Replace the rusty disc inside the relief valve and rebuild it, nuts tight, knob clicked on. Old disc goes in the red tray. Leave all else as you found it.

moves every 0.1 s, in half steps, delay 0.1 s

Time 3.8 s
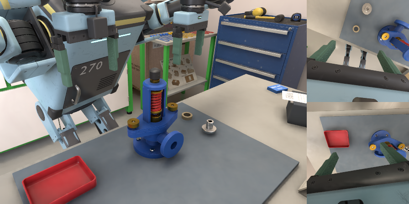C528 R469547366500600500562500578110e404512328 L526552413500600500438500422110e561510481

hold
R500494500e511514494 L500494500e503510495
R500478502e529532484 L498478500e508518488
R500462502e539534484 L500462500500500498500e507514484
R500452500498500498500e543526489 L500450500e501504484
R498452500e536512497 L498452502e499500484
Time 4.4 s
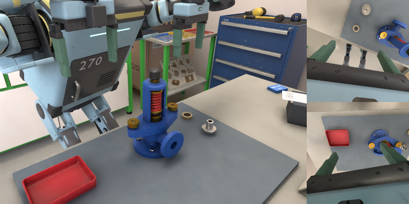C528 R469541366501600500562499578110e409516326 L526546413501600499438500422110e562512479

R500454500500500500500e519488502 L500454502e498492488
R500462500e503470504 L502462500e496492489
R500476500500500502500e497472505 L500478500e494502491
R502494500500500502500e495482503 L500496498502500502500e498514492
L502504498e499514494
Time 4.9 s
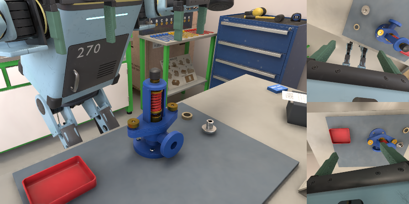C528 R468531366501600499562500578110e413513326 L526536413501600499438500422110e561511476

Le499508496
hold
hold
B498500498
B489500488
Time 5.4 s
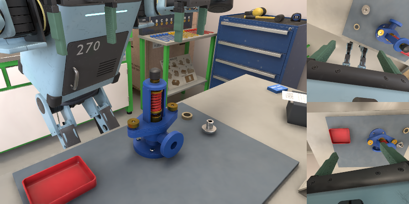C528 R469532366501600500562500578110e412512326 L526537413500600500438500422110e561513475

B474499471
B460499454
B453500446
R493498504 B454500448
B463499459
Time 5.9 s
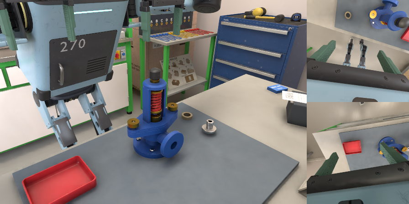C528 R439531373501600499573500569110e384512339 L503537412501600500427501432110e549512469

B479499476
hold
hold
hold
hold
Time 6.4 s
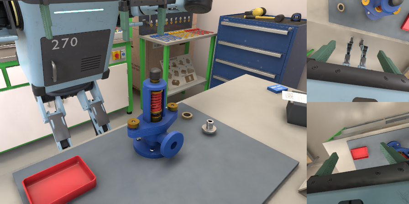C528 R429532377501600500577500564110e365512350 L495537412500600500423500436110e540512466

hold
hold
hold
hold
hold
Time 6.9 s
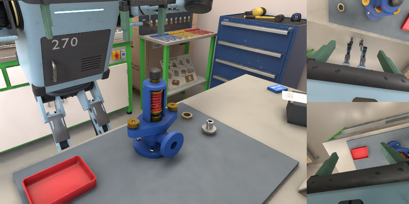C528 R429532377501600499577500564110e365512350 L494537412500600500423500436110e541512466

hold
R514508499504514499460e500494500 L505506493496514501460e506494511
R530518496507528496460e498486502 L511516485493528504460e510492516
R544526495511542496460e501480504 L516524480489542504460e516486529
R554532493513554495460e508490500 L519528475485554505500e517482533
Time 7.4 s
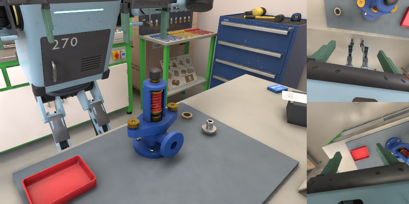C528 R433534377502600503585497553083e365511350 L496539410498600497415497448110e542512468

R561536491515560493468e518506496 L521530473483560506500e519504531
R565538490517562492500 L523532473483560508460e517528521
R565536490517562492500 L521534471483562508460
R563536491517562492500 L521534473483562506468
R563536491515560493500 L519532474483562506500
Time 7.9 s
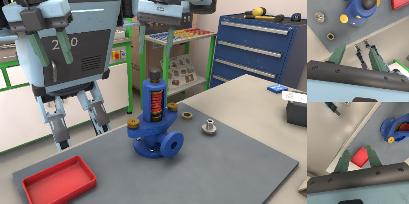C528 R450544375513598515599488497044e370512350 L501548403487598486401487503054e546515474

R565536488515560493500 L521532475483562506500
R565536488517562492500 L519532475483562506500
R565536488517562492500 L519532475483562506500
R565536488515562493500 L517534476483562508500e497532496
R565536486515562493500 L519532475483562508500e494528493
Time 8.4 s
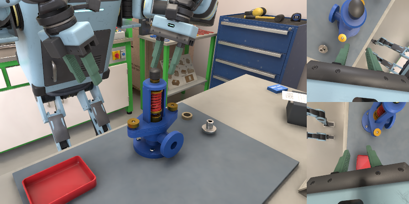C528 R467553372528594518580487442044e377518349 L506556396472594482420487558043e547526476

R565536486515562493500 L520532477483562506500e492526489
R565536486515560493500 L520532477483560506500e488524484
R561536487515558493500 L520532477483560506500e485522479
R557532488515556493500 L518530480485556505500e483520475
R545524491511544494500 L514524487487544505500e487510478
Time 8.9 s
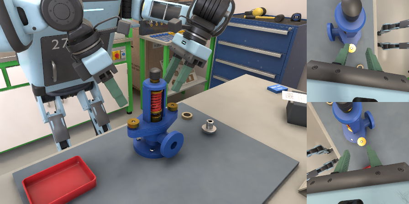C528 R484563368542590512536496407044e385523349 L512565390457590489465495594043e544533472

R531516493507530494500 L508514490490530502500e491506486
R516508497504516497500 L505506495496516501500
hold
L500498500
hold
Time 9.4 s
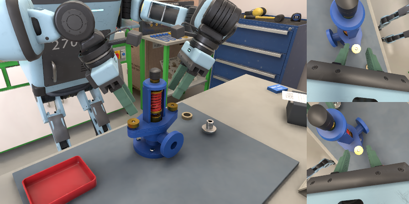C528 R490566367546588508517500401044e389525350 L514568388453588493484499599043e542535468

R500502500500502500494 L500500500498500498494
R500506500500512500500 L500504500498510500500
R500508500500524500500 L498508500500524500500
R502512500498532500500 L498512500502534500500
R502514500498538500500 L498514500500538500500
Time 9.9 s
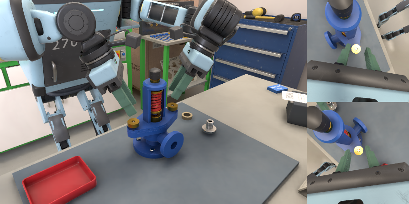C528 R490567367547588502505500400038e389525350 L513569388453588498495500600037e541535466

R502516502500540500500 L498516500500540500500
R500514502500540498500 L498516500500540500500
R500516500500542498500 L500514500500540500500
R500516500500540500500 L500514500500540500500
R500516502500536500500 L500516500500536500500
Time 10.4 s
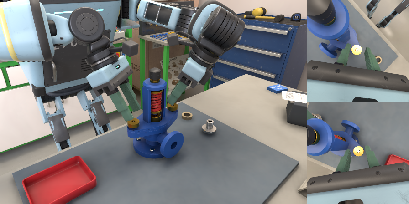C528 R491572367545588485467500405038e392526350 L513573388455588515533500595037e534534457

R500516502498532500500 L500516502500530498500
R500516500498524500500 L500516502500524498500
R500516500500518500500 L500516500500518500500
R498516500500514500500 L500516500500514500500
R498516500500512500500 L500516500500512500500
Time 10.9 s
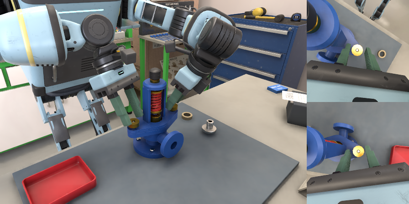C528 R491576368540588474446500416038e397528352 L513577388460588526554500584037e528534451

hold
R500502500500502500500
L500500500
hold
R502500500500500500462 L500500500500500500462
hold
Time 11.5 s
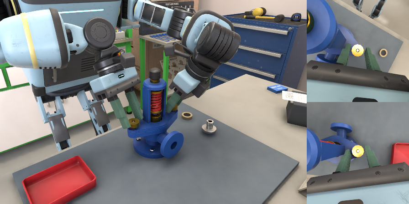C528 R490578368538588473442500419038e398529352 L513579388461588527558500582037e527534450

R500500500
hold
R500500502500494500500 L500500500500496500500
R500500500500470500500e480492494 L502500498500472500500e521500522
R500502500500444500500 L502502498500444498500
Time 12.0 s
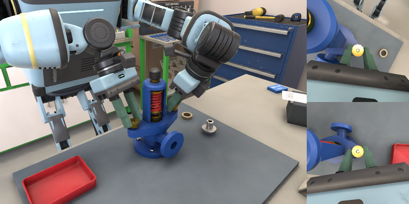C528 R490578367539588474445500416028e398529352 L513579388460588526555500584028e527535450

R502502500500432502500e463474491 L502502498500430498500e553512558
R500502500502428502500e468462492 L502502498500426500500
R500502500502426502500e481472496 L504502497500426500500
R500502500500426500500 L504502497500424500500
R500502502500426500500 L504502499500424500500
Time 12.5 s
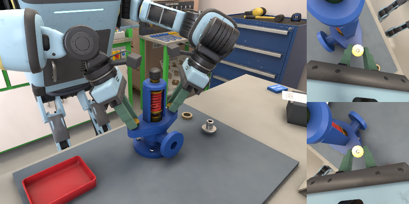C528 R491578368547588504508500400028e390523350 L513579388453588496493500600028e539538465

R500502502500426502500 L504502499500424498500e533506559
R500502502500424502500 L504504499500422498500
R500502502500422502500 L506504499500420500500
R500502502500420500500 L506504501500420500500
R498502502502418502500 L504504501502418498500
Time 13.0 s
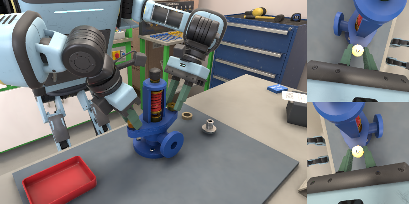C528 R491577368533588533571500430028e394527351 L513579387467588466428500570028e547540480

R498502502500416502500 L504504501502418498500e499528513
R498502502500414502500 L503504504502416498500e483560497
R498502500500410502500 L503504504502410500500e476556483
R498500500500410502500 L503504504500408500500
R498500500498418502500 L501504504500416500500
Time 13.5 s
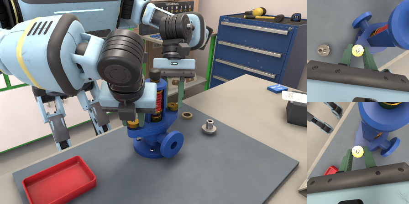C528 R490577368503588547600499495028e413529358 L514579387497588453400500506028e546549481

R498500500498434502500 L501504506500432500500
R498500500498462502500 L499504504502462500500
L499504504502486500500
hold
hold
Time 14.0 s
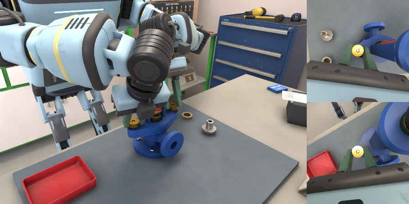C528 R490578368481588543591499541028e426528366 L514578387520588457409500458028e542551475

R500500500500500500510 L499504504502500500510
R500500500500500500508 L499504504502500500508
hold
R500498500498500502500
R500500500498506502500 L500500500500508500500
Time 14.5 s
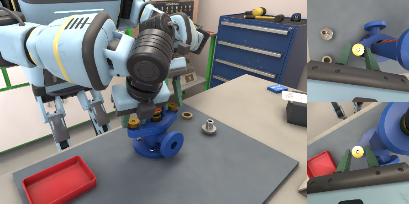C528 R490578368481588543591499542036e426528366 L514579387520588457409500458036e541551475

R500502500498532500500 L498500500500532500500
R500502500500558498500e440500459 L498500500500558500500e523484534
R500502500500578498500 L498500498500580500500e535452540
R502500500500590500500 L500498498500590500500e536428535
R502500500500590500500 L500498500500588502500e527426523
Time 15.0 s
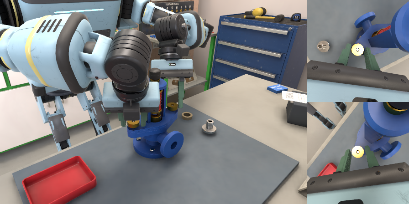C528 R490578368502589546600500496036e416528359 L513579387499588453400501505036e546546481

R500500500500584498500 L500498500500584502500e514452507
R500502498500582498500e427488474 L500498500500580502500
R502500498502580498500 L498500500500580502500
R502498498502580498500 L498500500500580502500
R500500498500580500500 L498502500500580500500
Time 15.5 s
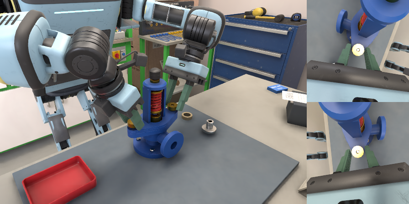C528 R491578368534588532568500427036e396526351 L513579387466588468431500573036e549537481

R500498498500576500500 L498500500498578500500
R500498500500574500500 L498500502498574500500
R502500500500574500500 L500500502500572500500e468486443
R502500498500574500500e509498502 L500500502500574500500
R500500498500574500500e517530503 L500500500500574500500
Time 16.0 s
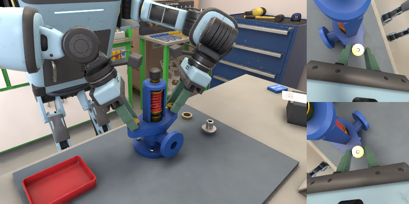C528 R491578368547589502505500400036e390520350 L513579388453588498495500600036e542536468

R500500498500574498500e521550504 L500500500500574498500
R500500498500572498500e532546508 L498500502500572498500
R500498498500566500500 L500498502498566500500
R500500500500542500500 L500500502500540500500
L500500500500514500500
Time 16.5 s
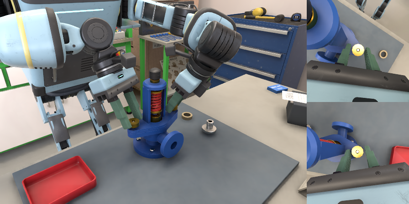C528 R491577367539588474445500417036e397528352 L513579388460588526556501583036e529532452

hold
hold
R500500500500500500464 L500500500500500498464
hold
L502500500500500500500
hold
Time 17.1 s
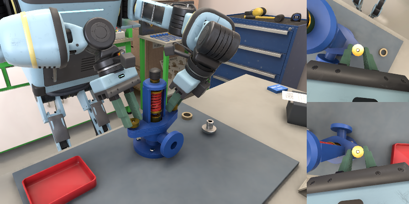C528 R491578367539588473442500418029e398528352 L513579388462588527558500582028e527531450

R500500500500496500500 L500500498500494500500
R500502500500472502500 L500502498500470500500
R500502502500444502500 L502502498500444500500e544512546
R500502502500430502500e463474491 L502502498500430500500e555506558
R500502502500426502500e470460492 L502502498500426500500
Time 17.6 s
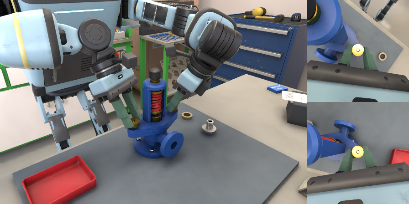C528 R491577367543588482460500408028e394529351 L513579388457588519539500592028e532533455

R498502502500426500500e481472496 L502502498500426500500
R498502502500426500500 L502502498500424498500
R498502502500426502500 L502502498500424498500
R498504502500426502500 L504502497500424500500
R498504502500422502500 L504502497500422500500e528498555
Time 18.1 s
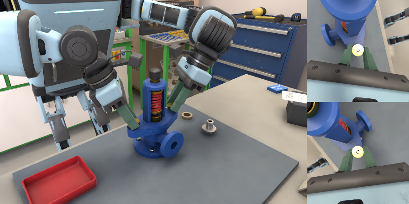C528 R491577368545588513528500404028e389524350 L513579388455588487472500596028e544535472

R498504502500420502500 L504502499500420498500
R498504502500420502500 L504502499500420498500
R498504502500422502500 L504502499500420500500e514486528
R498504500500422502500 L504502499500422500500
R498504500500420502500 L502502502500422498500e498524502
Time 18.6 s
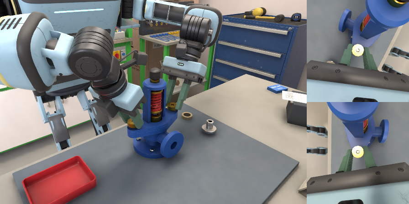C528 R491577368525588540585499447028e400529352 L513579387475588460415500552028e550533483

R498502500500416502500 L502504502500416498500e485560487
R498502500500414502500 L500504502500412500500e472574473
R498502500498418502500 L500504502500418500500e470554463
R498502498498426502500 L501502504500426500500
R500502500498454502500 L498502502500452500500
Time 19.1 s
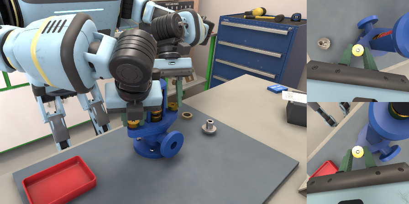C528 R490577368494588547599499514028e420528362 L514578387507588453401500485028e546544479

R500502500498482502500 L498502502
hold
L498502502502500500500
hold
R500502500498500502510 L498502502502500500510
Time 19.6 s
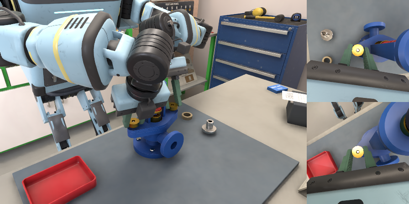C528 R490578368481588543591499542028e426528366 L514578387520588457409500458028e544546475

R500502500498500502508 L498502502502500500508
R500500500 L498502502
hold
R500500500500504500500 L500500500500502500500
R500500500500524500500 L500502500500524500500
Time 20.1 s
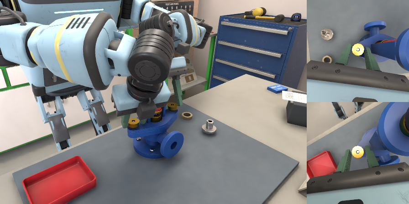C528 R490578368480588543591500542036e427528366 L514579387520588458409500458036e543546475

R500500500498550500500 L500502500500552500500
R500502500498570498500e429496456 L500500498500572500500e526470537
R502502500500580498500 L500498498500580502500e530442535
R502500498502582498500 L500498500500582502500e522446526
R502500500502582500500 L500500500500580502500e511466514
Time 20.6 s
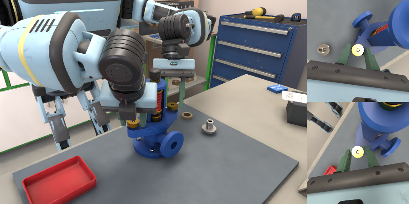C528 R490578368506589546599500487036e413528358 L514579387494589454401500513036e548540482

R500498500500582500500 L500498500500580500500
R500500500500580500500 L498500500500580500500
R502500498500580498500 L496502501500580502500
R502500498500580498500 L498500500500582502500
R500500498500578500500e466470493 L498498502498580500500e480496455
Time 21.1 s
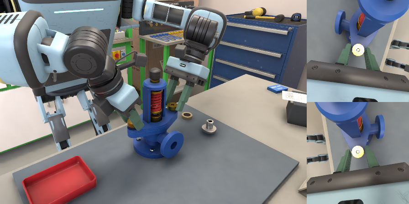C528 R491578368536588529564499423036e395526351 L513579387464588470436499577036e548537481

R500498498500576500500 L498500502498576500500
R500498498500574500500 L500500502500572498500
R500500498500572500500e500488500 L500500500500572500500
R500502498500574500500e513516501 L500500500500574500500
R502500500500574500500e519542502 L500502500500574500500
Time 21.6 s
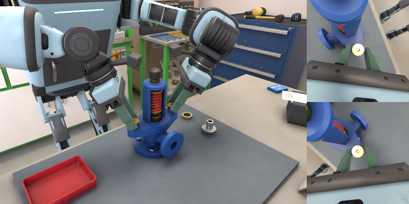C528 R490578368546589499500499400036e390519350 L513579388453588500500500600036e541536466

R502498500500574498500e528552506 L500500500500574498500
R500500498500574498500 L500500502500572498500
R500500498500558500500 L500498502498556500500
R500500500500530500500 L500502502500528500500
hold
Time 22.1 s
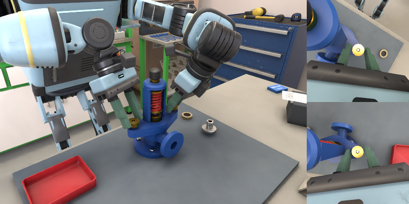C528 R491577367539588474443500418036e398528352 L513579388461588526557500582036e528532451

L500500500
hold
R500500500500500500464 L500500498500500500464
hold
L500500500
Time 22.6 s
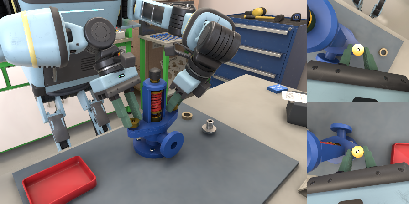C528 R491577367538588473442500419029e398528352 L513579388462588527557500582029e527531450

hold
R500500500500486500500 L500500500498488500500
R500502500500458502500 L500500498498460500500
R500502502500438502500e463492491 L500500498498438500500e554506552
R500502502500428500500e463472491 L500500498498428500500
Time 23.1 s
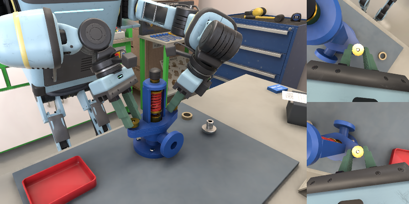C528 R491577367543588481459500409028e396528351 L513579388457588519540500591028e530533453

R500502502500426500500e476466495 L500500498500426500500
R500502502500426502500 L500500498500426500500
R500502502500426502500 L500500498500426500500e542504563
R498504502500426500500 L500500498500426500500
R498504502500424500500 L502500498500426498500
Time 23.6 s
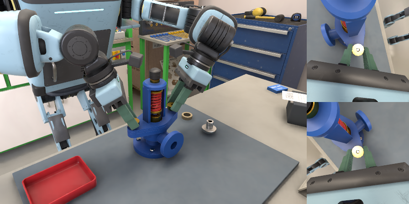C528 R491577368545588512527500404028e389524350 L513579388455588487472500596028e543534470

R498504502500422502500 L502500498500424498500
R498504502500420502500 L502500498500420500500e522490545
R498504502500420502500 L502500498500420500500
R498504502500422502500 L502500498500422498500
R498504500500422502500 L502500500500424498500e504502511
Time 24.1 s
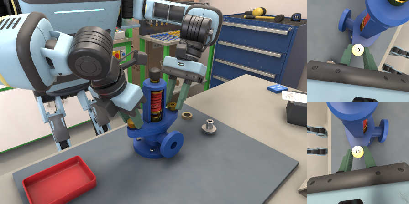C528 R491577368526588539584499446028e398529352 L513579387475589461415500553028e550533482

R498504500500420502500 L502502500500422500500e493534497
R498502500500416502500 L502502500500418500500e482560483
R498502500500416502500 L500502500500416498500e473566469
R498502500498422502500 L500502500500420498500
R498502500498434502500 L500502502500434500500
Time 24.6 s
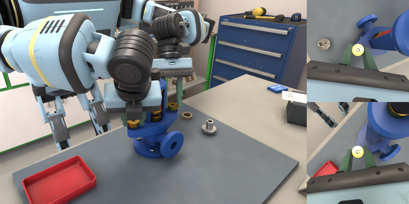C528 R490577368495588547599499512028e417529360 L514579387506588454401500488028e547542480

R500502500498462502500 L500502502500462500500
hold
L498502500
hold
R500502500498500502510 L498502500500500500510
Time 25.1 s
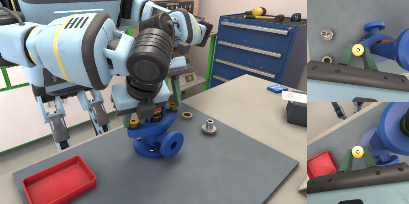C528 R490577368481588543591499542028e426528366 L514579387520588457409500458028e544544475

R500502500498500502508 L498502500500500500508
R500500500 L500500502
hold
R500500500500508500500 L502500500502506500500
R500500500500532500500 L500502500502532500500
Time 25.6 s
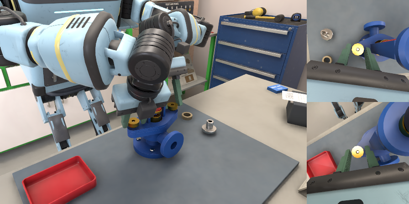C528 R490578368481588543591500541036e427528366 L514579387520588457409500459036e544544475

R500502500500558498500e442500459 L500502498500558500500
R500502500500576498500 L500500498500576502500e527466539
R500500500500584500500 L500498500500584502500e525454533
R502498498500584500500 L500496500500584500500e519452523
R502502500500582500500 L498502500500582500500e510464508
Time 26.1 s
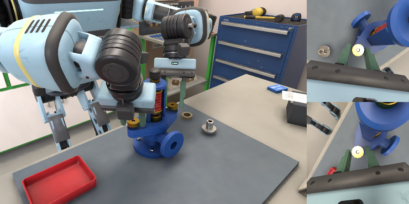C528 R490578368509589546598500481036e412528357 L513579387492589454402500518036e549539482

R500500498500580498500 L500498500500580502500
R500500498500580498500e437482481 L498500500500580502500
R502498498500580498500 L496500501500582500500
R502498498500580500500 L498500502498580500500
R500500498502578500500 L498500502500578500500
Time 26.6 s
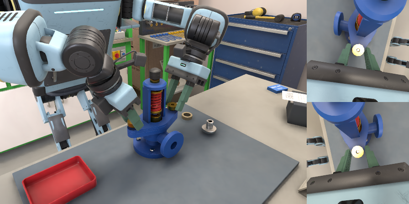C528 R491578368538589527559499419036e394525351 L513579387462588472441500581036e548535480

R500500500500574500500 L500500500500576500500
R500498500500572500500 L500500500500574500500e467490441
R500500498500574500500e504494501 L498502502500572500500
R500500498500574500500e513524501 L498500502500574500500
R502500500500574498500e526546505 L500500500498574500500
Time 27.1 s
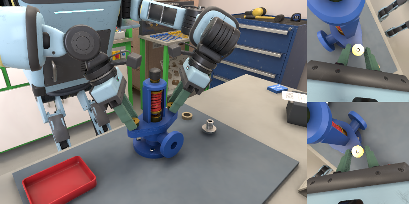C528 R491577368546589497494500400036e390520350 L513579388453588503506500600036e540534465

R500502498500574500500e532550508 L500502500500572498500
R500498498500570500500 L502498502500568498500
R500500500500548500500 L500500502500546500500
hold
R500500500498504500500 L500500500500504498500
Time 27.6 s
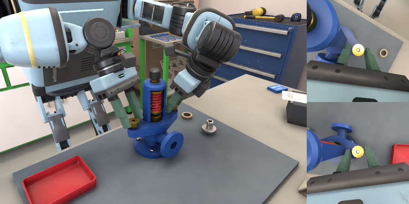C528 R491577367538588473442500418036e398528352 L513579388461588527557500582036e527531450

hold
R500500500 L500500500500500500500
hold
hold
R500500500500500500464 L500500500500500500464
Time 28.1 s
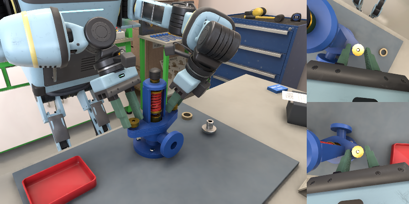C528 R491577367538588472442499418036e399528352 L513579388462588527558500582036e527531450

hold
hold
hold
R500500500500490500500 L500500498500488500500
R500500500502462500500 L500500498500462500500
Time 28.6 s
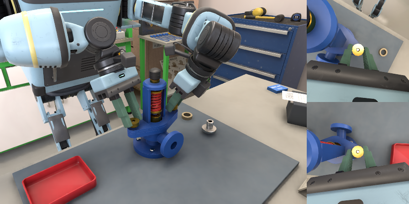C528 R491577367538588473443499418028e399528352 L513579388462588527557500582028e527531450

R500502502502438500500e461492490 L500500498500440500500e550508551
R500502502502430500500e463470491 L500500498500428500500
R500502502502426502500e472464494 L500500498500426500500
R500502500502426502500 L500500498500426500500e548506565
R500502500502426500500 L502500498500426498500
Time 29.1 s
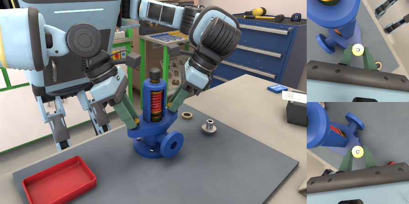C528 R491577368547588496491500400028e391523350 L513579388453588504509500600028e539533463

R500502500500426500500 L502500498500426498500
R500502500500426500500 L502500498500424500500
R498502502500424502500 L502502498500422500500e527492552
R498502500500420502500 L502502498500422498500
R498502500500420502500 L504502497500422498500
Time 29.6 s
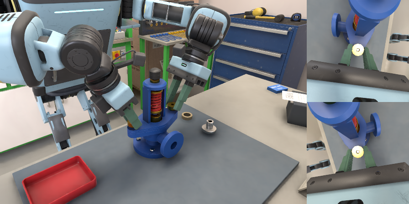C528 R491577368536588529564499423028e392527350 L513579387464588470436500576028e548533479

R498502500500422502500 L504500497500422500500
R498502500500422502500 L502502500500422500500e504500511
R498502500500420502500 L502502500500420498500e496528499
R498502500500418502500 L502502500500418498500e487556486
R498502500500416502500 L502502500500416500500e473572471
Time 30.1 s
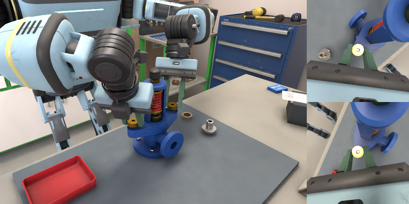C528 R490577368507588546599499487028e408529356 L513578387494588454401500513028e550534483

R498502498500422502500 L500502502500420500500e469560461
R498500498498432502500 L500502502500432500500
R500500500498458502500 L500502502500460500500
R500500500 L498502502502486500500
hold
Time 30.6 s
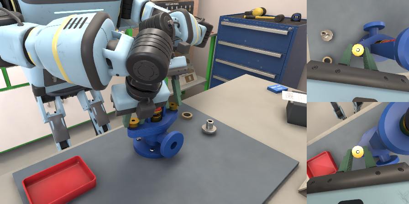C528 R490577368481588543591499542028e426528366 L514578387520588457409500459028e544545475

hold
R500500500498500502510 L498502502502500500510
R500500500498500502508 L498502502502500500508
hold
L500500500
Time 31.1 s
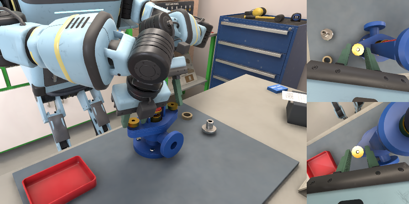C528 R490577368480588543591500542036e426528366 L514579387520588457409500458036e544545475

R500500500500506500500 L500500500500504500500
R500502500500530500500 L500500500500528500500
R500502500500556500500e447500464 L500502500500556500500
R502502500500572500500 L500500498500574502500e527466539
R502500500500580498500 L500498498500580502500e527442533
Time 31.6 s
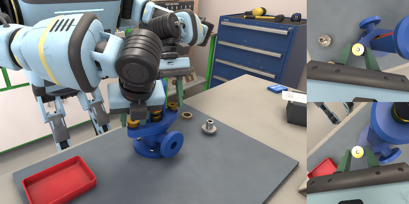C528 R490578368493588546599500515036e421528362 L513579387507588454401500485036e546545478

R500500500500582498500 L500498500500582500500e519450525
R500500498500582500500 L498500500500582500500e510470510
R502500498500580500500e429488474 L500500500500580502500
R502500498500580498500 L500500500500580502500
R502496498500580498500 L498496500498580500500
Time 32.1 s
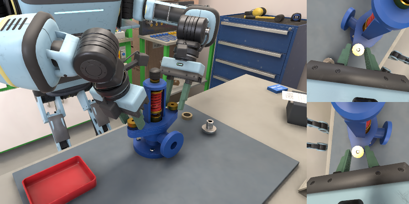C528 R490578368523589540586500449036e401527353 L513579387477589460414500551036e550535483

R500502500500580500500 L498500500500580500500
R500500498500578500500 L498502500500578500500
R500500498500576500500 L498502500500576500500e473494448
R500498498500574498500 L498500502500574500500
R500498500500572498500e502488502 L500498502500574500500
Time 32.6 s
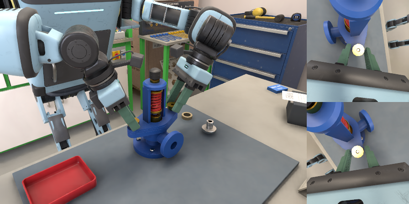C528 R491578368545589510524499403036e390521350 L513579387454588489476500597036e544536472

R500500498502574500500e511518502 L500500502500574500500
R502500498500576500500e523544503 L500500500498574500500
R500502498500574500500e532552508 L500502500500572500500
R500498500500572500500 L500500502500570498500
R500498500500552500500 L500498502500552498500
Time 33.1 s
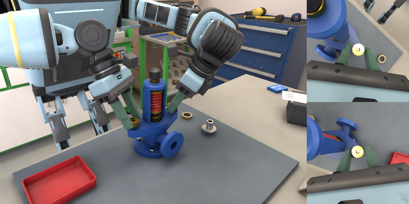C528 R491577367542588480457500410036e394527351 L513579388457588520543500590036e532532455

R500502500498524500500 L500502502500524500500
hold
R500500500500500500500
R500500500500500500464 L500500498500500498464
hold
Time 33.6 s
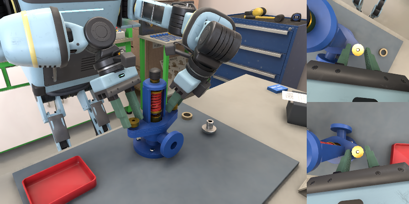C528 R491577367538588473442500419036e398528352 L513579388461588527558500582036e527531450

hold
R500500500
hold
R500500500500482500500 L500500500498482500500
R500500500502452500500 L500500498498454500500
R500502502502434502500e461486490 L500500498500434500500e555506556
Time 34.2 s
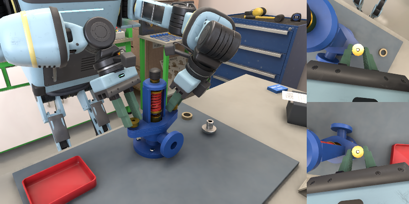C528 R491577367538588473443500418028e397528352 L513579388462588527557500582028e528531451

R500502502502428502500e465468491 L500500498500426500500
R500502502500426500500e476468495 L500500498500426500500
R500502502500426500500 L500500498500426500500
R500502502500426502500 L502500498500426500500
R498502500500426502500 L502500498500426498500e535500560
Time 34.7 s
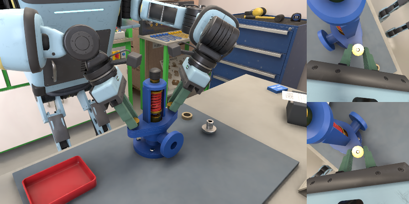C528 R491577368547588504509500400028e389523350 L513579388453588496491500600028e542534467

R498502502502424502500 L502500498500424498500
R498502502500422502500 L502500498500422500500
R498502500500420502500 L502500498500420500500e521486541
R498502500502420502500 L502500498500422500500
R498502500502422502500 L502500500500422500500
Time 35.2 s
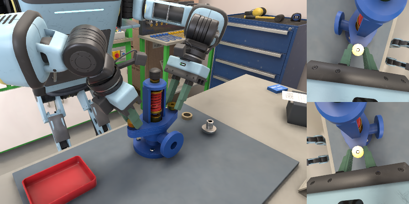C528 R491577368532588534573500431028e396528351 L513578387468588466427500568028e549533481

R498502500500422502500 L502500500500422500500e502510508
R498502500500420502500 L502502500500420498500e491542494
R498502500500416502500 L502502500500418498500e479564478
R498502498500418502500 L500502500500418500500e473562467
R498500498500424502500 L500502502500422500500
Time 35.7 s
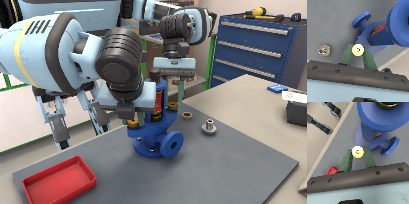C528 R490577368505588547600499491028e414529358 L513578387496588453400500509028e548539482

R500500498498440502500 L500500502500438500500
R500500500498468500500 L500500502500468500500
R500500500498490500500
L498502500502498500500
hold
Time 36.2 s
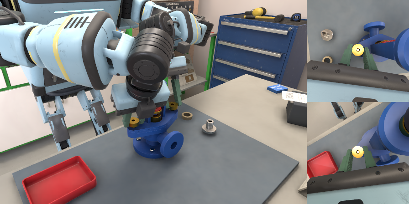C528 R490577368481588543591499541028e426528366 L514578387520588457409500458028e544543475

hold
R500500500498500500510 L498502502500500500510
R500500500498500500508 L498502502500500500508
hold
hold
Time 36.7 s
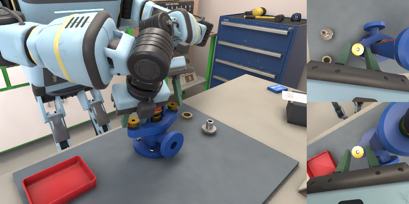C528 R490577368481588543591500542038e426528366 L514578387520588457409500458036e544544475

R500500500500512500500 L502500500502512500500
R502502500500538500500 L502500498502538500500
R502502498500562500500e443500461 L500500498500562502500e522486534
R500502500500576500500 L498500500500578502500e527462539
R500500500500584500500 L498498500500584500500e523456532
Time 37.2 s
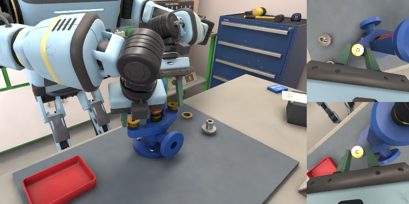C528 R490578368492589546598500517036e420528361 L514579387508589454402500482036e546542479

R502498500500586498500 L500496500498584500500e516454519
R500502498500582498500 L498502500500582502500e508470507
R502498498500580498500 L500498500500580502500
R502498500502580500500 L498500500500580500500
R500500500502580500500 L498502500500582500500
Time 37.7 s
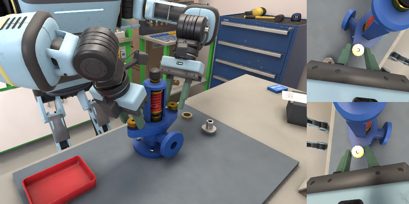C528 R490577368523589540587500450036e399527352 L513578387477588459413500549036e550534483

R500500498500580500500e457472491 L498500500500580500500
R502500498500576500500 L498500502500578500500
R502498498500574500500 L500500502500574500500
R500500498500574500500 L500500500498572500500e468490443
R500500498500574498500e504500501 L498500500498574500500
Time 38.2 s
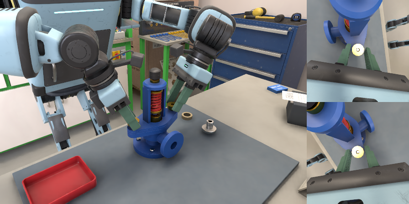C528 R491577368545589512525500403036e390521350 L513579388455588489475500597036e544536471

R500500500500574500500e513532501 L498500502500574500500
R500500498500574500500e526552505 L500502502500574500500
R502500498500574500500e537544509 L502500500500572498500
R500500498498568500500 L500498500500566498500
R500498500498542500500 L500500502500540500500
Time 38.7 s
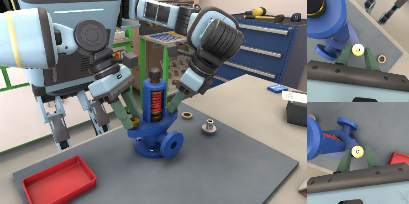C528 R491577367542589481458500409036e395528351 L513579388457588519542500591036e531531454

L500500502500514500500
hold
hold
R500502500500500500464 L500500500500500500464
hold
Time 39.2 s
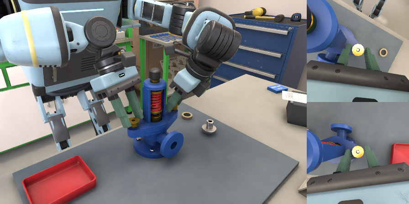C528 R491577367538588473442500419036e399528352 L513578388461588527558500582036e527530450

hold
R500500500
R500500500500494500500 L500500498500494500500
R500500500500470500500 L500500498500470498500
R500502502502444500500 L500500498500446498500
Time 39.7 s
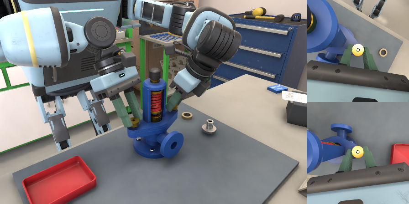C528 R491577367538588473443500418028e398528352 L513578388461588527556500583028e527531450

R500502502502432500500e461478490 L500502498500432500500e555504558
R500502502502428500500e470462492 L500502498500426500500
R500502502502426502500e481472496 L502502498500424500500
R500502502500426502500 L502502498500426500500
R498502500500426500500 L502502498500426498500
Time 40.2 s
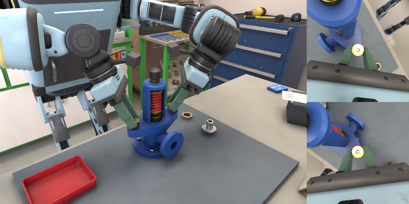C528 R491577368547588500501500400028e390523350 L513578388453588499498500600028e541533465

R498502500502424500500 L502502498500426500500
R498504500500422502500 L502502498500424500500e527492552
R498504500500422502500 L504502497502422498500
R498504500500422502500 L504502499502420500500
R498504500500422502500 L504502499500422500500
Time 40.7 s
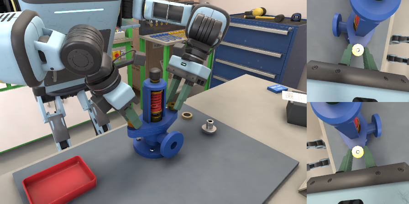C528 R491577368536588531566500425028e394527351 L513578387465588469434500575028e549532480

R498502500500422502500 L502502500500422500500
R498502500500420502500 L502502500502422500500e498518500
R498502500500418502500 L502502500502418500500e489552486
R498502498498416502500 L502502502500416500500e478570474
R498502498498420502500 L500502502500420500500e470566463
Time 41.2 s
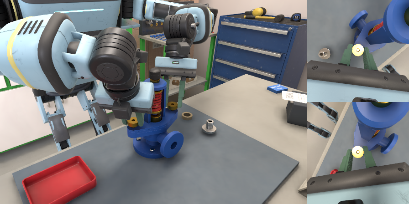C528 R490577368506588547599499490028e411529357 L513578387495588453400500510028e549535482

R498502498498426502500 L500502502502426500500
R500500498498450502500 L500502502502450500500
R500500498498478502500 L498502502500478500500
R500500500498496502500
hold
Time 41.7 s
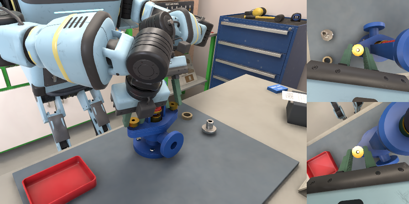C528 R490577368481588543591499542028e426528366 L514578387520588457409500458028e544544475

R500500500498500502510 L498502502502502500510
R500500500498500502508 L498502502502502500508
hold
hold
hold
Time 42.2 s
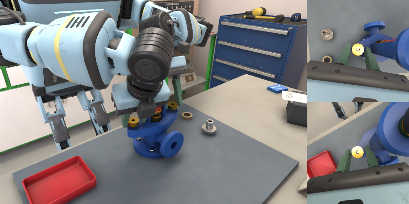C528 R490577368480588543591500542036e426528366 L514578387520588457409500458036e544544475

R500502500500522500500 L500502500500520500500
R502502500500550500500 L500502500500548500500
R500502498498570500500e432496457 L500500498502570500500e524474538
R500500500500580500500 L500498498502582502500e526456535
R500500500500584498500 L500498500500584502500e523452530
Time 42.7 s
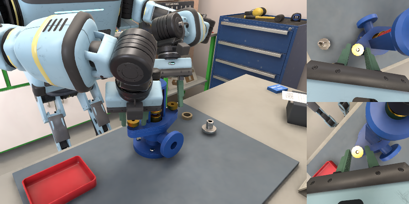C528 R490577368494589546599500512036e418528360 L513579387506588454401501488036e547542480

R502502500500584498500 L500500500498582502500e513460516
R502500498500582498500 L500498500500582500500
R502498498500580500500 L498500500500582500500
R500500498502580500500 L498502500500580502500
R500500498500580498500e450476488 L500500500500580500500e484500462
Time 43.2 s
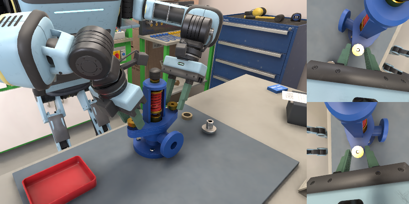C528 R491577368531589535575500434036e398527352 L513579387469589465425500566036e549535482

R500500498500578498500 L498500500500580500500
R502498500500576500500 L498500502500576500500
R502498500500574500500 L498500502500572500500
R500498498500574500500 L500500502498572500500
R500500498500574500500e508514500 L500500500498574500500e459484439
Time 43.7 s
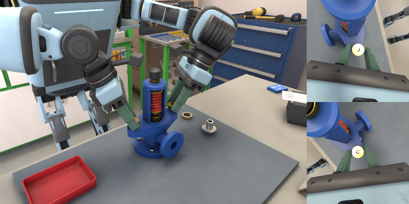C528 R491577368546588506513499401036e390520350 L513578388453588494487500599036e543535470

R500500498500574500500e517546503 L498500500500574500500
R500502498500574498500e528554506 L498500500500574498500
R500500498500572498500 L500502502500572498500
R500500500500558500500 L502500502500556500500
R502498500500530500500 L500498502500530500500
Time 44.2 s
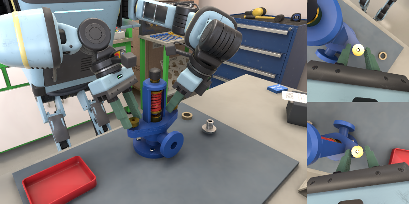C528 R491577367541588476449500414036e395528351 L513579388460588524551500586036e530531453

L500500500
hold
hold
R500500500500500500464 L500500500500498500464
hold
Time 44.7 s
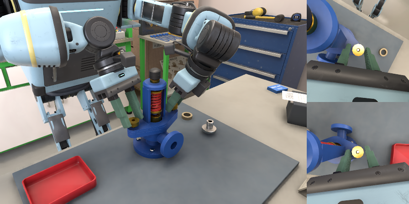C528 R491577367538588473442500418036e398528352 L513578388462588527558500582036e527530450

L500500500500500500500
hold
R500500500500488500500 L500500498500488500500
R498502502500460500500 L500500498500460500500
R498502502500438502500e463494489 L500500498500436500500e552508552
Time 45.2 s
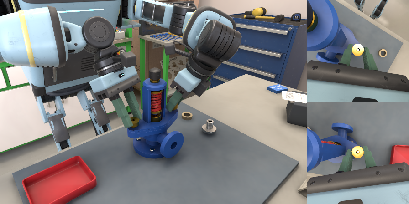C528 R491577367540588476448500414028e398528352 L513578388460588524552500586028e528531451

R498502502500428502500e465472491 L500502498500428500500
R498502502500426502500e472466494 L502502498500426500500
R498502500500426502500 L502502498500424500500
R498502500500426502500 L502502498500424498500e542502565
R498502500500426502500 L502502498500424498500
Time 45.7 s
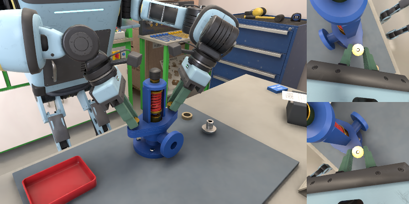C528 R491577368547588506513500401028e389524350 L513578388453588493486500599028e541534467

R498504500500424502500 L502502498500424500500
R498504500500422502500 L502502498500422500500e527492550
R498504500500420502500 L504502497500420500500
R498504500500420502500 L504502497500422500500
R498504500500422502500 L504502497500422500500
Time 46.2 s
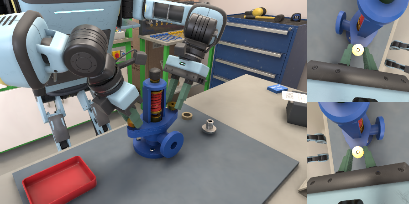C528 R491577368531588535576500435028e395528351 L513578387469588464424500565028e549532481

R498504500500424502500 L502502500500422500500e504500509
R498502498500420502500 L502502500502420500500e495532495
R498502498500416502500 L502502500502418500500e484560481
R498502498498416502500 L502502500500416498500e473572469
R498502498498422502500 L500502502500422500500e469556461
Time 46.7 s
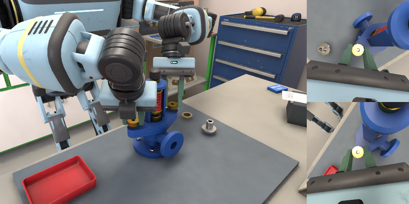C528 R490577368499588547600499504028e413529358 L514578387502588453400500496028e549537482

R498502498498436502500 L500502502500434500500
R500500498498462502500 L500502502500462500500
hold
L498502502502498500500
hold
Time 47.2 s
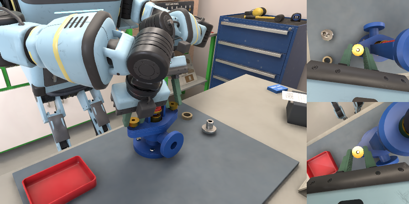C528 R490577368481588543591499542028e426528366 L514578387520588457409500458028e544545475

hold
R500500498498502502510 L498502502502500500510
R500500498498502502508 L498502502502500500508
R500500500
hold
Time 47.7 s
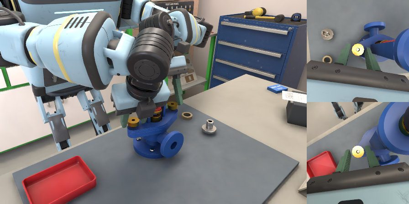C528 R490577368481588543591500541038e426528366 L514578387520588458410500457036e544545475

R500500500500506500500 L500500500500508500500
R502502500500530500500 L502502498500532500500
R502502500498558500500e445498462 L502502498500558502500e518490535
R500502500498576498500 L500500498500576502500e527462539
R500500500500584498500 L498498500500584500500e526454535
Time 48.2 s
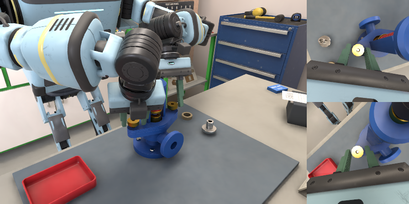C528 R490577368493589546599500513036e421528362 L514578387506588454401500486036e546544479

R500500500502584500500 L498500500500584500500e519454525
R502500500502582500500e424494469 L498500500500582502500e510466508
R502500500500582498500 L500496500500580502500
R500500498500580498500 L498500500500580500500
R500500498500580500500 L498500500500582500500
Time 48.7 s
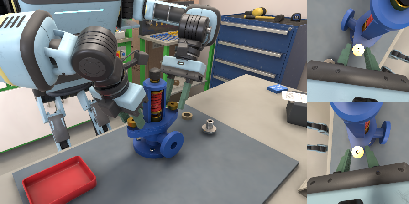C528 R491577368528589537580500440036e400527352 L513578387472589463419500559036e550535483

R502500498500580500500 L498500502500582500500
R502498498500576500500 L498500502500578500500e476496454
R500498498500574500500 L498502500498574500500
R500498498500574498500 L500500500498572500500
R500502500500574500500e506496501 L500502502500572500500
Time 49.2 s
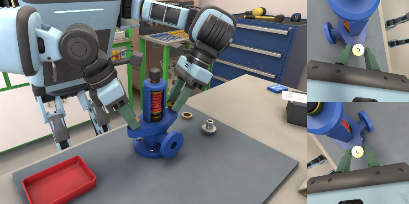C528 R491577368545589509521500402036e390521350 L513578387454588490479500598036e544535472

R500500500500574500500e513524501 L500498502500574498500
R500502500500574500500e526548505 L500500502500574500500
R502498498500574498500e532548508 L500500500500574500500
R500500498500570500500 L500502500500570500500
R500498498500548500500 L500500500500546498500
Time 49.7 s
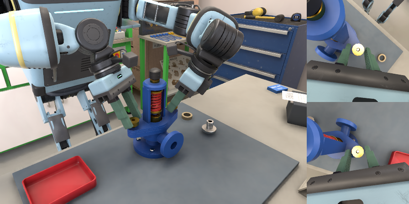C528 R491577367542588479455500411036e394527351 L513578388458588521546500589036e532532455

L500500502500518498500
hold
R500502500500500500500 L500500500
hold
R500500502500500500464 L500500498500500500464
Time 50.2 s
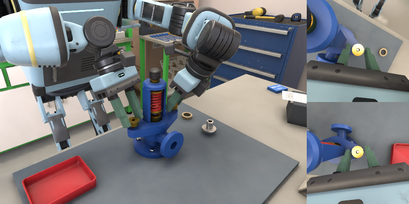C528 R491577367538588473442500419036e398528352 L513578388462588527558500582036e527531450

R500500502
hold
hold
R500500500500498500500 L500500500500498500500
R500500500500480500500 L500500498500478500500
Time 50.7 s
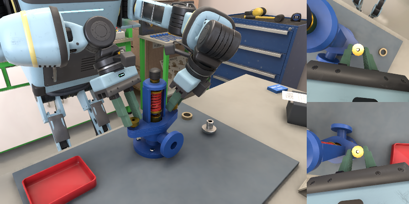C528 R491577367538588473442500418028e398528352 L513578388462588527558500582028e527531450

R500502500500454500500 L500500498500454500500
R500502502500436500500e463490491 L500500498500436500500e552510554
R500502502500426502500 L500500498500426500500
R500502502500422502500 L500500498500422500500
R500502502500422500500 L500500498500422500500
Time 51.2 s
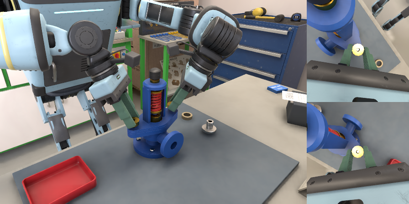C528 R491577368547588495490500401028e391527350 L513578388453588505510500599028e537533460

R500502500500424500500 L502500498500424500500e540506563
R500502500500424502500 L502500498500424500500
R500504502500422502500 L502500498500422500500
R500504502500422500500 L502500498500422500500
R498504502500428500500 L502500498500430500500e518490535
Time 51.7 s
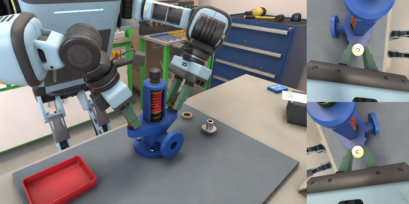C528 R491577368538588527558500418028e392530350 L513578387463588472441501581028e547536477

R498502500500442502500 L502500500500444502500
R500498500500468502500 L502496500500468502500
R500494500 L502492500
R500490500 L500490500
R500490500 L500492500
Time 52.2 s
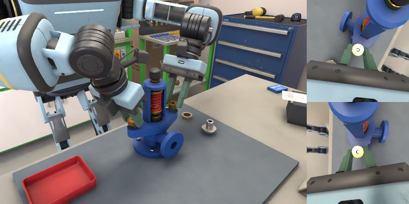C528 R491576368527588538582500442028e399532352 L513577387473588461418500557028e550534483

L500496500
L500498500
hold
hold
R500488500 L500486500
R497476496 L497474505
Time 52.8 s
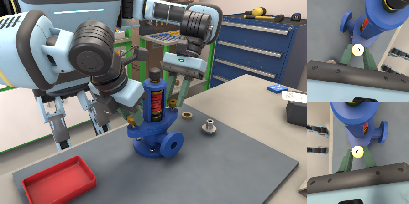C528 R491575368527588538582500442028e399531352 L513576387473588462418500557028e550533483

R482472481 L485474528
R466482466 L475486554
R465516460 L472512569e517498554
R474554465 L477542566e513512552
R488584474 L500572537
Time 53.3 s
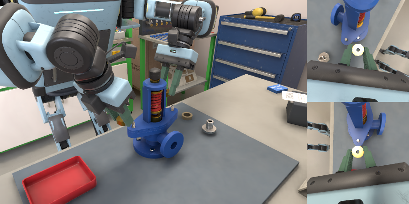C528 R484574361527588538582500442028e394530351 L508574399474588461418501557028e552531490

R503590483 L520590506
R508588490 L527592492502500500500
R507574492 L525582493
R501552496 L515558495
R500532498 L506538499
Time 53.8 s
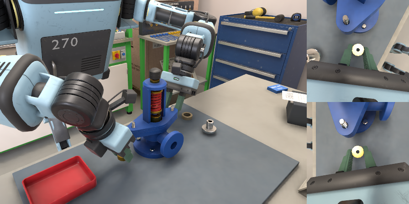C528 R485596357527588538582500442028e395540353 L513596400473589462418500557028e552542495

R500520500 L502524500
R500518500 L500520502
R500510500 L500512500
hold
hold
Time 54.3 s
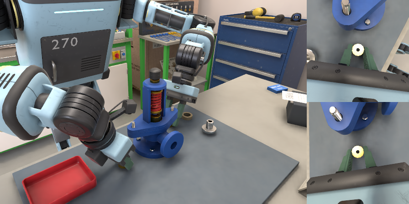C528 R485600357527588538581500442028e395543353 L513601400473588462418500557028e551545495

R500504500500500500518 L500502500500500500518
hold
R500500500
hold
R500486500 L500484500e504484497
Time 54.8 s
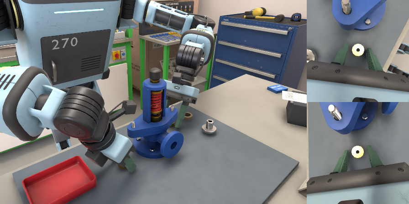C528 R485600357527588538581500442046e395543353 L513602400473588462418500557046e551545495

R500464500 L502458498
R496448499496488501500 L513444495506486499500
R483448497488468501500 L533454491516462501500
R476454495482454500500 L546466486523446501500
R474462493480448500500 L552472487527442501500
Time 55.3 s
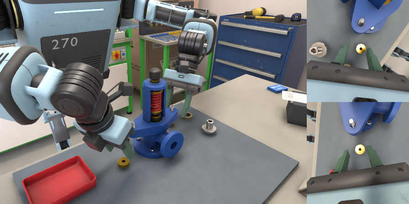C528 R483590357522591536589496455046e395538352 L518591399480591464409496541046e552539493

R472464494480446500500 L552476487526440499500
R472466494478444501500 L552484487526440499500e491468459
R474466493478444501500 L550494487526440499500
R474464493478446501500 L549502490525440501500
R474464491480446500500 L547510490525442501500
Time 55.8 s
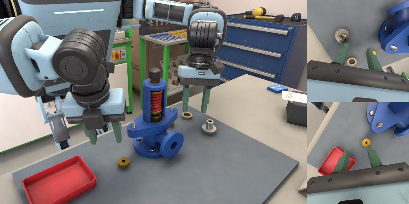C528 R475580355507597523599492507046e395531351 L532587395496598482401493485046e550532483

R476466491480446500500 L547512490524444499500
R478466492480446500500 L539512492522452497500
R478466492480448500500 L527508494516464499500
R480472494482458500500e483472497 L518504496508478500500
R487478495487470499500
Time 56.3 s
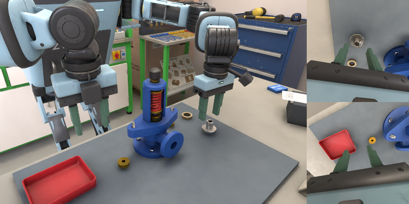C528 R469571353500600505584497554046e392524350 L542590393500600500417500444046e545531471

R493486497492482500500
L500502500
R500500500500498502500
hold
hold
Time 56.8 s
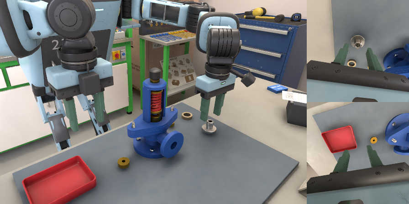C528 R468569352500600500577500564046e390520350 L543590393500600500418500442046e544531471

L502516500
L504530497
L502534498502500500500
L500528500
L500518500
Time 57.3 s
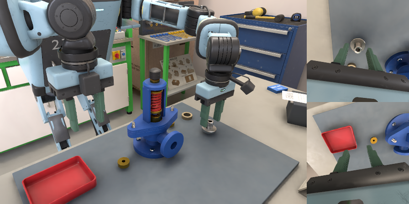C528 R468569352500600500577500564046e391520350 L543596393500600501418500442046e543534470

hold
hold
hold
L500500500500500500460
L500500500500500500460
L500500500500500500464
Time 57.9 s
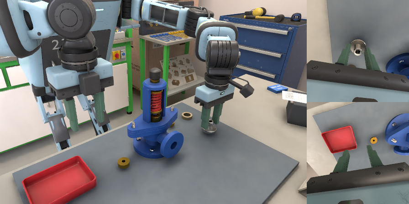C528 R468569352500600500577500564046e391520350 L543597393500600501418500442029e543535470

hold
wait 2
L500492500
L500478500
L487464505e508476509
L464456516500502500500
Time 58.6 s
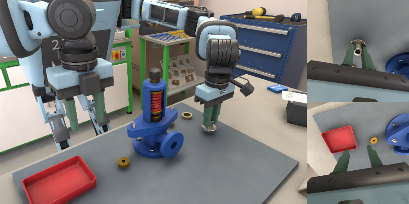C528 R468569352500600500577500564046e391520350 L543595393500600501418500442020e543534470

L439460529500506500500
L418470540500508500500
L405482544500508500500
L400486541500508502500e507494513
L396494528500508502500e494498489
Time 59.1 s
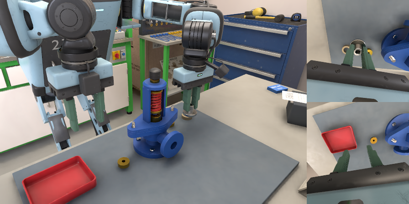C528 R468569352500600500577500564046e391521350 L526587401501600500415501447020e547530476

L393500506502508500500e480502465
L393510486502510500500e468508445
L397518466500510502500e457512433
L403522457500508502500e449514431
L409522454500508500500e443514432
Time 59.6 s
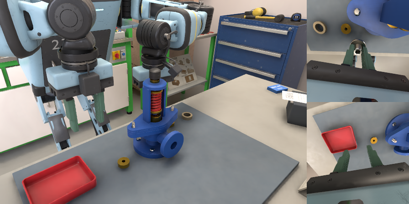C528 R468569352500600500577500564046e391521350 L498588401500600501411500454020e541531465

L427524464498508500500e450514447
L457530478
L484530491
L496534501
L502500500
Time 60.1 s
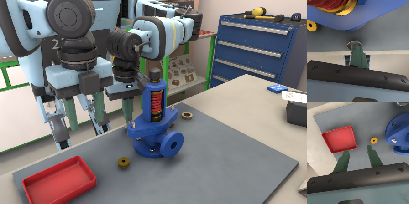C528 R467569353500600500577500564046e391520350 L482593393500600500409500458000e530534454

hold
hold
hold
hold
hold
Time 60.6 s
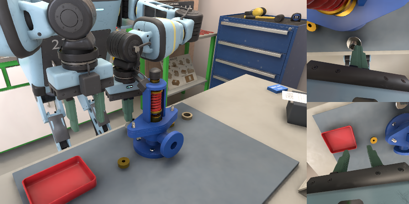C528 R468569352500600500577500564046e391520350 L482593393500600500409500458000e530535454

hold
L500474500500500500540
L502444500500498500540
L509412496500492500540
L515394493500486500527e504438499
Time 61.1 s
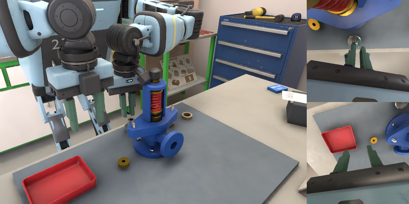C528 R468569352500600500577500564046e391520350 L482587393500600500409500458019e531532454

L518382490500484500500
R500500500 L522378489500482500500
L527382484500480500500
L533392475500482500500e485428497
L549424453500484500500e476430491
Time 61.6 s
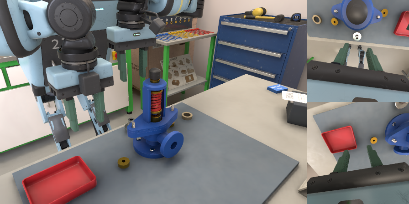C528 R468569352500600500577500564046e391520350 L487559391500600500416500446046e530515453

L562458436500488500500e467458480
L552498446500492500500
L532522467
L516538487500498498500
L505532495
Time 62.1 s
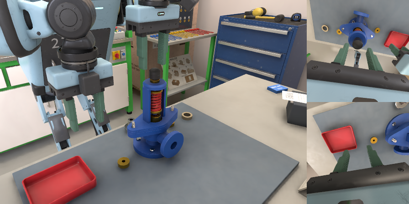C528 R468569352500600500577500564046e391520350 L500547378500600500423500436046e524507450

L500520500
hold
hold
L502502500
L502504502
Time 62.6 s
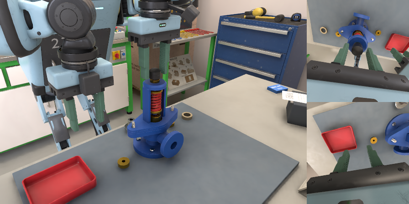C528 R468569352500600500577500564046e391520350 L501552377500600500423500436046e525509450

hold
L500502500
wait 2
L500500500500500500460
L500500500500500500460
L500500500500500500460
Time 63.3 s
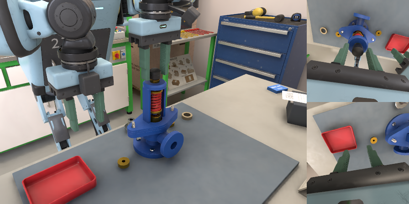C528 R468569352500600500577500564046e391520350 L501552377500600500423500436045e525510450

L500500500500500500469
hold
L500496500
L500494500
L500490500
L500488500
hold
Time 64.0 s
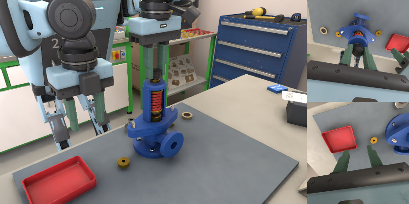C528 R468569352500600500577500564046e391520350 L501552377500600500423500436027e525509450

hold
hold
hold
hold
L498488500
L498478500
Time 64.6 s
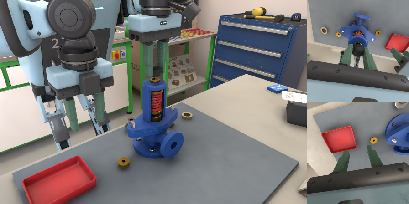C528 R468569352500600500577500564046e391520350 L501550377500600500423500436027e525509450

L500486500
L502504500
L502516500
L500518500
L500518500
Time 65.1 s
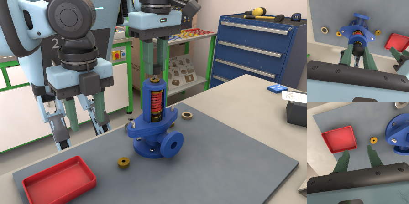C528 R468569352500600500577500564046e391520350 L501550377500600500423500436027e525508450

L500514500
L500514500
L500512500
L500518500
L502522500
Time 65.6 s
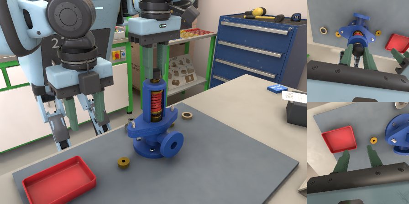C528 R467569353500600500577500564046e391520350 L501552377501600499423500436027e525510450

L502524500
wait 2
L500514500
L500506500
L502500500e500494500
L500494500e498490498
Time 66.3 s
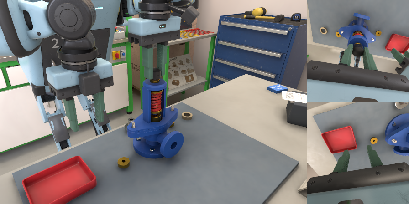C528 R467569352500600500577500564046e391520350 L501552377501600499423500436027e526510450

L500490500e498492500
L500488500
L500490500
hold
hold
L498498500
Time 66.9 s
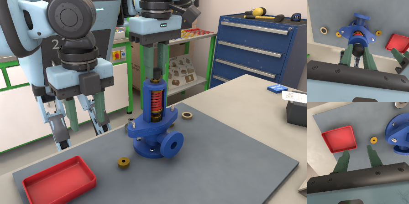C528 R468569352500600500577500564046e391520350 L501552377500600500423500436027e525509450

L498504500
hold
hold
hold
hold
L500500500500500500540
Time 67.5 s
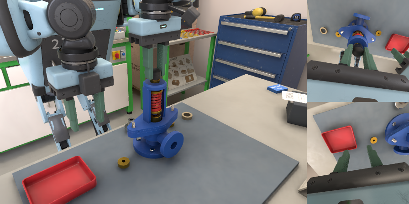C528 R468569352500600500577500564046e391520350 L501552377500600500423500436027e525510450

L500500500500500500540
L500500500500500500540
L500502500500500500527
hold
hold
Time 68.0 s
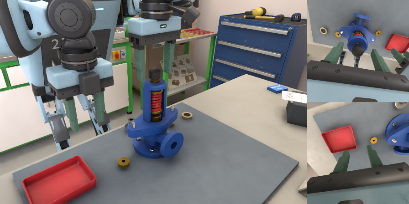C528 R468569352500600500577500564046e391520350 L501552377500600499423500436072e525510450

L500502500
L500516500
L500534500
L500544502
L500546500
L500542500
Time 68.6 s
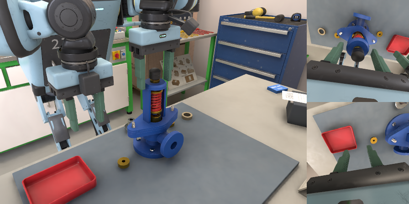C528 R468569352500600500577500564046e391520350 L501558377500600500423500436072e526513450

L500534500500502500500
L502518500
L500506500
hold
hold
L500500500500500500460
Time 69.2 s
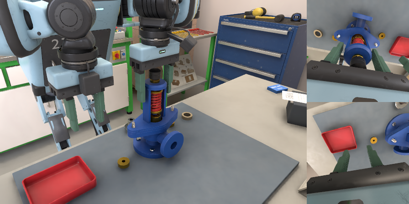C528 R468569352500600500577500564046e391520350 L501565377500600499423500436072e527517450

L500500500500500500460
L500500500500500500460
L500500500500500500460
L500500500500500500490
L500494500500500500490
L500486500500500500490
L500476500e498480500
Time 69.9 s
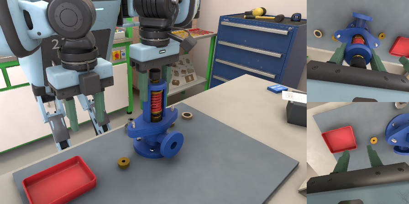C528 R468569352500600500577500564046e391520350 L501565377500600499423500436057e527517450

L498466500
L498458500
L498452500
L500444502
L506446507
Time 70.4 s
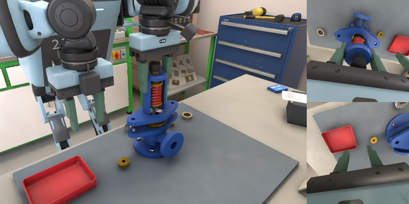C528 R468569352500600500577500564046e391520350 L501559377500600500423500436057e526513450

L526460525
L549480547
L566488560e558500561
L566492564e557502566
L564492562e551500567
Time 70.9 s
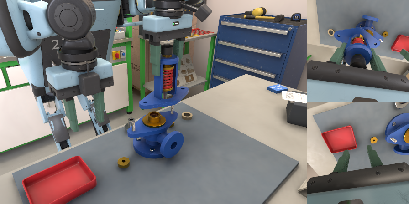C528 R468569352500600500577500564046e391520350 L510552386501600499423500436057e534510458

L564492562e544500564
L566490562e540498565
L564492560e536502566
L551494551e528504553
L536488535e519500541
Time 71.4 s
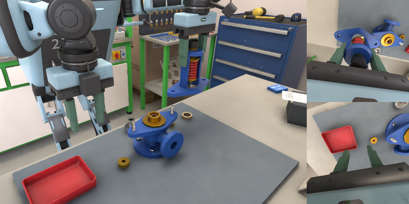C528 R468569352499600500577500564046e391520350 L528552402500600500423500436057e547512476

L516492519e508498519
Le501496506
hold
hold
hold
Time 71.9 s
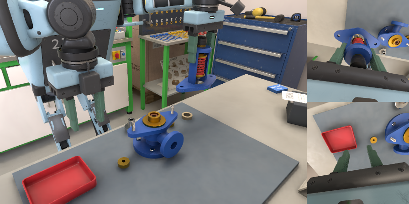C528 R468569352500600500577500564046e391520350 L533552407501600500423500436057e549512482

hold
L498490500
L498488500
hold
hold
L498492500
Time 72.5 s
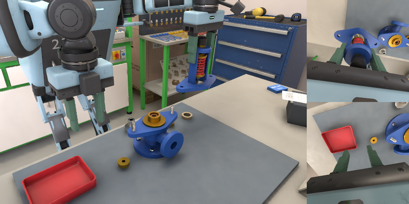C528 R468569352500600500577500564046e391520350 L533551407501600500423500436057e549512482

hold
R510500510
R532502524
R560506543
R584508560
R599510571
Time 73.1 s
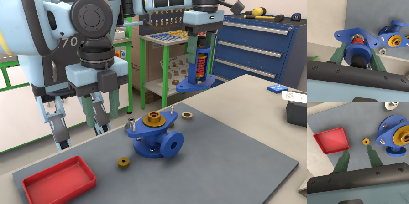C528 R477570359499600500577500564046e398520352 L533551407501600500423500436057e549512482

R603510574
R594512568
R580514559
R553520540498502498500
R525528519
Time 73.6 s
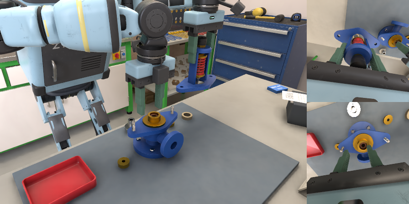C528 R502573377499600500577500564046e424522364 L533551407501600500423500436057e549512482

R505530505500500498500
R498530500
R498522500
R498510500
hold
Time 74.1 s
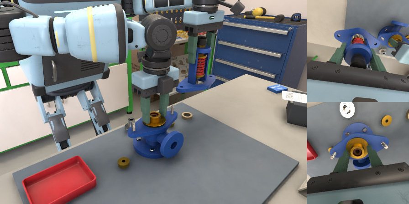C528 R503581378500600500578500563046e427526366 L533551407501600500423500436057e549512482

hold
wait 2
R500498500500500500460
R500500500500500500460
R498500502500500500460
R498500502
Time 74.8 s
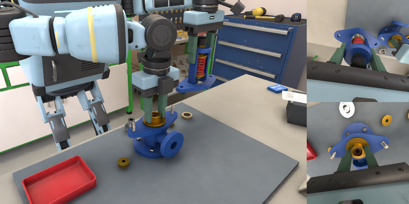C528 R503580378500600500578500563034e427526366 L533551407501600500423500436057e549512482

R498498502
R498486500
R498468500
R496446503
R486434509
R454452524
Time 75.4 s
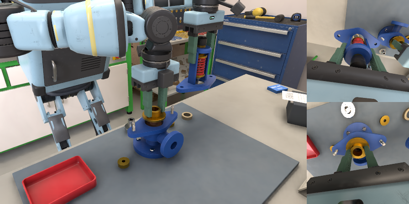C528 R503576378500600500578500563034e427523366 L533552407501600500423500436057e549512482

R420482537
R403512537e427504456
R407534526e429514462
R427562505e441532472
R450584486e451544480
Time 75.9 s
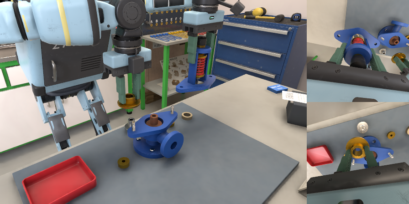C528 R484572385500600499577500563034e412521357 L533551407501600500423500436057e549512482

R466594474e463548487
R476584472e470542492
R484564483e481532496
R492544493e492522500
R498528498e498514500
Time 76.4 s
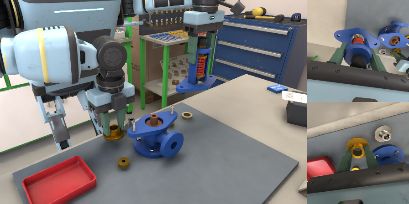C528 R475594380500600500578500563034e403533354 L533552407501600500423500436057e549512482

R498520500e500510502
R498510500e498506500
hold
L498492500500500502500
hold
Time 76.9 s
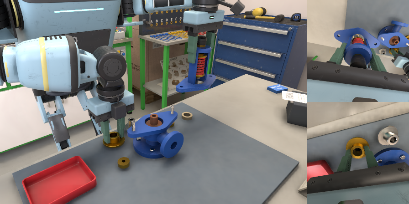C528 R475599379500600500578500563034e403535354 L533551407501600500423500436057e549512482

hold
R498504500500500500513
hold
hold
hold
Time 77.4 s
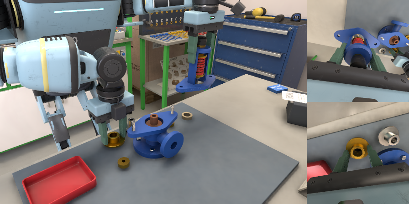C528 R475599379500600500578500563047e403535354 L533551407500600500423500436057e549512481

R498494502
R500476502
R504450499
R518424498
R535406499
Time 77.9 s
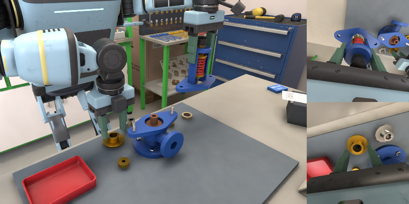C528 R476592379500600500578500563047e403533354 L533551407500600500423500436057e549512481

R547398498
R555402499
R571434497
R585472496
R581514497
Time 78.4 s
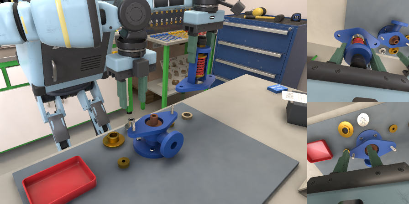C528 R491570379499600500578500563047e415521359 L533551407500600500423500436057e549512481

R565542497
R534548497500498498500
R512540499
R500534500
R498530500
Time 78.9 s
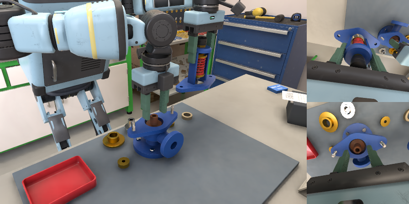C528 R503579378500600501577500564047e427525366 L533551407500600500423500436057e549512481

R498518500
R500506500
hold
L498492502
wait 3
R498498502
hold
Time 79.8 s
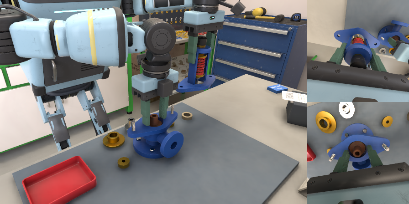C528 R503582378500600500577500564047e427527366 L533552407500600500423500436057e549512482

R498498500
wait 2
R498500500500500500460
R498500500500500500460
R498500502500500500462
hold
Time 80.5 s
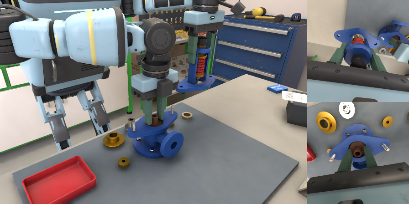C528 R503582378500600500577500564024e426527366 L533552407500600500423500436057e549512482

hold
hold
R500490502
R500478502
R500458502
R498440500
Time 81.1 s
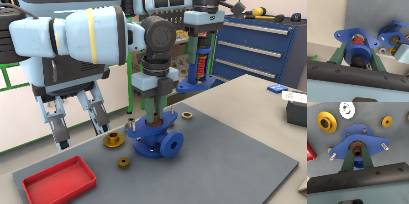C528 R503580378500600500577500564020e427526366 L533552407500600500423500436057e549512482

R488432492
R471438479
R447456464
R426474448
R414488440e415490455
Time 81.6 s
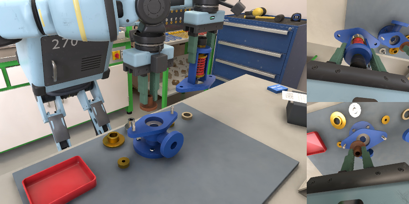C528 R497566374500600500577500564020e421519362 L533552407500600500423500436057e549512482

R412498439
R412510441
R414526442
R419538445
R424550449
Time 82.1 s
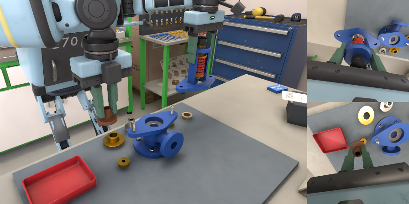C528 R474567358500600500577500564020e397520352 L533552407500600500423500436057e549512482

R426558450
R426560450
R436550456
R450538468
R469524480
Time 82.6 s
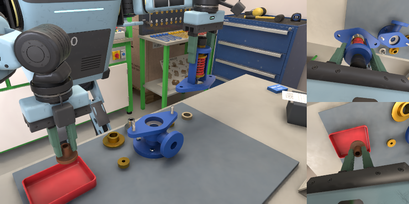C528 R455582344500600500577500564020e378527349 L533552407500600500423500436057e549512482

R486510493
hold
hold
hold
R498518500
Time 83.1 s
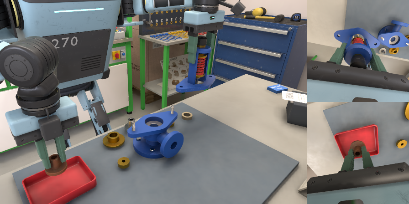C528 R451585341500600500577500564020e374528349 L533552407500600500423500436057e549512482

R498536500
R498540500
R500528500
R498522502
R498516502
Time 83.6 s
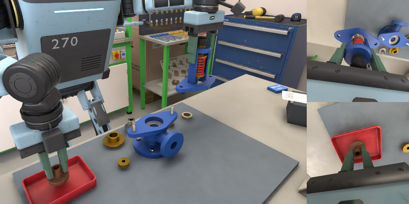C528 R451593341500600500577500564020e374532349 L533552407500600500423500436057e549512482

R498510500
R500502500
hold
hold
R498502500500500500526
hold
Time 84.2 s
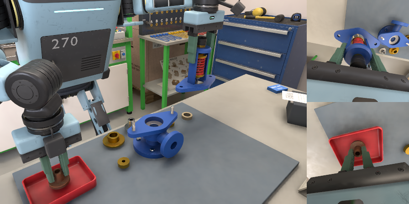C528 R451595341500600500577500564020e375533349 L533551407500600500423500436057e549512482

hold
hold
hold
hold
R500486502e502486498
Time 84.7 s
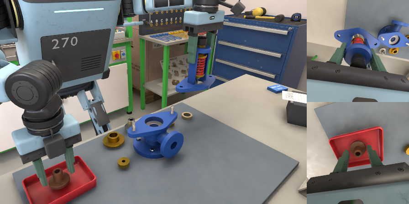C528 R451596341500600500577500564046e375533349 L533552407500600500423500436057e549512482

R500464502
R512456520500498500500
R536468554500492500500
R554484583500488500500
R561496596500486500500
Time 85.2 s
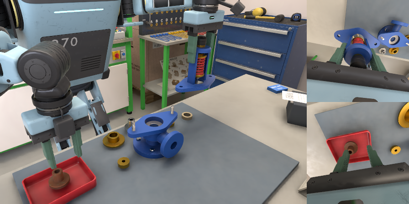C528 R456588349500600500575500567046e378529349 L533551407500600500423500436057e549512482

R563502597500486500500
R564504599500486500500
R564502599500486500500
R564502599500484500500e585498523
R561502596500486500500
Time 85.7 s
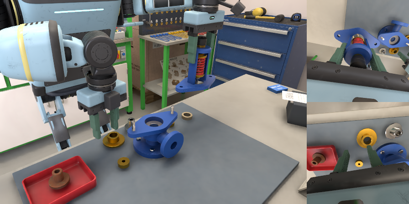C528 R473589375500600500565500576046e397531352 L533552407500600500423500436057e549512482

R558500592500486500500
R549502578502488498500
R536502556502492498500
R521500532500496500500
hold
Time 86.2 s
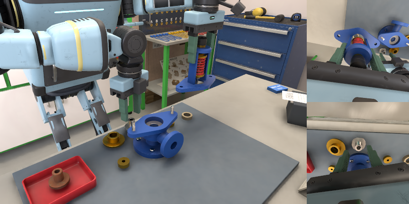C528 R486589396500600500557500582046e417532360 L533552407500600500423500436057e549512482

hold
hold
hold
R495514497
R491530496
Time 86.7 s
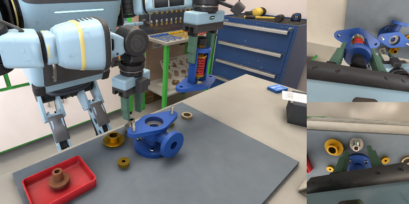C528 R487589396500600500557500583046e418532361 L533551407500600500423500436057e549512482

R493534495
R496526499
R498516500
hold
hold
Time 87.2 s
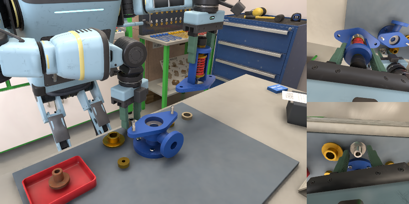C528 R486596395499600500557500582046e417535361 L533552407500600500423500436057e549512482

hold
R498498500500500500460
R498498500500500500460
R500498500500500498460
hold
R498500500500500500500
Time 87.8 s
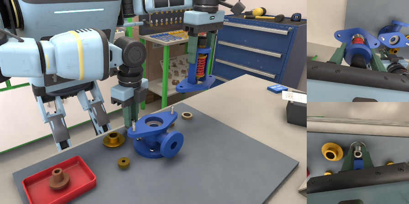C528 R486596395500600500557500582020e417535361 L533552407500600500423500436057e549512482

hold
R498492502
R500478502
R503456495
R505434485
R510418469
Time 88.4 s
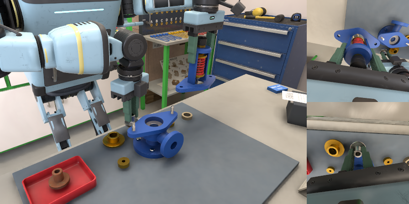C528 R486590394500600500556500583020e417533360 L533552407500600500423500436057e549512482

R515410454
R520410447
R523410444
R535438452
R554488464
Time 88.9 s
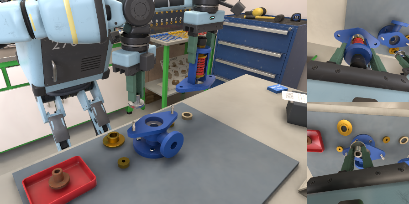C528 R492566381500600500556500583020e417521360 L533551407500600500423500436057e549512482

R557528482
R546542496
R525534503
R509516504
hold
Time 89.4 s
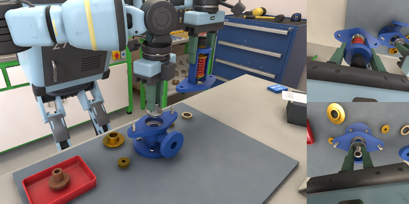C528 R503573378499600500556500583020e427522366 L533552407500600500423500436057e549512482

hold
hold
R496506503
R495514503
R496518503
R498518502
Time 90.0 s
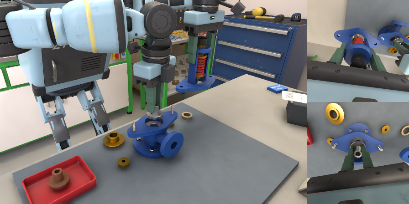C528 R503574379500600500556500583020e426524366 L533552407500600500423500436057e549512482

R500518502
R498518502
R498518500
R498516500
R498514500
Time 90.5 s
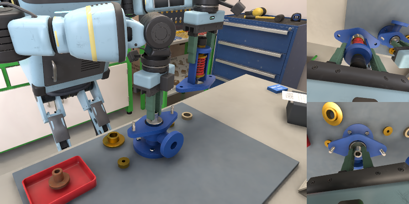C528 R503580379500600500556500583020e426526366 L533552407500600500423500436057e549512482

R498510500
R498506500
hold
hold
R500504500500500500526
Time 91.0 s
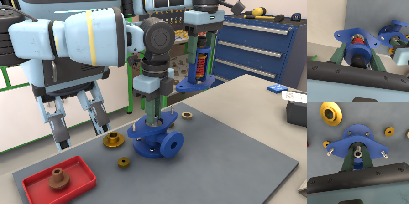C528 R503582379500600500556500583020e426528366 L533551407500600500423500436057e549512482

hold
hold
hold
R498498502
hold
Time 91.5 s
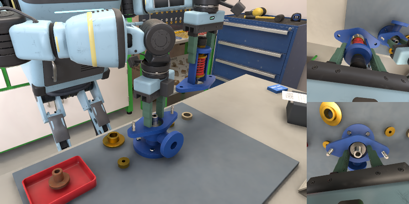C528 R503583379500600500556500583046e426528366 L533552407500600500423500436057e549512482

R498486500
R498462500
R476450495500504500500
R436456485500514500500
R405482483500522500500
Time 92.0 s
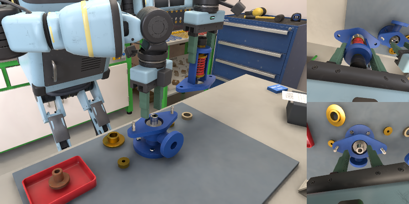C528 R501576378500600500557500582046e425525365 L533552407500600500423500436057e549512482

R394512490500524500500
R409548503500524500500
R436578517500524500500e447534480
R462582522500518502500
R475562519500512502500
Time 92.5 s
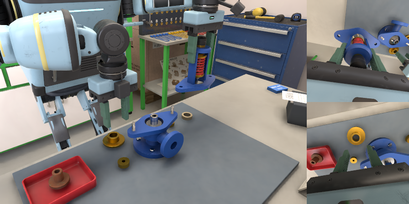C528 R477586378500600500575500567046e404528354 L533551407500600500423500436057e549512482

R486536513500508500500
R493514506
hold
hold
hold
R498516500
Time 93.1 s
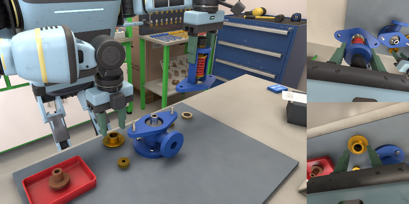C528 R475592380500600499578500563046e402533354 L533551407500600500423500436057e549512482

R498532502
R498534502
R498526502
R498514502
hold
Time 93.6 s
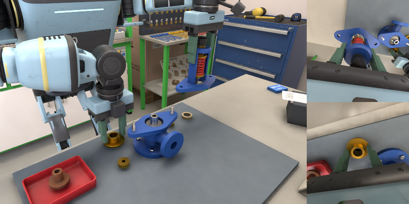C528 R475599380500600500578500563046e402536354 L533552407500600500423500436057e549512482

hold
R500500500
hold
R498500500500500500460
R498498500500500500460
R498498500500500500460
hold
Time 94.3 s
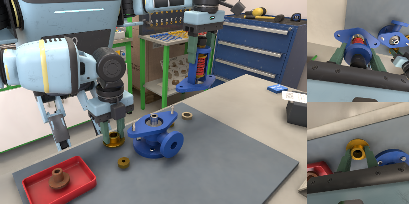C528 R475599380500600500578500563034e402537354 L533552407500600500423500436057e549512482

R500492500
R500478500
R505456503
R512434510
R526416517
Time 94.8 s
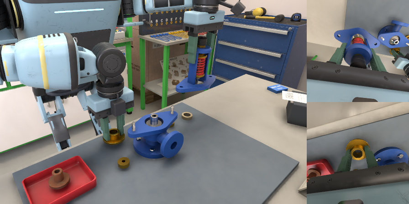C528 R475595380500600500578500563034e402535354 L533552407500600500423500436057e549512482

R539408522
R550410522
R557414521
R566436504
R577472480
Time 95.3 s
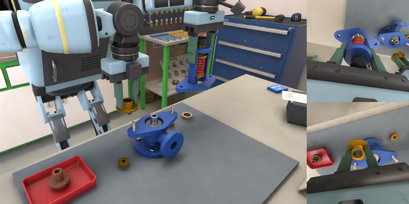C528 R486572385500600500578500563034e414523358 L533552407500600500423500436057e549512482

R574502464
R556516466
R530516477
R510508490
hold
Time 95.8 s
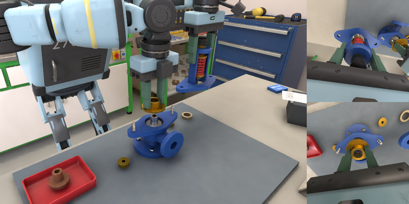C528 R502571379499600500578500563034e427522366 L533552407500600500423500436057e549512482

hold
hold
R498506500
R498514502
R498518502
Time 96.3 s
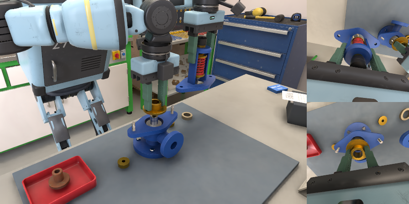C528 R503572378500600500578500563034e427523366 L533551407500600500423500436057e549512482

R498518502
R498518500
R498518500
R498516500
R498514502
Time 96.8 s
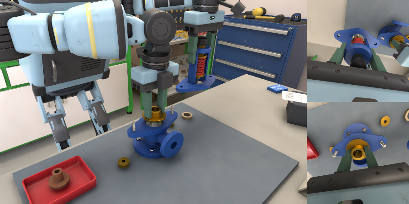C528 R503578378500600500578500563034e426526366 L533552407500600500423500436057e549512482

R498512502
R500510500
R500506500
hold
hold
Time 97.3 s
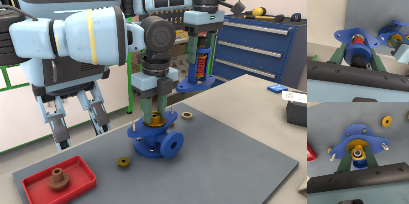C528 R503581378500600500578500563034e426527366 L533551407500600500423500436057e549512482

R498502502500500500513
hold
hold
hold
R498488500
R498464500
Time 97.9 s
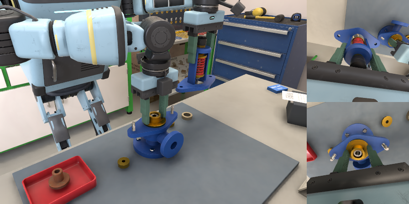C528 R503581379500600500578500563046e426527366 L533552407500600500423500436057e549512482

R492450493502508500500
R480458484508520500500
R472472475512530499500
R470480474512532499500
R470484474515532501500
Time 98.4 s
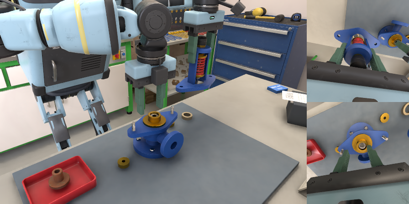C528 R500572375500600505585497553047e423524363 L533551407500600500423500436057e549512482

R470484474515532501500
R470484474512532499500
R470486474512532499500
R470488476515532501500
R473494477515532501500
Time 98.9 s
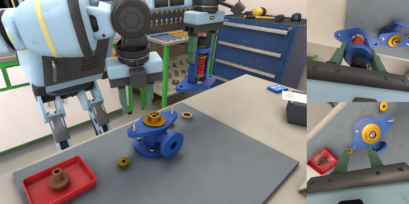C528 R492568368504598517597492524047e413524358 L533552407500600500423500436057e549512482

R477504478513532501500e467504487
R482514481512532499500
R489526486512532499500 L488492490
R492540489512532499500 L468492472
R494546491515532501500 L447490452
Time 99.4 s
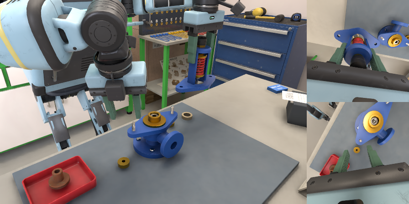C528 R487570362510596527599492493047e405527354 L533552406500600500423500436057e549512481

R494548491514532499500 L432490439e464490436
R494550491512532499500 L424492432e455488430
R494550491512532499500 L424492432e448490429
R498546490512532499500 L426488432e442490430
R494554493513532501500 L427494434e436490430
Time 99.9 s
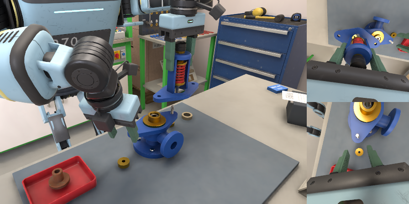C528 R486583360519592535593495463047e399536353 L515551390500600500423500436057e538510463

R496542493510528500500 L437498444500500498500e443496444
R497532495508522498500 L455504460e457500460
R499518496506514499500 L477514480e477506478
R500508500 L492516493e495508495
L500516502e502510500
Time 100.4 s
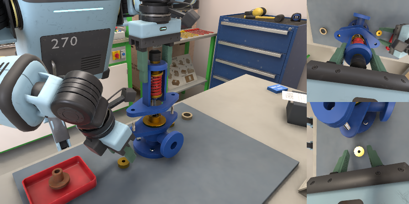C528 R485593358527588538582500443047e394542353 L501553377500600500423500436057e526511450

L501512504e505506505
L498508502e502504502
L498510502e502508500
L500502500e500502500
Le500498502
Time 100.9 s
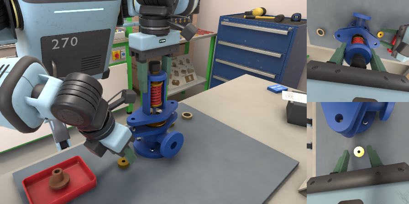C528 R485594358527588538582500442047e394543353 L501560377500600500423500436057e526514450

hold
hold
hold
L498500500
L498506500
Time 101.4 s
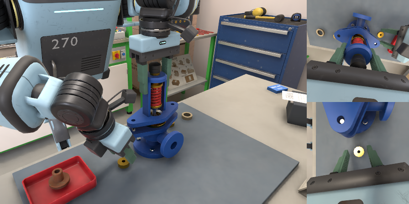C528 R485594358527588538582500442047e394543353 L501561377500600500423500436057e526514450

L498510502
L500506502
L500506500
L498506500
hold
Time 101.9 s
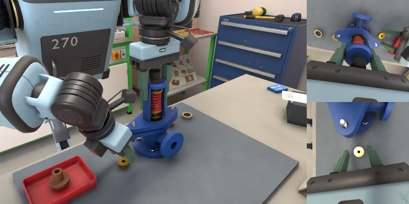C528 R485594358527588538582500442047e394543353 L501565377500600500423500436057e527516450

hold
hold
L500504500500500500514
hold
L500504502
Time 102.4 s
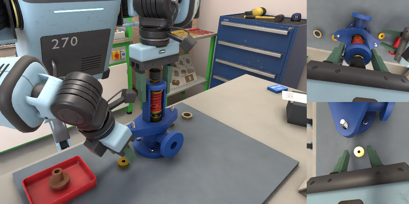C528 R485594358527588538582500442047e394543353 L501566377500600499423500436071e527517450

hold
L500486502
L500460500e496472499
L500434500
L498420500
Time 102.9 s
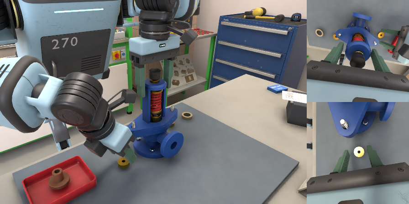C528 R485594358527588538582500442047e394543353 L501560377500600500423500436071e527515450

L506414509498506500500
L521416522494516501500
L539436539488530501500
L548468553482546500500e569494573
L544516552477556499500e577524586
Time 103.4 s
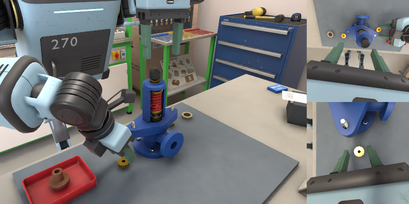C528 R485594358528588538582500442047e394543353 L506540383500600493413496450071e530505456

L529568539475558499500e567552576
R500500500 L514608528477558499500
L507616525477560499500
L506620527477560499500
L508618527475558499500e529578570
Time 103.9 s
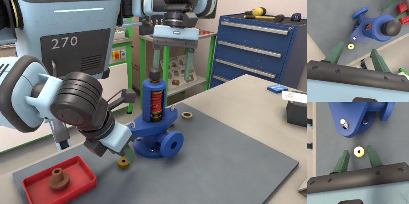C528 R485594358527588538582500442047e394542353 L512563393491596473400492505071e547520476

L506618527477556499500e520572567
L506614527478556501500e511570561
L505594522480548500500e504556550
L504570518485534499500e502538536
L501542512492520500500
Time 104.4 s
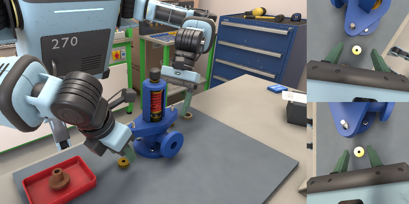C528 R485594358527588538582500442047e394543353 L513591400475589462415498552071e552539493

hold
L500502500500502500500
hold
hold
R500514500 L500514498500498500474
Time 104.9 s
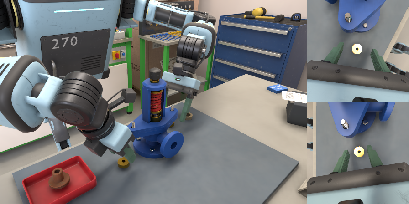C528 R485594358527588538582500442047e394543353 L513595401473588462418500558071e552542496

R500526498500498500500 L498528498500496500500
R500530498 L498532498
R500522498 L500524500
R498514500 L500514500
hold
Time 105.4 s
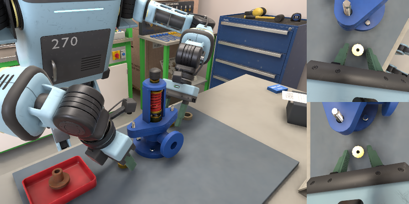C528 R485600357527588539582500443047e395545354 L513601400473588461417500556045e551545495

R500500500 L500500500
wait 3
R502500500
L502502500
hold
hold
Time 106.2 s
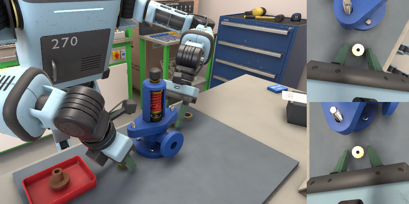C528 R485600357527588539582500443047e395545354 L513601400473588461417500556045e551545495

hold
R500500498500500500460 L500500500500500500460
R500500498500500500460 L500500500500500500460
R500500500500500500460 L500500500500500500460
R500500502500500500469 L500500500500500500468
hold
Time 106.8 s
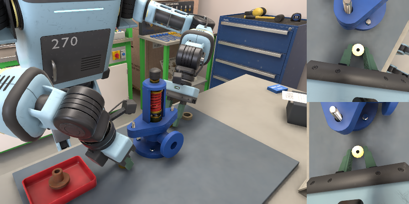C528 R485600357527588539582500443029e395545354 L513602400473588461417500556028e551545495

R500500500
R500494500 L500492500
R500482500 L500478500
R500462500 L494454501
R496442503 L487430505
R495424507 L479412506e509456496
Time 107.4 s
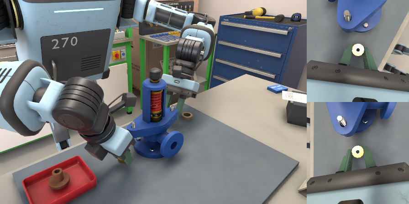C528 R485594357527588539582500443028e395544354 L513595401473588461417500556028e551543495

R494412511 L473402506500502500500e509450492
R503412522500502500500 L483410485
R518424537 L505434448500502500500
R529450543 L520466430
R532478536 L526488437500502500500
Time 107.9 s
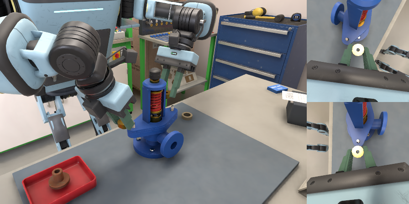C528 R486573364527588538582500442028e394534352 L510573395473588462418500557028e552533490

R526496525 L520502461
R513500514 L509502484
hold
hold
hold
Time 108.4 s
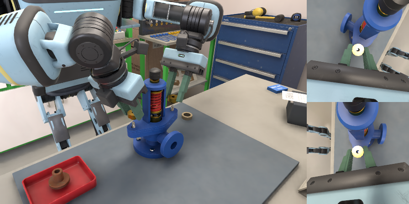C528 R491572369527588538582500442028e399533353 L513573388473588462418500558028e550533483

hold
R497506496 L500508498
R495512495 L500516498
R497516496 L500520498
R500516500 L500518498
R500514500 L500518500
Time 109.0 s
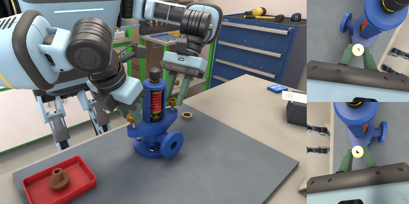C528 R490574368527588538582500442028e398534353 L513576387473588462418500558028e549534482

R498516500 L500520500500504500500
R498516498 L500510498500526500500
R498514498500504502500 L498504498500550500500e492500479
R498510498500524502500e483496495 L498504500500570500500
R498510498500544502500 L498504500500584500500
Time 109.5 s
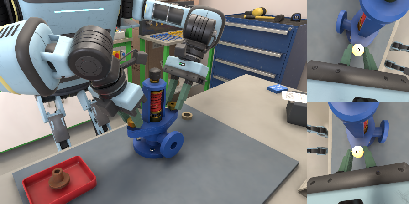C528 R490577368528588538581499441028e398536353 L513578387466588467431500572028e548536481

R498510498500562502500 L498504500500588502500
R498508498498576502500 L498504500500586502500
R497508496498582502500 L498504500500582500500
R498508498500580502500 L498504500500580500500
R498508498500580502500e496528503 L498504500500580500500
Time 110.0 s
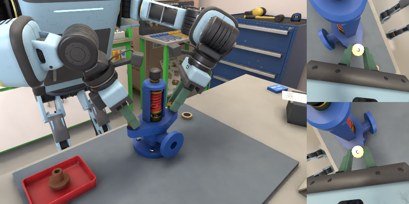C528 R491577368545588516535500406028e389534351 L513579388453588500501500600028e539535465

R498508498500584502500e517566515 L498504500500572500500
R498508498498590500500e535570521 L498504500500562500500
R498508498500584500500 L498502500500540500500
R498506498500570500500
R498506500500544502500 L498502498500504500500
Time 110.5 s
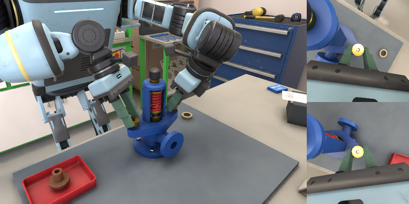C528 R491577367544588481459500409028e395544354 L513579388461588526556500583028e527531450

hold
hold
R498506500500502502510 L498504498500500500510
R498506500500502502508 L498504498500500500508
R500504498500500500500
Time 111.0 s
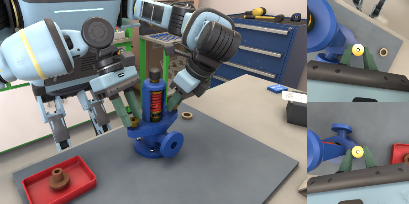C528 R490577367538588473442500419035e399545355 L513579388462588527558500582029e526531450

hold
R500500500500498500500 L500498500500498500500
R500498502500476500500 L500496500500476500500
R500496500502448500500 L500494500500448500500e546504542
R500498500502430502500e457470482 L500496500500430500500e560502561
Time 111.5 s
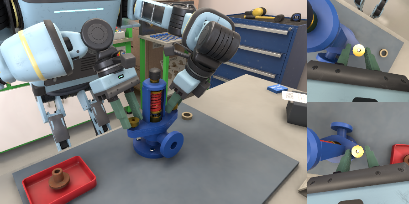C528 R490578367540588475448500415036e397545355 L513579388460588524552500585036e528532451

R500500502500422502500e461444480 L500498500500422500500
R500500500500418500500e470442484 L502500500500418502500
R500500500502418500500 L502500498500418502500
R498500502502420500500e500490498 L500500498500420500500
R498500502502420500500 L500500498500420500500e535498562
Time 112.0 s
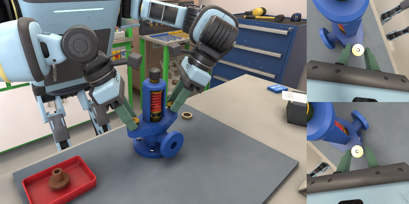C528 R490577367546589508517500401036e389535351 L513578387454588492483500599036e542534469

R500500500500418500500 L502500500500418500500
R500500502500416500500 L504500499500416500500
R498500502500418500500 L502502500500418500500
R498502502500420500500 L502500498500422500500
R498502500500422500500 L500500500500422500500e504500509
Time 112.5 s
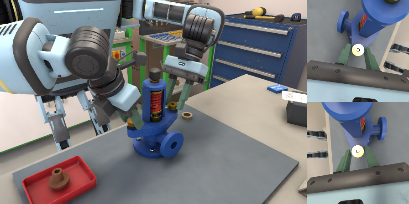C528 R490577368528588537580500440036e398536353 L513578387472588462420500560036e550533482

R498500500500420502500 L500500500500420500500e495530497
R498498500500416502500 L500502500500416500500e485558485
R500498500500416500500 L502502500500416500500e473566469
R500500500500422500500 L502500500500420500500
R498500500500434500500 L500500500500432500500
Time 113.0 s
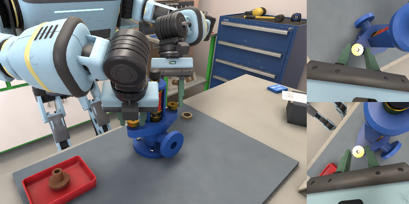C528 R490577368495588547599500512036e418533361 L513578387505588453401500489036e547542480

R498500500498462500500 L500498500500460498500
R500500498
R500500498500498500500
hold
hold
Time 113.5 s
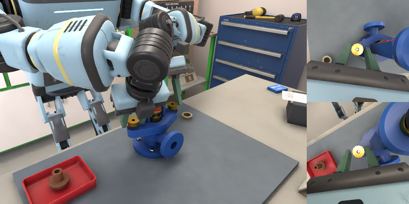C528 R490577368480588543591500542036e426531366 L513578387520588457409500458036e544544475

hold
R500500500500500500464 L500500500500500500464
hold
hold
hold
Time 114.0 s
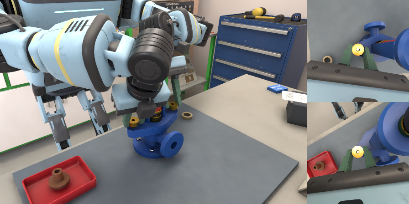C528 R490577368481588543591499542029e426531366 L514578387520588457409501458028e544544475

hold
R500502500498518500500 L498500500500518502500
R500502500498546500500 L500502500500546502500
R502502500498568500500e436508460 L500502500500570502500e525478542
R502504500498580500500 L498502500500580502500e527460539
R502504500500586500500 L498502500500584502500e520456528
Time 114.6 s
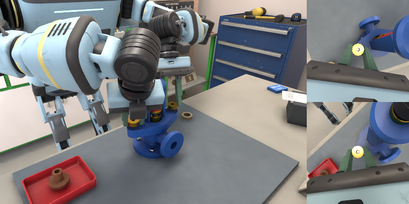C528 R490577368494588546599500513028e419532361 L514578387506588453401500487028e547542480

R500504498500584500500 L498502500500584502500e513458514
R500504498498582500500 L498502500500580502500
R500504498498582500500 L498502500500578500500
R500504498500582500500 L498500500500580500500
R500504498498582500500e448488486 L498500500502584500500e481500459
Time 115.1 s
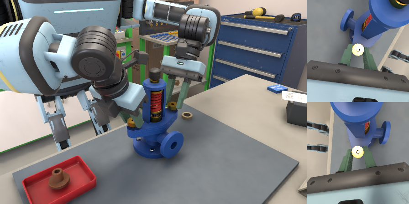C528 R491577368525588540584500446028e398534353 L513578387475588460415500553028e549535483

R500504498498582500500 L498500500502582500500
R497504496500580500500 L498500500500580500500
R498504498498578500500e485502497 L498500500500578500500
R498504498498580500500e501530504 L498500500500580500500
R498504498498582500500e517558513 L498500500500582500500
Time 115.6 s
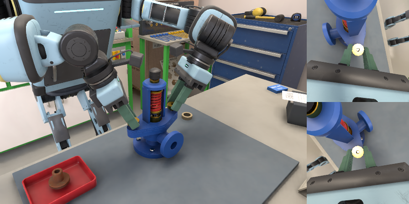C528 R491577368546588508518500402028e389532350 L513578388454588492483500598028e543535469

R498504498498584500500e533566520 L498500502500584500500
R498504498500580500500 L498500502500578500500
R496504499500570500500 L498500500500568500500
R496502501498542500500 L498500500500542500500
hold
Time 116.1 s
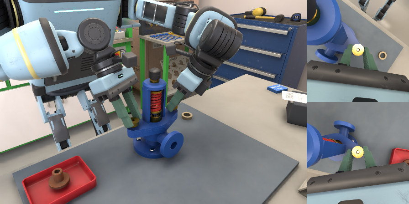C528 R491577367540588476448500415028e397543354 L513578388460588524552500585028e528531451

hold
hold
R496502501500502500510 L498500500500500500510
R496502501500502500508 L498500500500500500508
hold
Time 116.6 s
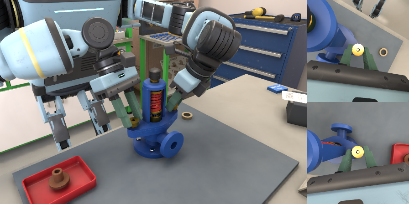C528 R490577367539588473442501419038e398543355 L513578388462588527558500581030e527531450

hold
R502500500500484502500 L502502500500484500500
R504502501500456502500 L502502500500456500500
R504500501500434500500e463484487 L504500499500434500500e556504554
R502500502500422500500e459458482 L502500500500422500500
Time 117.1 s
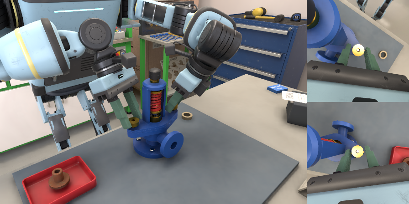C528 R490577367541589479455500411036e396543354 L513579388458588521545500589036e530532453

R500500500502418500500e466446483 L500500498500418500500
R498500500502418500500e480458490 L500500498500418500500
R498500502502420500500 L502500498500420500500
R500498502502420500500 L502498500500420500500
R500502502500418502500 L500502500500418502500e533492559
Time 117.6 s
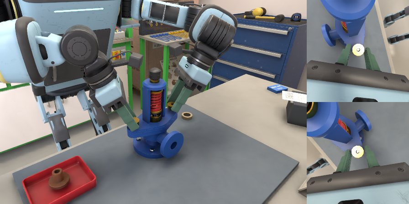C528 R491577368545588512527500404036e389534351 L513578387456589487473501596036e544533472

R500500502500416500500 L502500500500418502500
R498500502500418500500 L502500500500418500500
R498500502500420500500 L502498498500420500500
R498500500500422500500 L500500500500422500500e505498513
R500500500500420500500 L500500500500420500500e496526499
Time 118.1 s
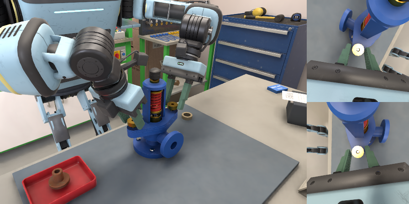C528 R490577368524588540586500448036e400535353 L513579387476588460414500551036e550531483

R500500500500416500500 L500500500500416500500e487552486
R498500500500416502500 L502502500500414500500e476568472
R498498500500420502500 L502500502500420500500e470562465
R500498500500428500500 L500500502500428500500
R500500500500452500500 L500500500500452500500
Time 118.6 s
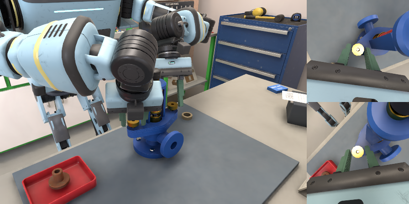C528 R490577368490588546598500521036e421532363 L514578387510588454402500479036e546543479

L500502500500480500500
L500502500
hold
R500500500498500500464 L500500500500500500464
hold
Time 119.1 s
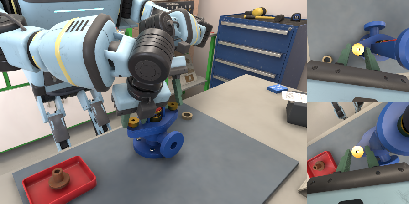C528 R490577368480588543591500541036e427530367 L514578387519588457409500458036e544545475

hold
hold
R500500500500502500500 L500500500500502500500
R500500500500524498500 L500500500500524500500
R502502500500552498500 L500500500500552500500
R502502500500570498500e432508457 L500500498500570500500e526470535
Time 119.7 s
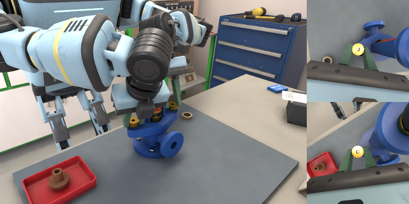C528 R490577368483588544594500535028e425531365 L514578387516588456407499465028e544544477

R502502500500578498500 L500500498500580500500e529442533
R502502500500582500500 L500500498500582500500e521446524
R502504500500582500500 L500500498500580500500e510466510
R502504500500580498500 L500500498500580500500
R502504500500580498500 L500500498500580500500
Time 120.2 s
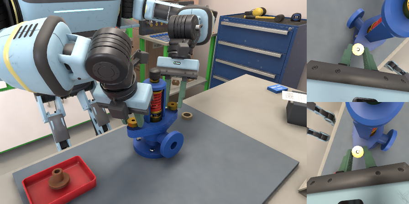C528 R490577368516588544594500465028e405533355 L513578388483588456406500535028e550535484

R502504498500582500500 L498500498500580500500
R500504498498582500500 L498500498500582500500
R500504498498580500500e463480491 L498500500500582500500e475498448
R500502498500578500500 L498500500500580500500
R500502498500576500500 L498500500500578500500
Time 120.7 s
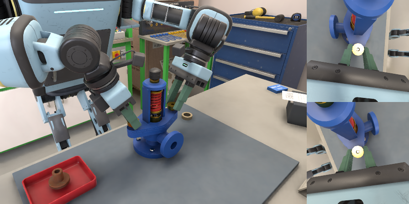C528 R491577368542588520544500410028e390532351 L513578388458588479456500590028e546536476

R500502498498580500500e505522503 L498500500500580500500
R500502498498584500500e520556510 L498500500500582500500
R500502498498584500500e534564515 L498500500500582500500
R500502498500578500500 L500500502500578500500
R500502498500566500500 L500500502500566500500
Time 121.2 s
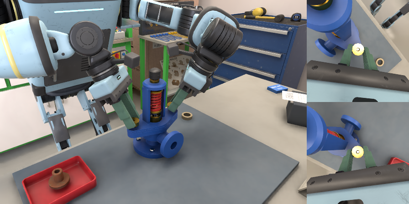C528 R491577367545588486470500405028e393539352 L514579388455588514530500595028e534533458

R500502500500538500500 L500500500500538500500
hold
R500502500500502500500
hold
R500502500500500500510 L498500500502500500510
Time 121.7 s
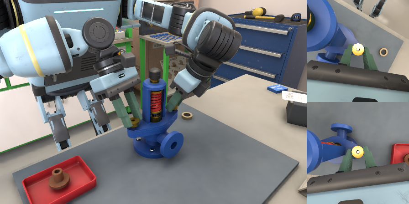C528 R491577367538588473442500418028e398540354 L514579388462588527558500582028e527531450

R500500500500500500508 L498500500500500500508
hold
hold
R500500500500494500500 L500500500502494500500
R500502500500468500500 L500500500502468500500e525500521
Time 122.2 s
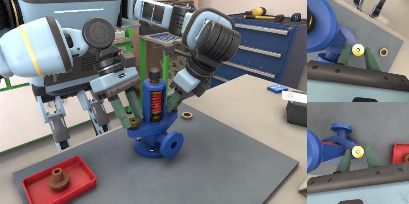C528 R491577367539588473443500418036e398540354 L513579388462588527557500582036e527531450

R500502500500442502500 L502500500500442500500
R500500502500424502500e460466484 L502500500500426500500e559506567
R500500502500416500500e464438483 L500500500500418500500
R500498500502416498500e475448489 L500500500500416500500
R500498500502420500500 L500502498498418500500
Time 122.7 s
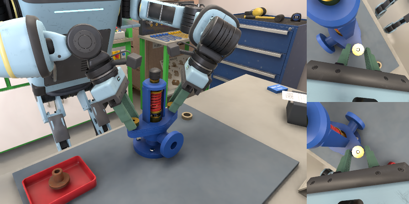C528 R491578368546589499500499400036e391534351 L513579388454589501501500600036e539532463

R500498500502422500500 L502500498498422500500
R498500502502422500500 L502500500500422502500
R498502502500420500500 L502500500500418502500e527490552
R500500502500416500500 L502500498500416500500
R500500502500418500500 L502498500500420500500
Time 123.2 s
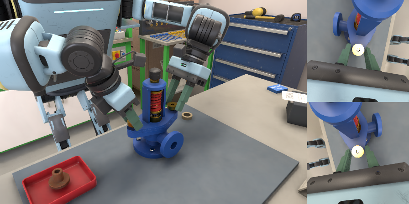C528 R490578368534588532567500426036e393533351 L513579387466588468432500573036e548533480

R498500502500420500500 L500498500500422500500
R498500500500422500500 L500502500500422500500e502510508
R500498500500420500500 L500500500500418500500e490544492
R500500500498416500500 L500502500500416502500e479568478
R498500500498416500500 L502502500500416500500e470570465
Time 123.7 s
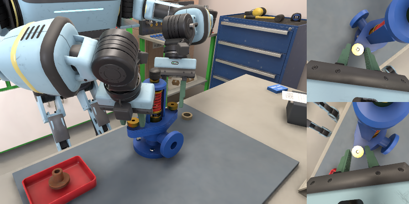C528 R490577368508588547599500485036e410533357 L513578387493588454401501515036e550535483

R498500498500424502500 L502500502500422500500
R498498498500442502500 L500498500500440500500
R500498500498470500500 L500500500500470498500
hold
hold
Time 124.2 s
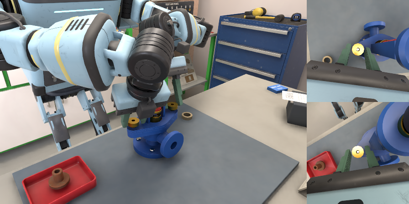C528 R490577368480588543591500542036e426530366 L514578387520588457409500458036e544545475

L500500500
R500500500500500500464 L500500500500500500464
hold
hold
hold
R500502500500514500500 L500500500500514502500
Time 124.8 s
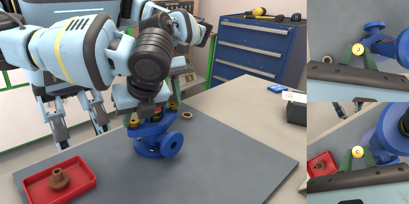C528 R490577368480588542591500542029e427530366 L514578387520588457409500458028e544545475

R502502500500540500500 L500500500500540502500
R502502500500564498500e438506460 L500502498500564500500e520486535
R502504500500576498500 L500502498500576500500e526458535
R502504500500582500500 L500502498500580502500e524444528
R502504500500582500500 L500502498502582502500e515458515
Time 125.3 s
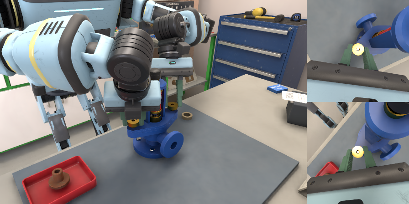C528 R490577368499589547600500501028e415531359 L514578387501588453400500499028e548540482

R502504500500582498500e424502469 L500502498502580500500
R502504498500580498500 L500502498500580500500
R502504498500580500500 L500502498500580500500
R500504498498582500500 L498502498500582500500
R500504498498584500500 L498502500500582500500e480498453
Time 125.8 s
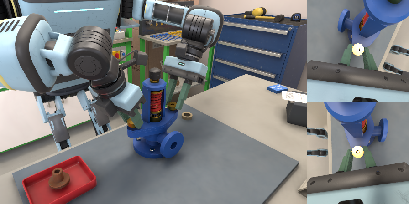C528 R491577368532588535574500432028e396531352 L513578388468588466427500568028e549536481

R500504498500580500500 L498502500500580500500
R500504498500578500500 L498502500500578500500
R500504498498578500500e494500499 L498502500500578500500
R500504498498580500500e511532506 L498502500500580500500
R500504498498582500500e525558511 L500502500500582500500
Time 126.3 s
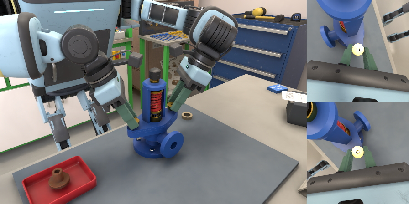C528 R491577368547588504507500400028e389529350 L513579388453588496493500600028e541535467

R500504498498580500500e538552515 L500502500500580500500
R498502498498574500500 L500500502500574500500
R498502498500552500500 L500500500500552500500
R498502500500524500500
L500500500500504498500
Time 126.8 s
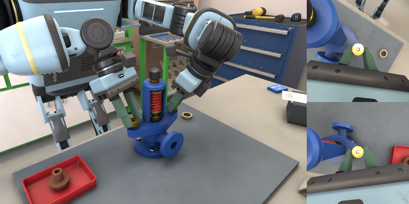C528 R491577367539588474444500417028e398538353 L514579388460588526556501583028e527531450

hold
R500502500500500500510 L500500500500500500510
R498502500500500500508 L500500500500500500508
hold
hold
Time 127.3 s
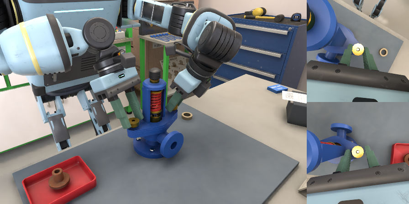C528 R490578367538588473442500419036e398538353 L514579388461588527558500582028e527531450

hold
hold
hold
R502500500500482500500 L500502500500482498500
R502502500500454502500 L500502500500454498500
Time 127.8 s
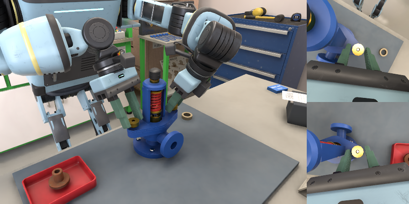C528 R490577367538588473442500419036e398538353 L514579388461588527558500582036e527531450

R500502502500432502500e461478488 L500500500500434500500e555506556
R500500502500422500500e460452484 L500500498500422500500
R500498500502418498500e467440487 L500498498500418500500
R498500500502420500500 L500500500500420502500
R500496500502422500500 L502498498500422502500e540502565
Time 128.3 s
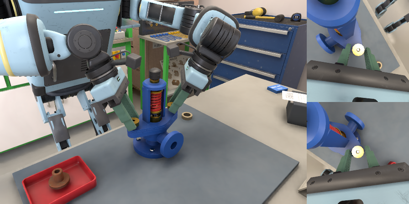C528 R491578368546589499499500400036e390530350 L513579388454589501501500600036e540534465

R500502502500422502500 L500502500500422502500
R500500502500420500500 L502500498500420500500
R498500502500418500500 L502500500500418500500
R498500502500418500500 L502500500500418500500e518486539
R500500502500418500500 L500500500500420500500
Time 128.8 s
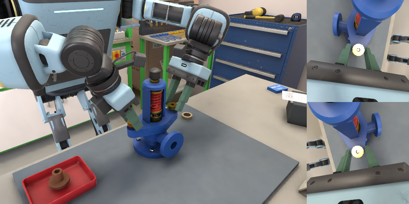C528 R490577368535589531566500425036e394532351 L513579387465588469433500574036e549534480

R500500502500420500500 L500500500500422500500
R498500500500420500500 L500500500500422500500e498526500
R498500500500418500500 L500500500500418500500e487558486
R500500500500416502500 L502502500500414500500e474572473
R500498500500420502500 L504498499500418500500
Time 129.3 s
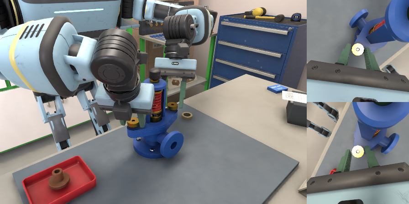C528 R490578368504588547600500491036e412532357 L513579388496588454400500510036e549537483

R500498500500428500500 L502502502500426500500
R498500498498452500500 L500500502500452500500
L498500500500480500500
hold
R500500500500500500500
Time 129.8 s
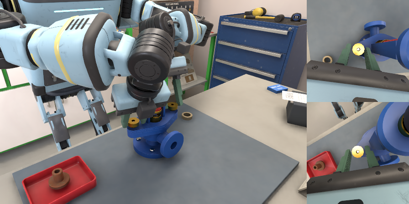C528 R490577368480588543591500542036e427529367 L514578388520588457409500458036e544544475

hold
R500500502500500500464 L500500500500502500464
hold
hold
hold
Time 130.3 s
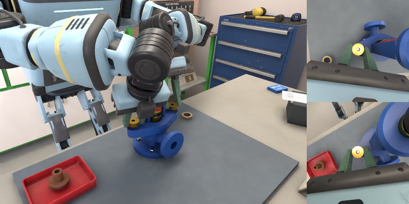C528 R490577368480588543591500542029e427529366 L514579387519588457409500458028e544544475

R502502500500502500500
R502502500500524500500 L500500500500522500500
R502504500500552498500 L500500498500552500500
R502504500500572498500e429502454 L500500498500572500500e526474537
R502504500500582498500 L500500498500582500500e526460535
R502504500500586498500 L500500498500584502500e519456525
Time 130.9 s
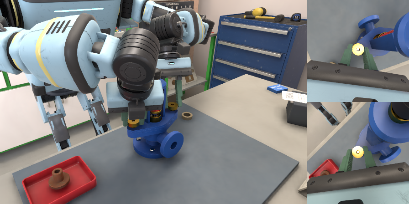C528 R490577368495588546599500510028e418530361 L514579387505588453400500490028e547541481

R502504498500584500500 L500500498500582502500e513456512
R502504498500580500500 L500500498500580500500
R502504498500580500500 L500500498500580500500
R502504498500582500500 L498500498500580500500
R499504496498582498500 L498500500500580502500
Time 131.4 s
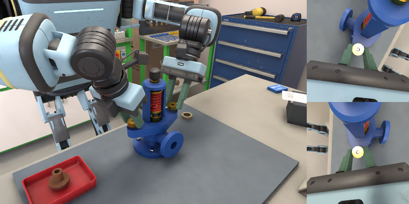C528 R491577368529588537579500438028e398530352 L513579388471588463422500562028e549535482

R499504496498578498500 L498500500500578502500
R499504496500576500500 L498500500500576500500e472494445
R499504496500576500500 L498500500500574500500
R500504498498576500500e504506501 L498500500500576500500
R500504498498578500500e515538505 L498500500500578500500
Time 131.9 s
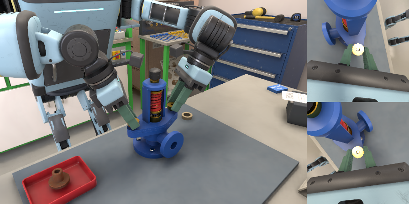C528 R491577368546588508517500402028e389526350 L513579388454588492483500598028e543535469

R498504498498580500500e524558509 L500500500500580500500
R498504498500578500500 L500500500500576500500
R498502498500572500500 L500500502500570500500
R498502500500548500500 L500500500500546500500
hold
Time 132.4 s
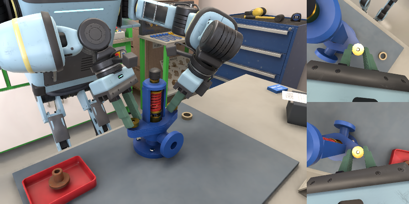C528 R491577367540588476449500414028e397534352 L514579388459588524551500586028e529531452

hold
R498502500500500500510 L500500500500500500510
R498502500500500500508 L500500500500500500508
hold
hold
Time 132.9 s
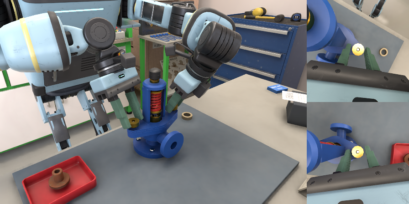C528 R490578367538588473442500419036e398534353 L513579388461588527558500581036e527531450

R502500500500498500500 L500500500500498500500
R502500500500476500500 L500500500500476500500
R500502502500450500500 L500500500500450500500e544506542
R500502502500432500500e459482488 L500500500500432500500
R500500502500424502500e465456489 L500500500500424500500e558506563
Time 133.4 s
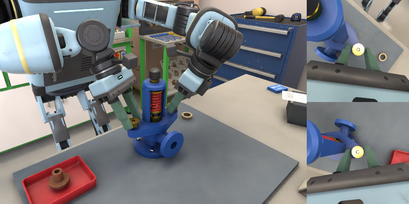C528 R491578367544588483464500407036e395534352 L513579388456588517536500593036e531532454

R500498500502424502500e474456491 L500502500500422500500
R500498500502424500500 L500500498500424500500
R498502500502422500500 L500500498500424500500
R498502500500422500500 L502498498500422500500e535498560
R500498502500420500500 L502500500500420502500
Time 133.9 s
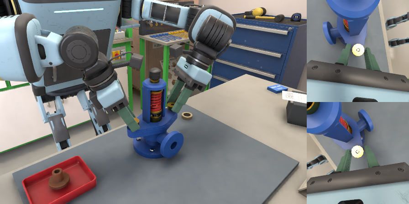C528 R491578367544588516534500406036e389528350 L513579387457589484466501594036e544534472

R501500504500418500500e539502508 L502500500500418502500
R501500504500416500500 L502500500500418500500
R498500500500418500500 L502500500500420500500
R498502500500422500500 L500500500500422500500
R500500500500422500500 L500500500500422500500e498522500
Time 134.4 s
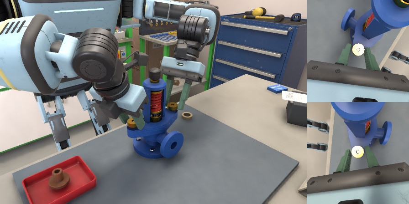C528 R490578368521588542589500455036e400530353 L514579387479588458411500545036e550531483

R498500502500418502500 L500500500500418500500e487554486
R498498500500414502500 L500502500500414500500e476572472
R500498500500418500500 L502500500500418500500e470562463
R500500500500428500500 L502502502500426500500
R500498500498454500500 L500498500500452500500
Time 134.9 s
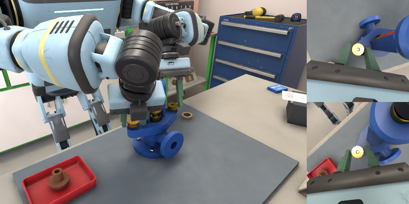C528 R490578368487588546596500528036e421529362 L514579387513588455404500472036e546543479

R498500500498482500500 L500500500500480500500
R498502498
R500502498500500500500
hold
hold
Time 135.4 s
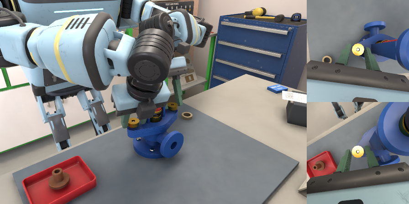C528 R490578368480588543591500542036e427528366 L514579387520588457409500458036e544545475

R500500500500500500464 L500500500500502500464
hold
L500500500500500500500
hold
R500500500500502500500 L500500500500502500500
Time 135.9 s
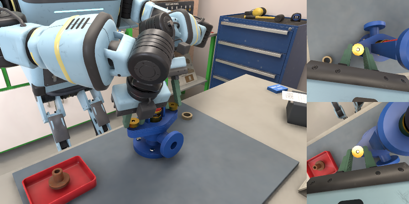C528 R490578368480588543591500542028e427528366 L514579387519588457409500459028e544545475

R500500502500524500500 L500500500500524500500
R502502502500552500500 L500500500500550500500
R502502502500570498500e432498457 L498500500500570500500e526470535
R502502502498578498500 L498500498500580500500e527442533
R502502500500582498500 L498500500500582500500e521448524
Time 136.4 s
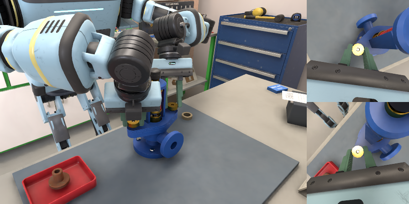C528 R490578368499588547600500502028e418529360 L514579387501588453400500498028e547542481

R502502500500580498500 L498500500500580500500e510466510
R502502500500580498500 L500500500500580500500
R502502500500580500500 L500500500500580500500
R502502500500580500500 L498500500502580500500
R502502498500580498500 L498500500502580500500
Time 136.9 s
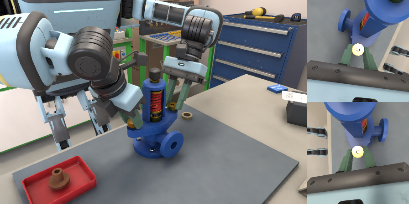C528 R491577368531588535574500433028e398528352 L513579387469588465426500567028e549535483

R502502498500578498500 L498500500500578500500e478498452
R502502498498574500500 L498500500500574502500
R500502498498572500500e489470498 L498500500500572502500
R500502498498572500500e500484500 L498500500500574500500
R500502498498574500500e511518502 L498500500500576500500
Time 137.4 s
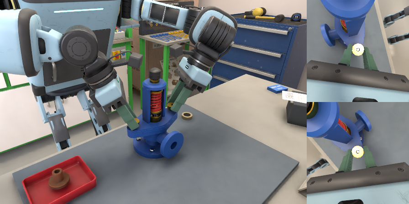C528 R491577368547588506513500401028e389522350 L513579388453588494487500599028e543535470

R500502498498576500500e524546505 L500500502500576500500
R500502498498576500500e533556509 L500500502500574500500
R500502498500574500500 L500500502500572500500
R500500498500556500500 L500500502500554500500
R500500498500526500500 L500500500500526500500
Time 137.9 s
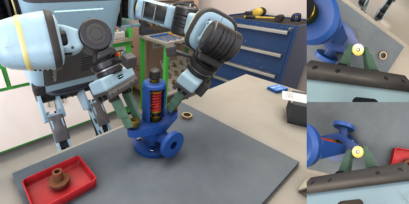C528 R491578367541588478452500412028e396530352 L513579388458588523548500588028e529531453

hold
R500500500
hold
R500500500500500500510 L500500500500500500510
R500500500500500500508 L500500500500500500508
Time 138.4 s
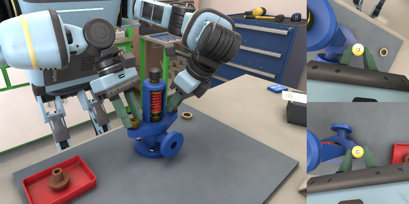C528 R491578367539588473442500418028e398531352 L513579388461588527558500582030e526531450

hold
hold
R500500500500486500500 L500500500500484498500
R500502500500458502500 L500500500500456498500
R500502500500436502500e463486489 L500500500500436500500e557506556
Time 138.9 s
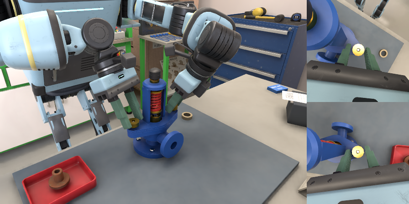C528 R491578367540588476449500414036e397531352 L513579388460589524551500586036e527531451

R500500502500426500500e463468489 L500500500500426500500
R500498502502424500500e470464492 L500500500500424500500
R500498500502424500500 L500500498498424502500
R500502500500424500500 L502502498500424502500
R500500502500424500500 L502498498500424500500e535500560
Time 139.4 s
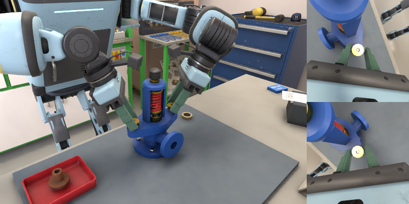C528 R491578368546589507515500401036e390526350 L513579388454588492484500599036e542534467

R500500502500424500500 L500500500500424500500
R498500502500422500500 L502500500500422500500
R498502502502418500500 L502502500500422500500e521488541
R500500502500420500500 L502498498500422500500
R498502502500422500500 L500498500500422502500
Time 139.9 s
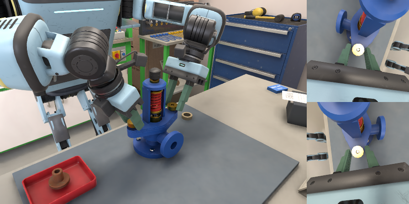C528 R491578368530588536577500437036e395530351 L513579387471589464423501564036e549533481

R498500500500422500500 L500500500500422502500e502510508
R498500500500418502500 L500502500500418500500e491542494
R500498500500416500500 L500502500500416500500e482562481
R500498500500416500500 L502500500500416500500e471570467
R498502500498422500500 L502502502500422500500
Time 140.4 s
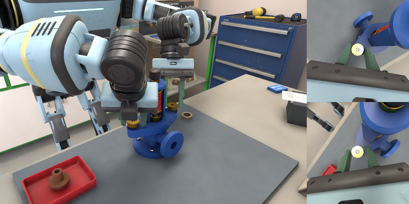C528 R490578368497588547600500507036e414530359 L513579387503588453400500494036e548539482

R500498500498440500500 L500498502500438498500
R500500498498468500500 L500500502500466498500
hold
R500500500
hold
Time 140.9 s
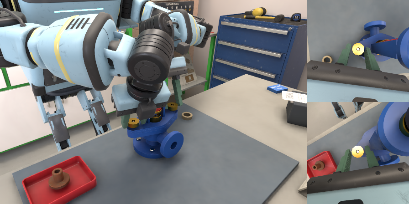C528 R490578368481588543591500542036e427528366 L514579388520588457409500458036e544545475

R500500500500500500464 L500500500500500500464
hold
hold
hold
R500502500500512500500 L500500500502512500500
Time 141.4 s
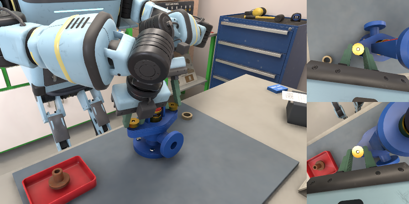C528 R490578368480588542591500542028e427528366 L514579388520588457409500458028e544545475

R502502500500538500500 L500500498502538502500
R502502500500562500500e441502461 L500500498500562502500e519490533
R502504500500576498500 L499500496500576500500e526462535
R502504500500582498500 L500500498500582500500e525444530
R502504500500582498500 L500500498500582502500e516454519
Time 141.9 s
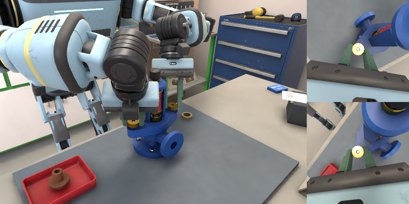C528 R490577368502589546600500495028e416529359 L513579388498588453400500506028e548541481

R502504500500580500500 L500500498500580502500
R502504500500580500500 L500500498500578500500e498494490
R502504498500580498500e434486479 L498500498500578500500
R502504498500580498500 L498500498500580502500
R500504498498580500500 L498500498500580502500
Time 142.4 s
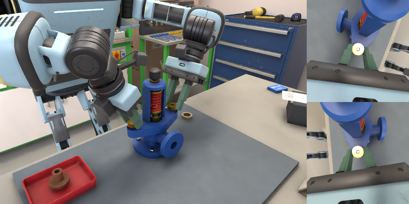C528 R491577368531588535574500433028e396528351 L513579388469589465425500567028e549535482

R500504498498578500500 L498500498500576502500
R500504498500574500500 L498500498500574500500e470494445
R500504498498572500500 L498500500500572500500
R500504498498572500500e504504501 L498500500500574500500
R500504498498574500500e515536503 L498500500500576500500
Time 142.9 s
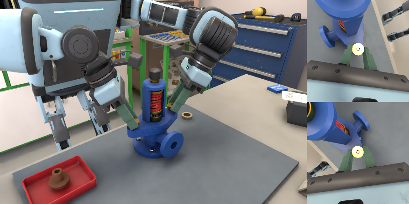C528 R491577368547588503506500400028e390522350 L514579388453588497494500600028e542535468

R500504498498576500500e526556507 L498500500500576500500
R500502498498576500500e537550511 L498500500500574500500
R500502498498568500500 L498500500500566500500
R500502498498540500500 L498500500500540500500
R500502500498514500500 L498500500500514500500
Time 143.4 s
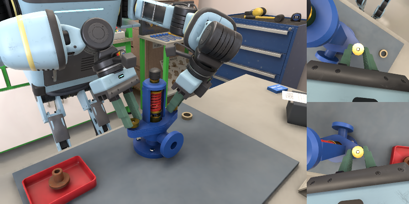C528 R491578367539588474444500417028e397531352 L514579388461588526556500583028e528531451

hold
hold
R500502500500500500510 L498500500500500500510
R500502500500500500508 L498500500500500500508
hold
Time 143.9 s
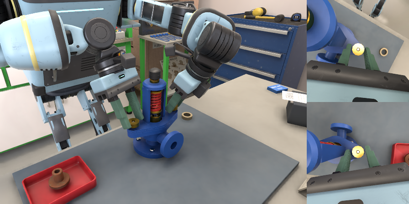C528 R491578367538588473442501419038e398532352 L513579388462588527558500582038e527531450

hold
R500500500498496500500 L500500502500496500500
R500500500500472500500 L500500500500472500500
R500500500500444502500 L500500500500444500500e548506543
R500500500500428500500e459472488 L500502500500430500500
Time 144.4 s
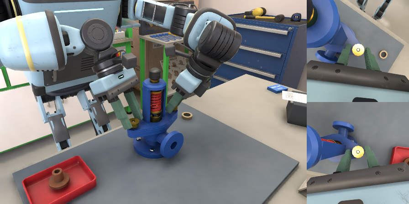C528 R491578367542588479454500411036e397532352 L513579388458589521546500589036e529532452

R500500502502424500500e467456491 L500500500500424500500
R500498500502424500500e476470495 L500500498500422500500
R500500500500424500500 L502500498500424500500
R498500500500424500500 L502500498500426502500e537502562
R498502502502424500500 L500500500500424502500
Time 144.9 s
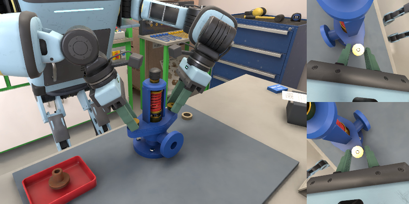C528 R491578368545589510523500403036e389526350 L513579387455589489477500597036e542534469

R500500502500422500500 L502498500500422500500
R500500502500420500500 L500500500500422500500
R500500502500420500500 L502500500500422500500
R498500502500422500500 L502500498500422500500e511484522
R498500502500422500500 L500500500500422500500e507492513
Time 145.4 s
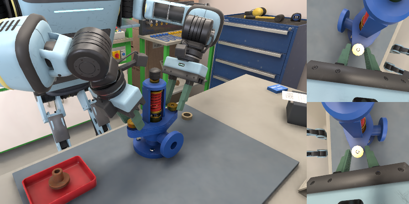C528 R491578368527588538582500442036e397530352 L513579387473588462418501558036e549533482

R500500502500420500500 L500500500500420500500e498524500
R498500500500418502500 L500502500500418502500e487556486
R500498500500416500500 L502500500500414500500e474568473
R498500500500420500500 L502500502500418500500
R498500500498428500500 L500500500500426500500
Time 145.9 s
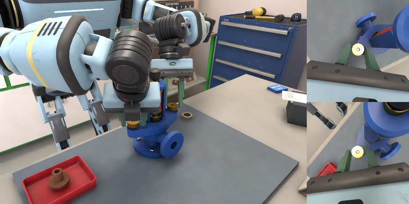C528 R490578368494588547599499514036e417530360 L513579387507588454401500486036e547541481

R500500500498452500500 L500500500500452498500
hold
L500500500500496500500
R500500498500500500500 L500500500
hold
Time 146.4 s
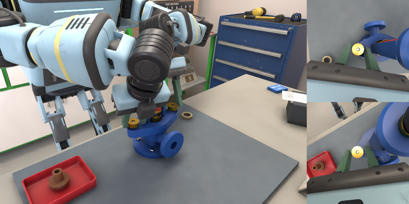C528 R490578368481588543591500541036e426528366 L514579387520588457409500458036e544544475

R500500500
R500502502500500500464 L500500500500502500464
hold
R500500500 L500500500500500500500
hold
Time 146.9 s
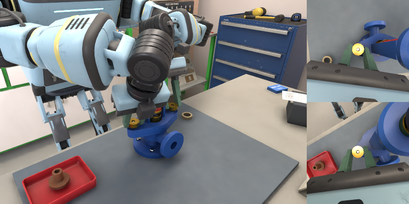C528 R490578368481588543591500542028e426528366 L514579387520588457409500458028e544544475

R500500500500502500500 L500500500500502500500
R500502500500522500500 L500500500500522500500
R502504500498548500500 L500500500500548500500
R502506500498568500500 L500500498500568500500e522484536
R502506500498582500500 L498502498500582502500e528452535
R502506500500586500500 L500500498500586502500e524440526
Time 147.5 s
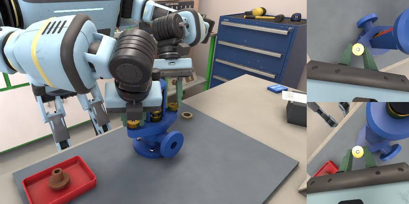C528 R490578368498588547600500504028e418530361 L514579387502588453400500497028e547542480

R502506500500584498500e417502464 L500500498500582500500e511460512
R502506500500582498500 L500500498500580500500
R502506500500580500500e430484478 L500500498500580500500
R502506498498582500500 L500500498500580500500
R500506498498580500500 L498502498500580500500
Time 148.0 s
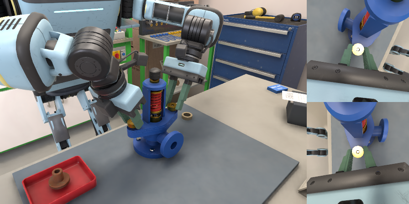C528 R491577368531588535574500433028e398529352 L513579388469588465426500567028e549535483

R500506498500578500500 L498502500500578500500
R500506498500574500500 L498502500500574500500e472496447
R500506498498574500500 L498502500502574500500
R500506498498574500500e500496500 L498502500502574500500
R500506498498574500500e511530502 L498502500500574500500
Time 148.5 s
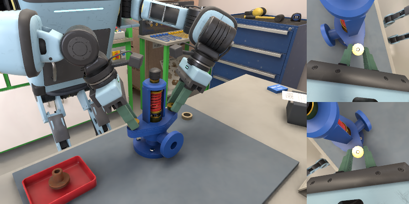C528 R491578368546588509519500402028e390523350 L513579388454588491481500598028e543535470

R500504498500572500500e519544504 L500502500500572500500
R500504498500568500500 L500500502500568500500
R500504498500548500500 L498500502500548500500
R500504498
hold
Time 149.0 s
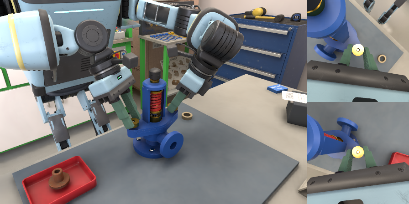C528 R491578368544588482463500407029e394529351 L513579388456588517537500593029e532533455

L498500500500504498500
R500504498500504500500
hold
hold
R500504498500502502515 L498500500500502500515
hold
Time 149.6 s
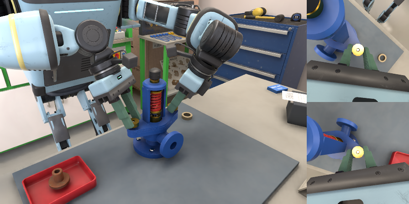C528 R491578368544588482461500408029e394529351 L513579388457588518539500592029e532532455

hold
R500500500500502500500
R500498500 L502500502
R500484500 L502484502
R500462500 L500460502
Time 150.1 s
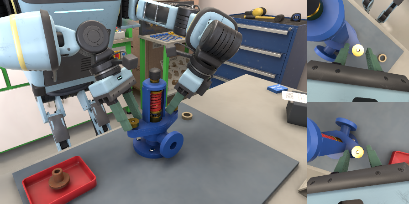C528 R491578367543588481460500408044e394529351 L513579388457588518540500592044e532532455

R482446500500488500500 L501436516500490500500e523470524
R455440501500472500500 L506424540500476500500e550468555
R433436502500460500500 L511422561500462500500e569474586
R419442505502452502500 L512428575500454502500e571482604
R419446505502450502500 L515444581500450502500
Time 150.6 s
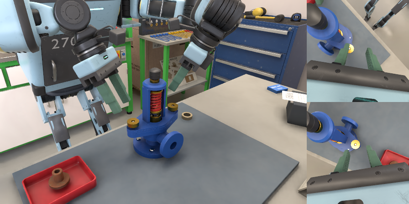C528 R482564367546588489477499403044e384523349 L515563395455589511524500597044e541526466

R423452504502452500500 L514460579500450502500
R439464503500462500500 L512478565502460502500
R457474501500474500500 L507488545502472502500
R478486501502486502500 L505496523500484502500
hold
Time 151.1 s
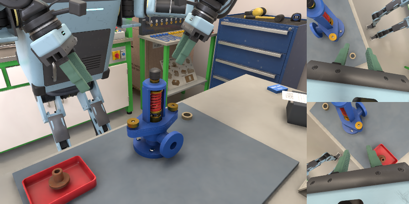C528 R464553368547588506514499401044e364520350 L518553413454589493486500599044e553524491

hold
hold
hold
hold
hold
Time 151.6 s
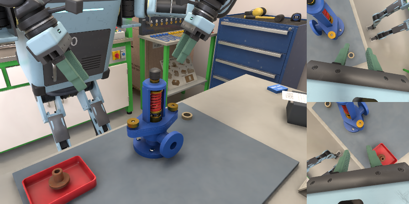C528 R463552368546588508517500401044e363520350 L518553414454588492483500599044e553525493

hold
hold
hold
hold
hold
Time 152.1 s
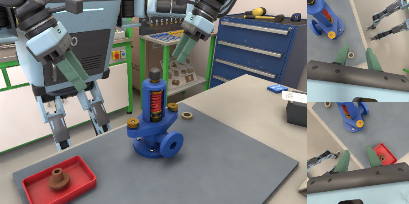C528 R463552368546588508517500401044e363520350 L518553414454588492483500599044e553525493

done
